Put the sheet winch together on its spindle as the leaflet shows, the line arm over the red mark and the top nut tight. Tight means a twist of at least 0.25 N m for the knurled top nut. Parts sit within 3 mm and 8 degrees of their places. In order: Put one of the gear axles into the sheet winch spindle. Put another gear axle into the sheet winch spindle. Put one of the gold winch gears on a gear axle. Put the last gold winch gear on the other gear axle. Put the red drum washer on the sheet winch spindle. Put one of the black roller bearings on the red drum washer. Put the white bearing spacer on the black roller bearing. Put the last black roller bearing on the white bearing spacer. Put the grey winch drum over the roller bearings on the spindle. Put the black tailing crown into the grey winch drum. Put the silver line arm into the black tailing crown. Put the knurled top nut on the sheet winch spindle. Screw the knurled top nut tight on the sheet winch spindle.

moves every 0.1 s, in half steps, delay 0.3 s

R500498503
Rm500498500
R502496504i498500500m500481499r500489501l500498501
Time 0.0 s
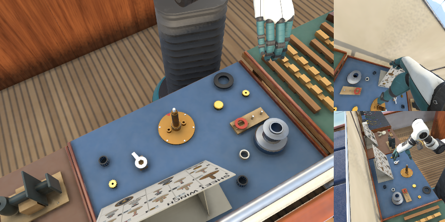C558 R551616370500600500513500401096t515488623i521606624m504606625r487607622l472604602e506622435

Ri496500500m500456485r500458494l502476507
Ri495500500m502444462r502436467l506446496
Rm502457456r503447447l507438468
Ri498500500m502481467r502475452l504461454
Rl501488464
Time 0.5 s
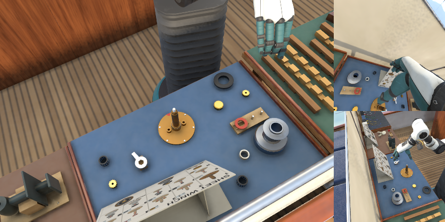C558 R551616370500600500513500401087t515488623i518605624m504574618r487579621l473591608e506622435

Rm500499493l501500483
Rm500500496l501500495
Rr500500499l501499497 B499501505
Rl500500498 B495504516
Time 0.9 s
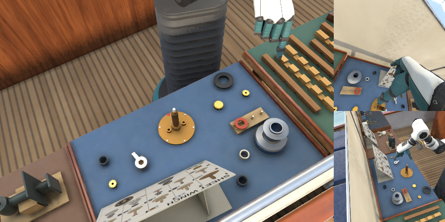C558 R551616370500600500513500401072t515488623i516605624m506544578r490540568l478539564e506622435

B489508532
R506496508 B484511546
B480514558
B478516565
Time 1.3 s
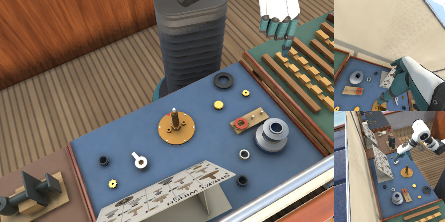C558 R556616372500600501517501401072t515488623i516605624m506544575r490540566l478539560e508622436

B476517570
B477516567
B479514562
B482512554
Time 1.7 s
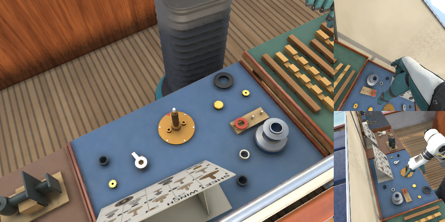C558 R587616395500600500534500406072t515488623i516605624m506544575r490540566l478539560e526622446

B486510543
B491507527
B496503511
hold
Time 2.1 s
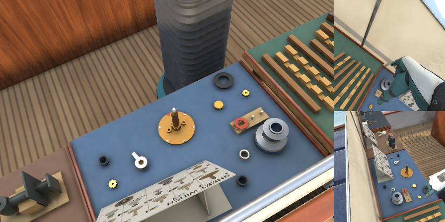C558 R612616420500600500550500414072t515488623i516605624m506544575r490540566l478539560e543622461

hold
hold
hold
hold
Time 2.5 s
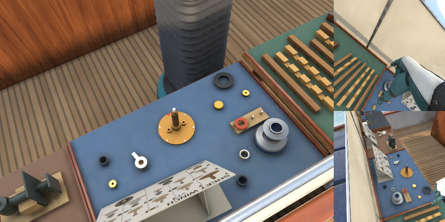C558 R616616425500600500553500415072t515488623i516605624m506544575r490540566l478539560e547622465

hold
hold
hold
hold
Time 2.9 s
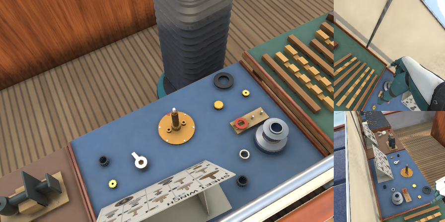C558 R616616425500600500553500415072t515488623i516605624m506544575r490540566l478539560e547622465

hold
hold
R497500497500502500500
R494502489501506498500
R488508477500510497500
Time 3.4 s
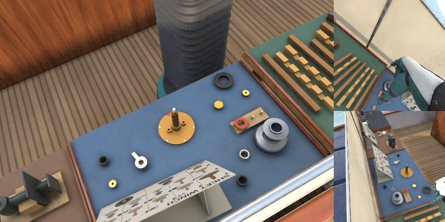C558 R616616425500600500553500415072t515488623i516605624m506544575r490540566l478539560e547622465

R482512466501512496500
R475516455500516494500
R470520445501522493500
R463526436501526493500
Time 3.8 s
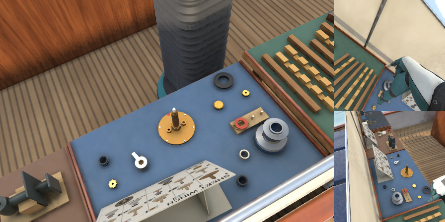C558 R614617421501600501549500413072t515488623i516605624m506544575r490540566l478539560e546623464

R455530427501528493500
R447536417499532492500
R438540412498536490500
R425546406496538489500
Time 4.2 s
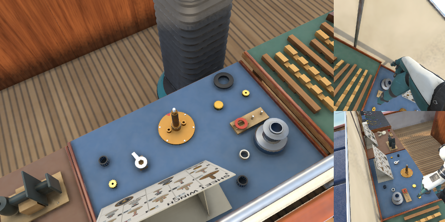C558 R607623408506600501534499406072t515488623i516605624m506544575r490540566l478539560e543627460

R413548401495542490500
R403552401494544492500
R392554402492546491500
R378556403488548492500
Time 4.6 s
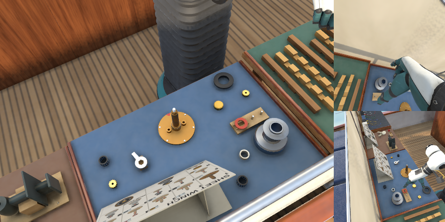C558 R594632389514599497508496400072t515488623i516605624m506544575r490540566l478539560e535635452

R364556404485550493500
R351554409482550493500
R342548417480550496500
R328544423476550498500
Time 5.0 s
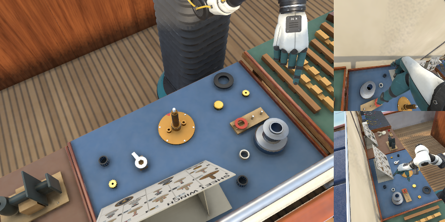C558 R569644366517597485474490404072t515488623i516605624m506544575r490540566l478539560e522645446

R322534434472548499500
R314526443467548501500
R311512453464544506500
R310500466461540509500
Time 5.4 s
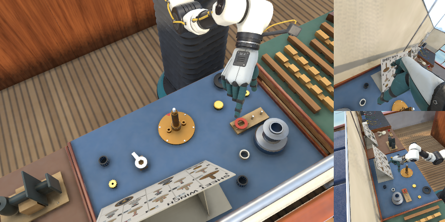C558 R535654348512593465442478422072t515488623i516605624m506544575r490540566l478539560e504656441

R311484477458536512500
R319468486454532516500
R332452495450524521500
R344438503448516529500
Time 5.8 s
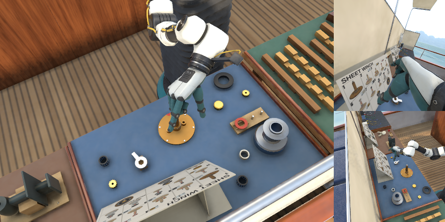C558 R494657337494581441423459451072t515488623i516605624m506544575r490540566l478539560e482664441

R367424510448506539500
R396412513448494548500
R433408516452482559500
R474416517461470567500
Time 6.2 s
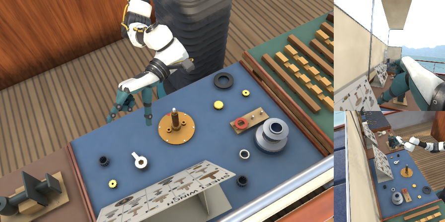C558 R458645335472552419427434482072t515488623i516605624m506544575r490540566l478539560e457666446

R511434518473462572500
R535458517485458572500
R549484516495458570500
R554508514506458566500
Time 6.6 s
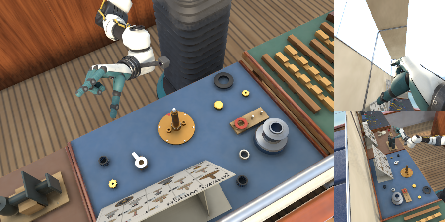C558 R447626338473511404465407499072t515488623i516605624m506544575r490540566l478539560e434661454

R549526513516462558500
R538534511521468550500
R526534507523476541500
R517530504522482532500
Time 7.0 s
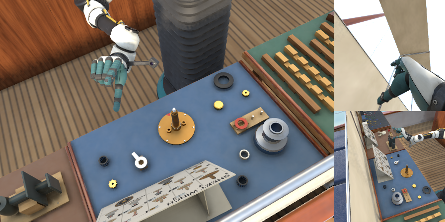C558 R458625340501504400514401496072t515488623i516605624m506544575r490540566l478539560e419648461

R514526502522486527500
R514524499521490521500
R514520499521492518500e515422486
R517518499520492517500e524410478
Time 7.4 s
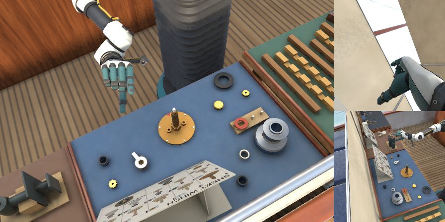C558 R463633341514522403542410486072t515488623i516605624m506544575r490540566l478539560e413629463

R524516500518492516500
R527518499518494513500
R530518499516496512500
R531518501516496512500
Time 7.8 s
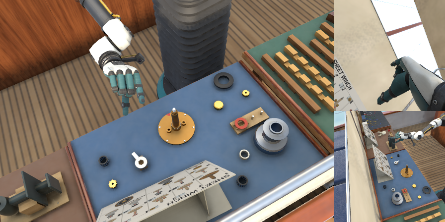C558 R466639340516537409555420477072t515488623i516605624m506544575r490540566l478539560e416612460

R533520502515496510500
R533520502515494510500
R534522503513494509500
R533520502511496509500
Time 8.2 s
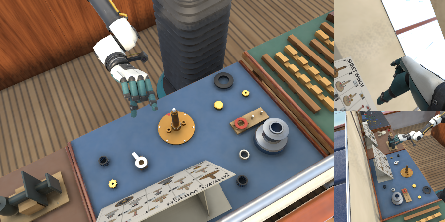C558 R472644340515549414562428469072t515488623i516605624m506544575r490540566l478539560e423601455

R531520503509496508500
R530516505510496506500
R526516507509498505500
R523514507506498505500
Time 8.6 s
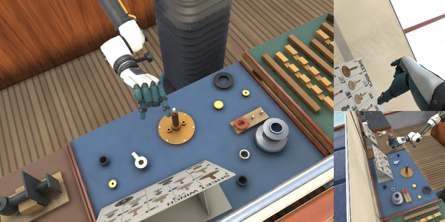C558 R479650340515558420568435466072t515488623i516605624m506544575r490540566l478539560e432594451

R519510506506498505500
R516508506506498502500
R512504505
R506502505502500501500
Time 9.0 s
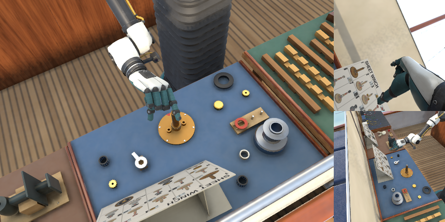C558 R484654340514563424571440463072t515488623i516605624m506544575r490540566l478539560e439591448

hold
R502496504
hold
hold
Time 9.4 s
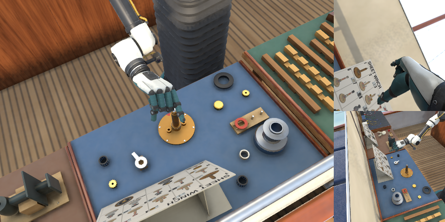C558 R486656341514565425572441462072t515488623i516605624m506544575r490540566l478539560e442590446

hold
hold
R500494506
R502492507
R502492507
R502494507
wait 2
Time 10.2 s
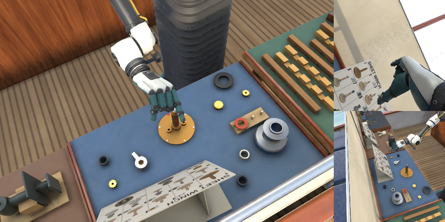C558 R486656341514565425572441462072t515488623i516605624m506544575r490540566l478539560e441589447

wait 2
R498498506501500498500
R492502509505500497500
R490506512508500494500
R487508515509500492500
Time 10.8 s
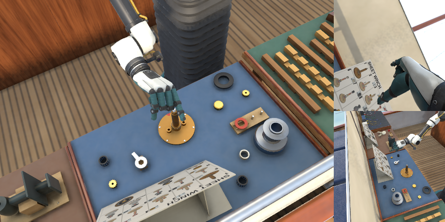C558 R486655341514565425572441462072t515488623i516605624m506544575r490540566l478539560e441589447

R482514518513500490500
R480518523518502489500
R481524526520502486500
R481528528522502484500
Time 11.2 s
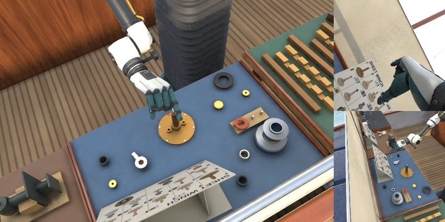C558 R484658343516568429569441459072t515488623i516605624m506544575r490540566l478539560e437591448

R483532532523502483500
R486534538525502480500
R489538541528502479500
R495540543528500479500
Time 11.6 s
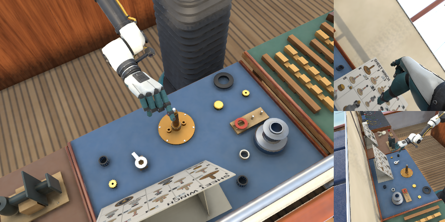C558 R480664348523576439563441450072t515488623i516605624m506544575r490540566l478539560e429597451

R502544547530500478500
R511544549531502476500
R521544550532502478500
R529542549531502479500e475596532
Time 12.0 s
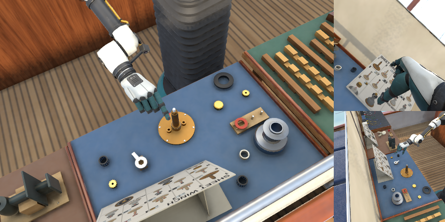C558 R477673355534582454554443438072t515488623i516605624m506544575r490540566l478539560e419609457

R538542548532502478500
R545540546531502476500
R556536545530502478500
R560532544531502479500
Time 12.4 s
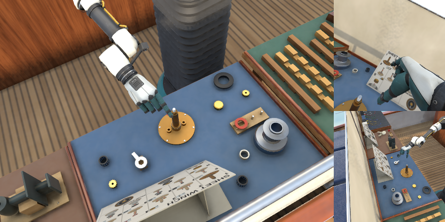C558 R481683365547584473544451425072t515488623i516605624m506544575r490540566l478539560e413624462

R564526539530502481500
R568520535527504481500
R570516532526504483500
R572510530527504484500
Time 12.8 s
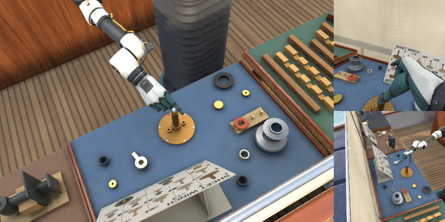C558 R491691375560579491536463414072t515488623i516605624m506544575r490540566l478539560e413648468

R572504527526504485500
R570498526523504486500
R568494522520504489500
R565490519519504490500
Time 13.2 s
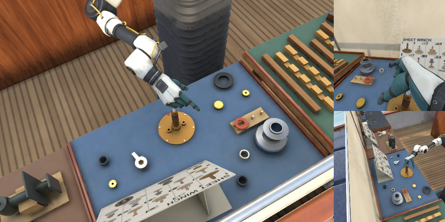C558 R505695382570571504530477407072t515488623i516605624m506544575r490540566l478539560e422667471

R561486518518504489500
R555486516516506490500
R549484513515506492500
R545484515514504493500
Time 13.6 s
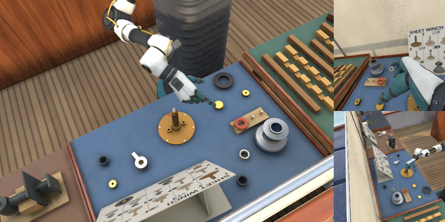C558 R520694386576563513525489404072t515488623i516605624m506544575r490540566l478539560e435681472

R536484513511502494500
R532486509508502497500
R525488508507502498500
R519490506505502497500
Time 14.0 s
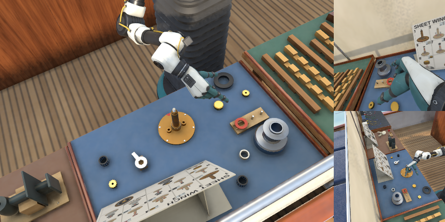C558 R531691389581556517521499402072t515488623i516605624m506544575r490540566l478539560e446688473

R512492505
hold
hold
hold
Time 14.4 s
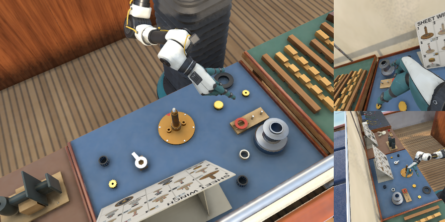C558 R536689391583553519520504402072t515488623i516605624m506544575r490540566l478539560e453690473

hold
hold
R502498501
hold
R502498501
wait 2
R511508502499500502500t500504501i500496501
R524520502499498504500t500512501i499489501
R541536504498496509500t500511501i500488501
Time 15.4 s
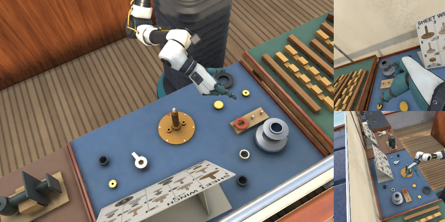C558 R537689391583553519520504402072t515488623i516605624m506544575r490540566l478539560e453691473

R554546502495496512500t500513500i500486500
R564558502493498518500t500512500i500487500
R569562499492500522500t500513500i500487500
R572564499492500525500t500514500i500487500
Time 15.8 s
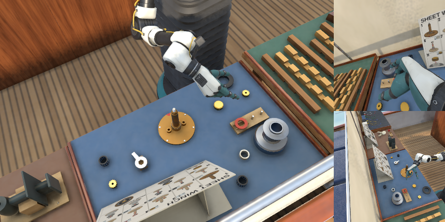C558 R541694391581555519521504402057t515498624i515595625m506544575r490540566l478539560e461694474

R569566499491502526500t500512500i500488500
R564566497492504525500t500510500i500489500
R554560496493504520500t500509500i500496500
R544550495494504516500t500503500i500496500
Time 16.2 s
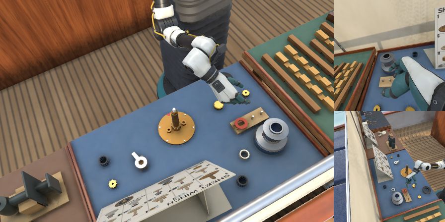C558 R554707390572567517522502402035t515512624i515580625m506544575r490540566l478539560e484698477

R534542497495504512500t500503500
R523528498498504506500i500497500
R514518499497504503500t501513497i501487497m500500497r500501498l501500498
R508506499t500505499i500496499m500500499r500501500l501500500
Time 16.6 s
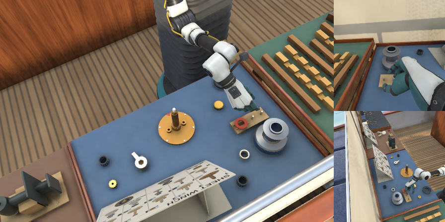C558 R566721389561578513520501402019t515523624i515571625m506544575r490540566l478539560e500696480

Rt501512497i501489497m500500497r500501498l501501498
Rt499494502i499507502m500500502r500500501l500500501
R500498503
Rt499492502m500500502
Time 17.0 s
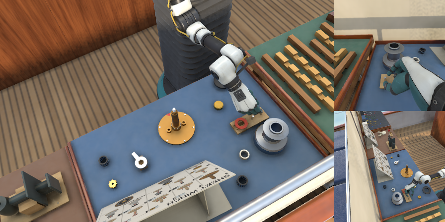C558 R569727388559580510518500402007t516531623i516562624m506544573r490540565l479539559e504695481

hold
hold
R510506498t500506499i500497499
R518518494t501513498i501490498m500500498r500500498l500500499
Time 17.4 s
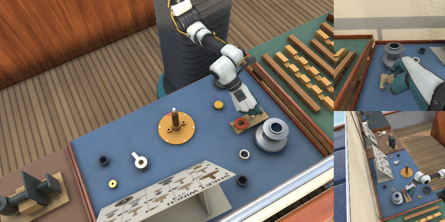C558 R569727388559580510517500402015t515526625i515568626m506544574r490540566l479539560e504695481

R518522494t500506499i500495499m500500499r500500499l501500500
R511522496500498500500t501512497i501488497m500500498r500500498l500500498
R506520500t500495501i499503501m500500501r500500501l500500501
R502518501500500500500
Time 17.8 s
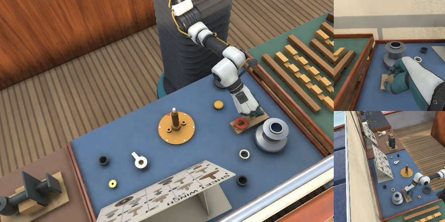C558 R572730387559580510517500402005t515533624i516563624m506544573r490540565l478539559e506694480

Rt499492502i499507502
hold
Ri500501500
hold
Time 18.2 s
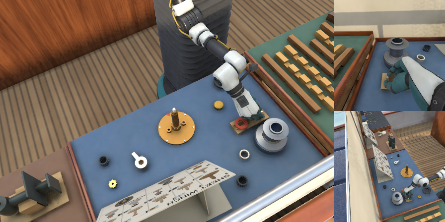C558 R573734386559580511518500402007t515531624i515563625m506544574r490540566l478539560e506693478

hold
Rt500506500i500496500
hold
hold
Rt500505500i500496500
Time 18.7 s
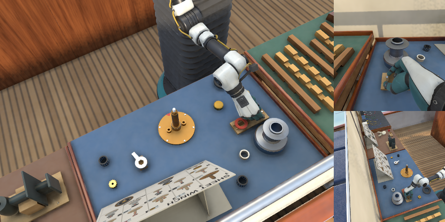C558 R573734386559580511518500402010t515529624i515564625m506544574r490540566l478539560e506693478

Rt500505500i500496500
Rt500505500i500496500
Rt500505500i500495500
Rt500503499i500497499l501500499
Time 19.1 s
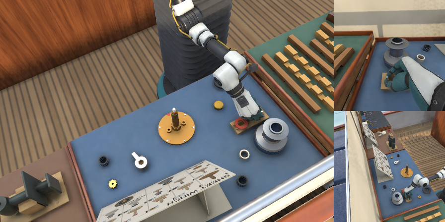C558 R573734386559580511518500402001t515536625i516559625m506544574r490540566l478539560e506693478

Rt501506498i501494498m500500497r500500497l501500497
hold
Rt500509498i501492498m500500497r500500497
Rm500500497r500500497l500500497
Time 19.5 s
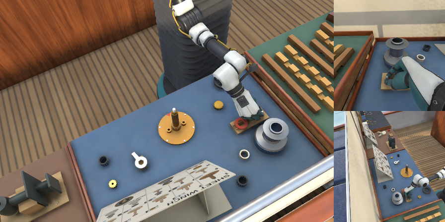C558 R573734386559580511518500402000t515538625i516557626m506544574r490540566l479539560e506693478

Rm500500497
hold
Rt501508497m500500497r500501498l500501499
hold
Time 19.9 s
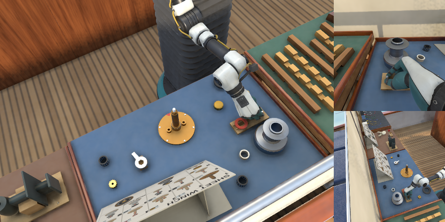C558 R573734386559580511518500402000t515539625i516557626m506544570r490540562l479539556e506693478

R502486501
R500474503
R495464506500502500500
R482464511500506500500
R460466516500516500500
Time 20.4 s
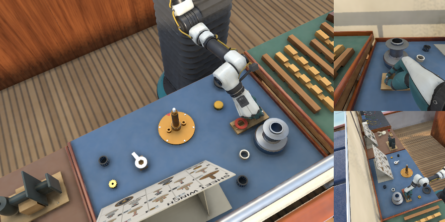C558 R573733386559580511518500402000t515539625i516557626m506544567r490541560l478540554e506693478

R437466517500526500500
R426468513500532500500
R424468506500536500500
R430472498500538500500
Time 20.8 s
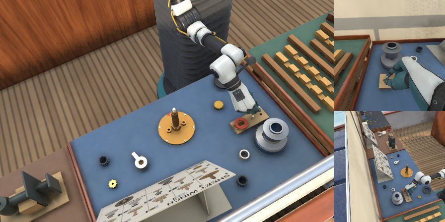C558 R567726388560580506510500400000t515539625i516557626m506544567r490541560l478540554e504696482

R434476494499540502500
R438480492499540502500
R443484493500540500500
R446486493500540500500
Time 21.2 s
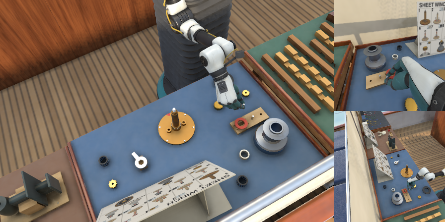C558 R551720388559580490483500401000t515539625i516557626m506544567r490541560l478540554e498700490

R448488492502540501500
R451488492500540500500
R454490492499540502500
R456494493499540502500
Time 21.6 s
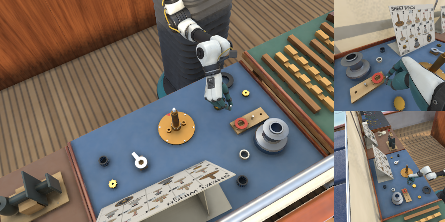C558 R539718385554580474456500410000t515539625i516557626m506544567r490541560l478540554e495702493

R458494493500540500500
R461496496500538500500
R461498496502540501500
R462500499502540501500
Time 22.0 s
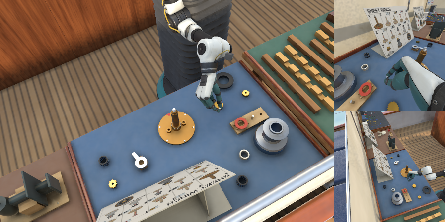C558 R528717383544580459432500427000t515539625i516557626m506544567r490541560l478540554e495702493

R464500498499538502500
R464502498499540502500
R466504500500540500500
R469506499500540500500
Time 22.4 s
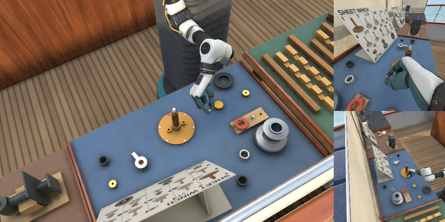C558 R519717382531580449414500449000t515539625i516557626m506544567r490541560l478540554e497701491

R469506499500540500500
R470506501502538501500
R470508501502540501500
R472510502500540500500
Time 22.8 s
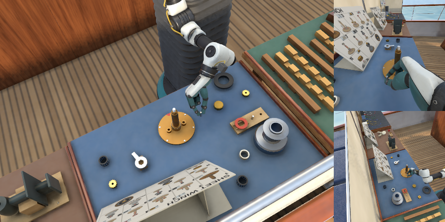C558 R512718381515580442403500476000t515539625i516557626m506544567r490541560l478540554e498699487

R472510502500540500500
R473512503500538500500
R473512503500538500500
R476512503500538500500
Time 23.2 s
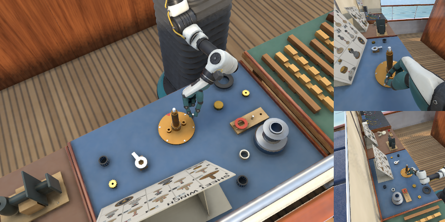C558 R505721381498580440400500504000t515539625i516557626m506544567r490541560l478540554e500697481

R477512502500536500500
R482510503502530501500
R486510504502524501500
R492512503500516500500
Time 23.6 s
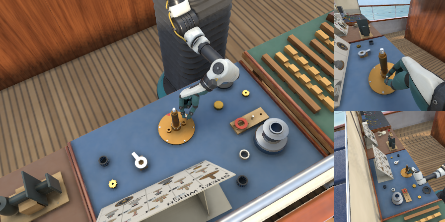C558 R498724381481580443405500531000t515539625i516557626m506544567r490541560l478540554e502693474

R495516503
R497510503
R500502503
hold
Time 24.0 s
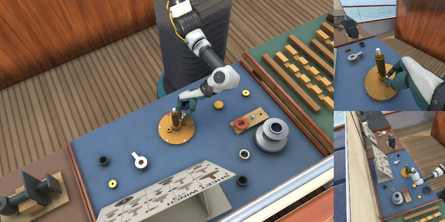C558 R495728381472580447411500546000t515539625i516557626m506544567r490541560l478540554e503689469

hold
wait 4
R505500504
R506502505
R505502504
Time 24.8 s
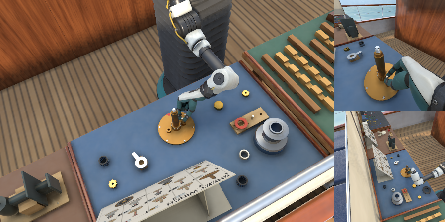C558 R495729381473580447411500546000t515539625i516557626m506544567r490541560l478540554e503689469

R503502503t502507498i502491497r500501499l501501499
R502502501
R500502503
R500502503
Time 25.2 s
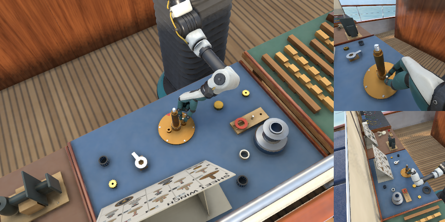C558 R496730381473580447411500546000t515539625i516557626m506544567r490541560l478540554e504689469

R500504503
R500506503
R500504503
hold
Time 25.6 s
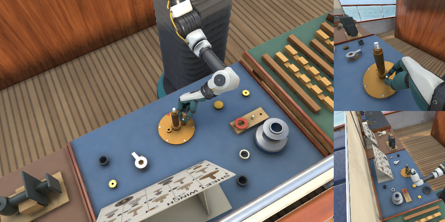C558 R496731381473580447411500545000t516538625i517556626m506544567r490542559l479541553e504689469

hold
hold
R500498503t500504499i500496499
Rt500501500i500499500
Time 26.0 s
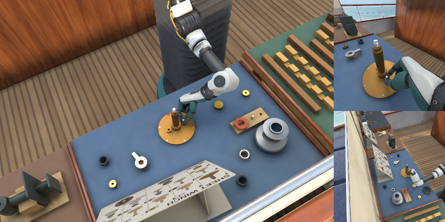C558 R496733381473580447411500546000t516538625i517556626m506544567r490542559l479541553e504688469

Rt500498500i500502500
Rt500496500i500504500
Rt500491499i499509499m500500502r500500502l500499501
Rm500501503l500499504
Rt500495499i499504499m500501504l500499504
Rt500498500i499501500m500501503r500500502l500499504
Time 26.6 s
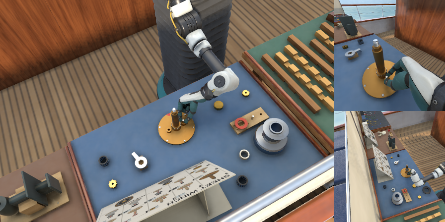C558 R496733381473580447411500546000t515536625i517558626m506544566r490542559l479541553e504688469

R502484501t500496500i499503500m500500502
R502466501m500500502r500500502
R506462502500492500500r500500502l500500501
R510472504500480500500i500501500m500500502
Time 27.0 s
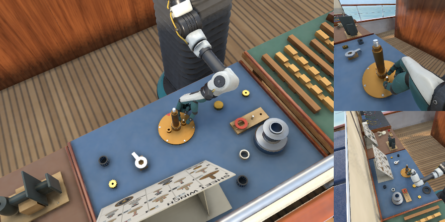C558 R496733381473580447411500546011t515529624i515565625m506545570r490542561l479540557e504688469

R515484505500468500500m500499501r500500502
R517486502500462500500m500499501l501500501
R520486501500462500500m500499501r500499501
R520486501497462500500r500499501
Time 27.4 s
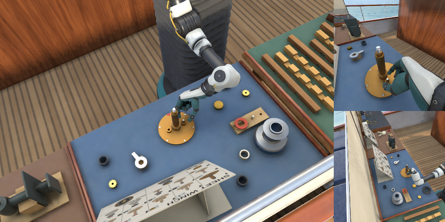C558 R497727381476580445408500540016t515525624i515568625m506545572r490541564l478539559e503690471

R521488503497460500500
R524490502500460500500
R526490501500460500500
R524490500500462500500
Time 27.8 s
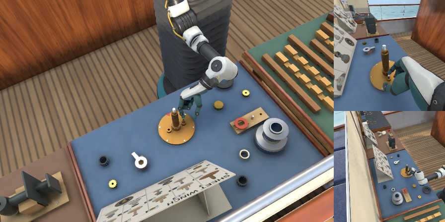C558 R502725381492580441401500513016t515525624i515568625m506544574r490541565l479539560e500695479

R526490501500460500500
R527490499500460500500
R530492499497460500500
R531492498498462499500
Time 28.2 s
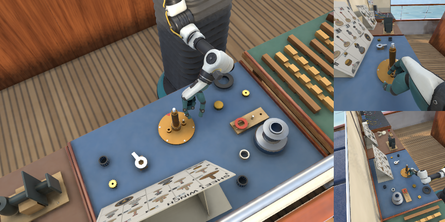C558 R507724381509580441401500484016t515525624i515568625m506544574r490540566l479539560e497699485

R533494499500462500500
R533492499500460500500
R537494500500460500500
R538496499500460500500
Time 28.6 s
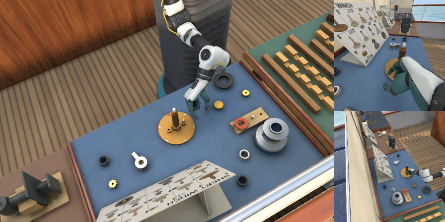C558 R514723380526580446410500457016t515525624i515568625m506544574r490540566l479539560e494701489

R541496498498460499500
R543498500498460499500
R547498501500462500500
R550498501500462500500
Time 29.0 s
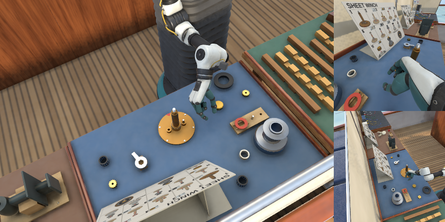C558 R522722380540581456426500433016t515525624i515568625m506544574r490540566l479539560e492702491

R554500502500460500500
R554504502498460499500
R557504504498460499500
R559504506500460500500
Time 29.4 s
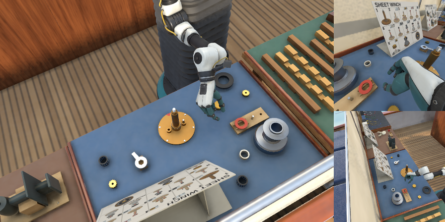C558 R532722380551581469448500415016t515525624i515568625m506544574r490540566l479539560e492701489

R562504508500462500500
R560506510501464498500
R555504510501468498500
R546502511500474500500
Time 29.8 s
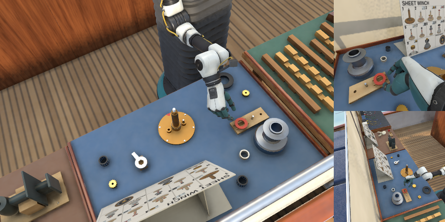C558 R544724381558580485475500403016t515525624i515568625m506544574r490540566l479539560e494700486

R535502509498480499500
R525500508498486499500
R512498505500492500500
hold
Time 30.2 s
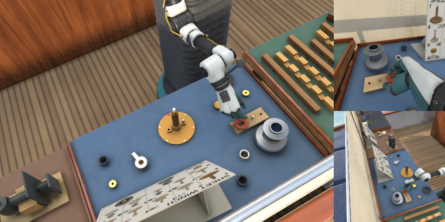C558 R556726383560580499498500400016t515525624i515568625m506544574r490540566l479539560e498698482

R500496503
hold
hold
hold
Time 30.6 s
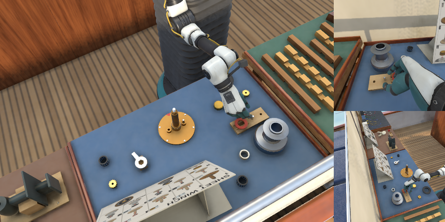C558 R559726384560580503505500400016t515525624i515568625m506544574r490540566l479539560e499697481

hold
R511508496t500501500
R521518491t500505499i500495499m500500499r500500499l500500499
R522522490t500504500i500496500m500500501r500500501l500499500
R517524493m499500500r499500500l500500499
R507522498m500500501r500500501l500500501
R502516501t500503499i500497499m500500499r500500499l500500499
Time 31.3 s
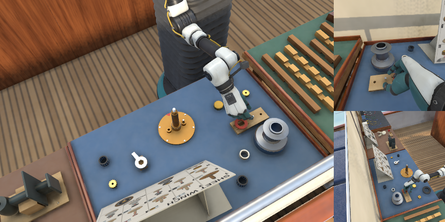C558 R561728383560580503505500400014t515526624i515567625m507544574r490540565l479539560e500696480

R499508502t500499500i499500500m500500501r500500501l500500501
Rt500500501i499500500
Rt500499501i500501501m500500501r500500501
R500498503
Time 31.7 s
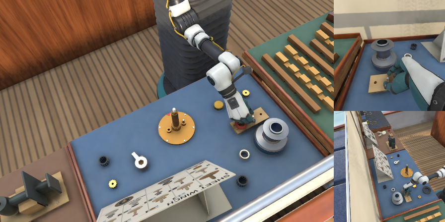C558 R563733381560580503505500400009t515529624i515564625m506544574r490540566l479539560e502695479

Rl500500499
Rt500506500i501494500
hold
Rt500506500i501493500
Rt500506500i501494500
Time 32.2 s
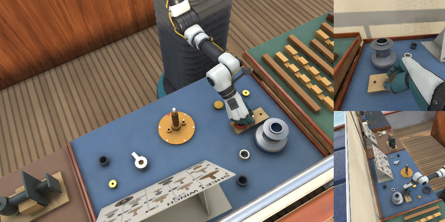C558 R563734381560580503505500400010t515529625i515564626m506543575r490540566l478539560e502695479

Rt500505500i500494500
Rt500506499i501493499
Rt500504498i500494498m500500499r500500499
Rt500507497i501493497m500500497r500500497l501501498
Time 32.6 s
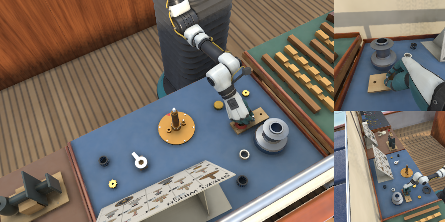C558 R563734381560580503505500400000t515536625i516557626m506543575r490540566l478539559e502695479

hold
Rm500500497r500500497l501500497
Rt501506498m500500497r500500497l500500498
hold
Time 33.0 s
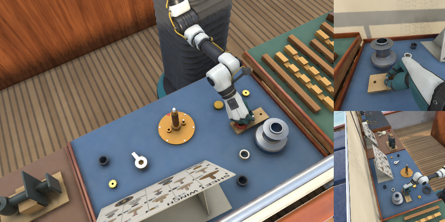C558 R563734381560580503505500400000t515537625i516555626m506544573r490540565l479539558e502695479

Rm500500497r500500497l500500498
R500494503
R500484503i501494498m500500497r500501498l500501498
R500472503
R499462502500498500500
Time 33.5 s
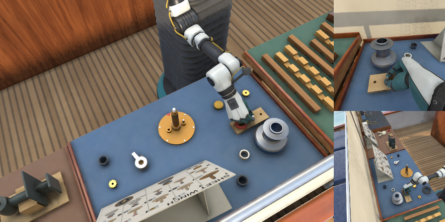C558 R563734381560580503505500400000t515537624i516555626m506544569r490540561l479540556e502695479

R491460498500494500500
R472456484499490502500
R451452468500486500500
R430454453500488500500
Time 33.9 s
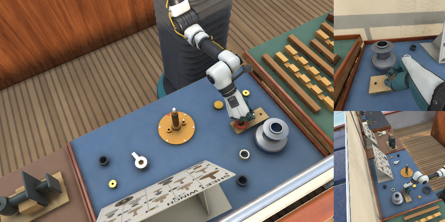C558 R563730381560580503505500400000t515537624i516555626m507544567r490541559l478541554e502695479

R418458445500490500500
R411466444
R408468444499496502500
R405472447
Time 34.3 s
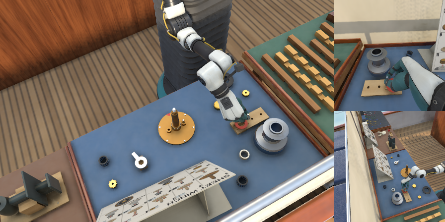C558 R554721375559580508513500401000t515537624i516555626m507544566r490541559l478541554e493693471

R400474451
R398476457
R396478461500502500500
R394482470500504500500
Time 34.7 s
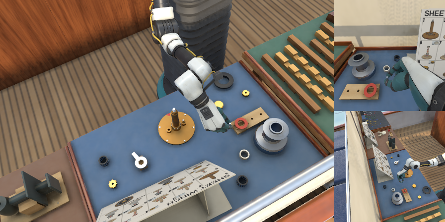C558 R534715363558581510516500401000t515537624i516555626m507544566r490541559l478541554e479687460

R392486478500506500500
R390492493500508500500
R392498509500510500500
R395510533500514500500
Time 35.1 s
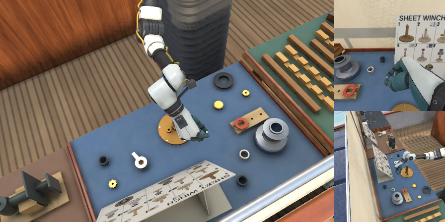C558 R512712354559581509515500401000t515537624i516555626m507544566r490541559l478541554e465679454

R409522551498518499500
R433538569500518500500
R460548574501518498500
R484552568501516498500
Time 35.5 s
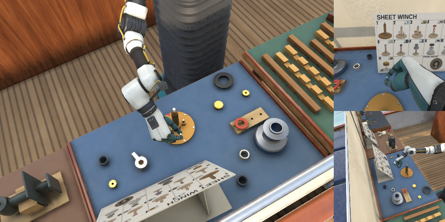C558 R489712355559581505508500400000t515537624i516555626m507544566r490541559l478541554e447676458

R498546551498512499500
R504538532500506500500
R503528515
R502514504
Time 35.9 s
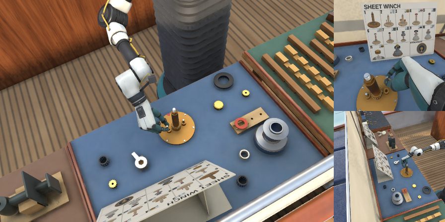C558 R479722369560580497495500400000t515537624i516555626m507544566r490541559l478541554e429676473

R502504501500500500500
hold
hold
hold
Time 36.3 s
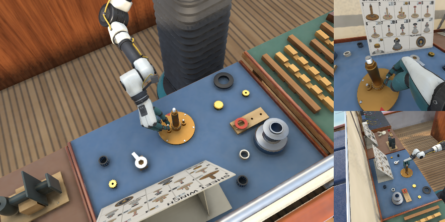C558 R479729373560580495492500400000t515537624i516555626m507544566r490541559l478541554e429679477

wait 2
R502498501
R501500498
R501504498
R503504500
R502504501
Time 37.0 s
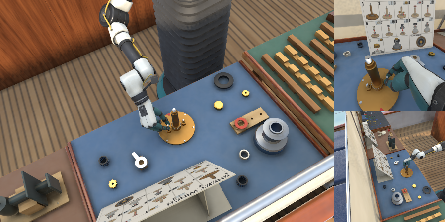C558 R479729373560580495492500400000t515537624i516555626m507544566r490541559l478541554e429679477

R500502503
R500502503
R503504503
R503504503
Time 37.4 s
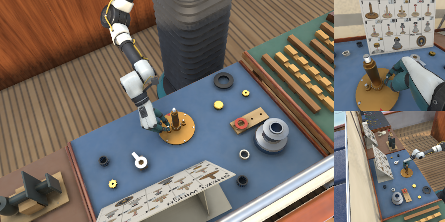C558 R479730372560580495492500400000t515537624i516555626m507544566r490541559l478541554e431680477

R502506501
R502504501
R502500501
hold
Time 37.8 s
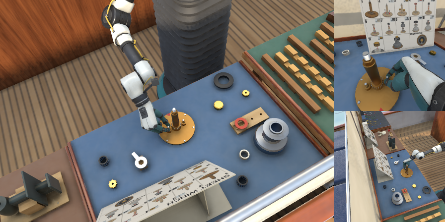C558 R479732372560580495492500400000t515537624i516555626m507544566r490541559l478541554e432681477

hold
R502498501t500503499i500497499
Rt499500500i500499500
Rt500498500i500502500
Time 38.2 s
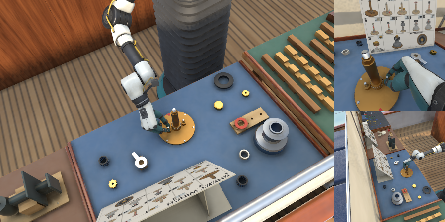C558 R479733372560580495492500400000t515537624i516555626m507544566r490541559l478541554e432681477

Rt500496500i499504500
Rt500493500i499509500m500500502r500500502l500500501
Ri499508500m500499503r500499504l500500502
Rt500497500i499505500m500498504r500499505
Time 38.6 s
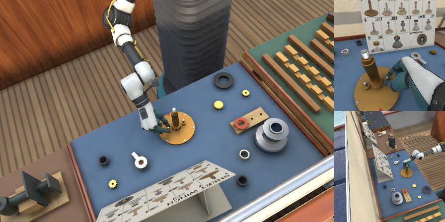C558 R479733372560580495492500400000t515535625i516556626m507544566r490541559l478541554e432681477

Rt500501500i500500499m500499504r500499504
R500486503t500490500i500511500m500500502l500500502
R500470503t500481500i500519500m500500502r500500502
R493446499500496500500m500501502
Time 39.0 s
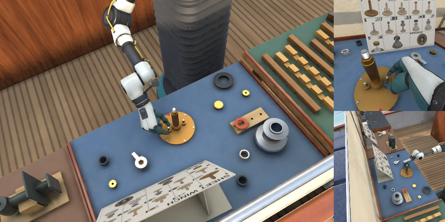C558 R479733372560580495492500400009t515529625i515564626m507542570r491540564l478541556e432681477

R484428494500490500500m500501503l501498503
R481410491500482500500
R485396493500474500500
R501392498499466502500
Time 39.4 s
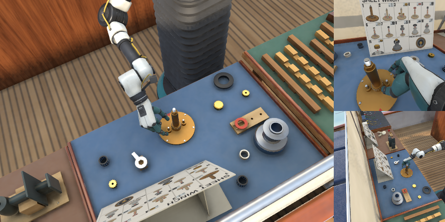C558 R478726372560580496494500400034t515513625i515581626m507543573r491540566l478541557e429678476

R524398505500462503500
R551418518502462501500
R573438529500462500500
R588466539500464500500
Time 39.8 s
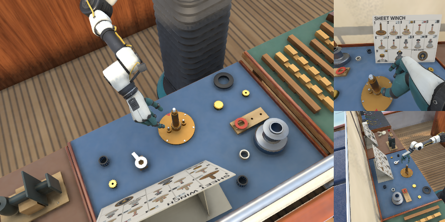C558 R476705371559581508514500401038t515510624i515583626m507543574r491540566l479539560e419659469

R596486545499468502500
R600502549499472502500
R600512552500476500500
R597520552500478500500
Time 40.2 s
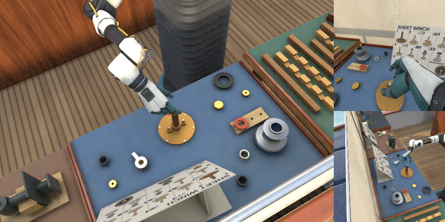C558 R491695378554581523539500408038t515510624i515583626m507543575r491540566l479539560e423659464

R592528553499482502500
R591534554499484502500
R591538554500486500500
R586542553500488500500
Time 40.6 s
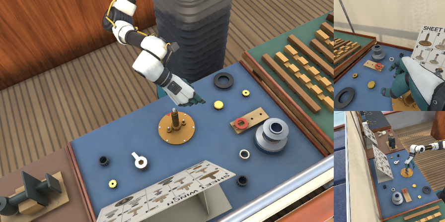C558 R512699388549581532555500416038t515510624i515583626m507543574r491540566l479539560e436674463

R586546553499488502500
R583548551499490502500
R583552551499494502500
R580554548499496502500
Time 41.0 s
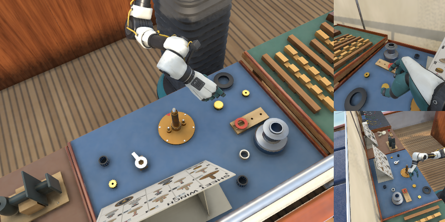C558 R530708399545582536563500422038t515510624i515583626m507543575r491540566l479539560e454688469

R577556543
R566550533
R556542524500502500500
R542530515
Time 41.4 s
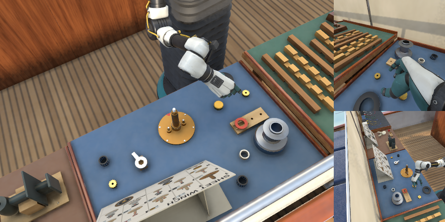C558 R547719409543582538566500425038t515510624i515583626m507543574r491540566l479539560e474698478

R529520509499504502500
R516510506
hold
hold
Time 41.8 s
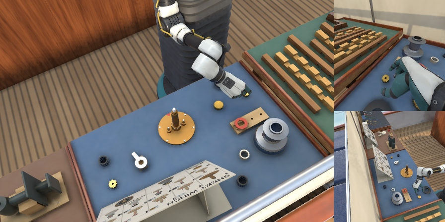C558 R558728413543582538566500424038t515510624i515583626m507543575r491540566l479539560e487701485

R500498503
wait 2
R502498501t500502500i500499500
R510510498t500506500i500495500
R518522494
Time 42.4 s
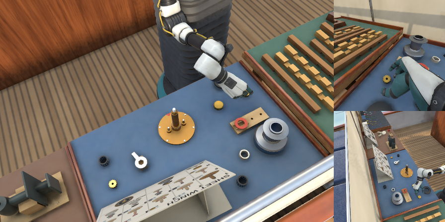C558 R559729414543583537565500424038t515510624i515583626m507543575r491540566l479539560e489701486

R517526496i500495500
R510526498t500504500i500495500
R506524500i500495500
R503518500t500504500i500494500
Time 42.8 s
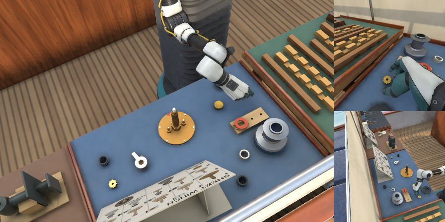C558 R562733413543582537565500424031t515515625i515578626m507543575r491540566l479539560e491700486

R502508501t500504500i500494500
R500500503t500504500i500494500
Rt500504500i500494500
R500498503t500505500i500494500
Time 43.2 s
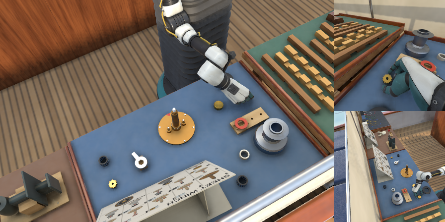C558 R562738412543582537565500424024t515519625i515572626m507543574r491540566l479539560e492700485

Rt500505500i500494500
Rt500505500i500494500
Rt500503499i500496499
Rt501507498i501492497m500500498r499500498l500501499
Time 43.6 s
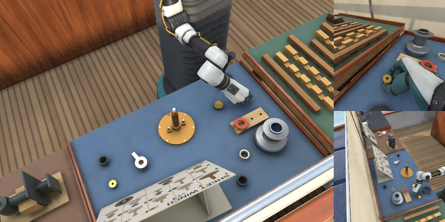C558 R562738412543583537565500424016t515524625i515566626m507543574r491540566l479539560e492700486

Rt501512497i502488496m500500497r500500497l500500497
Rt501513497l501500497
Rm500500497r500500497l501500497
Rm500500497r500500497l501501497
Rm500500497
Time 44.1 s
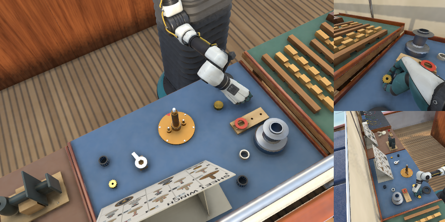C558 R562738412543583537565500424014t515524624i515564625m507544573r490540565l479539559e492700485

R499488502m500500497r500500497l500500498
R494472500500502500500m500500497r500500497l500500498
R480460493500510500500
R462456483500522500500m500500497r500501498l500501498
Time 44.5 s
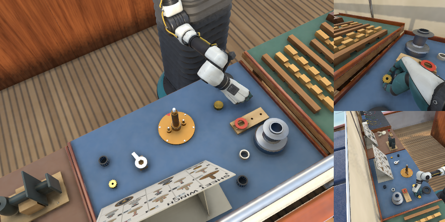C558 R562738412543583537565500424014t515525624i515564625m507544569r490540561l479540555e492700486

R449460477500530500500
R447464473498536499500m500500497r499501498
R450470473500538500500
R456474475500538500500m499501498r499501499l500501499
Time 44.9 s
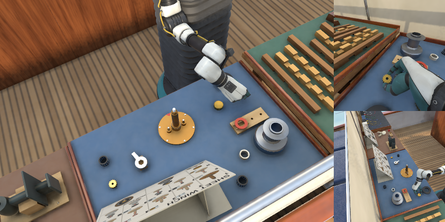C558 R558732410546583533558500419014t515525624i515564625m507544566r491540558l479540553e489701486

R458478475500538500500
R460482479500538500500
R462484480500538500500r500502499
R463486481500540500500
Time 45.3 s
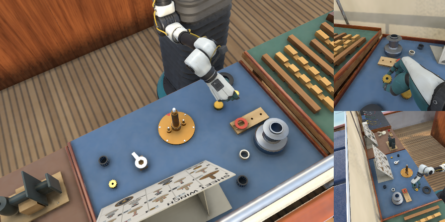C558 R548726404553582520535500406014t515525624i515564625m507544563r490541557l479541552e482702489

R465486483499540502500
R466488484499538502500
R468490485500538500500
R468492485500540500500
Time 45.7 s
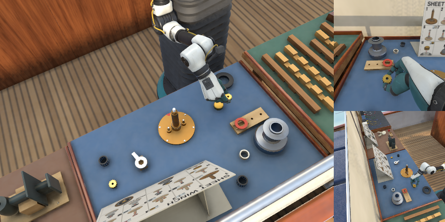C558 R539723398557582504507500400014t515525624i515564625m506545563r490543556l478542551e479703493

R469494487499540502500
R472494489499538502500
R472494489500538500500
R472496489502538501500
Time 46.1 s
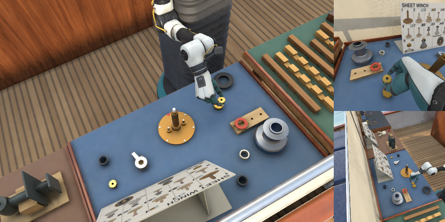C558 R532721394556582488479500402014t515525624i515564625m506545563r490543556l478542551e481704496

R474498491502538501500
R474496491500538500500
R475498492499538502500
R475498492499540502500
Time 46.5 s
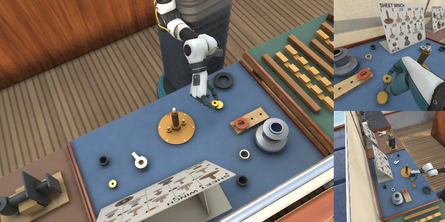C558 R525721391550582474453500412014t515525624i515564625m506545563r490543556l478542551e484704498

R476498495500540500500
R476498495500540500500
R476500495500538500500
R476500495500538500500
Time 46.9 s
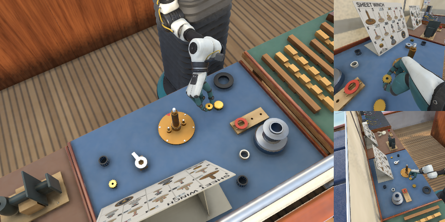C558 R519721388541582461430500428014t515525624i515564625m506545563r490543556l478542551e488704497

R477500496500538500500
R477502496500538503500
R478500495500538503500
R480500496500538500500
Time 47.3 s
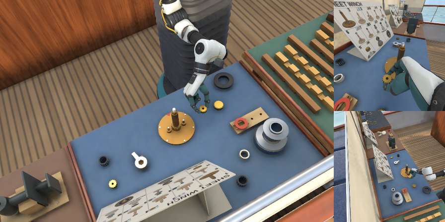C558 R513721386528582451413501451014t515525624i515564625m506545563r490543556l478542551e492703494

R479502497500540500500
R479502497500540500500
R480500496500538500500
R480500496500538500500
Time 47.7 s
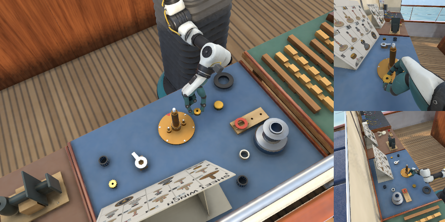C558 R508722385513582445403500476014t515525624i515564625m506545563r490543556l478542551e496701489

R480500496500538500500
R480500496500538500500
R481500494500538500500
R483500496500536500500
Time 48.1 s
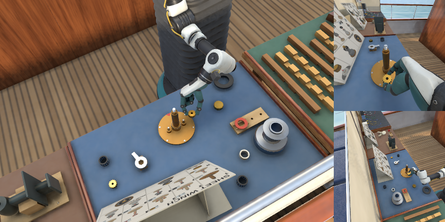C558 R503723383497582443400500505014t515525624i515564625m506545563r490543556l478542551e499697482

R485500495502532501500
R490498496502528501500
R493502499500520500500
R494508500500510500500
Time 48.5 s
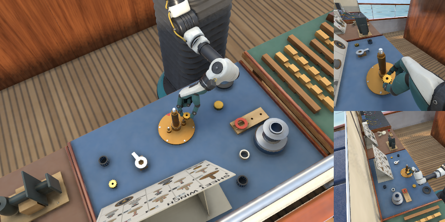C558 R498724382482582446405500531014t515525624i515564625m506545563r490543556l478542551e502692473

R496510502500504500500
hold
hold
hold
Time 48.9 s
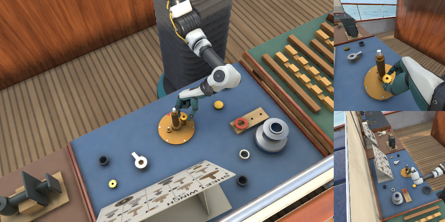C558 R496726381474582450411499545014t515525624i515564625m506545563r490543556l478542551e504688468

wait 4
R500498503
R500502503
R499506504
R499506504
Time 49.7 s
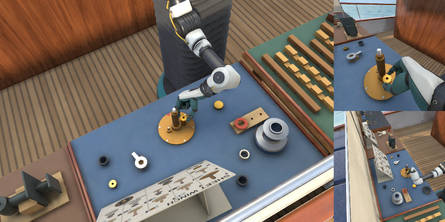C558 R496727381474582450411500546014t515525624i515564625m506545563r490543556l478542551e504688468

R500504503
R502504501
R502504501
R500504503
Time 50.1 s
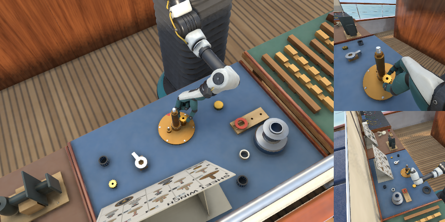C558 R495729381474582450411499546014t515525624i515564625m506545563r490543556l478542551e503688468

R500504503
R500506503
R500506503
R500506503
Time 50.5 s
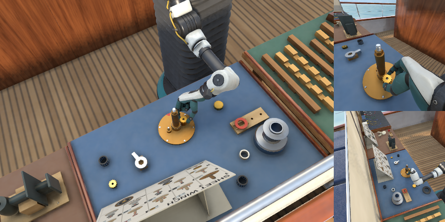C558 R495730381474582450411500546014t515525624i515564625m506545563r490543556l478542551e504688468

R502504504
hold
hold
hold
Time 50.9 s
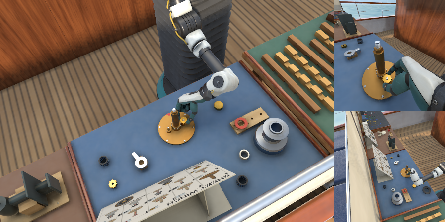C558 R495733381474582450411500546014t515525624i515564625m506545563r490543556l478542551e504688468

R500498503t501506499i501494499
Rt500501500i500499500
Rt500498500i500502500
Rt500496500i500504500
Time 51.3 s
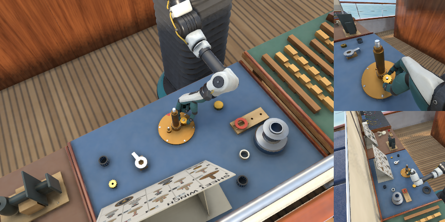C558 R495733381474582450411500546014t515525624i515564625m506545563r490543556l478542551e504688468

Rt500492500i500510500m500500502r500499502l500499501
Ri500510500m500497504r500497503l501497503
Rt500498500i500506500m500498508r500498506l500498505
Rm500499507r500499504
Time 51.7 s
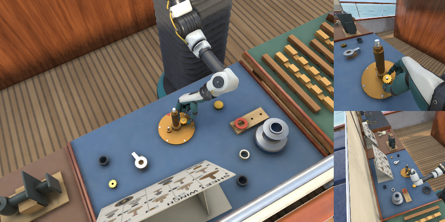C558 R495733381474582450411500546019t515522624i515567626m506545563r490543556l478542551e504688468

R500484503t500494500i500508500m500501506l500500502
R500468506m500501504r500501504l501500502
R493452520500498500500
R480444541500496500500
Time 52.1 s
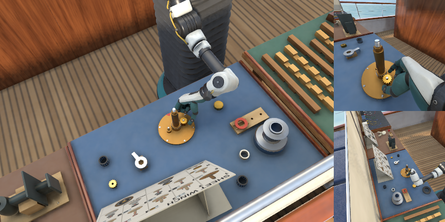C558 R495733381474582450411500546026t515518624i515575626m506543571r490541561l478539556e504688468

R451446553500488500500m500500501r500500502l500500502
R424454551500480500500r500499501
R404462531499472502500l500500502
R398468505499468502500
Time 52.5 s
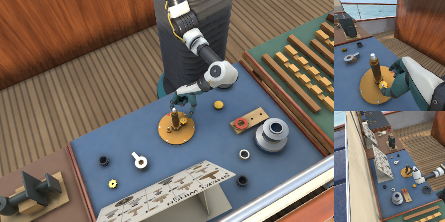C558 R493723387475583449410500543037t515511624i515583626m506543574r490541565l479539557e501692472

R402472476499464502500
R410476454497464500500
R421480435497466500500
R430482421499468502500
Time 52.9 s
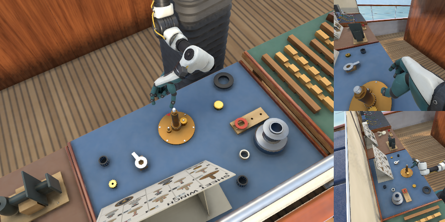C558 R473716391487582445403500524037t515511624i515583626m506543574r490540566l479539559e480700482

R443488416499472502500
R450492414498474499500
R461498426498480499500
R469502439497486500500
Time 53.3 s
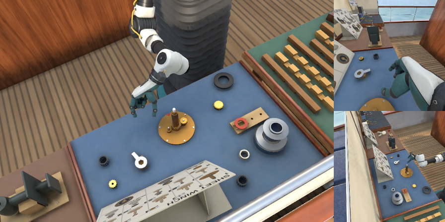C558 R457713376500582442400500499037t515511624i515583626m506543574r490540566l479539559e456695478

R478504455499490502500
R484502470500492500500
R492500485
hold
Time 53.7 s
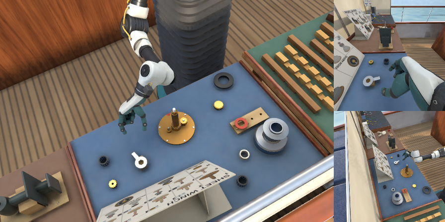C558 R449714361509581442401500485037t515511624i515583626m506543574r490540566l479539559e449688471

R502498501
hold
hold
B500499501
B501492504
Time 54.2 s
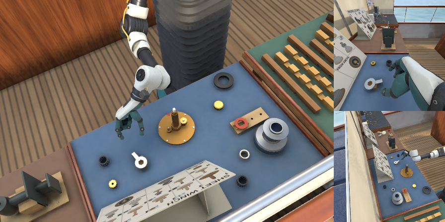C558 R448714358510581443402500483037t515511624i515583626m506543574r490540566l479539559e449686468

B502481509
B503470514
R494502495500500500500 B504462518
B504457520
B504457520
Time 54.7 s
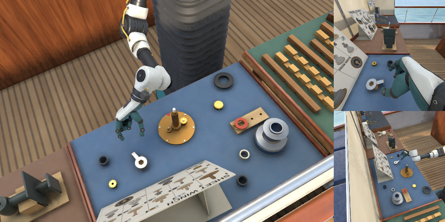C558 R448714355511581443402500481037t515511624i515583626m506543574r490540566l479539559e447686465

B504462518
B503471514
B502481509
R506492508
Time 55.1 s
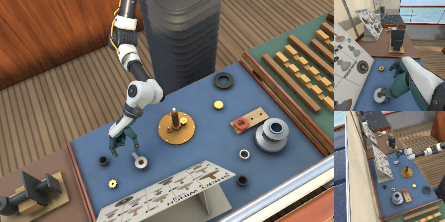C558 R443715339514581443403500476037t515511624i515583626m506543574r490540566l479539559e438686450

hold
hold
hold
hold
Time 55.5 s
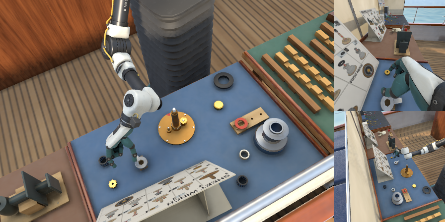C558 R443715332516581444404500473037t515511624i515583626m506543574r490540566l479539559e434687443

hold
hold
hold
hold
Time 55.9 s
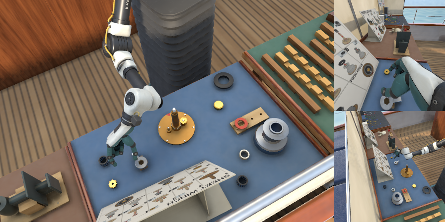C558 R443714333516581444404500473037t515511624i515583626m506543574r490540566l479539559e434686443

hold
R499498502
R488508492500496500500
R476520485500490500500
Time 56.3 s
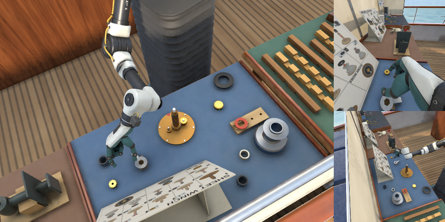C558 R443714333516581444404500473037t515511624i515583626m506543574r490540566l479539559e434686443

R461534477500486500500
R451544471498484499500
R451546471498484499500
R456538475497488500500
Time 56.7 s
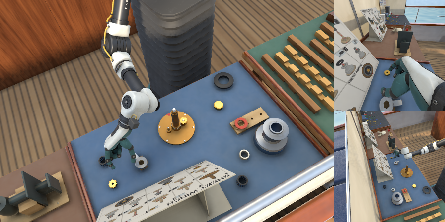C558 R441717331518581444405500470037t515511624i515583626m506543574r490540566l479539559e432686442

R470528482499492502500
R481518491500494500500
R493506496
hold
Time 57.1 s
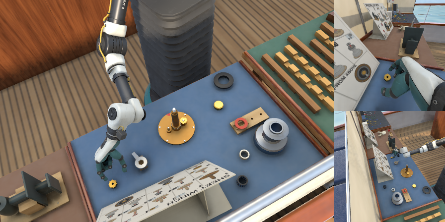C558 R431727325524581446408500460037t515511624i515583626m506543574r490540566l479539559e430683441

R500496503
hold
hold
hold
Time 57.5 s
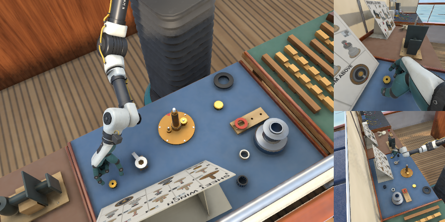C558 R428729323525581447410500457037t515511624i515583626m506543574r490540566l479539559e430683440

hold
R497508495t500505500i500496500
R493522486499500502500
R495528488i500496500
R498526493t500504500i500495500
R498520499t500504500i500495500
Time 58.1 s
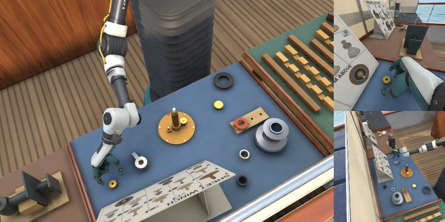C558 R428730322525581447409500458036t515512624i515582626m506543574r490540566l479539559e431683439

R500516503i500494500
R499508504t500504500i500494500
Rt500504500i500494500
Rt500504500i500493500
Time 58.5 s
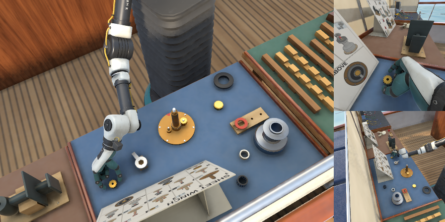C558 R427737320525581447410500457028t515517624i515576626m506543574r490540566l479539559e437682436

Rt500504500i500493500
Rt500505500i500493500
Rt500505500i500493500
Rt500502500i500497499
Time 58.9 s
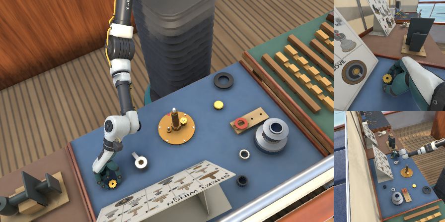C558 R427738320525581447409500457020t515522625i515569626m506543574r490540566l479539559e438682436

Rt500504499i500493498
Rt501509498i502490497m500500497r500500498l500500498
Rt501513497i502487496r500500497l501500497
Rm500500497
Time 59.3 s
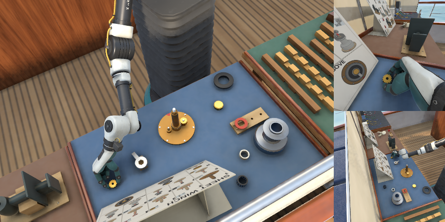C558 R427738320525581446409500458015t515524625i515565626m506543574r490540566l479539559e438682436

Rt501514497i502487496m500500497r500500497l501501497
Rt501513497m500500497r500500497
Rm500500497l500500498
Rm500500497r500500497l500500498
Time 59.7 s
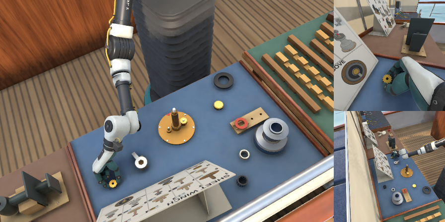C558 R427738320525581447409500458014t515524625i516563626m506544572r490540563l479539557e438682436

R502494504
Rm500500497r500501497l500501498
hold
R500494503m500500497l500501498
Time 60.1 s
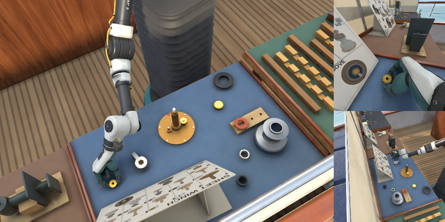C558 R427738320525581447409500458014t515525625i516563626m506544568r490540560l479540554e438682436

Rr500501498
hold
R502486504500498500500m500501499r499501499l500501499
R505470504
R515458510500490500500
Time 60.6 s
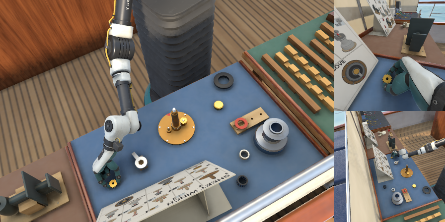C558 R427738320525581447409500458014t515525625i516563626m506544564r490541557l478541551e438683436

R533454523500478500500
R549454535500468500500
R560452544500464500500
R566454549500462500500
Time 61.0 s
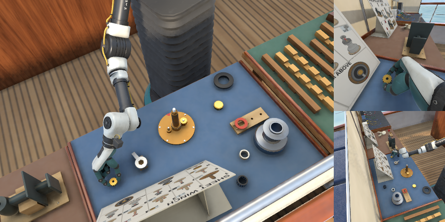C558 R429733321527581448412500453014t515525625i516563626m506545563r490542556l478542551e434683438

R569458554501460498500
R568466559501460498500
R567472566500460500500
R567480569500460500500
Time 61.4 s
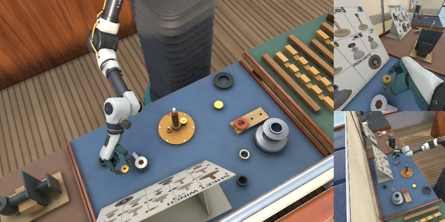C558 R442724330539581456426499432014t515525625i516563626m506545563r490542556l478542551e420682446

R568486574501460498500
R568494577501460498500
R567502582501460498500
R565508580500460497500t502513497i501488497r500501500
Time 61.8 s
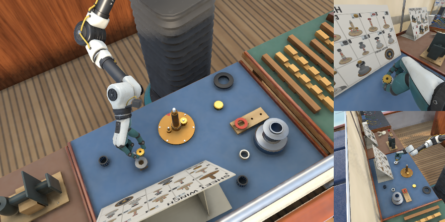C558 R456719344550581469448499415014t515525625i516563626m506545563r490542556l478542551e409677452

R562514578500462497500
R555516568500468500500
R547516556500472500500
R534516537500480500500
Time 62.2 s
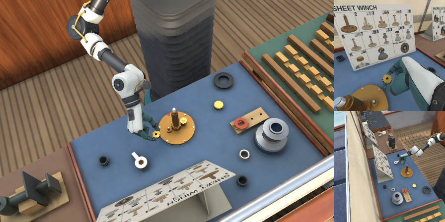C558 R470720361557581484474500403014t515525624i516563626m506545563r490542556l478542551e402674457

R520518520501488498500
R509514508
hold
hold
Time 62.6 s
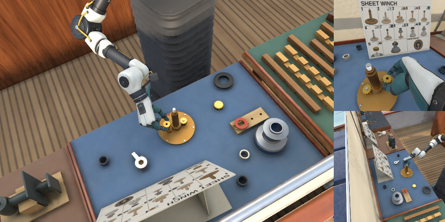C558 R479724372559581494491499400014t516525624i515564626m506545563r490543556l478542551e403678463

hold
hold
hold
R502498501
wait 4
R503498500
hold
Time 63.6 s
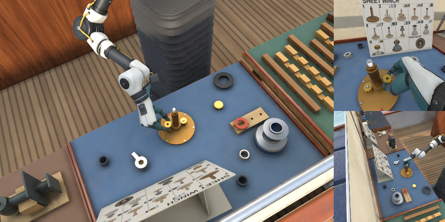C558 R479726372559580495492500400014t516525624i515564626m506545563r490543556l478542551e404680464

R503498500
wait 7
R500500500
R501504498
R501506498
R501506498
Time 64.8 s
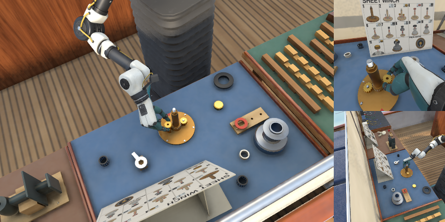C558 R479726372559580495492500400014t516525624i515564626m506545563r490543556l478542551e405680464

R501506498
R503506500
R502506501
R502506501t500513497i502486496
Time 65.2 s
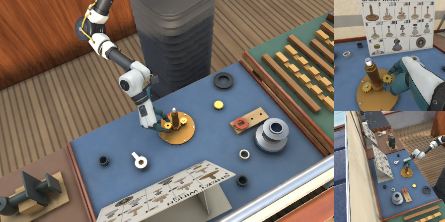C558 R479728372559580495492500400014t516525624i515564626m506545563r490543556l478542551e406681465

R502506501
R502508501
R502508501
R502508501
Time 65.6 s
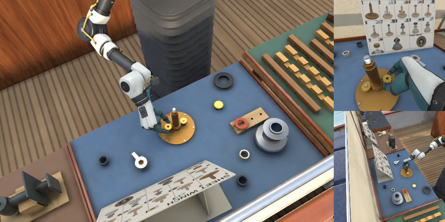C558 R479730372559580495492500400014t516525624i515564626m506545563r490543556l478542551e407683465

R502504501
hold
R502498501
hold
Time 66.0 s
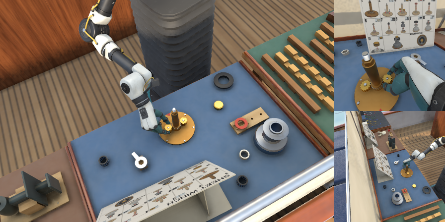C558 R479732372559580495492500400014t515525624i515563626m506545563r490543556l478542551e408684466

hold
R503498500t501510498i501489497
Rt500504499i500496499
R502498501t500499500i500501500
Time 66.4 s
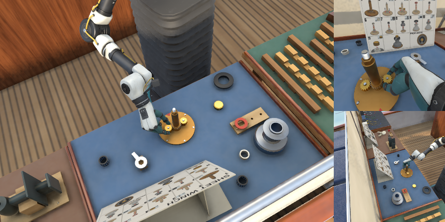C558 R479733372559580495492500400014t515525624i515563626m506545563r490543556l478542551e409685466

Rt500497500i500503500
Rt500495500i500505500
Rt500490500i500513499m500499505r500499504l500499501
Rt500494500i500510499m500499504l501498505
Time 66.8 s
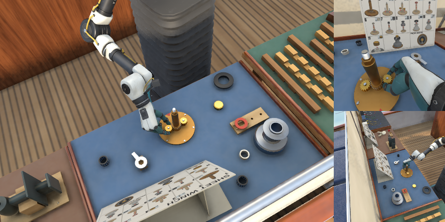C558 R479733372559580495492500400016t514524624i515564626m506545563r490543556l478542551e409685466

Rt500499500i500506499m500500506r500498507l500498504
Ri500500499m500500506l501498506
R502492501t501493500i500509500m500500506r500501503
R502474501t500483500i500517500r500500502l501500504
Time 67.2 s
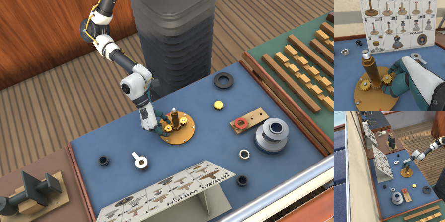C558 R479733372559580495492500400028t514516624i515575625m506544567r490542559l478541552e409685466

R500452503m500500502r500500502l500500502
R499426507499496502500t500490500i500509500m500500501r500499502
R505408515500494500500
R523398520500494500500
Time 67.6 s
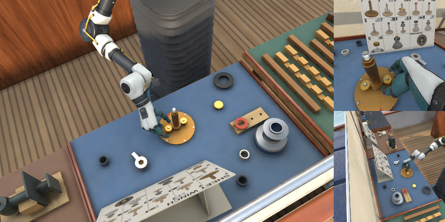C558 R479731372559580495492500400038t515511625i515584625m506544573r490542564l479539558e408684466

R543400524500494500500
R560406523500494500500
R568418519500494500500
R572432515500494500500
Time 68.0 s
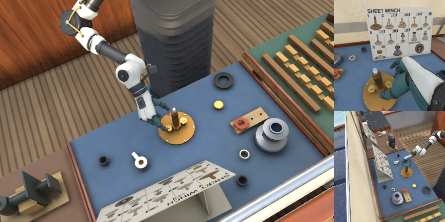C558 R480714374559581496495499400053t515501625i515593625m506544574r490541566l478539559e396665457

R575442511
R577452508500494500500
R581460507500494500500
R584468504500496500500
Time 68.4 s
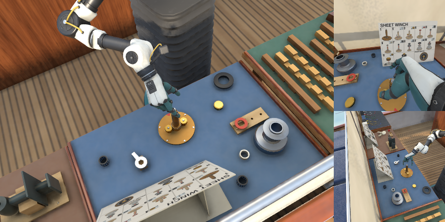C558 R493697378559581498498499400053t515501625i515593625m506544574r490541566l478539559e400668452

R591476499500496500500
R596484496500494500500
R603500491500494500500
R604518487500494500500
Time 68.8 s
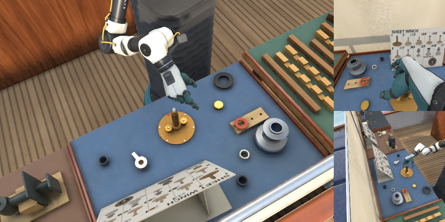C558 R509688380560580501502499400052t515501625i515593625m506544574r490541566l478539559e433693454

R597540483500492500500
R587560482500492500500
R567580487500494500500
R549592492498494499500
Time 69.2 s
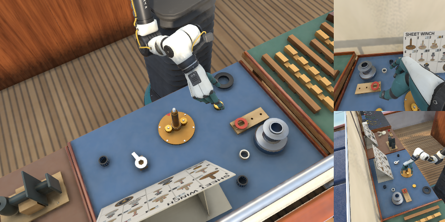C558 R530688377560580504506500400052t515501625i515593625m506544574r490541566l478539559e468698457

R534598500498494499500
R520594507498494499500
R512582513498496499500
R506568518500496500500
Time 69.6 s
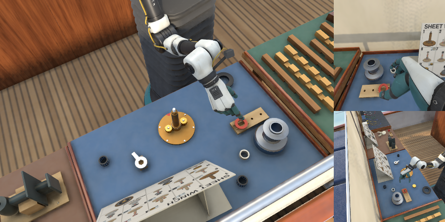C558 R546704374559580508513500401052t515501625i515593625m506544574r490541566l478539559e480698461

R503546515
R501530511
R499514507498500499500
hold
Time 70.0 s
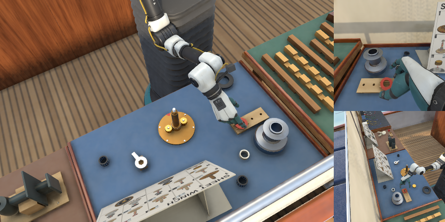C558 R549722376559580510517500401052t515501625i515593625m506544574r490541566l478539559e479699465

hold
hold
hold
hold
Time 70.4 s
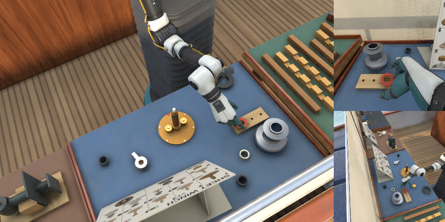C558 R549727378559580510518500402052t515501625i515593625m506544574r490541566l478539559e479700467

hold
hold
R500494503
hold
R500496503
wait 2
R505510494t500504500i500495500
R510522488
R510526488i500495500
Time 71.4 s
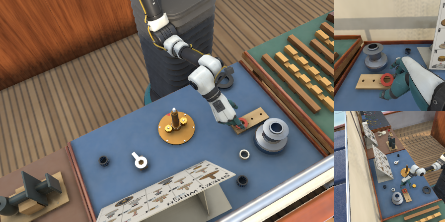C558 R549726377559580510518500402052t515501625i515593625m506544574r490541566l478539559e479700467

R508526494t500503500i500495500
R504522498t500503500i500495500
R502518501t500503500i500495500
R500508503t500503500i500495500
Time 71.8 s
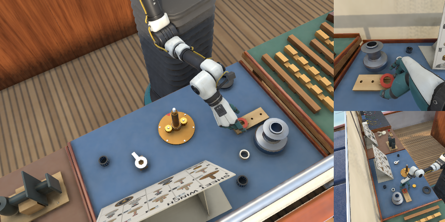C558 R551731375559580511518500402046t515504625i515588625m506544574r490541566l478539559e480699465

Rt500503500i500495500
Rt500503500i500495500
Rt500503500i500495500
Rt500503500i500495500
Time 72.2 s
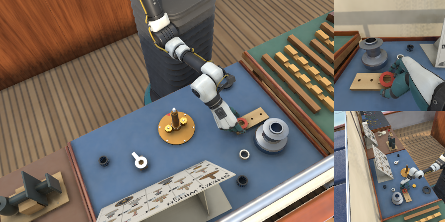C558 R551735375559580510518500402040t515508625i515581625m506544574r490541566l478539559e480699465

Rt500503500i500495500
Rt500504500i500495500
Rt500504500i500495500
Rt500501500i500499500
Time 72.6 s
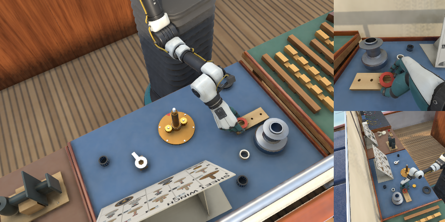C558 R551735375559580510518500402033t515511625i515575625m506544574r490541566l478539559e480699465

Rt501505499i501495499m500500499r500500499
Rt501510499i501491498m500500497r500500497l501501498
Rt501512499i501489498
Rm500500497r500500497l501501497
R499488502t500513499i501488498m500500497r500500497
R493470502m500500497l501500498
R477452499500506500500m500500497r500500497l500500498
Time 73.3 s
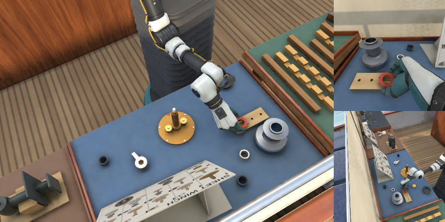C558 R551735375559580510518500402029t515514624i515572625m506544571r490541563l479540557e480699465

R454436498500516500500
R434428496500520500500m500500497r500501497l500500498
R425420496500522500500
R419416496500522503500m500500497r500501498l500501498
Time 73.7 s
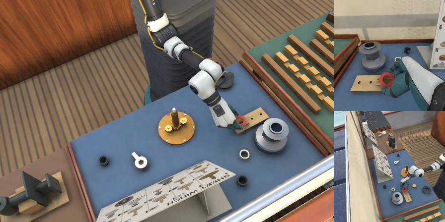C558 R548728374560580508514500401029t515514625i515572625m506544568r490541560l479540555e479699465

R418420498502520501500
R413424499500518500500m500501498r500501498l500501498
R407430504500518500500
R403442509500518500500
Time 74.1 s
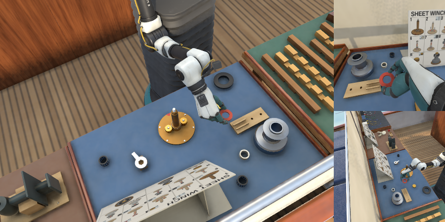C558 R532712373560580499498500400029t515514625i515572625m507544565r490541558l478540553e469701466

R395454512500518500500
R395470515500518500500
R395484518500520500500
R411500518502520501500
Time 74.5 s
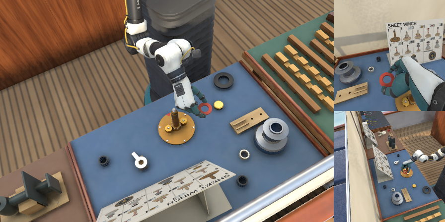C558 R511699373559580490485500401030t515514625i515572625m506545563r490542556l478541551e451700462

R432512515500518500500
R458520509500514500500
R483526504
R500522500
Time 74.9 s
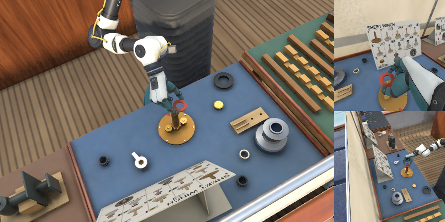C558 R490697376557580482471500404030t515514625i515572625m506545563r490542556l478541551e417688460

R503512500
hold
hold
hold
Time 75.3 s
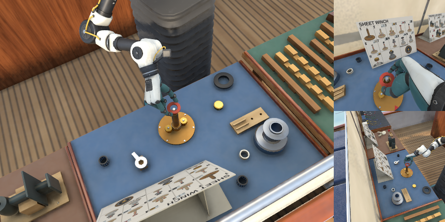C558 R487702377556580480466500406030t515514625i515572625m506545563r490542556l478541551e409684463

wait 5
R506498500
hold
hold
hold
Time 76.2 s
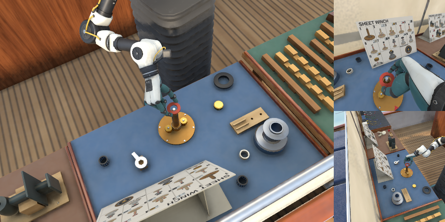C558 R486702377556580480466500406030t515514625i515572625m506545563r490542556l478541551e409684463

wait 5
R501510498
R501520496
R503522497
R504518498
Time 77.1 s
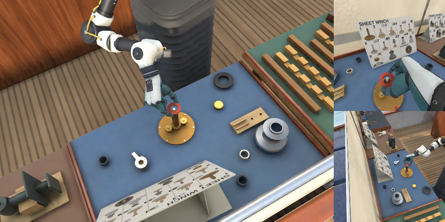C558 R487703376556580480466500406030t515514625i515572625m506545563r490542556l478541551e410685463

R503516500
R502516501
R502528501
R502544501
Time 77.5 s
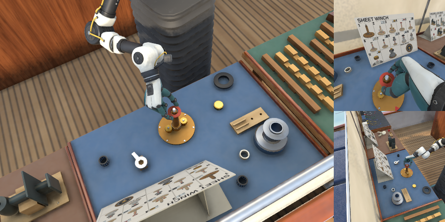C558 R487708376556580480466500406030t515514625i515572625m506545563r490542556l478541551e413688466

R503558500
R502566501
R502564501
R502556501
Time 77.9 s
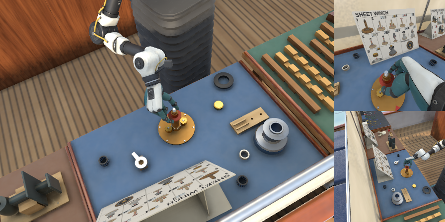C558 R487715376556580480467500406030t515514625i515572625m506545563r490542556l478541551e416691469

R503540500
R502526501
R502512501
R502502501
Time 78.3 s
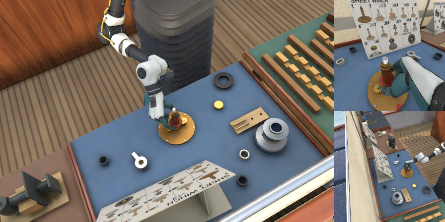C558 R487728376556580480467500406030t515514625i515572625m506545563r490542556l478541551e422696475

hold
hold
R502498501t501506499i501494499
R503500500t499500500i500499500
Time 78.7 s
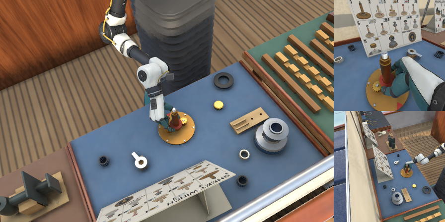C558 R487731376556580480467500406030t514514625i515572625m506545563r490542556l478541551e424697477

Rt500498500i500502500
Rt500496500i500504500
Rt500492500i500513500m500499503r500499502l500499501
R502498501m500499506r500497503l501497503
Rt500499500i500508500r500499506l501498505
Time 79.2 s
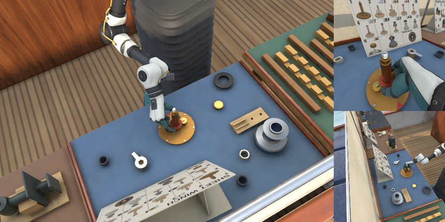C558 R487731376556580480467500406032t514512625i515574625m506545563r490542556l478541551e424697477

R499492502t501501500i501503500m500500506r500499504
R496476502500502500500i500501500m500500505r500500503l500500503
R483464504500506500500m500500505r500500502
R454464508500516500500r500500502l500500502
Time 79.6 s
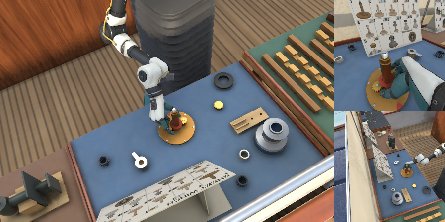C558 R487731376556580480466500406043t514506625i515585625m506544569r490540560l479539555e424697477

R426474510500528503500r500500502
R412484501500536503500r500500502l501500502
R411494487502538501500r500500502
R408502468502540501500
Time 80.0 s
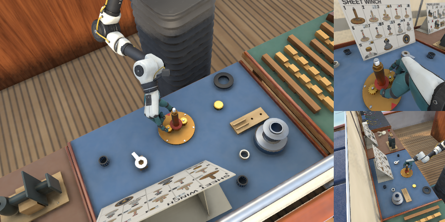C558 R480725376554580475459500409043t515507625i515586626m506544574r490540563l478539557e417693475

R409504453503540503500r500500501
R409504443502538504500
R410502439500538503500
R410502439502536501500l500500501
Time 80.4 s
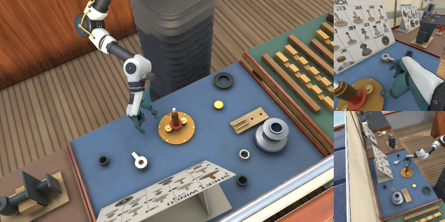C558 R460725372545581462435500424043t515507625i515586626m506544574r490540565l479539559e403682472

R412502440502536501500
R413502441500534503500
R419504446500532503500
R429506457502530501500
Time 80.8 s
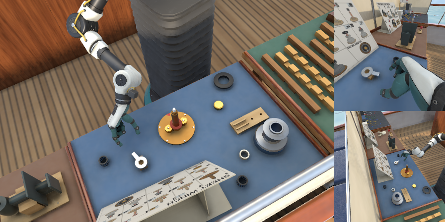C558 R440726359533582453418500443043t515507625i515586626m506544574r490540566l479539559e400675462

R447506470502524501500
R462504480500518500500
R477502490499512502500
R490500496
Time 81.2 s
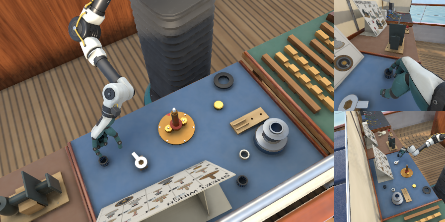C558 R423728348521583448407500463043t515507625i515586626m506544574r490540566l479539560e403675456

R499498502
hold
hold
hold
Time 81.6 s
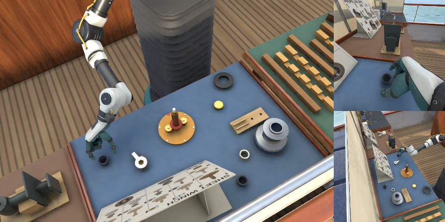C558 R418729346517583446405500470043t515507625i515586626m506544574r490540566l479539560e406676454

hold
R495508493t500501500i500498500
R490520487t500504500i500496500
R490528487i500496500
R495526490i500496500
R498522496500500500500t500503500i500495500
R502518501t500503500i501495500
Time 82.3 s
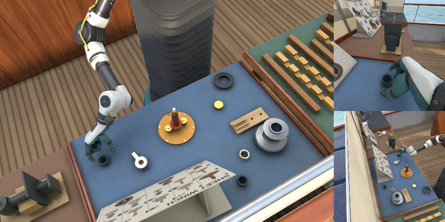C558 R417732344517583446405500469040t515509625i515584626m506544574r490540566l479539560e408678454

R500510503t500503500i500495500
Rt500504500i500495500
R502496501t500504500i500495500
Rt500504500i500495500
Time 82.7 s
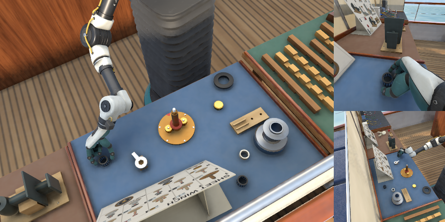C558 R416737343517583447405500469033t515513625i515578626m506544574r490540566l479539560e413681454

Rt500504500i500494500
Rt500505500i500495500
Rt500505500i500494500
Rt500505500i500494500
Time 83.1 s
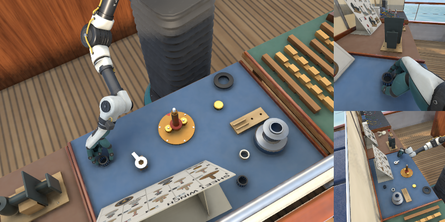C558 R416737343517583446405500469026t515517625i515572626m507544574r490540566l479539560e413682454

Rt500501500i500498500
Rt500506499i501494498m500500499l500501499
Rt501511498i502489497m500500497r500500497l500500497
Rt501514497i502487496l501500497
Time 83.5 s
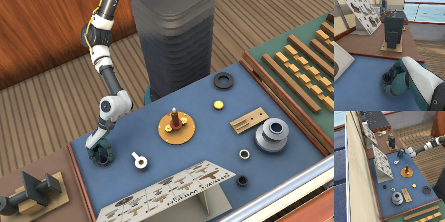C558 R416737343517583446405500469020t515520625i515568626m507544574r490540566l479539560e413682454

Rm500500497l501500497
Rt500514497i501486496m500500497r500500497l501501497
Rt501514497m500500497
R499494502m500500497r500500497l500500498
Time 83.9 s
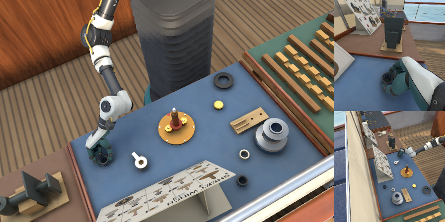C558 R416737343517583447405500469019t515522624i516567625m507544572r491540563l479539557e413682454

Rm500500497r499500497l500500498
hold
Rm500500497r500501498l500501498
hold
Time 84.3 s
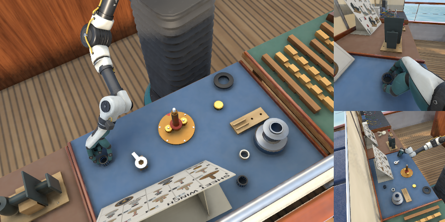C558 R416737343517583446405500469019t515522624i515567625m507544568r491540560l479539554e413682454

Rm500500497r500501498
R504488501
R507472504m500501498r499501499l500501499
R521460510500496500500
R544454519500492500500
R565450529500488500500r500502499
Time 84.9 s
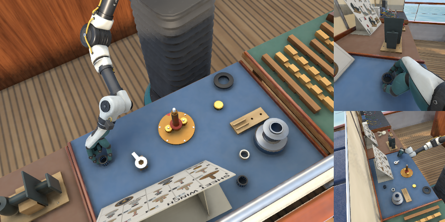C558 R416736343517583446405500469019t515522624i515567625m507544564r490541557l479540552e412681454

R578444533500484500500
R582442534500482500500
R583440535500482500500
R583440535503482500500
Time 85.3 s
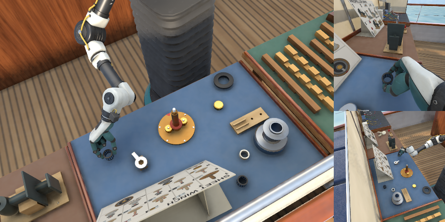C558 R424728346520583447406500465019t515522624i515567625m507545563r490542556l478541551e407678455

R582442536503482500500
R585442539500482500500
R584442541500482500500
R584444541500482500500
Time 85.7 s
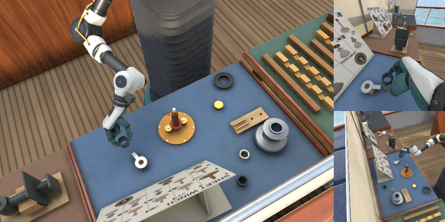C558 R441716354526583450412500453019t515522624i515567625m507545562r490543556l478541551e405676456

R585446542500480500500
R584452543500480500500
R587454546500482500500
R584464546500482500500
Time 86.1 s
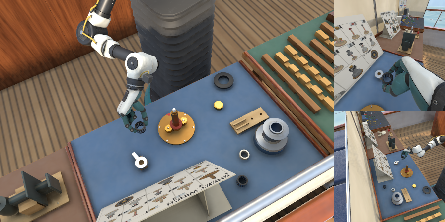C558 R458704362532583454418500442019t515522624i515567625m507545562r490543556l478541551e410682457

R583476542500482500500
R568492535500484500500
R549512523500490500500
R526524512500494500500
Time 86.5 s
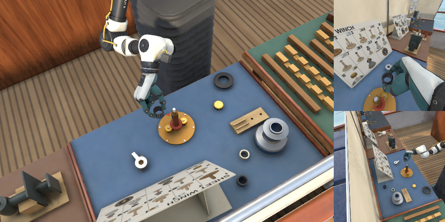C558 R476696371538583459427500432019t515522624i515567625m507545562r490543556l478541551e430695462

R512528505
R503520503
hold
hold
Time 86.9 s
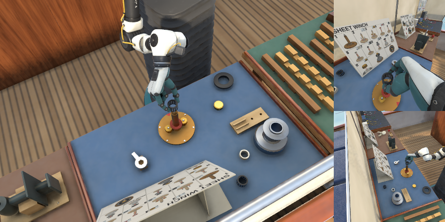C558 R487697377541583462432500426019t515522624i515567625m507545562r490543556l478541551e446702469

hold
hold
hold
hold
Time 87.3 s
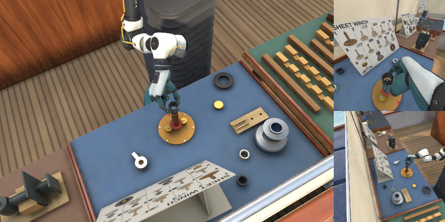C558 R487700377541583462433500426019t515522624i515567625m507545562r490543556l478541551e445702471

hold
R501506498
R503514497
R501518498
R502516501
R502514501
R502516501
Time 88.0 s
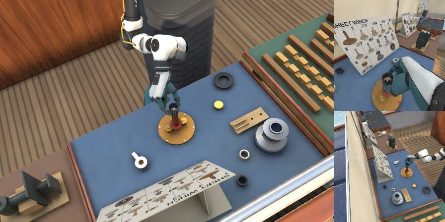C558 R487702376541583462433500426019t515522624i515567625m507545562r490543556l478541551e445702471

R502528501
R502540501
R502550501
R502558501
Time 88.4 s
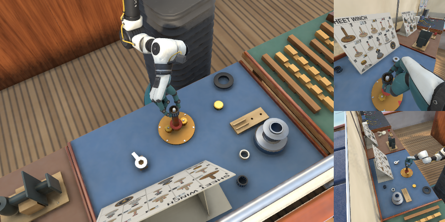C558 R487707376541583462433500426019t515522624i515567625m507545562r490543556l478541551e444703473

R502558501
R502552501
R502538501
R500526503
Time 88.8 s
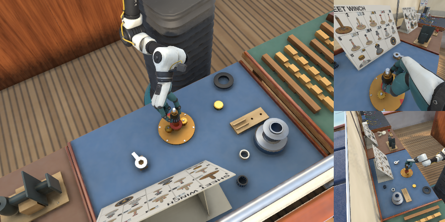C558 R487718376541583463433500426019t515522624i515567625m507545562r490543556l478541551e444703478

R502512501t500514497i502487497
hold
hold
hold
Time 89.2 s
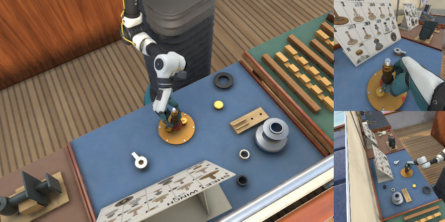C558 R487726376541583463433500426019t515522624i515567625m507545562r490543556l478541551e444704481

R502498501t500507499i501493499
Rt501500500i500499500
Rt500498500i500502500
Rt500496500i500504500
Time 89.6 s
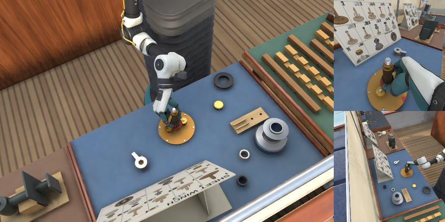C558 R487726376541583462433500426019t514522624i515567625m507545562r490543556l478541551e444704481

Rt500492500i500511500m500499503r500499502l500499502
R502498501m500499507r500497503l501497503
Rt501497500i501506500m500499509r500499505l500498505
Rt501501500r500499503l500499503
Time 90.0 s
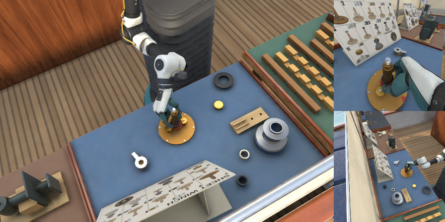C558 R487726376541583462433500426024t514519624i515570626m507545563r490543556l478541551e444704481

Rm499500505r500500502l500500502
R502498501r500501504l501500502
R502500501r500500504
Rm500500501
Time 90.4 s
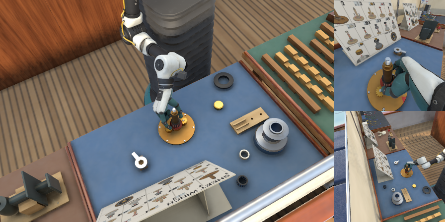C558 R487727376541583462433500426032t515514624i515578626m507544571r490541561l478539556e444704481

R502498501l500500502
Rr500499501
Rr500499501
R502486501t500493500i500507500l500500501
R502470501r500500501
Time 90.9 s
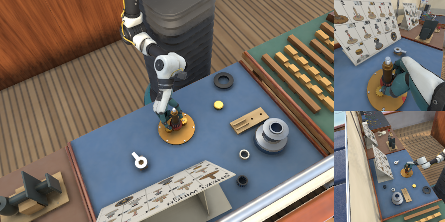C558 R487727376541583462433500426031t515515624i515578626m506543574r490541565l479539558e444704481

R503446500
R503426500t500497500
R508408497498500499500
R518396492
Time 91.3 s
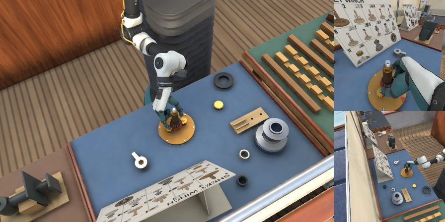C558 R487723376541583462433500426039t515510625i515584626m506544574r490540566l478539559e444704480

R537398482
R560414470498496499500
R581444459497494497500
R593480451497492497500
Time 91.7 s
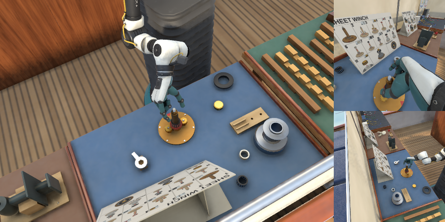C558 R489704375542582462433500426042t515508625i515585626m506544574r490540566l478539560e446703473

R597512449497490497500
R593534453498488496500
R588546457498488496500
R586556458497488497500
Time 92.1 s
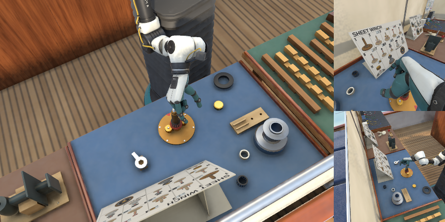C558 R506695365545581463436500423042t515508625i515585626m506544574r490540566l478539560e467701464

R583564458497488497500
R581570461495488496500
R577570469497490495500
R575572475498490496500
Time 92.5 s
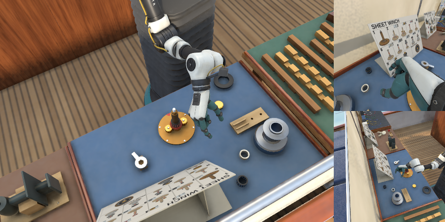C558 R525706356549580466443500418042t515508625i515585626m506544574r490540566l478539560e480697460

R565564482497490497500
R556554490497492497500
R542542497500494497500
R528530501500496497500
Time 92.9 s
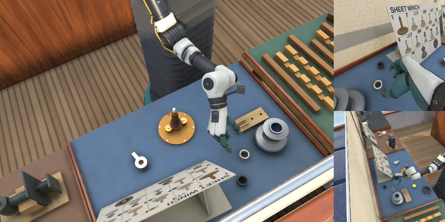C558 R542721348554579469450500413042t515508625i515585626m506544574r490540566l478539560e488692456

R516516503498498499500
hold
hold
R500496503
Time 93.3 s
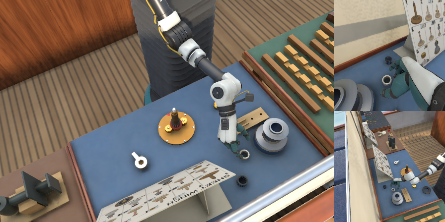C558 R550729347556578471454500411042t515508625i515585626m506544574r490540566l478539560e493688453

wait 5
R499494504
hold
hold
hold
R498510493t500505500i500497500
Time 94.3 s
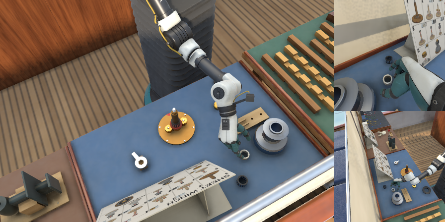C558 R550729348556578471454500411042t515508625i515585626m506544574r490540566l478539560e494688453

R500522484
R499526483
R498524490t500504500i500497500
R498520496i500496500
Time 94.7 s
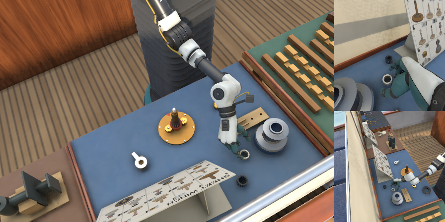C558 R550731347556578471454500411039t515510625i515584626m506544574r490540566l478539560e494688452

R500516503500498500500t500503500
R502508504t500503500i499495500
Rt500504500i499495500
Rt500504500i500494500
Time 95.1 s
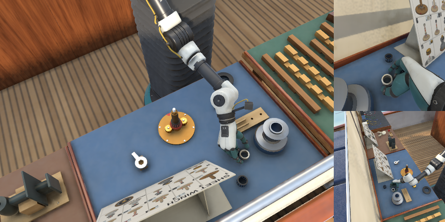C558 R550737344556578471454500411033t515514625i516580626m506544574r490540566l478539560e494685448

Rt500504500i500493500
Rt500504500i500493500
Rt500504500i500493500
Rt500505500i500493500
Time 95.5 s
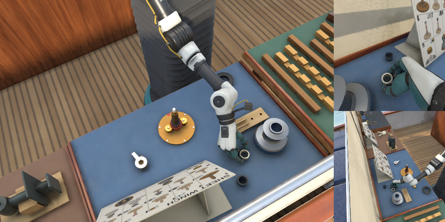C558 R550738344556578472455500411026t515518625i515574626m506543574r490540566l478539560e494685448

Rt500501500i500496499
Rt500506499i501492498m500500499r500500499l501500499
Rt501511497i502488496m500500497r500500497l501500497
Rt501515496i502487496
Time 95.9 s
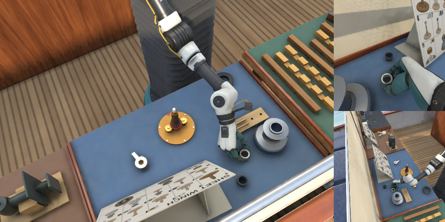C558 R550738344556578472455500411020t515521625i515569626m506543574r490540566l478539560e494685448

Rm500500497r500500497
Rt501515497i501487497m500500497r500500497l501500497
R497486503m500500497
R494470500m500500497r500500497
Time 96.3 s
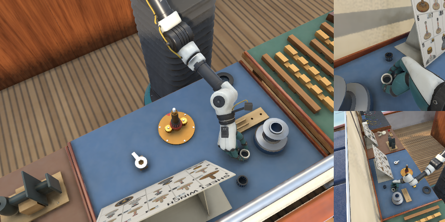C558 R550738344556578472455500411019t515521624i515567625m506544571r490540563l479539557e494685448

R480450501500502500500i502486496m500500497r500500497l500500498
R461432503500504500500
R441422507500506500500m500500497r500501497l500501498
R430418514499508502500
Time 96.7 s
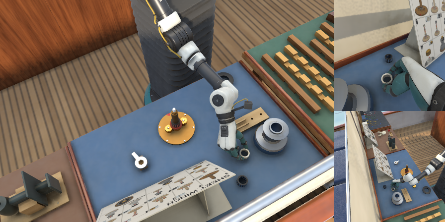C558 R549734344556578471455500411019t515522624i515567626m506544568r490540560l480539554e494686449

R424418521500510503500
R421420530502512501500t501514498m500501498r499501499l500501499
R420426534500514500500
R417432542500514500500
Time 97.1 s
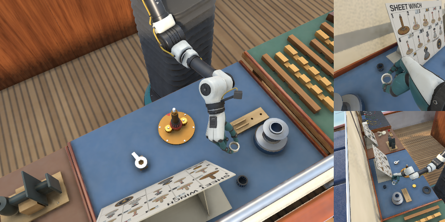C558 R536719346554578468450500413019t515522624i515567625m506544565r491541557l479540552e487692453

R414440547500514500500t501515497r500501499l500501499
R412446553500514500500
R411456560500514500500
R410464565500514503500
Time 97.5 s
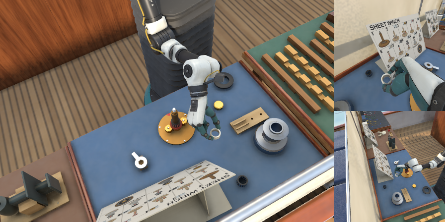C558 R519704353551578464442500418019t515521625i515567625m506545563r490541557l479541551e477697458

R414476566502510501500
R418486567500508500500
R432500560
R451514545
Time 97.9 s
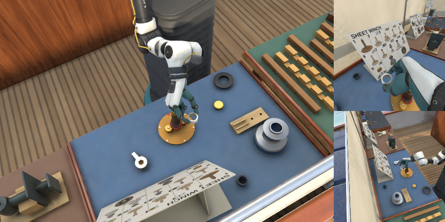C558 R500696365547578459435500424019t515522625i515567625m506545563r490542556l478542551e463701463

R472522526
R488526514
R499520504
hold
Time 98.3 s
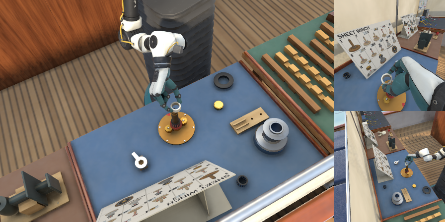C558 R487697376547578458433500426019t515522625i515567625m506545563r490542556l478542551e444702471

R503502500
hold
hold
hold
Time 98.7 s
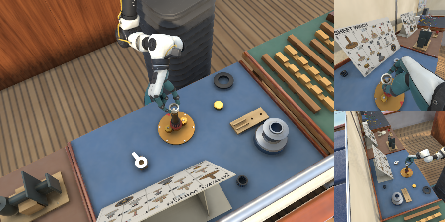C558 R487701377547578458433500426019t515522625i515567625m506545563r490542556l478542551e440702474

hold
hold
hold
hold
R503498500
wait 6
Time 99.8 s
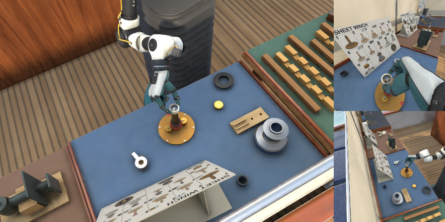C558 R487701377547578458433500426019t515522625i515567625m506545563r490542556l478542551e440702474

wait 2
R500506500
R498514499
R500518500
R502514501
R502516501
R502518501
R502530501
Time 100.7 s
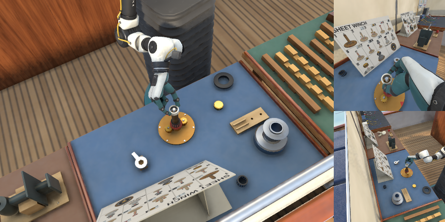C558 R486704376547578458433500426019t515522625i515567625m506545563r490542556l478542551e439702475

R502542501
R502550501
R502548501
R502540501
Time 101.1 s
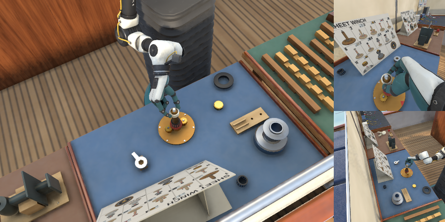C558 R486709376547578458433500426019t515521625i515567625m506545563r490542556l478542551e439702477

R502526501
R502512501
hold
R502498501
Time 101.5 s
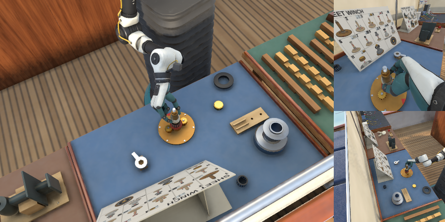C558 R486719376547578458433500426019t515521625i515567625m506545563r490542556l478542551e439703481

hold
hold
R502498501t500507499i501493499
R502500501t500501500i500499500
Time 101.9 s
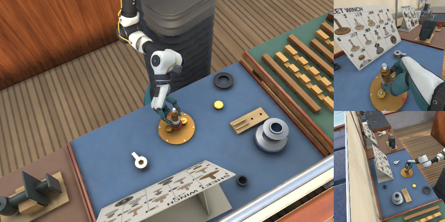C558 R486721377547578458433500426019t515521625i515567625m506545563r490542556l478542551e439703482

Rt500498500i500502500
Rt500496500i500504500
Rt500492500i500510500m500499503r500499502l500499501
Ri500510500m500500506r500497503l500498505
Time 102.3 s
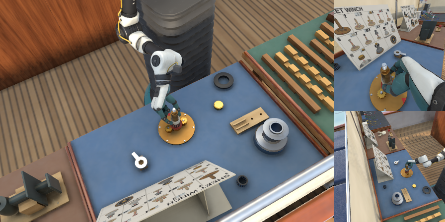C558 R486721377547578458433500426020t515521625i515568626m506545563r490542556l478542551e439703482

Rt500498500i500506500m500500506r500499506l500499504
Rm500500506r500499504l501498504
R503496500t500499500i500502500m500499505r500500503l501499504
R503484500t500493500i501508500m500499505r500500502l501499504
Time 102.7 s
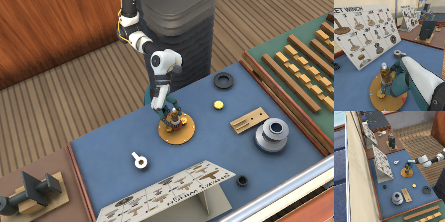C558 R486722377547578458433500426031t515514625i514576626m506544566r490541558l478540552e439703482

R503466500r500500502
R506442500500498500500i500506500r500500502
R511424496r500500502l500500501
R519408493r500500502
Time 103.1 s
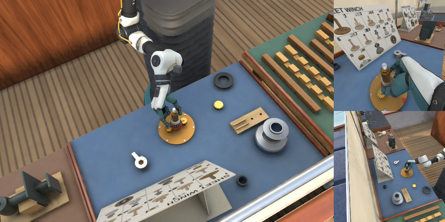C558 R486721376547578458433500426034t515513625i515581626m506543573r490540562l479539558e440703482

R528400489
R538398490
R546402490500502500500
R556410490498504499500
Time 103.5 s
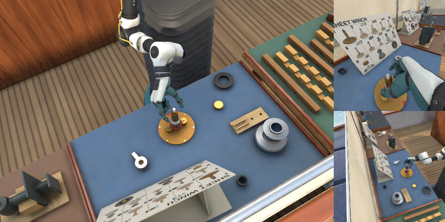C558 R488706376547578458433500426042t515507625i515586626m506543574r490540565l479539559e442703476

R566414491498508499500
R573430492500510500500
R577442493498512499500
R569460493497510500500
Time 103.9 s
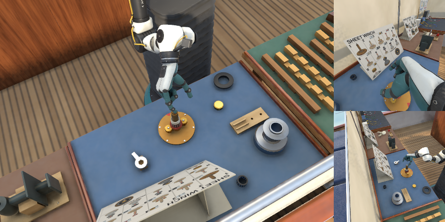C558 R497686373547577457432500426043t515507625i515586626m506543574r490540566l479539559e462702465

R561472494497508500500
R546482495
R531488498498502499500
R517492499
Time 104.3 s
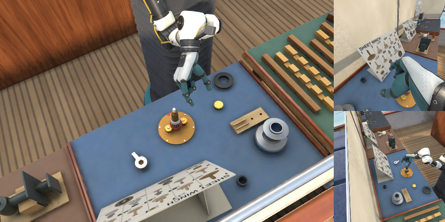C558 R512674371544577453427500432043t515507625i515586626m506543574r490540566l479539559e489695463

hold
hold
hold
hold
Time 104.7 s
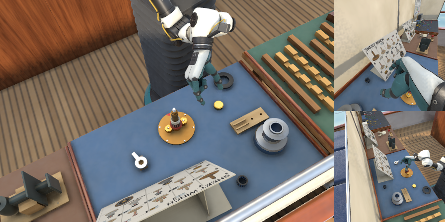C558 R519672369543576452425500433043t515507625i515586626m506543574r490540566l479539559e497692463

hold
R499496504
R496496505
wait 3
R502500504
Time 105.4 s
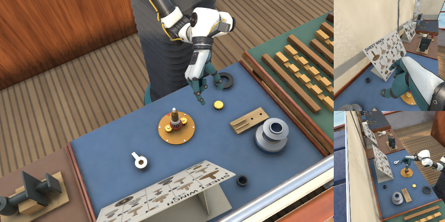C558 R519672370543576452425500433043t515507625i515586626m506543574r490540566l479539559e497692463

R502508504e501510498
R500520503e501522496
R500532503e502538494
R502540501500500500500e502546494
R502552501e501552498
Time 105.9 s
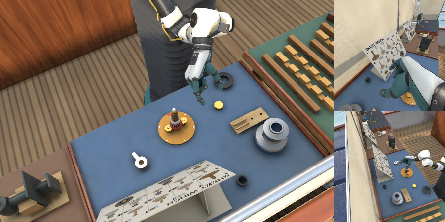C558 R519673370543576452425500433043t515507625i515586626m506543574r490540566l479539559e496692464

R500552503e500552500
R500548503500500500500e500550500
R502540504e504546495
R500536503e505544494
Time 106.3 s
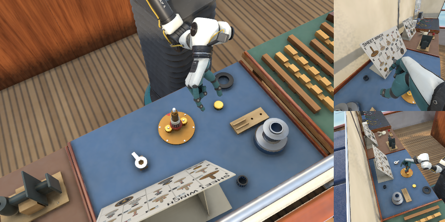C558 R519683369543577452425500433043t515507625i515586626m506543574r490540566l479539559e497702464

R500538503e504546495
R500540503e504546495
R500538503e504546495
R500540503e504548495
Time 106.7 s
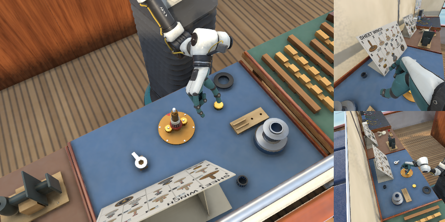C558 R519693370543577452425500433043t515507625i515586626m506543574r490540566l479539559e497712463

R500540503e504548495
R500538503e507548495
R500536503e508548494
R500536503e509548492
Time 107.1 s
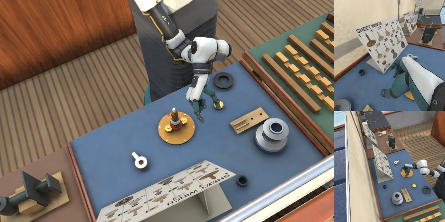C558 R519702369543577452425500433043t515507625i515586626m506543574r490540566l479539559e498722463

R500528503e512546489
R500516503e513534488
R499502504
R499496504
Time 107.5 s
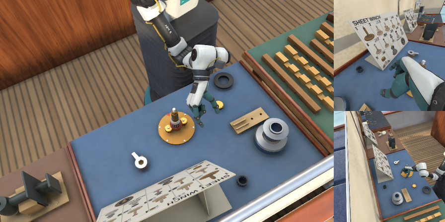C558 R519711370543577452425500434043t515507625i515586626m506543574r490540566l479539559e500732462

hold
hold
R502500501
hold
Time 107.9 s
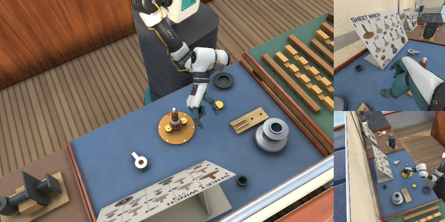C558 R519713370543576452425500433043t515507625i515586626m506543574r490540566l479539559e502737460

R504494501500504500500
R510484498500510500500
R523472488500518500500
R541460477500526500500
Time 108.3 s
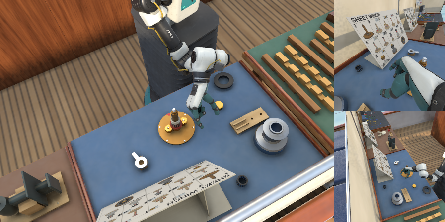C558 R519713370543577452425500433043t515507625i515586626m506543574r490540566l479539559e502737460

R561458463498530499500
R577466448497528500500
R580484432499522502500
R572508420
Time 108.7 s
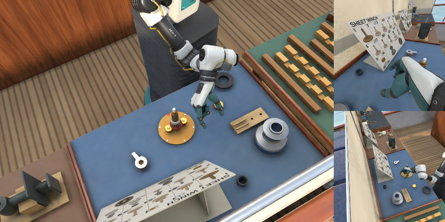C558 R523708367537577447418500443043t515507625i515586626m506543574r490540566l479539559e509731457

R553530414498500499500
R536550409498492499500
R519560413498484499500
R510566418498478499500
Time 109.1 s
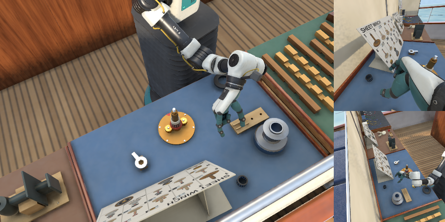C558 R539705352527576442410499457043t515507625i515586626m506543574r490540566l479539559e517718446

R505564427500476497500
R503556442500476497500
R504546459498480499500
R504532474498484499500
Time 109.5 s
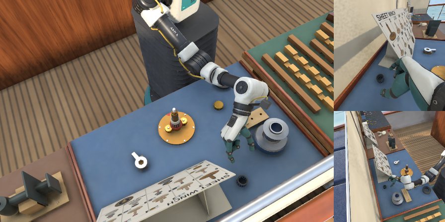C558 R544718333533576444414499449043t515507625i515586626m506543574r490540566l479539559e512715436

R503516487500488500500
R501506496
hold
hold
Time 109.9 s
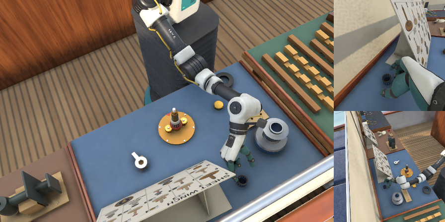C558 R546728324541576449422500437043t515507625i515586626m506543574r490540566l479539559e508714431

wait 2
R497508495t500503500i500497500
R493520486497500500500
R490526487i500497500
R494526492t500502500i500496500
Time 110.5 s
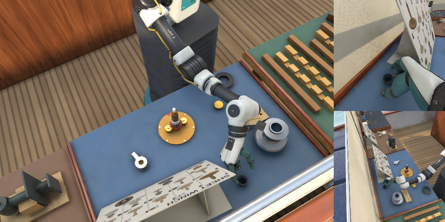C558 R546729323542576450424500435043t515507625i515586626m506543574r490540566l479539559e507714431

R497522497t500502500
R499516502t500503500i500496500
R500508503i500495500
Rt500503500i500494500
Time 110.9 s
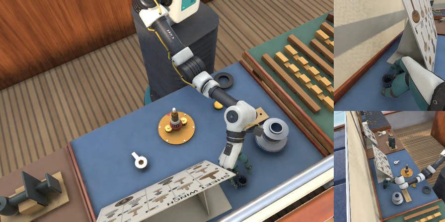C558 R545734320542575450424499435038t515510625i515583626m506543574r490540566l479539559e506714430

Rt500503500i500494500
Rt500504500i500493500
Rt500504500i500493500
Rt500504500i500493500
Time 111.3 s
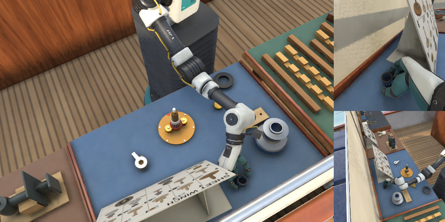C558 R544737319542575450424499435032t515513625i515577626m506543574r490540566l479539559e505715430

Rt500505500i500493500
Rt500505500i500493500
Rt500502499i500497499
Rt500505499i501493498m500500499
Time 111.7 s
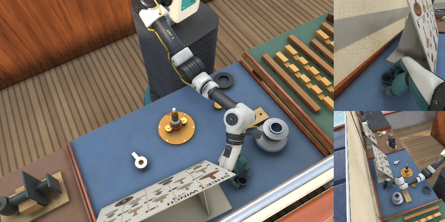C558 R545737319542575450424499435024t515517625i515569626m506543574r490540566l479539559e505715430

Rt501511498i502489497m500500497r500501498l500501498
Rt501515497i502486496r500500497l501500497
Rm500500497l501501497
R499486504t501515497i502486496m500500497r500500497l501501497
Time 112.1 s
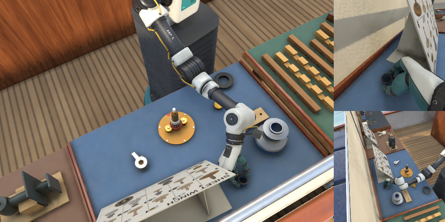C558 R545737319542575450424499435021t515519624i515566626m506543574r490540566l479539559e505715430

R499472504m500500497r500500497
R503452508500502500500m500500497l500500498
R508432515500506500500m500500497r500500497l500500498
R506414526500508500500
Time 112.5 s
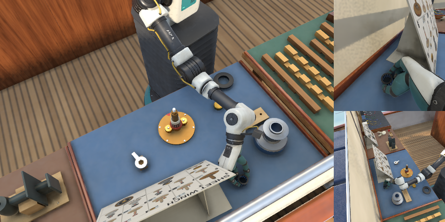C558 R545737319542575450424499435020t515520624i515565626m507543571r490540562l479540556e505715430

R498406536500508500500m500500497r500501497l500501498
R483404541
R466410539m500500497l500501498
R447420534500498500500m500501498r499501499
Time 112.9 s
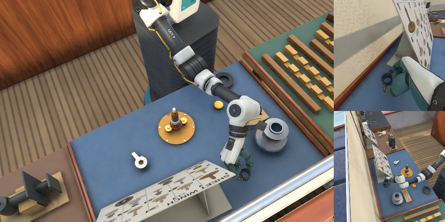C558 R545724322540575448422500438020t515520624i515565626m507544567r491540559l479540554e508713430

R430428526500496500500
R416436518500494500500
R408444508499492502500m500501499r500501499
R408454503500492503500
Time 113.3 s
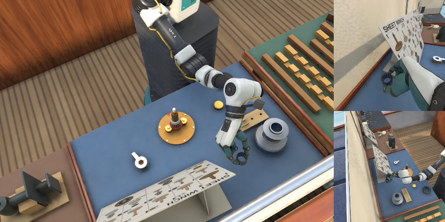C558 R539706330540575448421500439020t515520624i515565626m507544564r490541557l478541552e508713431

R411460500502492501500
R423468500500492500500
R435474502500492500500
R451480505502492501500
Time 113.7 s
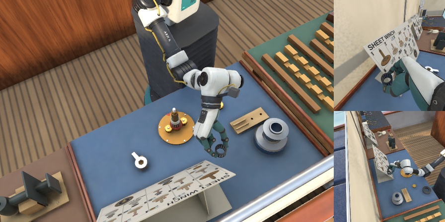C558 R521695332542575450424499435020t515520624i515565626m507545563r490542556l478541551e497716425

R468486509502494501500
R482492511
hold
R499496504
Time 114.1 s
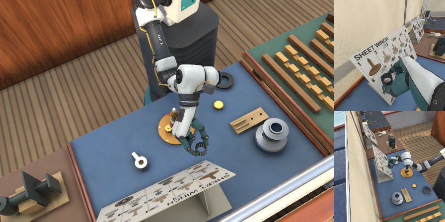C558 R507690332545576453428500431020t515520624i515565626m507545562r490542556l478541551e484716419

hold
hold
B498503499
B492511495
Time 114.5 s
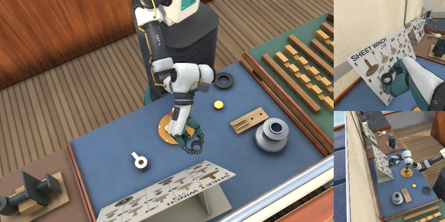C558 R504690333545576454429500430020t515520624i515565626m507545562r490542556l478541551e481716419

B485522491
R504488511497498500500 B478533487
B472541483
B470544482
B470545482
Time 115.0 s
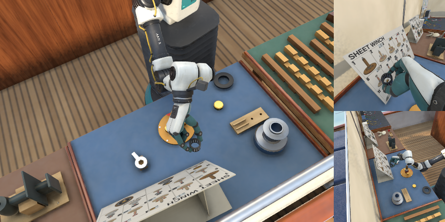C558 R503690337545576453428500431020t515520624i515565626m507545562r490542556l478541551e481716425

B472541483
B476535485
B483525489
B490514494
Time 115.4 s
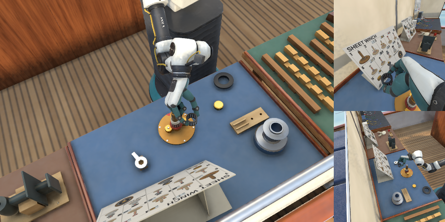C558 R501689360543575450425499434020t515520624i515565626m507545562r490542556l478541551e483717447

hold
hold
hold
Rt502514498r500501500
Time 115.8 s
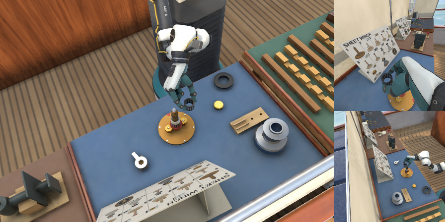C558 R500689373541576449423499437020t515520624i515565626m507545562r490542556l478541551e484716460

hold
hold
hold
hold
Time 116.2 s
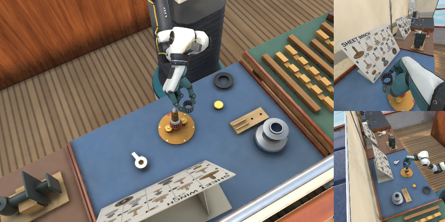C558 R500690371541576449423500437020t515520624i515565626m507545562r490542556l478541551e484717460

hold
hold
R487500510
R470506514500498500500
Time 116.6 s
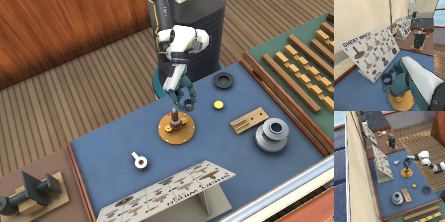C558 R500690372541576449423499437021t516520625i515565626m507545562r490543556l478541551e485717460

R450516521
R442520524501498498500
R454528523
R472530518
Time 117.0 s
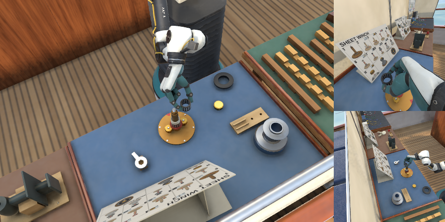C558 R496691373541576449423499436021t516520625i515565626m507545562r490543556l478541551e480718461

R490530512
R498522506
R500512503
hold
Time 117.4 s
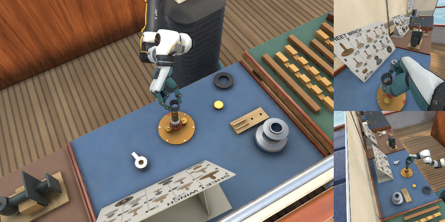C558 R487698377542576450423500436021t516520625i515565626m507545562r490543556l478541551e463722465

hold
hold
hold
hold
hold
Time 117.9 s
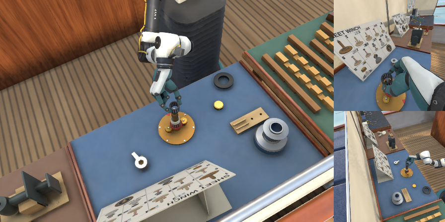C558 R487701377542576450423500436021t516520625i515565626m507545562r490543556l478541551e460723467

hold
hold
R503494503
hold
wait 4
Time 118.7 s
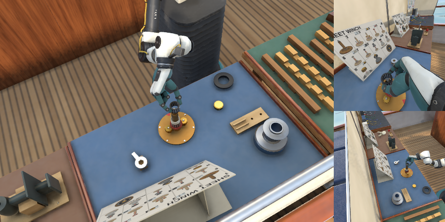C558 R487700377542576450423500436021t516520625i515565626m507545562r490543556l478541551e461723467

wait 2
Rt500515497
R499500502
R494508498
R494514498
R497516500
R502518501
R502518501
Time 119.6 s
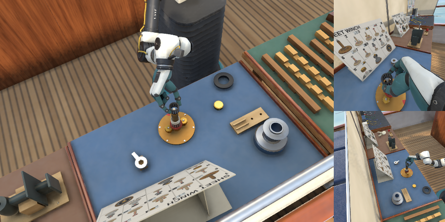C558 R486702376542576450423500436020t515520625i515565626m507545562r490543556l478541551e460723467

R500526503
R500538503
R500544503
R500536503
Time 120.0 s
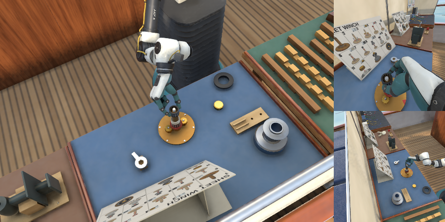C558 R486707376542576450423500436020t515520625i515565626m507545562r490543556l478541551e458725469

R500522503
R500508503
hold
hold
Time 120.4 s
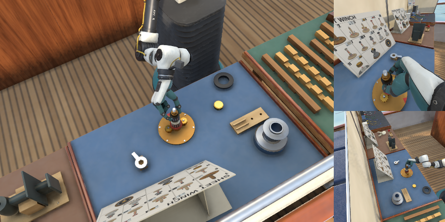C558 R486715376542576450423500436020t515520625i515565626m507545562r490543556l478541551e456728474

hold
R500496503t501508499i501492498
R502498501t500501500i500499500
Rt500498500i500502500
Rt500496500i500504500
Rt500492500i500513500m500499502r500499502l500499501
Rt500492500i500513500m500498507r500497503l500499503
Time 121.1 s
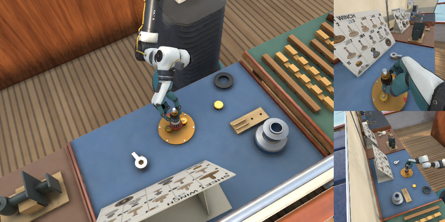C558 R486716376542576450423500436021t515519625i515565626m507545562r490543556l478541551e456729474

Rt500498500i500509500m500499508r500498506
Rt500503500i500502500m500499507r500500504l501499505
R500482503t500493500i500511500m499500505r500500503l500500503
R500464503t500480499i500522499m499500504r500500502l500500503
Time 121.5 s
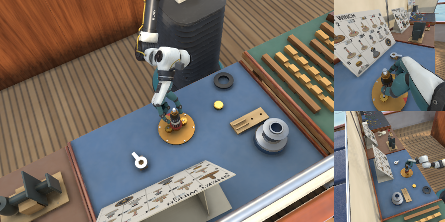C558 R486716376542576450423500436033t515512625i515576626m507544565r490542558l478541552e456729474

R511442502500494500500t500476499i500522499r500500502l500500502
R525428498500486500500t500482498i500516498r500500502
R551424493499482502500i500507498r500500502
R574430490499482502500r500500502l500500501
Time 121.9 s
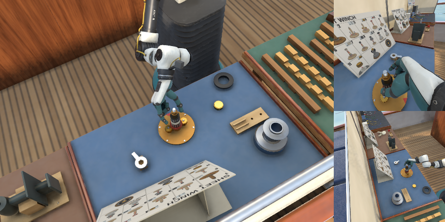C558 R486713376542576450423500436046t515505625i515589626m506543573r490541562l478540557e456728473

R594444486502486501500
R604460484502492501500r500499501
R611476485500496500500
R612488486l501499501
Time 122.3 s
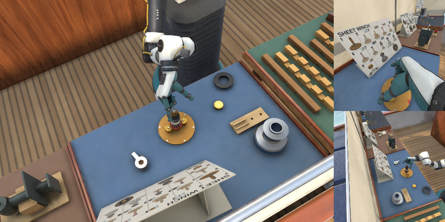C558 R496700375547576455431500428070t515488623i515603625m506544574r490541565l478540558e469723465

R610498486499500502500
R612506486
R611512488500500500500
R611516488500500500500
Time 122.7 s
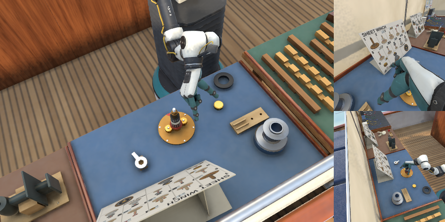C558 R518694371549577458434500425070t515487623i515602625m506544574r490540566l478540559e496717463

R608520488500500500500
R610524489500498500500
R606526491500494500500
R600526491500492500500
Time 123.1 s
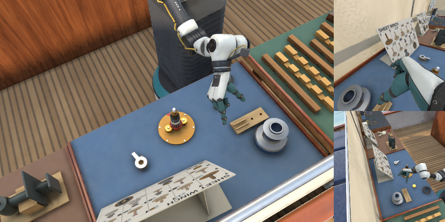C558 R542697367548577458434500425070t515487623i515602625m506544574r490540566l479539560e514710466

R586524492500490500500
R569520493498488499500
R551516496498490499500
R535510499500492500500
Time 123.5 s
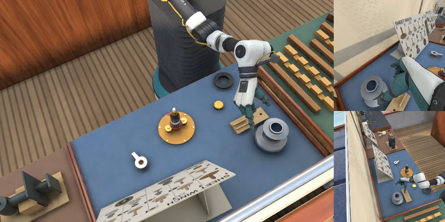C558 R564703364549578461437500422070t515487623i515602625m506544574r490540566l479539560e524701468

R518502500
hold
hold
hold
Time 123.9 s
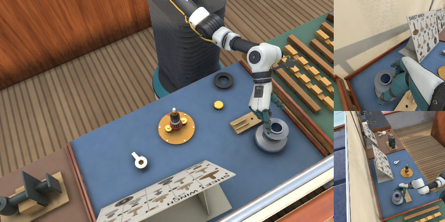C558 R576707363551578464443500418070t515487623i515602625m506544574r490540566l479539560e528695468

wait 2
R500504494
R499512486
R497518485
R498520490498500499500
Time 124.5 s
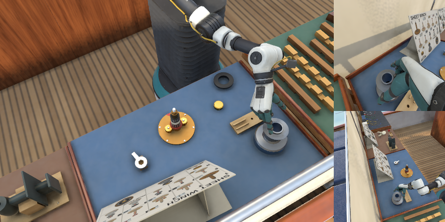C558 R577708363552578465443500418070t515487623i515602625m506544574r490540566l479539560e528694468

R500518497
R499518502
R500514503
R499514504
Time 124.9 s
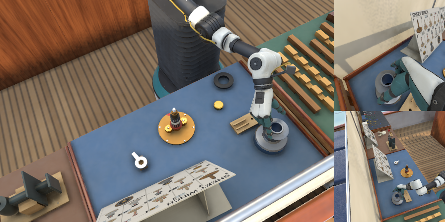C558 R577712359552578464443500418070t515487623i515602625m506544574r490540566l479539560e527693466

hold
hold
R500494503
hold
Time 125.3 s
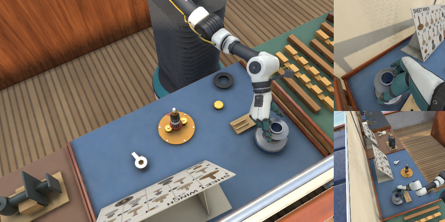C558 R577716359552578464443500418070t515487623i515602625m506544574r490540566l479539560e526694466

hold
Rt500505501i500496500
Ri500496500
Rt500506501i500497500
Rt500507501i500505499
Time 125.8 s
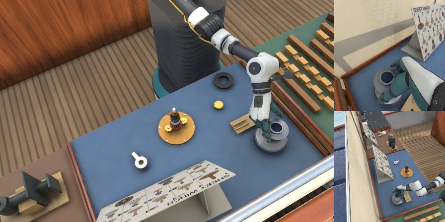C558 R577716359552578464443500418070t515487623i515602625m506544574r490540566l479539560e526694466

Rt500507500
Rt500502500
Rt500513502i500490502m500500499r500501499l500500499
Rt501527502i501474503m501500497r500500497l500500497
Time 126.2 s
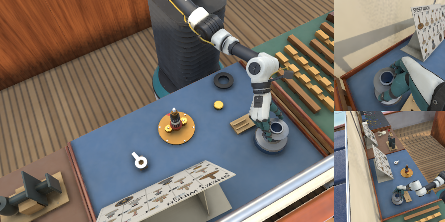C558 R576716359552578464443500418061t515494624i515596627m506544574r490540566l479539560e526694466

Rt502539499i502463501l501500497
Ri502466500m500500497r500500497
Rt501540498i502469500m500500497r500500497l501501497
Ri501470500m500500497
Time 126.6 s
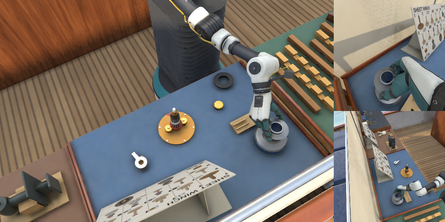C558 R577716359552578464443500418057t515498625i515595627m506544573r490540565l479539559e526694466

Ri501470500m500500497r500500497
Rm500500497r500500497l500500498
hold
R500496503m500500497r499501497l500500498
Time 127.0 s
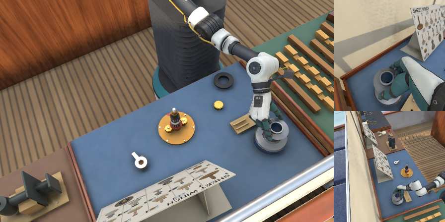C558 R576716359552578464443500418056t516497625i515593627m506544568r491540561l479540555e526694466

R500486503
R496472505
R479456503m500501498r500501499l500501499
R458442503
R435446505t503533490i503470488r500502499l500501499
R420432505t503538483i506465479l500501499
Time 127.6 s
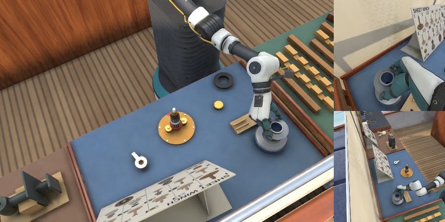C558 R576715359551578464443500418055t513498625i515592627m506544564r490541557l479540552e526694466

R430442508t499494502i500496499m500499511r500499510l500498508
R464468506t498493503i500499501r500498510
Rt499494503
R503496503t499500502i500498500
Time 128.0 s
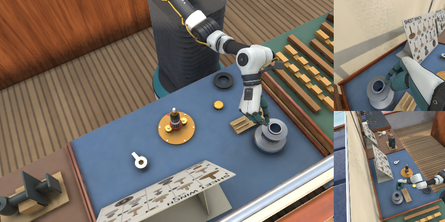C558 R564703359552577464443500418000t517544621i517552624m506545563r490542556l478541551e522698465

R502496504t500503501i500499500m500500501
R499496504500502500500t500505500
Rt501512496i502487496m500500499r500500499
R500496503t502522491i504477490m500500497r500500497l501500497
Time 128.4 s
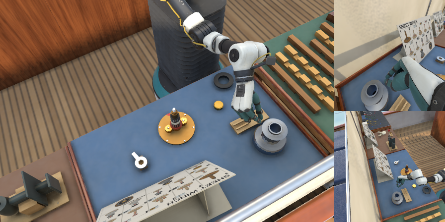C558 R559699360552578464443500418000t515538624i516552626m506544574r490540566l478539559e520699464

Rt501512495i502486495l502501497
R500496503t501504498i501495498m500500497l501501498
R500488503t501496500i500504501m500500499
R499478504t500476503i498527504m500500501r500500501l500500501
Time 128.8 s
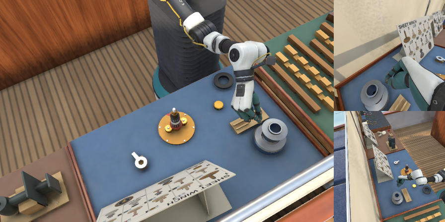C558 R559699360552578464442500418000t515541624i517551625m506544573r490540565l478539559e520699464

R499470504t500457500i497543502m500500503r500500502l500500502
R500474503t500456499i499545500m500500504
R502482501t500471497i500531496r500500502l500500502
R500490503m500500501
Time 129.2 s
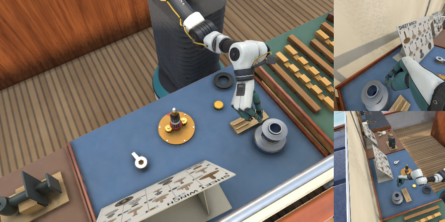C558 R559697360552578464442500418000t515535625i517554626m506544571r490540563l479540557e520698464

Rl500499501
Rt501500500
hold
Ri500502499
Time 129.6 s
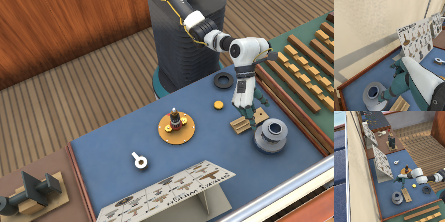C558 R559694360552578464442500418064t514492624i515598626m506543575r490540566l479540559e521696463

Rt500501500
hold
hold
R516506506t500495499i500509498
R530518508
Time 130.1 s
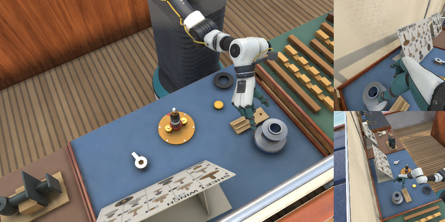C558 R559694360552578464442500418063t515493624i515597626m506544574r490540566l479539560e521696463

R546532511500498500500
R555540513
R555542513
R547536509
R536524507
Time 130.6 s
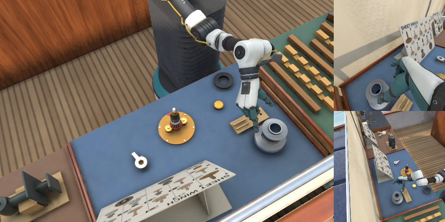C558 R564698361552578464443500418071t515488623i515604624m506544574r490540566l479539560e523696465

R523514507
R512506505
hold
R500496503
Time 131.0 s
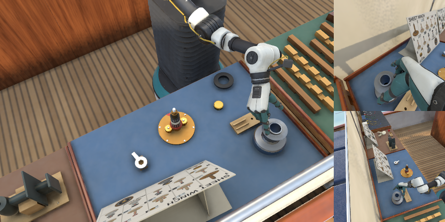C558 R574707362552578464443500418071t515488623i515604624m506544574r490540566l479539560e527695467

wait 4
R499496504
R497496503
hold
hold
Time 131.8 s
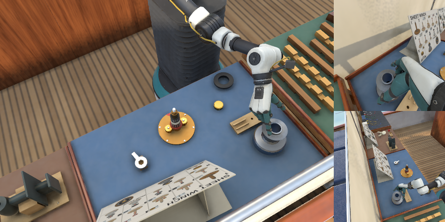C558 R576708362552578464443500418071t515488623i515604624m506544574r490540566l479539560e527695468

hold
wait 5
R500504494499500502500
R500512487
R499518486
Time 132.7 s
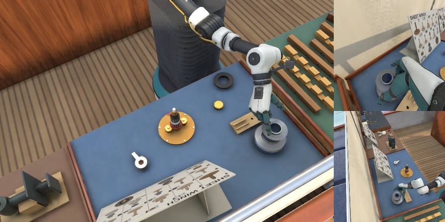C558 R576708362552578464443500418071t515488623i515604624m506544574r490540566l479539560e527695468

R498518490
R498518496
R499516502
R500516503
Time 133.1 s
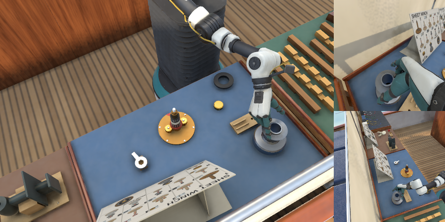C558 R576711359551578464443500418071t515488623i515604624m506544574r490540566l479539560e527693466

R500514503
hold
hold
hold
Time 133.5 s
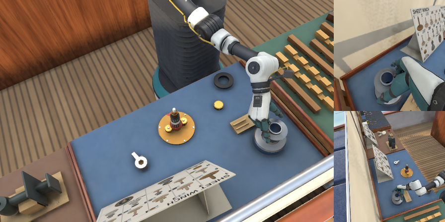C558 R575716359551578464443500418071t515488623i515604624m506544574r490540566l479539560e526694466

R499496504
hold
hold
Rt500509501i500495501
hold
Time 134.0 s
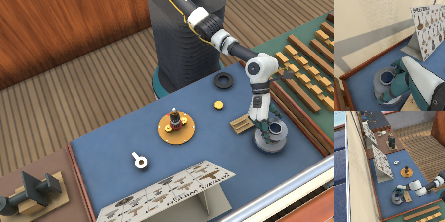C558 R575716359551578464443500418071t515488623i515604624m506544574r490540566l479539560e526694466

Rt500508501i500495501
Rt500506500
Rt500504501i500503499
Rt500518502i500489502m500500498r500500498l500501498
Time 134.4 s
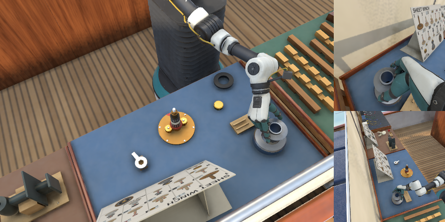C558 R575716359551578464443500418061t515494624i515598626m506544574r490540566l479539560e526694466

Rt501532500i501474502m500500497r500500497l501500497
Rt502540497i502465500m500500497
Rm500500497r500500497l501501497
Rm500500497r500500497l501500497
Rt501537497m500500497
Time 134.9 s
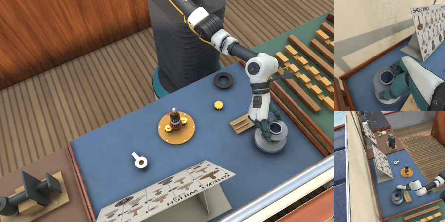C558 R575716359551578464443500418055t515499625i515594627m506544572r490540564l479539558e526694466

Rm500500497r500500497l500500498
hold
Rm500500497r500501497l500500498
R500490503
R500482503m500500497l500501498
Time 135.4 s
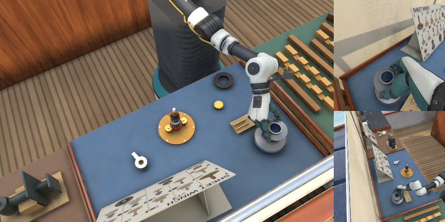C558 R575716359552578464443500418054t515500625i516594627m506544567r491540560l479540554e526694466

R500476503r499501498
R499470504
R499474504t505536497m500501498r499501499l500501499
R499480507
Rt507536498i501465500r500502499
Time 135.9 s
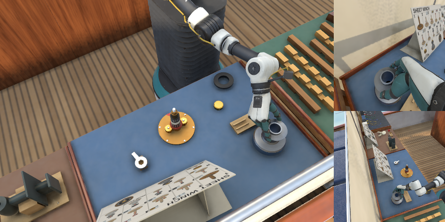C558 R575716359551578465443500418054t512501625i516595627m506544564r490541557l479540552e526694466

R499490504
hold
hold
hold
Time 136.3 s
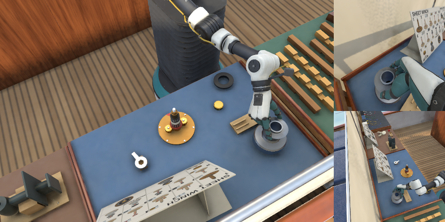C558 R575713359551578464443500418054t513501625i515595627m506545562r490542556l478541551e526693466

hold
R493476505500502500500
R483460507
R462444510500502500500
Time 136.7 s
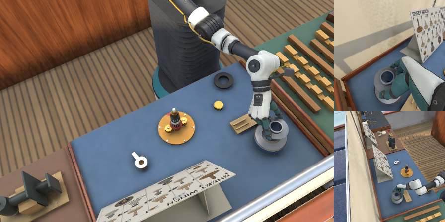C558 R575713359551578464443500418054t515500625i514595627m506545562r490543556l478541551e526693466

R441438513500504500500
R427432511500504500500
R419426512500504500500
R414428513
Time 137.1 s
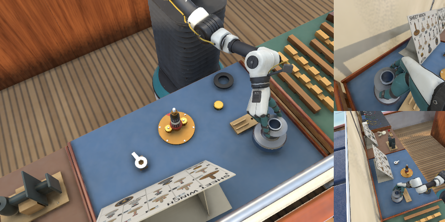C558 R572707359551578464442500418054t515500625i514595627m506545562r490543556l478541551e525694466

R412428514
R409434514
R407436513t503536497
R406438514
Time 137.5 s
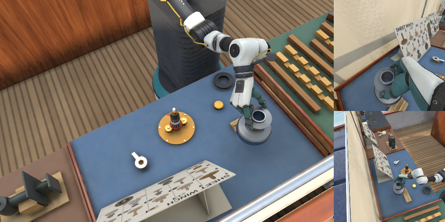C558 R555694361550578462440500420054t515501625i514595627m506545562r490543556l478541551e520699464

R406442517500498500500
R404448520500496500500
R401454523503496500500
R397458525
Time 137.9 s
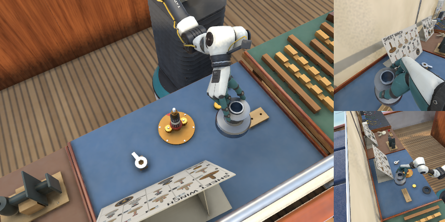C558 R536682363550578462440500420054t514501625i514595627m506545562r490543556l478541551e510700458

R397464527500496500500
R399476532500496500500
R399486534
R409498535
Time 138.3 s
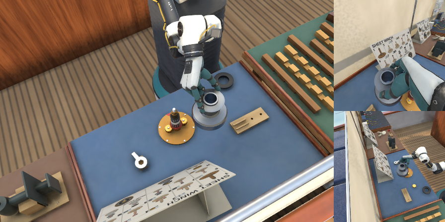C558 R515673367551578464442501419054t514501625i514595627m506545562r490543556l478541551e495700452

R423508534
R450522528
R472530518501500498500
R489530509
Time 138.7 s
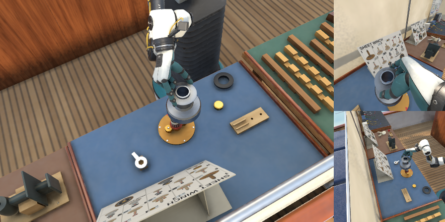C558 R494672373552578465443501418054t514501625i514595627m506545562r490543556l478541551e471703451

R498522506
R502508504
hold
hold
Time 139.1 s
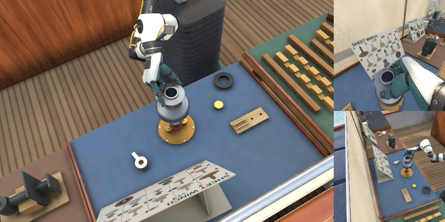C558 R487679377552578466443502418054t514501625i514595627m506545562r490543556l478541551e453707456

R499492504
hold
hold
hold
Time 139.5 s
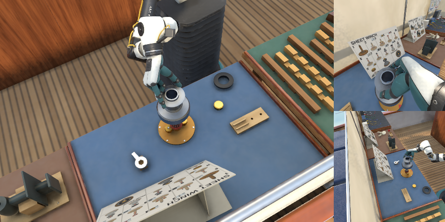C558 R487681377553578466443502418054t514501625i514595627m506545562r490543556l478541551e452708457

R503506503499500502500
R503524503497500503500
R503540503i503463500
R500544503
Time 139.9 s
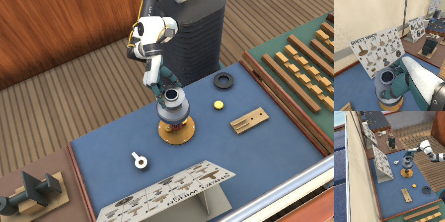C558 R487681377553578466443502418054t514501625i514595627m506545562r490543556l478541551e452707457

R500542503
R502534504
R502524504
R502516504
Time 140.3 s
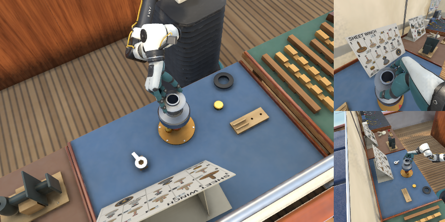C558 R487689376552578465443501418054t514501625i515595627m506545562r490543556l478541551e449712461

R499512504
R499514504
R500520503
R500530503
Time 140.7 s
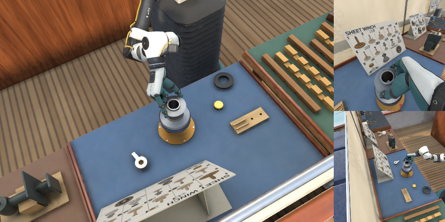C558 R487697376552578465443501418054t514501625i515595627m506545562r490543556l478541551e446715465

R500536503
R499538504
R500530506
R502522504
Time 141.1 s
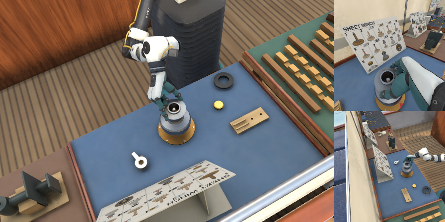C558 R487702376552578465443501418054t514501625i515595627m506545562r490543556l478541551e444717468

R500516503
R500512503
R500504503t506535497
hold
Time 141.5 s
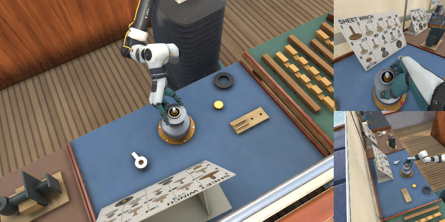C558 R487711377552578465443501418054t514501625i515595627m506545562r490543556l478541551e442720471

hold
R502496504t502518501i501482502
R503498503t499500500i501500500
Rt499498500i500502499
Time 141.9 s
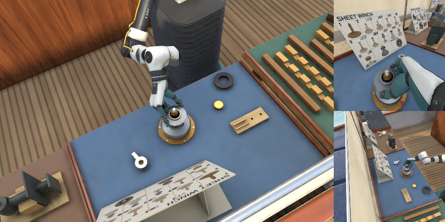C558 R487713377552578465443501418054t515501625i515595627m506545562r490543556l478541551e442721473

Rt499497500i500503499
Rt501491499i500504499m500499503r500499502l500499501
Rt501490498i500507498m500499507r500497503l500498505
Rm500499509r500498506
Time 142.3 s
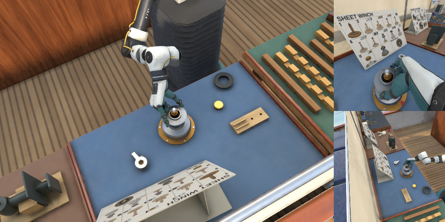C558 R487713377552578465443501418058t514498625i515597626m506545562r490543556l478541551e442721473

Rt501497499m500499507r500499504
Ri501502500m500500505
Ri500501500r500500502l501500502
Ri500501500m500501502
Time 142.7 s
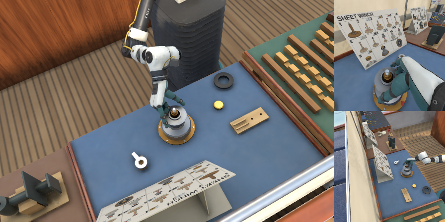C558 R488713376552578465443501418070t514489623i515603624m506543569r490541559l478539554e442721473

R500496503r500500502
Rr500500502l500500502
Rr500500502
Rr500500502l500500502
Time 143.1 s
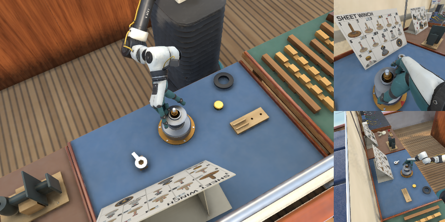C558 R487714377552578465443501418071t515488623i515605624m506544574r490541563l479539557e442721473

Rr500500502
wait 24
R500476503
R505456504
R521440510500494503500
R544438519502486501500
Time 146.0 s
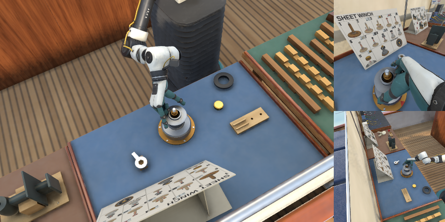C558 R487713377552578465443501418071t515488623i515605624m506544574r490541566l478539560e442721473

R568444535500476503500
R583460548502468504500
R587484562502464507500
R580506569502462507500
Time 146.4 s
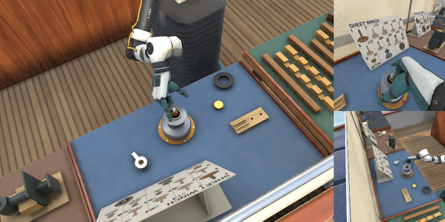C558 R493702379553579469448501414071t515488623i515605624m506544574r490541566l478539560e448719468

R571524580502460504500
R564536585502460504500
R557544587500464503500
R553546588500464503500
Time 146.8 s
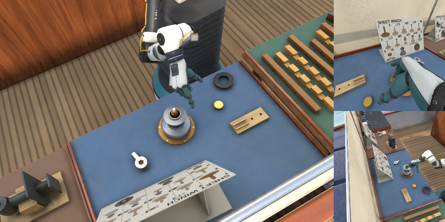C558 R511701392556582484473500404071t515488623i515605624m506544574r490541566l478539560e462723467

R552550590500464503500
R551554588499466504500
R550556583500468503500
R548554576500472503500
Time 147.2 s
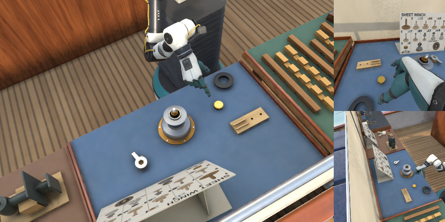C558 R522711411556583499499499400071t515488623i515605624m506544574r490541566l478539560e466733477

R544548562500476503500
R538538548499480502500
R528528532500484500500
R520520523500490500500
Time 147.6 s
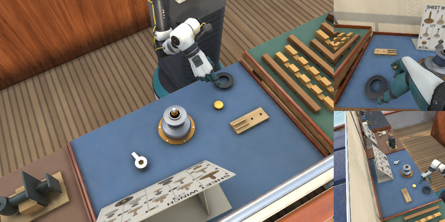C558 R533723428553584511521499402071t515488623i515605624m506544574r490541566l478539560e476742492

hold
R503500505
hold
hold
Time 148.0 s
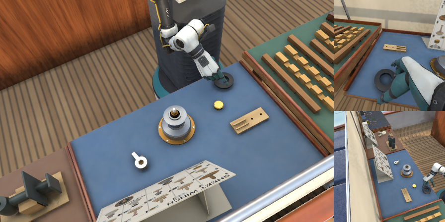C558 R538729434551584515530499405071t515488623i515605624m506544574r490541566l478539560e484745502

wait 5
R508506497
R513514490502498501500
R515518489
R511518494
R507520498
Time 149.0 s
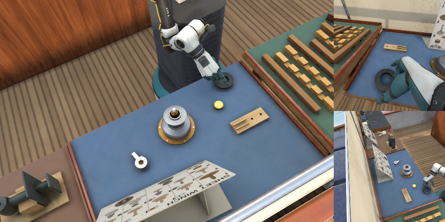C558 R538730433551585515530499405071t515488623i515605624m506544574r490541566l478539560e486745503

R503518500
R502518501
R500514503
hold
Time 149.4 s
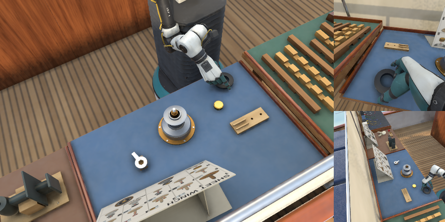C558 R541734431551585517531500405071t515488623i515605624m506544574r490541566l478539560e486745504

R500500503
hold
hold
hold
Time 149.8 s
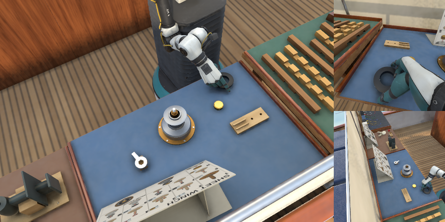C558 R540738431551585517531500405071t515488623i515605624m506544574r490541566l478539560e485746506

Rt500510501i500495501
hold
Rt500509501i500495501
Rt500507500i500501499
Rt500507501i500500501
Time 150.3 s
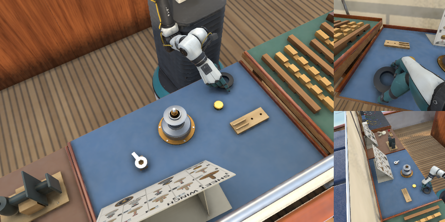C558 R540738431551585517531500405065t515493624i515601625m506544574r490541566l478539560e485746506

Rt500513502i500493502m500500497r500500498l501500498
Rt500518501i500484502r500500497
Rt501517501i501482503m500500497l501500497
Rt501517500i501482502m500500497r500500497
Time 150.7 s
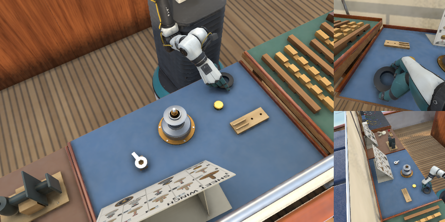C558 R540738431551585517531500405057t515499624i515599626m506544574r490541566l478539560e485746506

Rm500500497r500500497l501500497
Rm500500497
Rt501518500i500484502m500500497r500500497l500500498
Rm500500497l500500498
hold
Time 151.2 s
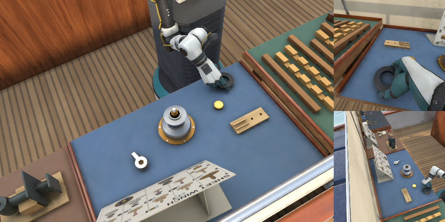C558 R540738431551585517531500405055t515500624i516596626m506544569r490540562l479539556e485746506

R499486502i500483502m500500497r500501497l500501498
R496470499498502499500
R482452487498508499500
R464438474500514500500m500501499r499501499l500501499
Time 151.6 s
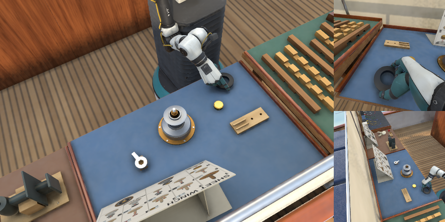C558 R540738431551585517531500405055t515501624i515597626m506544566r490540559l479539553e485746506

R452432461500520500500
R447426451500522500500
R445424445500524500500r500502499l500501499
R445424442500524500500
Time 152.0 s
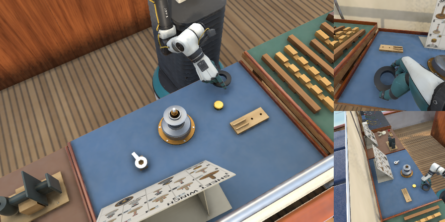C558 R535728427552584513524500403055t515501624i515597626m506545563r490541557l478541552e481744499

R444426439499526502500
R444428439499526502500
R443432438500526500500
R440438435500528500500
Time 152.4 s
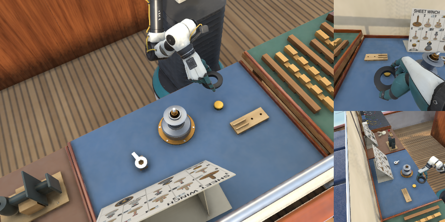C558 R523713414553584503507500400055t515501624i515597626m506545563r490543556l478542551e467736482

R437444435500528500500
R433450434499530502500
R428462433497530500500
R426474433498532499500
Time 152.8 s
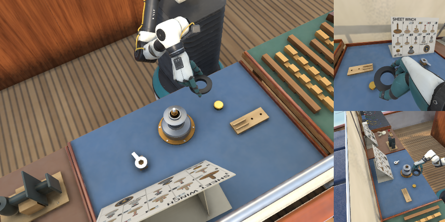C558 R511700400553585493487500401055t515501624i515597626m506545563r490543556l478542551e456724469

R429488436500530500500t499517501
R439502442499526502500
R457520458499520502500
R477534478497512500500
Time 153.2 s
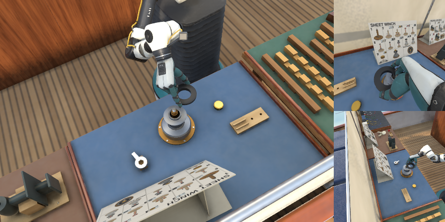C558 R495694385550584482466500406055t515501624i515597626m506545563r490543556l478542551e448714463

R492536493
R497530500500502500500
R500518503t502517500
hold
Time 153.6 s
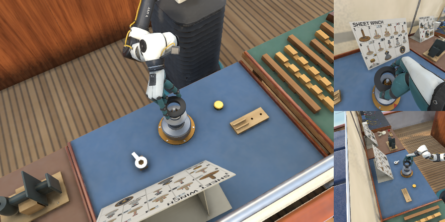C558 R487699377548585476455500411056t514500625i515597626m506545563r490543556l478542551e446713463

R502498504
hold
hold
hold
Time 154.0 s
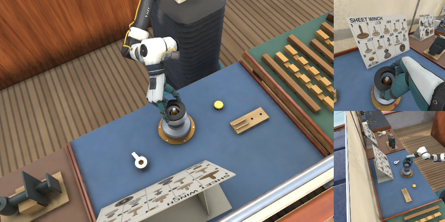C558 R487703376547585476454500411055t515501624i515597626m506545563r490543556l478542551e444714465

hold
hold
hold
R503494503
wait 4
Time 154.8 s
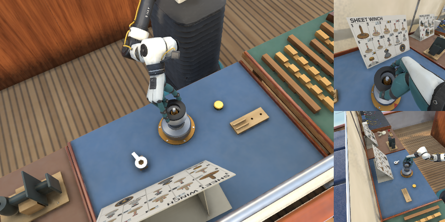C558 R487703377548585476454500411055t515501624i515597626m506545563r490543556l478542551e444714465

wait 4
R502508504
R503520505
R503522505
R502516504
R500512503
R502510501
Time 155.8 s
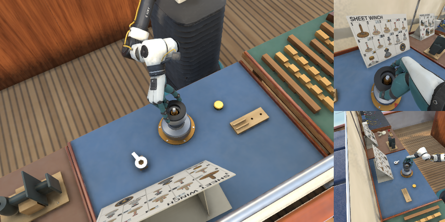C558 R487705377547585476454500411055t515501624i515597626m506545563r490543556l478542551e444716466

hold
hold
hold
R500498503t501509501i501491502
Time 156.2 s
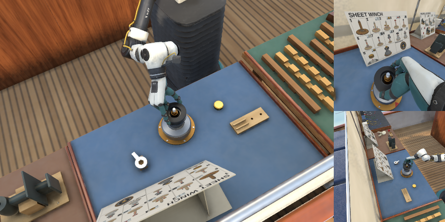C558 R487709377547585476454500411055t515501624i515597626m506545563r490543556l478542551e443717468

Rt500501500i500499500
Rt500498500i500502500
Rt500496500i500504499
Rt500488498i500506498m500499503r500499502l500499501
Rt500488498i500505498m500499506r500498505l501497503
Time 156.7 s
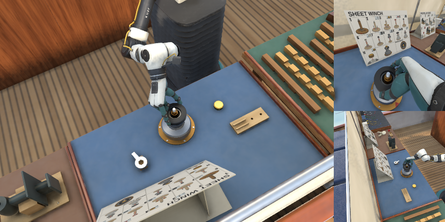C558 R487710377547585476454500411057t515500624i515598626m506545563r490543556l478542551e443717468

Rt500492499r500499504l500499504
Rm500500506r500498506l500499503
Rm500500505r500499505l501499506
Rm500500505
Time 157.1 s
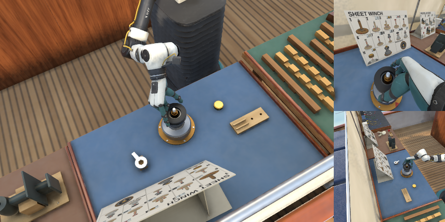C558 R487710377547585476454500411069t515490623i515603624m506544566r490542558l478541552e443717468

hold
Rr500500502
hold
hold
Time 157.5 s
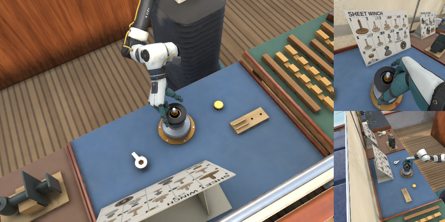C558 R487710377547585476454500411072t515487623i515605623m506544573r490541564l479539558e443717468

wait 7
R500478503t500510502i500489502
R494460500
R472444492498504499500i500490501
R448442481498508499500t500505500i500495500
R427454466498512499500
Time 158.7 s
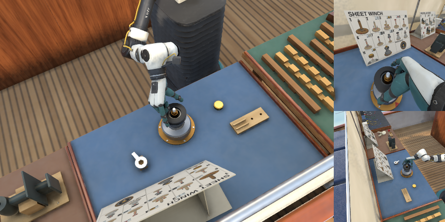C558 R487709377548585476454500411070t515489623i515603624m506544574r490541566l479539559e443717468

R417474452498516499500t500503499
R422504441497518497500t500501500i500498500
R431530436495520496500t500505501i500493501m500500499r500500499l500501499
R446556435497518497500t500502500i500500501m500499500r500499500l500501500
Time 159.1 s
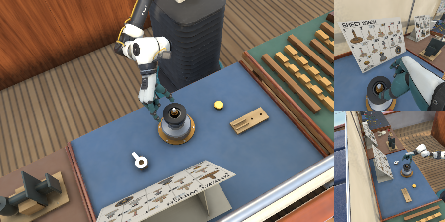C558 R478699372547584473450500413054t515499625i515592625m506544574r490541566l479539559e437708465

R457568434497516497500t500501500i500502500
R469574439497514497500m500500501r500500501l500500501
R475572447497512500500
R481564457497508500500
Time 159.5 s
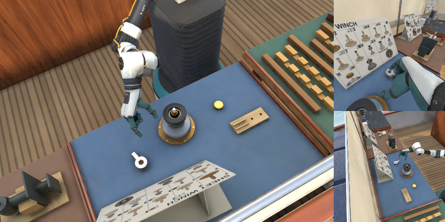C558 R462704358545583466439500421048t515503625i515588626m506544574r490540565l479539559e437706463

R485552466
R488536477497502500500
R492522485
R497508495
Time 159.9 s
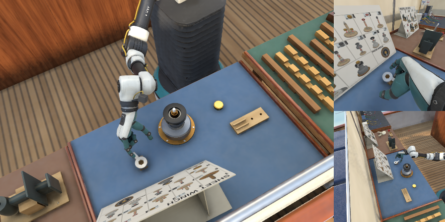C558 R456719346543582462433501425051t515502625i515592625m506544575r490540566l479539560e446709460

R499500502
hold
hold
hold
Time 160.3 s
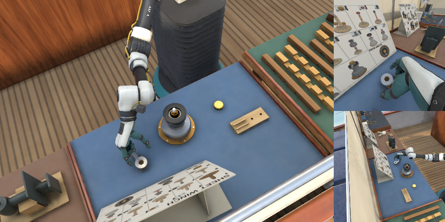C558 R454725342543581461433500426051t515502625i515592625m506544575r490540566l479539560e450708458

R500510494t500504500i500495500
R499522486
R499526486t500504500i500495500
R497524492t500504500i500495500
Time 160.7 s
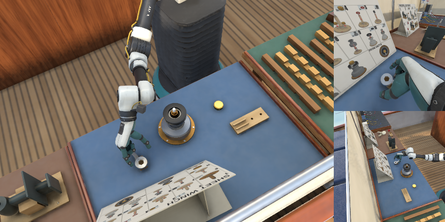C558 R454726342543581461433500426051t515502625i515592625m506544575r490540566l479539560e450709459

R498520499t500504500i500495500
R499516502i500495500
R500508503t500503500i500495500
Rt500503500i500495500
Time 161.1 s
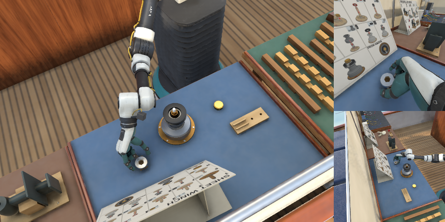C558 R453732339543581461433500426042t515507625i515585625m506544575r490540566l479539560e453708457

Rt500503500i500495500
Rt500504500i500495500
Rt500504500i500495500
Rt500504500i500498500
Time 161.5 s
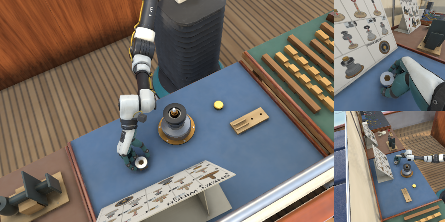C558 R453734339543581461433500426036t515511625i515579625m506544575r490540566l479539560e454708457

Rt500504500i500501500
Rt500505500
Ri500495499m500500499r500500499
Rt501511498i502486498m500500497r500500497l500500498
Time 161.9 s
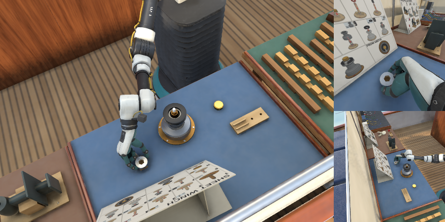C558 R453734339543581461433500426030t515514625i515575625m506544575r490540566l479539560e454708457

Rt501518497i502479496
Rt501519496i502480496m500500497r500500497l501500497
Rt501521495i502479495m500500497r500500497
Rm500500497r500500497l501501498
Rt502521496m500500497r500500497l501500498
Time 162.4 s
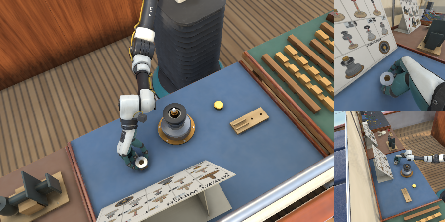C558 R453734339543581461433500426027t515517624i515574625m506544572r490540564l479539558e454708457

Rm500500497r500500497l500500498
hold
R500494506m500500497r500501497l500500498
hold
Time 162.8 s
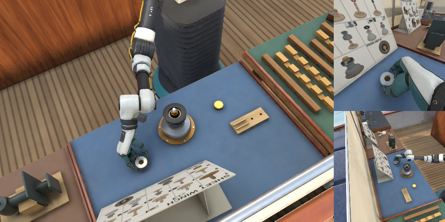C558 R453734339543581461433500426026t515517624i515573625m507544568r490540561l479540555e454708457

Rm500500497l500501498
R499494504
Rm500501498r499501499
hold
R502486504l500501499
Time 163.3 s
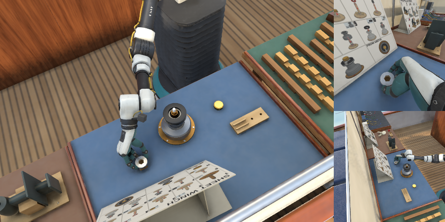C558 R453734339543581461433500426026t515517624i515573625m507544565r491541558l479540553e454709457

R502470504r500501499
R505454507
R511444515
R523434528500502500500
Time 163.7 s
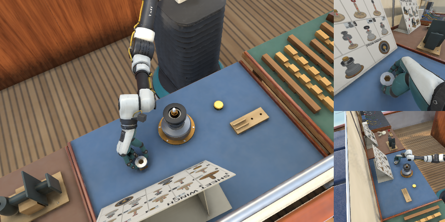C558 R453734339543581461433500426027t515517624i515573625m507545563r490542557l478541552e454708457

R537424540502502501500
R546420548503502503500
R552418553
R554422557504502501500
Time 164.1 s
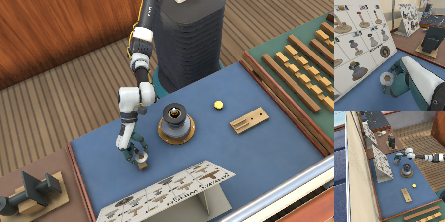C558 R455723341543581460432500426027t515517624i514573625m507545563r490542556l478542551e451708458

R556424561506502502500
R559430567506502502500
R559440572506504502500
R559452575506506502500
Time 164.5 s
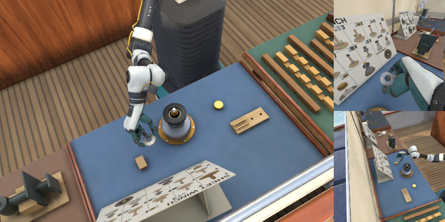C558 R465708352541582461431500428027t515517624i514573625m507545563r490542556l478542551e451709459

R561470573506508502500
R556488567506510502500
R550504556505510504500
R534514537503508503500
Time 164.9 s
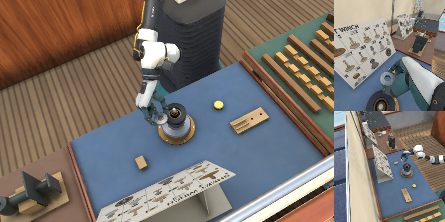C558 R477696366538584462428501430027t515517624i514573625m507545563r490542556l478542551e459711458

R519520521
R506516508
hold
hold
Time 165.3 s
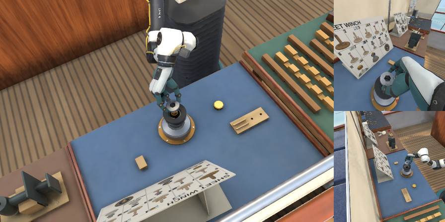C558 R487697377533586462423501436027t515517624i514573625m507545563r490542556l478542551e472717460

Rt500521496r500501500
hold
hold
hold
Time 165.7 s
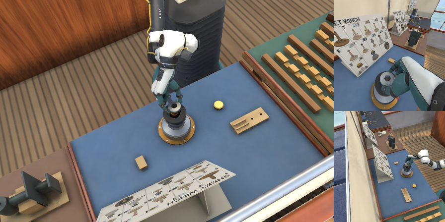C558 R488699377533586462423502436027t515517624i514573625m507545563r490542556l478542551e472719461

hold
R500496503499502502500
R500498503497502503500
R502500501497502503500
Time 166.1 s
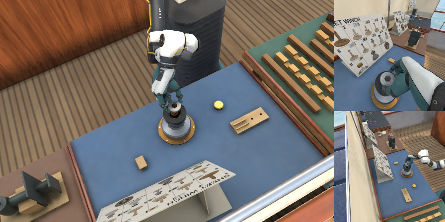C558 R488699377533586462423502436027t514517624i514573625m507545563r490543556l478542551e472719461

R500500500496502505500
R499500502496504505500
R500502503497504503500
R502504501497502503500
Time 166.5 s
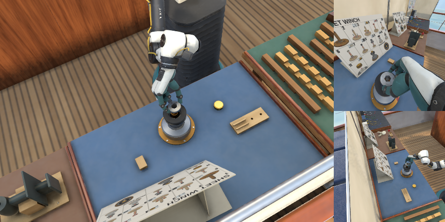C558 R488700377532586461423500437027t514517624i514573625m507545563r490543556l478542551e473719462

R500508500t503521496
R499510502
R500510503
R502508504
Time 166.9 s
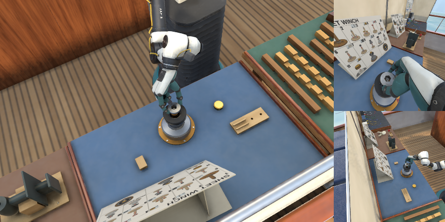C558 R487701377529586458421496438027t514517624i514573625m507545563r490543556l478542551e474721463

R502508504
R500506503
R500504503
R500502503
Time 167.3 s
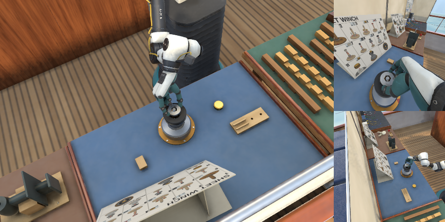C558 R487704377528586458421496438027t515517624i514573625m507545563r490543556l478542551e473722464

hold
hold
hold
hold
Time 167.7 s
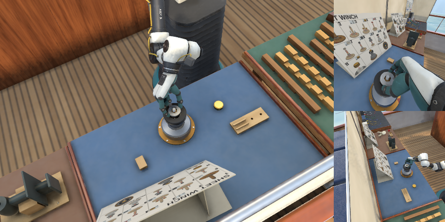C558 R487706377528586458421496438027t515517624i514573625m507545563r490543556l478542551e473723465

R502498501
hold
hold
Rt500510498i501490498
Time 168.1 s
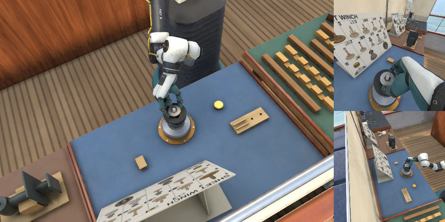C558 R487706377528586458421496438027t515517624i514573625m507545563r490543556l478542551e472723465

Rt500499500i500499500
Rt500498500i500502500
Rt500496500i500504500
Rt500491500i501510500m500499503r500499502l500499501
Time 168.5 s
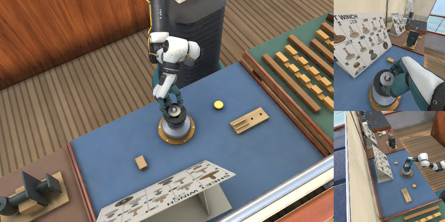C558 R487706377528586458421496438027t515517624i514573625m507545563r490543556l478542551e473723465

Rm500500506r500500504l500499504
R500498503t499492500i501506500m500500506r500498506l500499503
Rt498495500m500500506r500499503l501499505
Rm500499505r500497504l501499504
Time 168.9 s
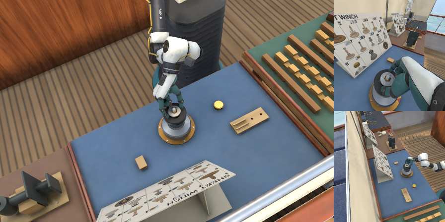C558 R487706376528586458421496438036t516512624i514581625m507544564r490542557l478541552e473723465

Rm500499504r500498503l501499504
Rt498499500m500500503r500499503
Rt498500500r500500502
Rt499502500l500500501
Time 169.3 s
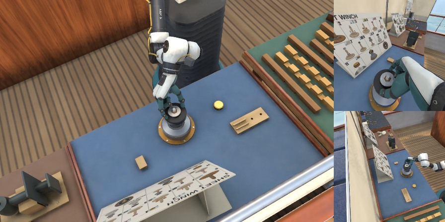C558 R487706376528586458421496438043t516506624i515584625m507544572r490540563l479540557e472723465

Rt500503500r500501501
Rt500504500
Rt500504500
Rt500504500
Rt501505500
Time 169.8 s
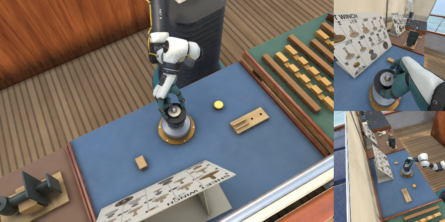C558 R487706376528586458421496438043t514506624i515584625m506544574r490540565l479539559e472723465

hold
Rt501505500
Rt501505500
R502488501t501501500i500504500
R503472503
R511462502503492503500t500499500i500503500
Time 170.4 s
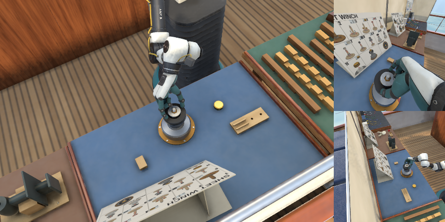C558 R487706377528586458421496438042t515507624i515584625m506544574r490541566l479539560e472723465

R527462502506480505500t500498500
R540468503508472507500t500497500
R549476508511468509500
R552486510511466512500
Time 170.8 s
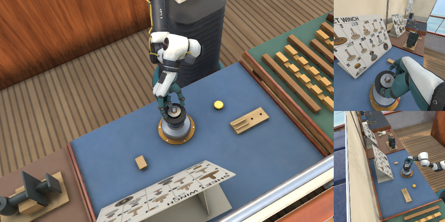C558 R488702376529587459423496437042t515508624i515588625m506544574r490541566l479539560e474721463

R554494514511464512500
R552502519510466513500
R551508523508466515500
R552516526510466516500
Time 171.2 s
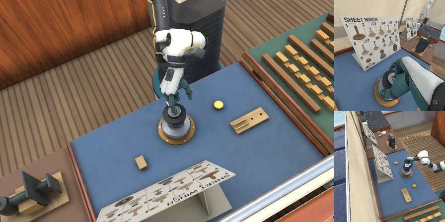C558 R497698378530591472439496421045t515506624i515588625m506544574r490541566l479539560e482717460

R549524529510466516500
R548530533507466517500
R547536538507466517500
R547542540506466518500
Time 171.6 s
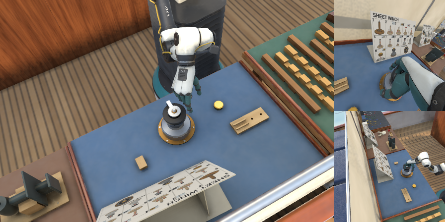C558 R508701382525596486461497408045t515506624i515588625m506544574r490541566l479539560e490716461

R546548542504466517500
R544554544501468517500
R543558545501468517500
R540556542501472514500
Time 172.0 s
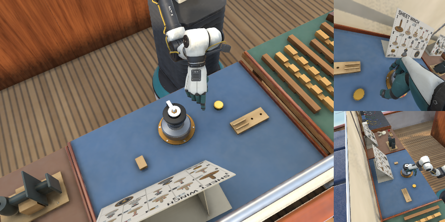C558 R518709389515599496485499401045t515506624i515588625m506544574r490541566l479539560e497720466

R532550536501476508500
R526540528500482506500
R520530520499488504500
R511516512500492503500
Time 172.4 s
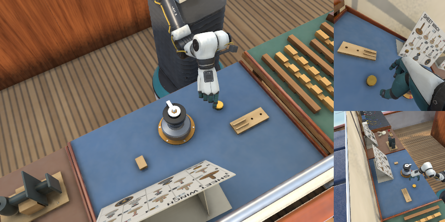C558 R526721398504600500508500400045t515506624i515588625m506544574r490541566l479539560e503727477

R505504507
hold
hold
Ri500501500m500500501
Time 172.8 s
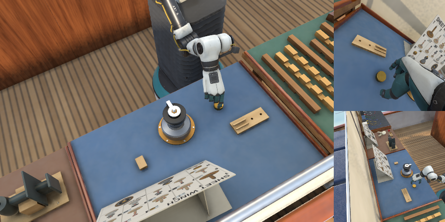C558 R530729402500600500518500402045t515506624i515588625m506544574r490541566l479539560e505731483

Rt500496501i502506501m499501512
Rt500489501i505512501m498514535
Rt500485499i506512500m499537547
Rt500487498i507511498m501557538
Rt500492498m502544517
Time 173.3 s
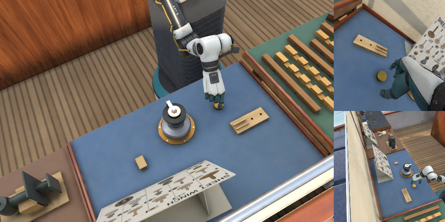C558 R530729402500600500518500402047t515505624i515589626m506544577r490541566l479539560e505731483

Rm501527502
Rm500512499
hold
R504504498t500504501i500497500m500494500
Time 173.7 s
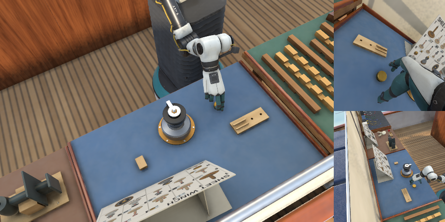C558 R530729402500600500518500402094t515489623i523602626m506594626r490541566l479539560e505731483

R512516492i500497500m500495500
R515526489t500507501i500498500m500495500
R512526492t500507500m500495500
R508526497
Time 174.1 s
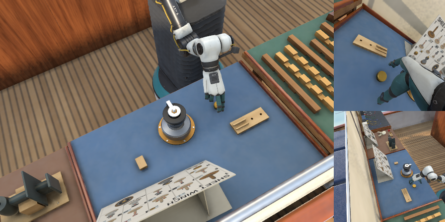C558 R530729402500600500518500402096t515489623i524601626m506604625r490541566l479539560e505731483

R504522501t499505500i501507498m500495500
R502514501t500506500i501509497m500495500
Rt500507500m500495500
Rt500506500i500506498m500495500
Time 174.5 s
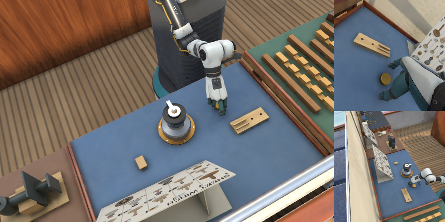C558 R533735400500600501518501402083t515497624i523595627m506596625r490541566l479539560e505732485

Rt500506500m500495500
Rt500506500m500495500
Rt500505500m500495500
Rt500505500m500495500
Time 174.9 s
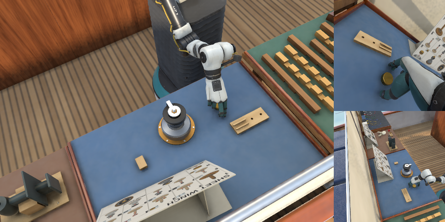C558 R533738400500600501518500402076t515504624i524600626m506590625r490541566l479539560e505732485

Rt500505500m500495500
Rm500495500
Rt500504500m500495500
Rt500503500m500495500
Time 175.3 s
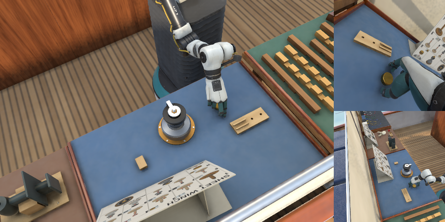C558 R533738400500600500518500402067t515510624i523600626m506584625r490541566l479539560e505732485

Rt500503500m500495500
Rt500503500m500495500
Rm500495500
Rt500502500m500495500
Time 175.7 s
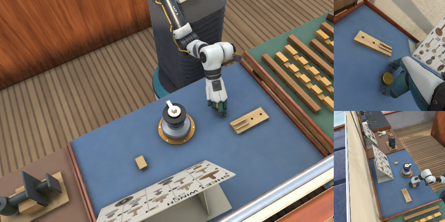C558 R533738400500600500518500402059t515515624i523600626m506578625r490541566l479539560e505732485

Rt500502500m500495500
Rt500497500m500495500
Rt499500500i500502499m500499499
Rt500505499i501500500m500498499r500500499l500500499
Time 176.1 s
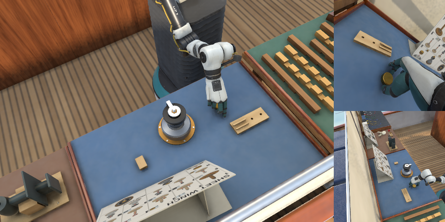C558 R533738400500600500518500402054t515518624i523600626m506572625r490541566l479539560e505732485

Rt500511499i500498501m500497499r500500497l501500497
Rt501512499i500498501m500495499
Ri500498500m500494498r500500497
Ri500497501m500492498r500500497l501500498
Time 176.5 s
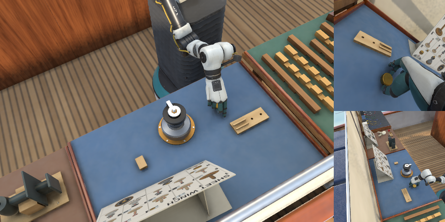C558 R533738400500600500518500402052t515518624i523599626m506569625r490541565l479539559e505732485

Rt500509498l500500498
Rr500500497l500500498
Rt499509498r500500497l500500498
Rl500501498
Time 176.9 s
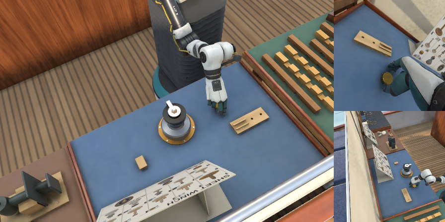C558 R533738400500600500518500402045t516522624i523594628m506570625r490540562l479539556e505732485

Rt499512498i500498500m500490497r499501498l500501498
Rt499513497i500497500l500501498
Rr500501498
Rt499514497i500498500m500489497r500501499l500501499
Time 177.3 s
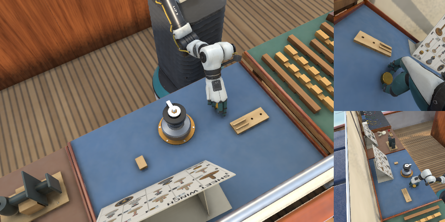C558 R533738400500600500518500402046t516522624i524595627m506570625r491540558l479540553e505732485

hold
hold
Rm500488496r500501499l500501499
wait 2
R500482500
R498464499499498502500
R494446492497486500500
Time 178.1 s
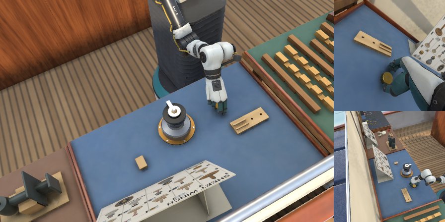C558 R533737400500600500518500402043t516522624i523591628m506570626r490542556l478542551e505732485

R486436485500476500500
R476426476500468500500
R466418468500464500500
R460416463500460500500
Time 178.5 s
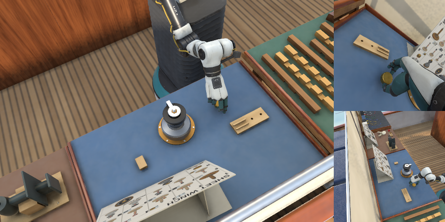C558 R532731398500600500524500403043t516522624i523591628m506570626r490542556l478542551e505730482

R455416461500460500500
R448422463500462497500
R439424463500462497500
R432432465500460500500
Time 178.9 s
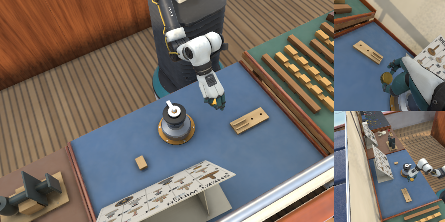C558 R525715391499600500549500413043t516522624i523591628m506570626r490542556l478542551e495722467

R428440467500460500500
R424454472498462499500
R422464477498462499500
R425476483500464500500
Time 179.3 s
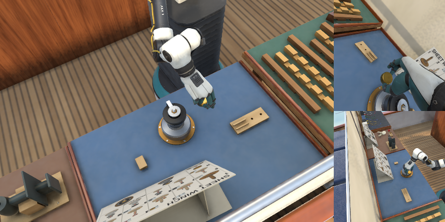C558 R511701383499600500572501430043t516522624i523591628m506570626r490542556l478542551e479709454

R435486489501466498500
R450494494500470497500
R461500496498476499500
R477508499499486502500
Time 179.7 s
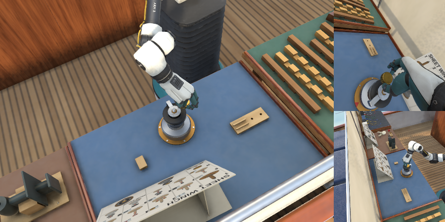C558 R495695378500600500588500452043t516522624i523591628m506570626r490542556l478542551e465696449

R490514502
hold
R499500504500500500500
R500496503
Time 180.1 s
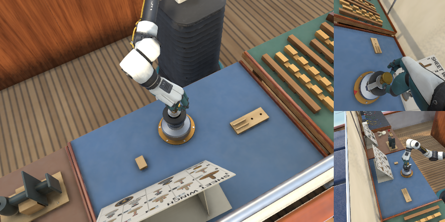C558 R488697376500600500594500466043t516523624i523591628m506570626r490542556l478542551e460692448

R500496503
hold
hold
hold
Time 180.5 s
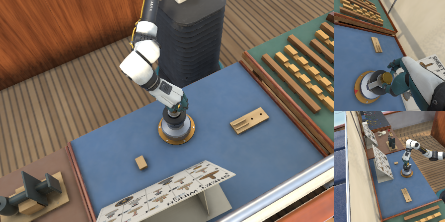C558 R488698376500600500594500466043t516523624i523591628m506570626r490542556l478542551e459693448

R500500503
R499504502t498513497m500487495r499501500
R499506502
R500506503
R500506503
R500504503
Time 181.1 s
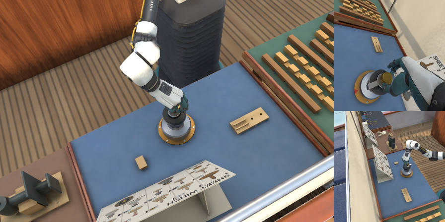C558 R488699376500600500594500466043t516522624i523591628m506570626r490543556l478542551e459693448

R502500504
R502498504
hold
hold
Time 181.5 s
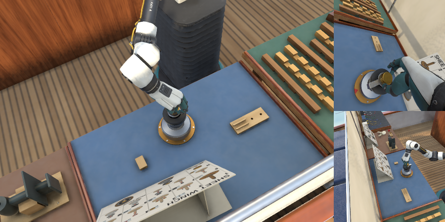C558 R488701376500600500594500466043t515522624i523591628m507569625r489543556l478542551e459694449

R500498503500536500500
R500498503500574500500
R500498506500592500500
R502498504500596500500
R500498503500596500500
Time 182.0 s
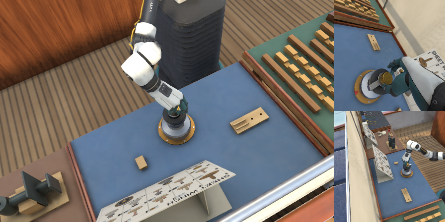C558 R488701376500600500587500451043t515522624i523591628m507569625r489543556l478542551e457696450

R500498503500594500500t502514498
R500498503499596502500
R502498504500596503500
R502498504502594501500
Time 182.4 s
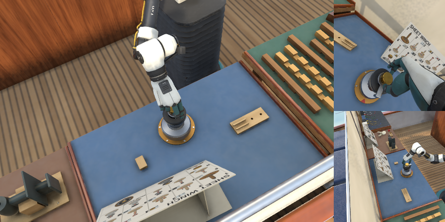C558 R488701376501600500537500407043t514522624i523591628m507569625r489543556l478542551e459705454

R502498504502588501500
R502498504500558503500
hold
hold
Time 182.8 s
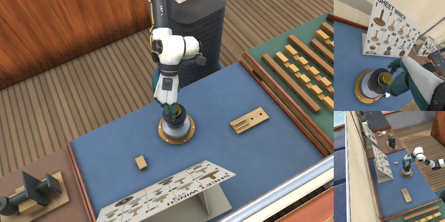C558 R488701376501600500470500405044t515522624i523591628m507569625r489543556l478542551e478709454

hold
R500496503500500500500
hold
hold
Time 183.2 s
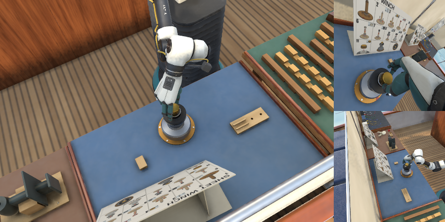C558 R488701376500600500455500411043t515522624i523591628m507569625r489543556l478542551e485708454

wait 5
Rt501509499m499492498
Rt500501500m500499500
Rt500498500i500502500m500502500
Rt500498500i500501500
Ri500497500
Ri500493499
Ri500491499
Ri500492499
Ri500492499
Ri500491499
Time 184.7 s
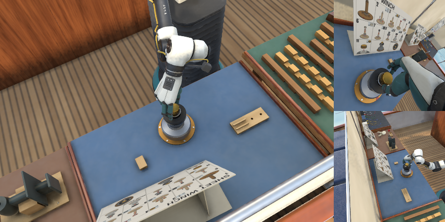C558 R488701376500600500454500411045t515519625i523586627m507572625r489543556l478542551e485708454

Ri500491499
Ri500494499
hold
hold
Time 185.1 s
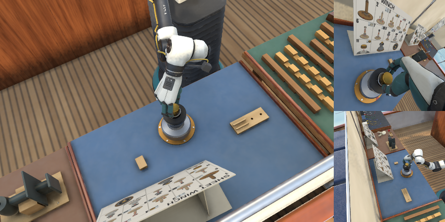C558 R488701376500600500454500411039t515519625i523576626m507572625r489543556l478542551e485708454

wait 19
R502498501500458500500t500504500i500496499m500496500
R502498501500414500500
R500498503500394500500i500495500
R502496504498392499500i499496500m500497500
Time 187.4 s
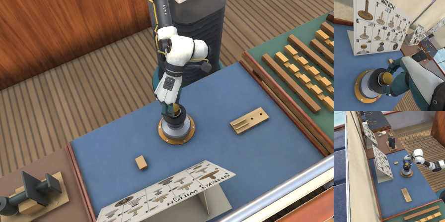C558 R488701376500600500457500410037t515519625i523572625m507572625r489543556l478542551e485708454

R502496504498390499500t499504499i499495499m500497499
R502498504500392497500t499505499
R502496504500424497500i499494499
R502496504500466497500t499506499i499494499m500496499
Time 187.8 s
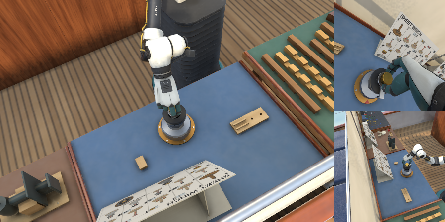C558 R488701376499600500530500405035t516520625i523570625m507569626r489543556l478542551e466708454

hold
Rt499507499m501496499
Ri500494498
Rt499508499i500493498
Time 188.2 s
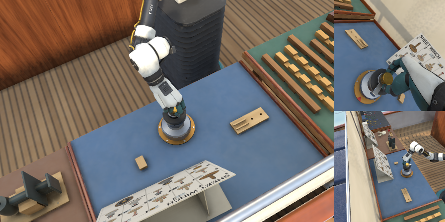C558 R488701376500600500568500426034t515520625i523569625m506569625r489543556l478542551e456702453

Rt499509499
Rm500495499
Rt500510498i498493498
hold
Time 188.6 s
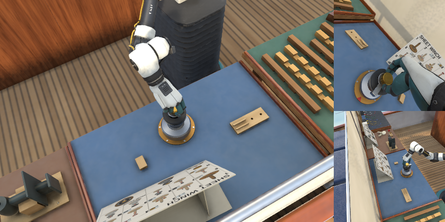C558 R488701376501600500568500426034t514520625i524569625m507569625r489543556l478542551e455702453

Rt501510498i498492498
Rt501511498m499494498
hold
R499496504t501512498i499491498
hold
Rt502513498m500494498
Ri499490498
hold
Rt502514498m500493498
Ri499489497
Rt502514497
Rt502515497m500493497
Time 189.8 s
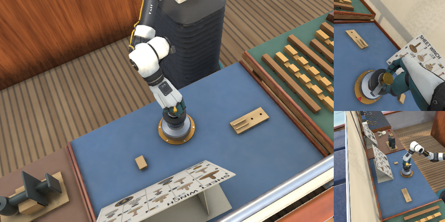C558 R488701376501600500568500426033t515521625i523569625m507569625r489543556l478542551e455702453

hold
Rt503515497i498489497
Ri498488497
Rt503516496m500492497
Ri498488496
R500496503500518500500t501511498i500496499m500496499r501497510l501497509
R499496504499550502500t501513498m499495499r501497508l501497507
R500496506499574502500t501515497r500499503l501499503
R500496503500584500500t501512498r500500497l501501498
R500496503500584500500t501512498i499494499m500493498
R500496503502584501500t502514497i499493499r500500497l500501498
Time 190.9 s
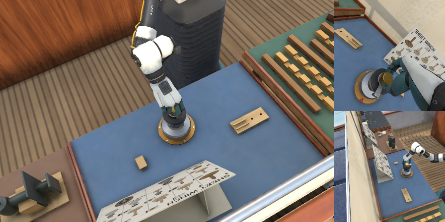C558 R488701376500600500549500413033t515522625i524570625m507570626r490540563l479539557e457704454

R502496504500586503500t502515497m500492497l500500498
R502498504500584503500r500501497l500500498
R502496504500564503500l500501498
R502496504502534501500l500501498
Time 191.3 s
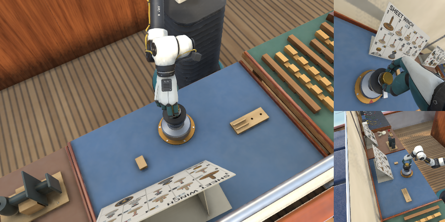C558 R488701376501600500490500400033t514522625i524570625m507570626r490541559l479541554e472709454

Rr499501499
hold
hold
Rt501507499i499496499m500496499
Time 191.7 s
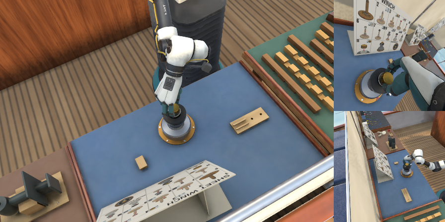C558 R488701376500600500454500411033t514523625i524570625m506570625r490541557l478541552e485708454

Rt499500500i500499500m500499500r501500500
Rt500498500i500502500m500502500
Rt500496500i500504500m500504500
Rt500496500i500505500m500504500
Rm500503500
Ri500501500m500502500r499499502l500499501
Rt501500500l500499503
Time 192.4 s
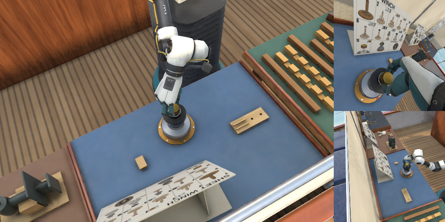C558 R488701376500600500454500411039t514520625i525573625m506573626r491542557l478541551e485708454

Ri499499500r500499506l500499503
Rr500499504l501499506
hold
Rr500500502l500500503
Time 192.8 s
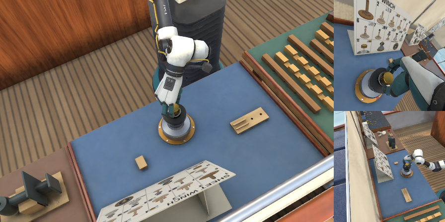C558 R488701376500600500454500411043t514518625i525576625m507575626r490541558l478540553e485708454

Rr500500502l500500502
Rr500500502
Rr500500502
R506496500r500500502
R532496488500498500500
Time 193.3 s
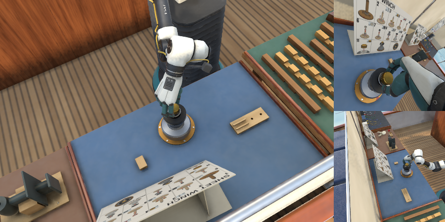C558 R488701376500600500454500411043t515518625i524575625m507576626r490540564l478540558e485708454

R555496482500494500500
R535496512499492502500
R491496547497494500500
R443498551498494499500
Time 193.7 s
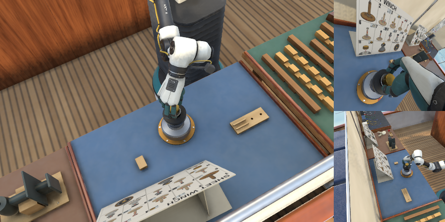C558 R492701374500600501455501411043t515518625i524575625m507576626r490540566l479540559e488707454

R416498533502494501500m498494499
R425498501504496501500m497485498
R461496469501496498500i498491499m499493498
R519496448500494500500m500499500
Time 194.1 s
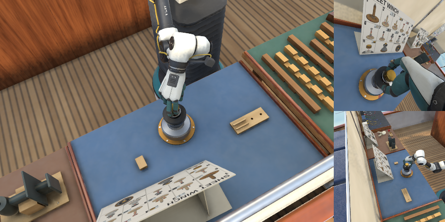C558 R489701380500600499461499408051t515518625i526583626m508585627r490540566l479540559e485710456

R563498451500494500500i500499500
R582498481500492500500i500501501
R576496513497492500500t512509500m500501500
R532496543499494502500t508512499i500501500
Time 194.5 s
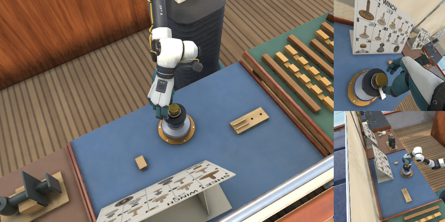C558 R484701373500600501464501407045t509514624i524574625m506574625r490540566l479540559e478708454

R482496561500494500500t502503500
R435496547498494499500t499500500
R414496523500496500500
R427498493502496501500m498487498
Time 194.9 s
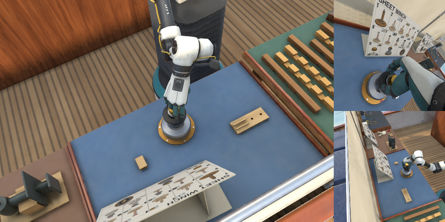C558 R495702377500600500469500405041t517519624i524575626m506576625r490540566l479540559e488708455

R468496464502494501500i498491499
R525496450502494501500i499497500m500499500
R568498458500494500500i500499500
R582498491500494500500
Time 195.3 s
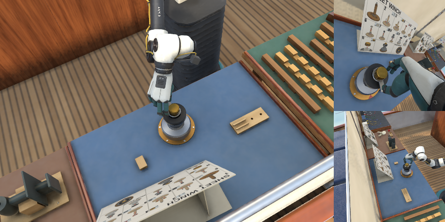C558 R481702378500600499474499403042t515519624i524577625m506575625r490540566l479540559e472711456

R574496521498494499500t512509501m500501500
R526498546497494500500t509512500
R474498557499494502500t502503500
R431494541500494500500t499500500
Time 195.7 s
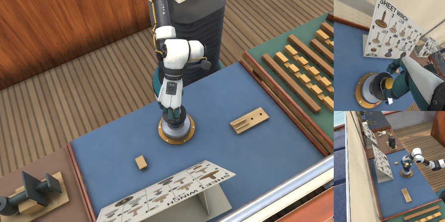C558 R493701373500600501479500402046t512513624i524575625m506575625r490540566l479540559e483706453

R413496515503494500500
R429496484503496500500m497487498
R470496461500494500500i497491499m499494499
R531496452500494500500i499497500m500499500
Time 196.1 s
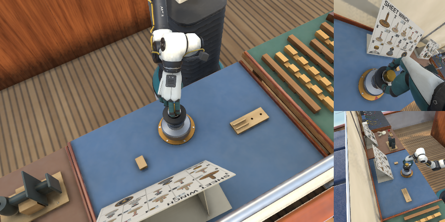C558 R488702380500600499484499401049t516519624i526582626m508584626r490540566l479540559e477712456

R571498466500494500500
R584496501499494502500i500501500
R570496532497494500500t512509501m500501500
R521496550499494502500t509512500
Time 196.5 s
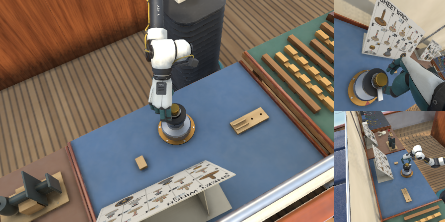C558 R485702372500600501488501401045t508514624i523574625m506574625r490540566l479540559e472708454

R467496553500494500500t502503500
R427496532498494499500t499500500
R411496502500494500500
R432498475503496500500i499496500m498487499
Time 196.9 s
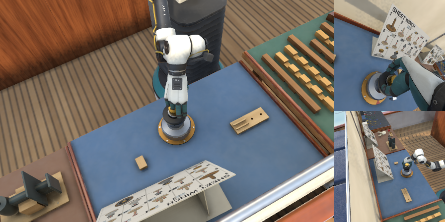C558 R494702378499600500493500400041t517519624i523575625m506576625r490540566l479540559e482710455

R477496456503494500500i498491500
R538496459500494500500m500499500
R578496474499494502500i500499500
R583496511499494502500i500501500
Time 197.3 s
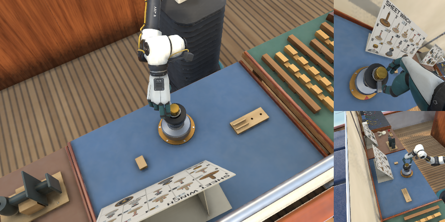C558 R480702376500600500498500400042t515518625i524576625m506575625r490540566l479540559e463710456

R568496538498494499500t511509500m500501500
R512498550500494500500t508511500
R460498550500494500500t502503500
R424496524500494500500t499500500
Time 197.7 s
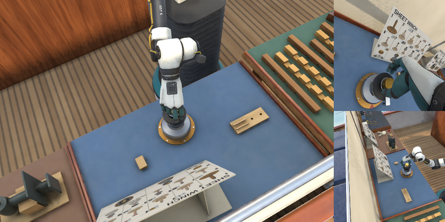C558 R494702374500600500503500400046t513514625i523575625m506575625r490540566l479540559e477708454

R413496494502494501500
R437496466502494501500m498487498
R481496455500494500500i498491499
R541496462500494500500m500499500
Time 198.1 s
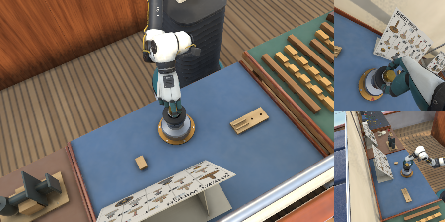C558 R487702379500600499508499400049t516519624i525583626m507584626r490540566l479540559e468712456

R580496484500494500500i500499500
R581496520499494502500
R563496546498494499500t511509500m500501500
R508496552500494500500t509512500
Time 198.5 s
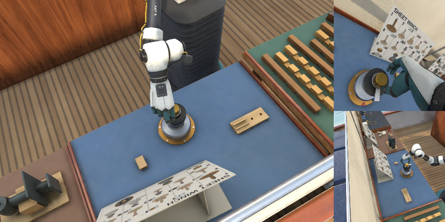C558 R485702372500600501512501401045t509515624i523574625m506574625r490540566l479540559e466707454

R455496543500494500500t502503500
R422496514500494500500t499500500
R415498482500494500500
R442498460502496501500m498488498
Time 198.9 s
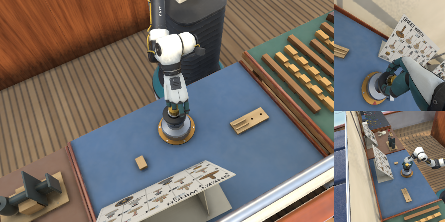C558 R494702380500600500518500402041t517519624i523575625m506575625r490540566l479540559e473711455

R490496454502496501500i498491499
R547494467500494500500i500497500m500499500
R580496493500494500500i500500501
R577496530499494502500i500501500
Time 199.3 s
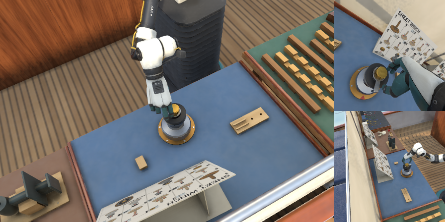C558 R481702375500600500522500402042t515519624i524576625m506575625r490540566l479540559e456707456

R562496551498494499500t511509501i500501500m500501500
R533498539498496499500t509512500
R507496517t502503500
Rt499500500
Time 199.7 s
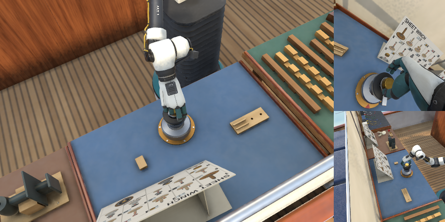C558 R494702376500600500527500404046t512514624i524575626m506575625r490540566l479540559e471707453

hold
hold
R473496516500498500500
R442496524500494500500
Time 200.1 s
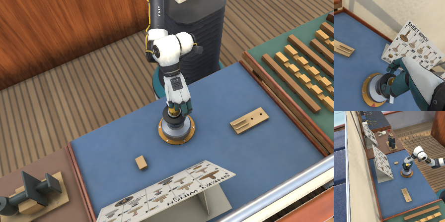C558 R496702379500600500528500404041t516519624i524575625m506575625r490540566l479540559e472710455

R421496503500494500500
R420496473502494501500
R448498453502496501500m498488498
R496498452500494500500i498491499m499495499
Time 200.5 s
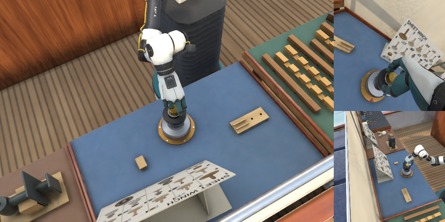C558 R490702381501600499531499405046t515519624i524575625m508585626r490540566l479540559e463710456

R552496473499494502500m500499500
R581496504499494502500i500499500
R575496538499494502500i500501500
R550496559498494499500t511508501
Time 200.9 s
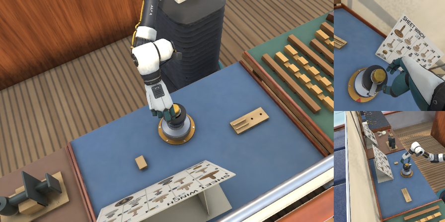C558 R483702372501600500535500406041t515519624i524575625m506574625r490540566l479540559e457705454

R497498553498494499500t508511500
R447498531500494500500t502503500m500501500
R422496496500492500500t499500500
R424496463502494501500
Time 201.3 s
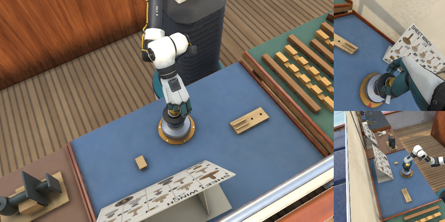C558 R495702379500600500539500408043t515517625i524575625m506575625r490540566l479540559e467709455

R454498447502496501500m498488499
R502498452500496500500i498491500
R555496479500494500500i499497500m500499500
R582496512500494500500
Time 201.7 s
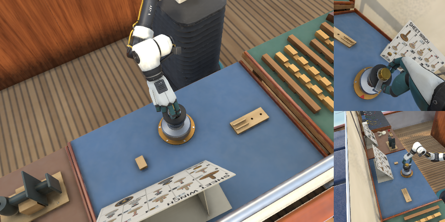C558 R482702376500600500544500410045t515519625i525580625m506577625r490540566l479540559e452706456

R569496546499494502500i500501500
R543496563498492499500t510509500m500501500
R490496552500494500500t508511500
R445498527500494500500t502503500
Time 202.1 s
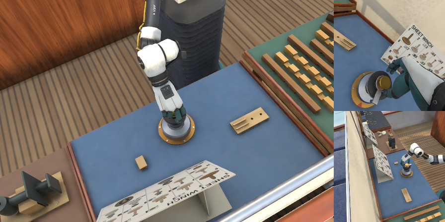C558 R491702373500600500548500412052t506508624i523574625m506575625r490540566l479540559e463704453

R425496486500494500500
R429496454500494500500t499499500
R459498441502496501500t499499500m497488499
R505498449500496500500i497492500m499494499
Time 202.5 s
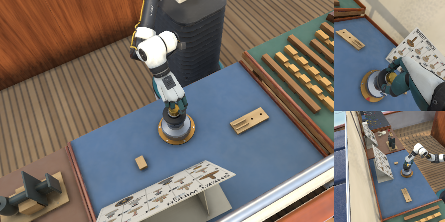C558 R489702381500600499553499415045t516519624i524575625m509584626r490540566l479540559e455708456

R557496486500494500500m500499500
R580494524499494502500i500499500
R562494556499494502500
R536494571498494499500t513506501m500501500
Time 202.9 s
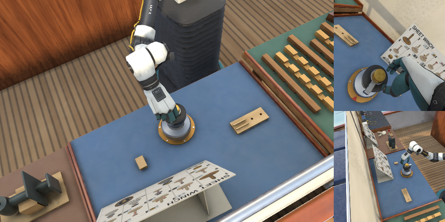C558 R484703370501600500557500418041t515518624i523575626m506574625r490540566l479540559e456702453

R488494553498494499500t515511501i500501500
R443498520500494500500t504503500
R427498477501494498500t499500500
R433498443503496500500
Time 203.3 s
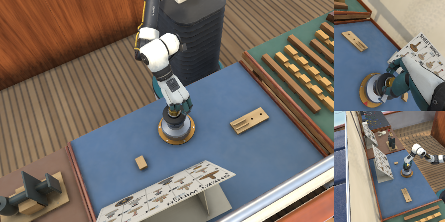C558 R494702381500600499561499420043t515517625i524575625m506575625r490540566l479540559e460707454

R465498433502496501500m497489499
R509498453500496500500i498493499m499494499
R537496503499494502500m500499500
R536494544499494502500
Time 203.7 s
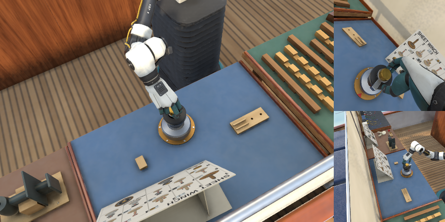C558 R482702374500600500565500424045t515519625i525579626m506577625r490540566l479540559e450702455

R519496543
R506496518m500501500
R500498503500500500500
hold
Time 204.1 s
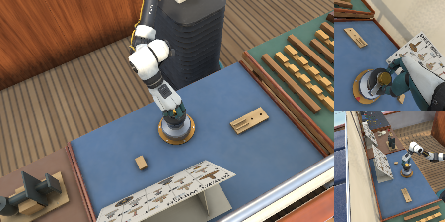C558 R488702376500600500568500426042t514518625i524575625m506575625r490540566l479540559e456702453

hold
Rt500505500i500496501m500495500
hold
Rt500505500i500496500m500495500
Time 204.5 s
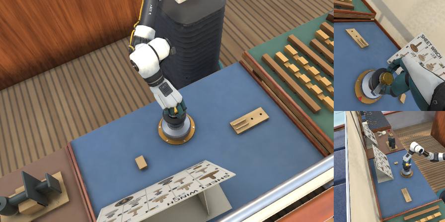C558 R488703376500600500568500427042t515518625i524575625m506575625r490540566l479540559e455703454

Rt500500499i500494500m500495500
Rt501507499i500495499m500497499
Rt502522494i499489497m500491496r500500498l500500498
Rt504536488i498484495m499485494r500500497
Rt504539485i498482494m499483493l501500497
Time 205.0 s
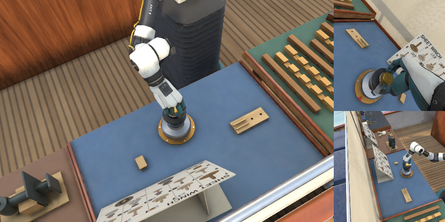C558 R488703376500600500568500427035t515521625i524571626m506571626r490540566l479540559e455703454

Ri497481494r500500497
Rr500500497l501501498
Rl500500498
Rr500500497l500500498
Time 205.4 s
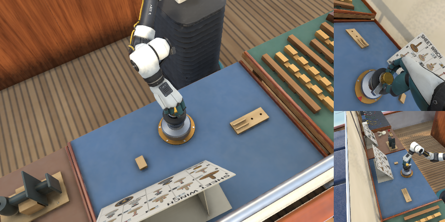C558 R488703376500600500568500427031t515523624i524569625m505569625r490540563l479540557e455703454

hold
R502494501500502500500r500501497l500501498
R502494501500516500500
R502494501500530500500
R500494503498536499500r499501499l500501498
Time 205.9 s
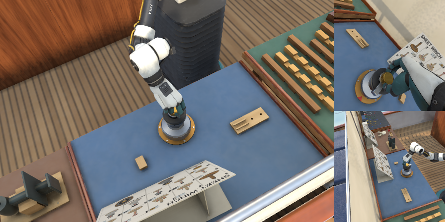C558 R488703376500600500568500427031t514523624i524569625m505569625r490540559l479540554e455703454

R499494502499538502500
R499494502499540502500t510538485m500482493r499501499
R499494502500540500500
R497494500500540500500t514538486r500501499
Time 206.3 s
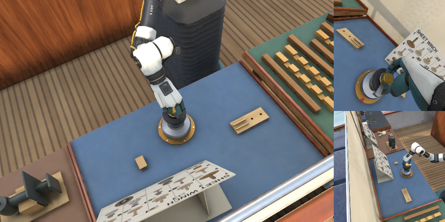C558 R488703377501600500555500417031t510523624i524569625m506570625r490541557l479541552e456705454

R497494500499538502500
R497494500499526502500t517538485r500501499
R496494502
hold
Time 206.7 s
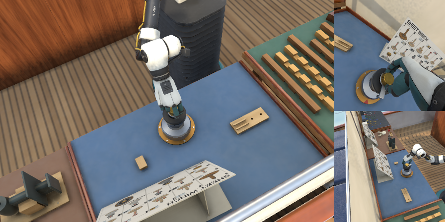C558 R489703376501600500531500405031t507523623i524567625m507570625r490542556l478542551e462708455

hold
R500496503500500500500t515538484m498480492
hold
Rt516538484
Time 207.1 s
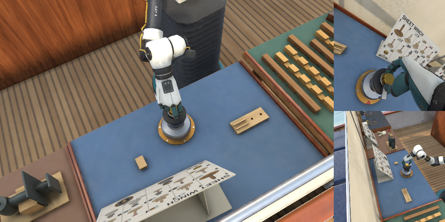C558 R489703376501600500522500402030t510523624i524566625m508571625r490543556l478542551e465709455

hold
R500496503500500500500
hold
R500496503
hold
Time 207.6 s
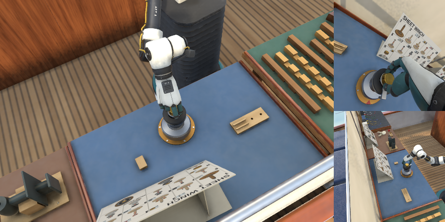C558 R489703377501600500524500403030t513523624i524566625m507571625r490543556l478542551e465709455

Rt510528492i498489497m498486495
Rt503508499i499497499m499496499
Rt500499500i500501500m500501500
Rt500497500i500504500m501503500
Rt501494499i500506500m501505500r500500501
Rt502489500i500513500m500512500r500497503l500499501
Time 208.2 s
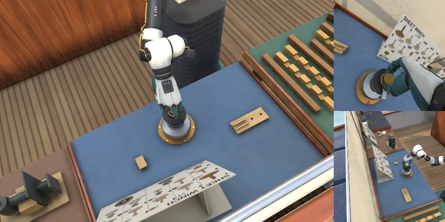C558 R489703377501600500525500403032t513522624i524567625m506571625r490543556l478542551e464709455

Rt502492500i500510500m499508500r500498506l501498505
Rt501497500i500506500m499503500r500499504l500498504
Rr500500503l501498504
Rt500502500m500498500r500500502l501498503
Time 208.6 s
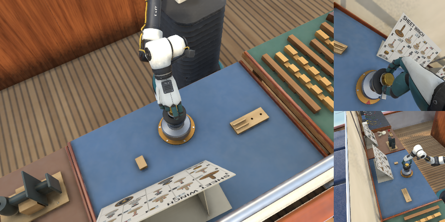C558 R489703376501600500524500403049t514514624i524576625m507580625r490541558l478541551e465709455

Rl501499503
Rm500499500r500500502
Rr500500502
Rt500498500i500501500m500501500r500500502l500500501
R499486502499504502500t500490500i500510500m500510500r500500502
R494468500499506502500r500500502l500501501
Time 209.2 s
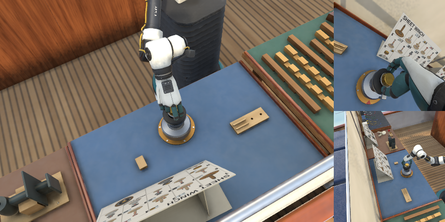C558 R489703377501600500524500403051t515514624i524580625m506580625r490540564l479538558e465709455

R502460510501502496500
R517464523503496487500l500501501
R533476544505492478500
R546484566506490471500
R550488583509492468500
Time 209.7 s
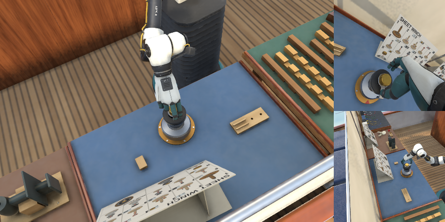C558 R489698377502600500521500402069t515505624i524589625m506589625r490540566l479539559e466707454

R548488591510494467500
R544488593510498467500
R539486589509502471500
R537488580508506475500
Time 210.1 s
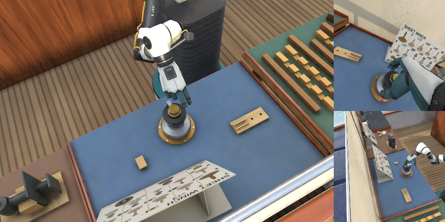C558 R498695389520598505527499404070t515504624i524589625m506589625r490540566l478539560e457709456

R535490567507508480500
R528494550506508487500
R521496534504506493500
R516498519501504496500
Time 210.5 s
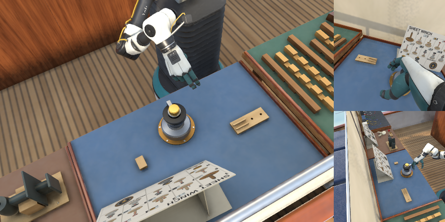C558 R507693407539592509525499403070t515504624i524589625m506589625r490540566l478539560e439707463

hold
hold
hold
hold
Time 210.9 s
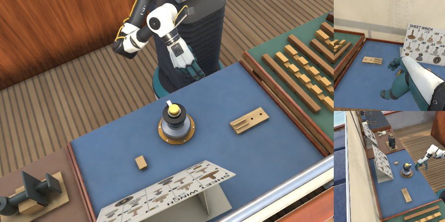C558 R511693414546588510521500402070t515504624i524589625m506589625r490540566l478539560e436708465

hold
hold
hold
hold
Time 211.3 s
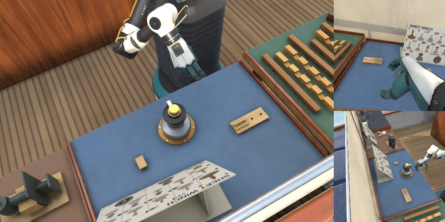C558 R511693414546588510521500402070t515504624i524589625m506589625r490540566l478539560e436709465

hold
hold
hold
hold
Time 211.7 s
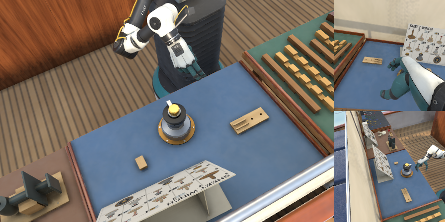C558 R512693414546588510521500402070t515504624i524589625m506589625r490540566l478539560e436709465

done
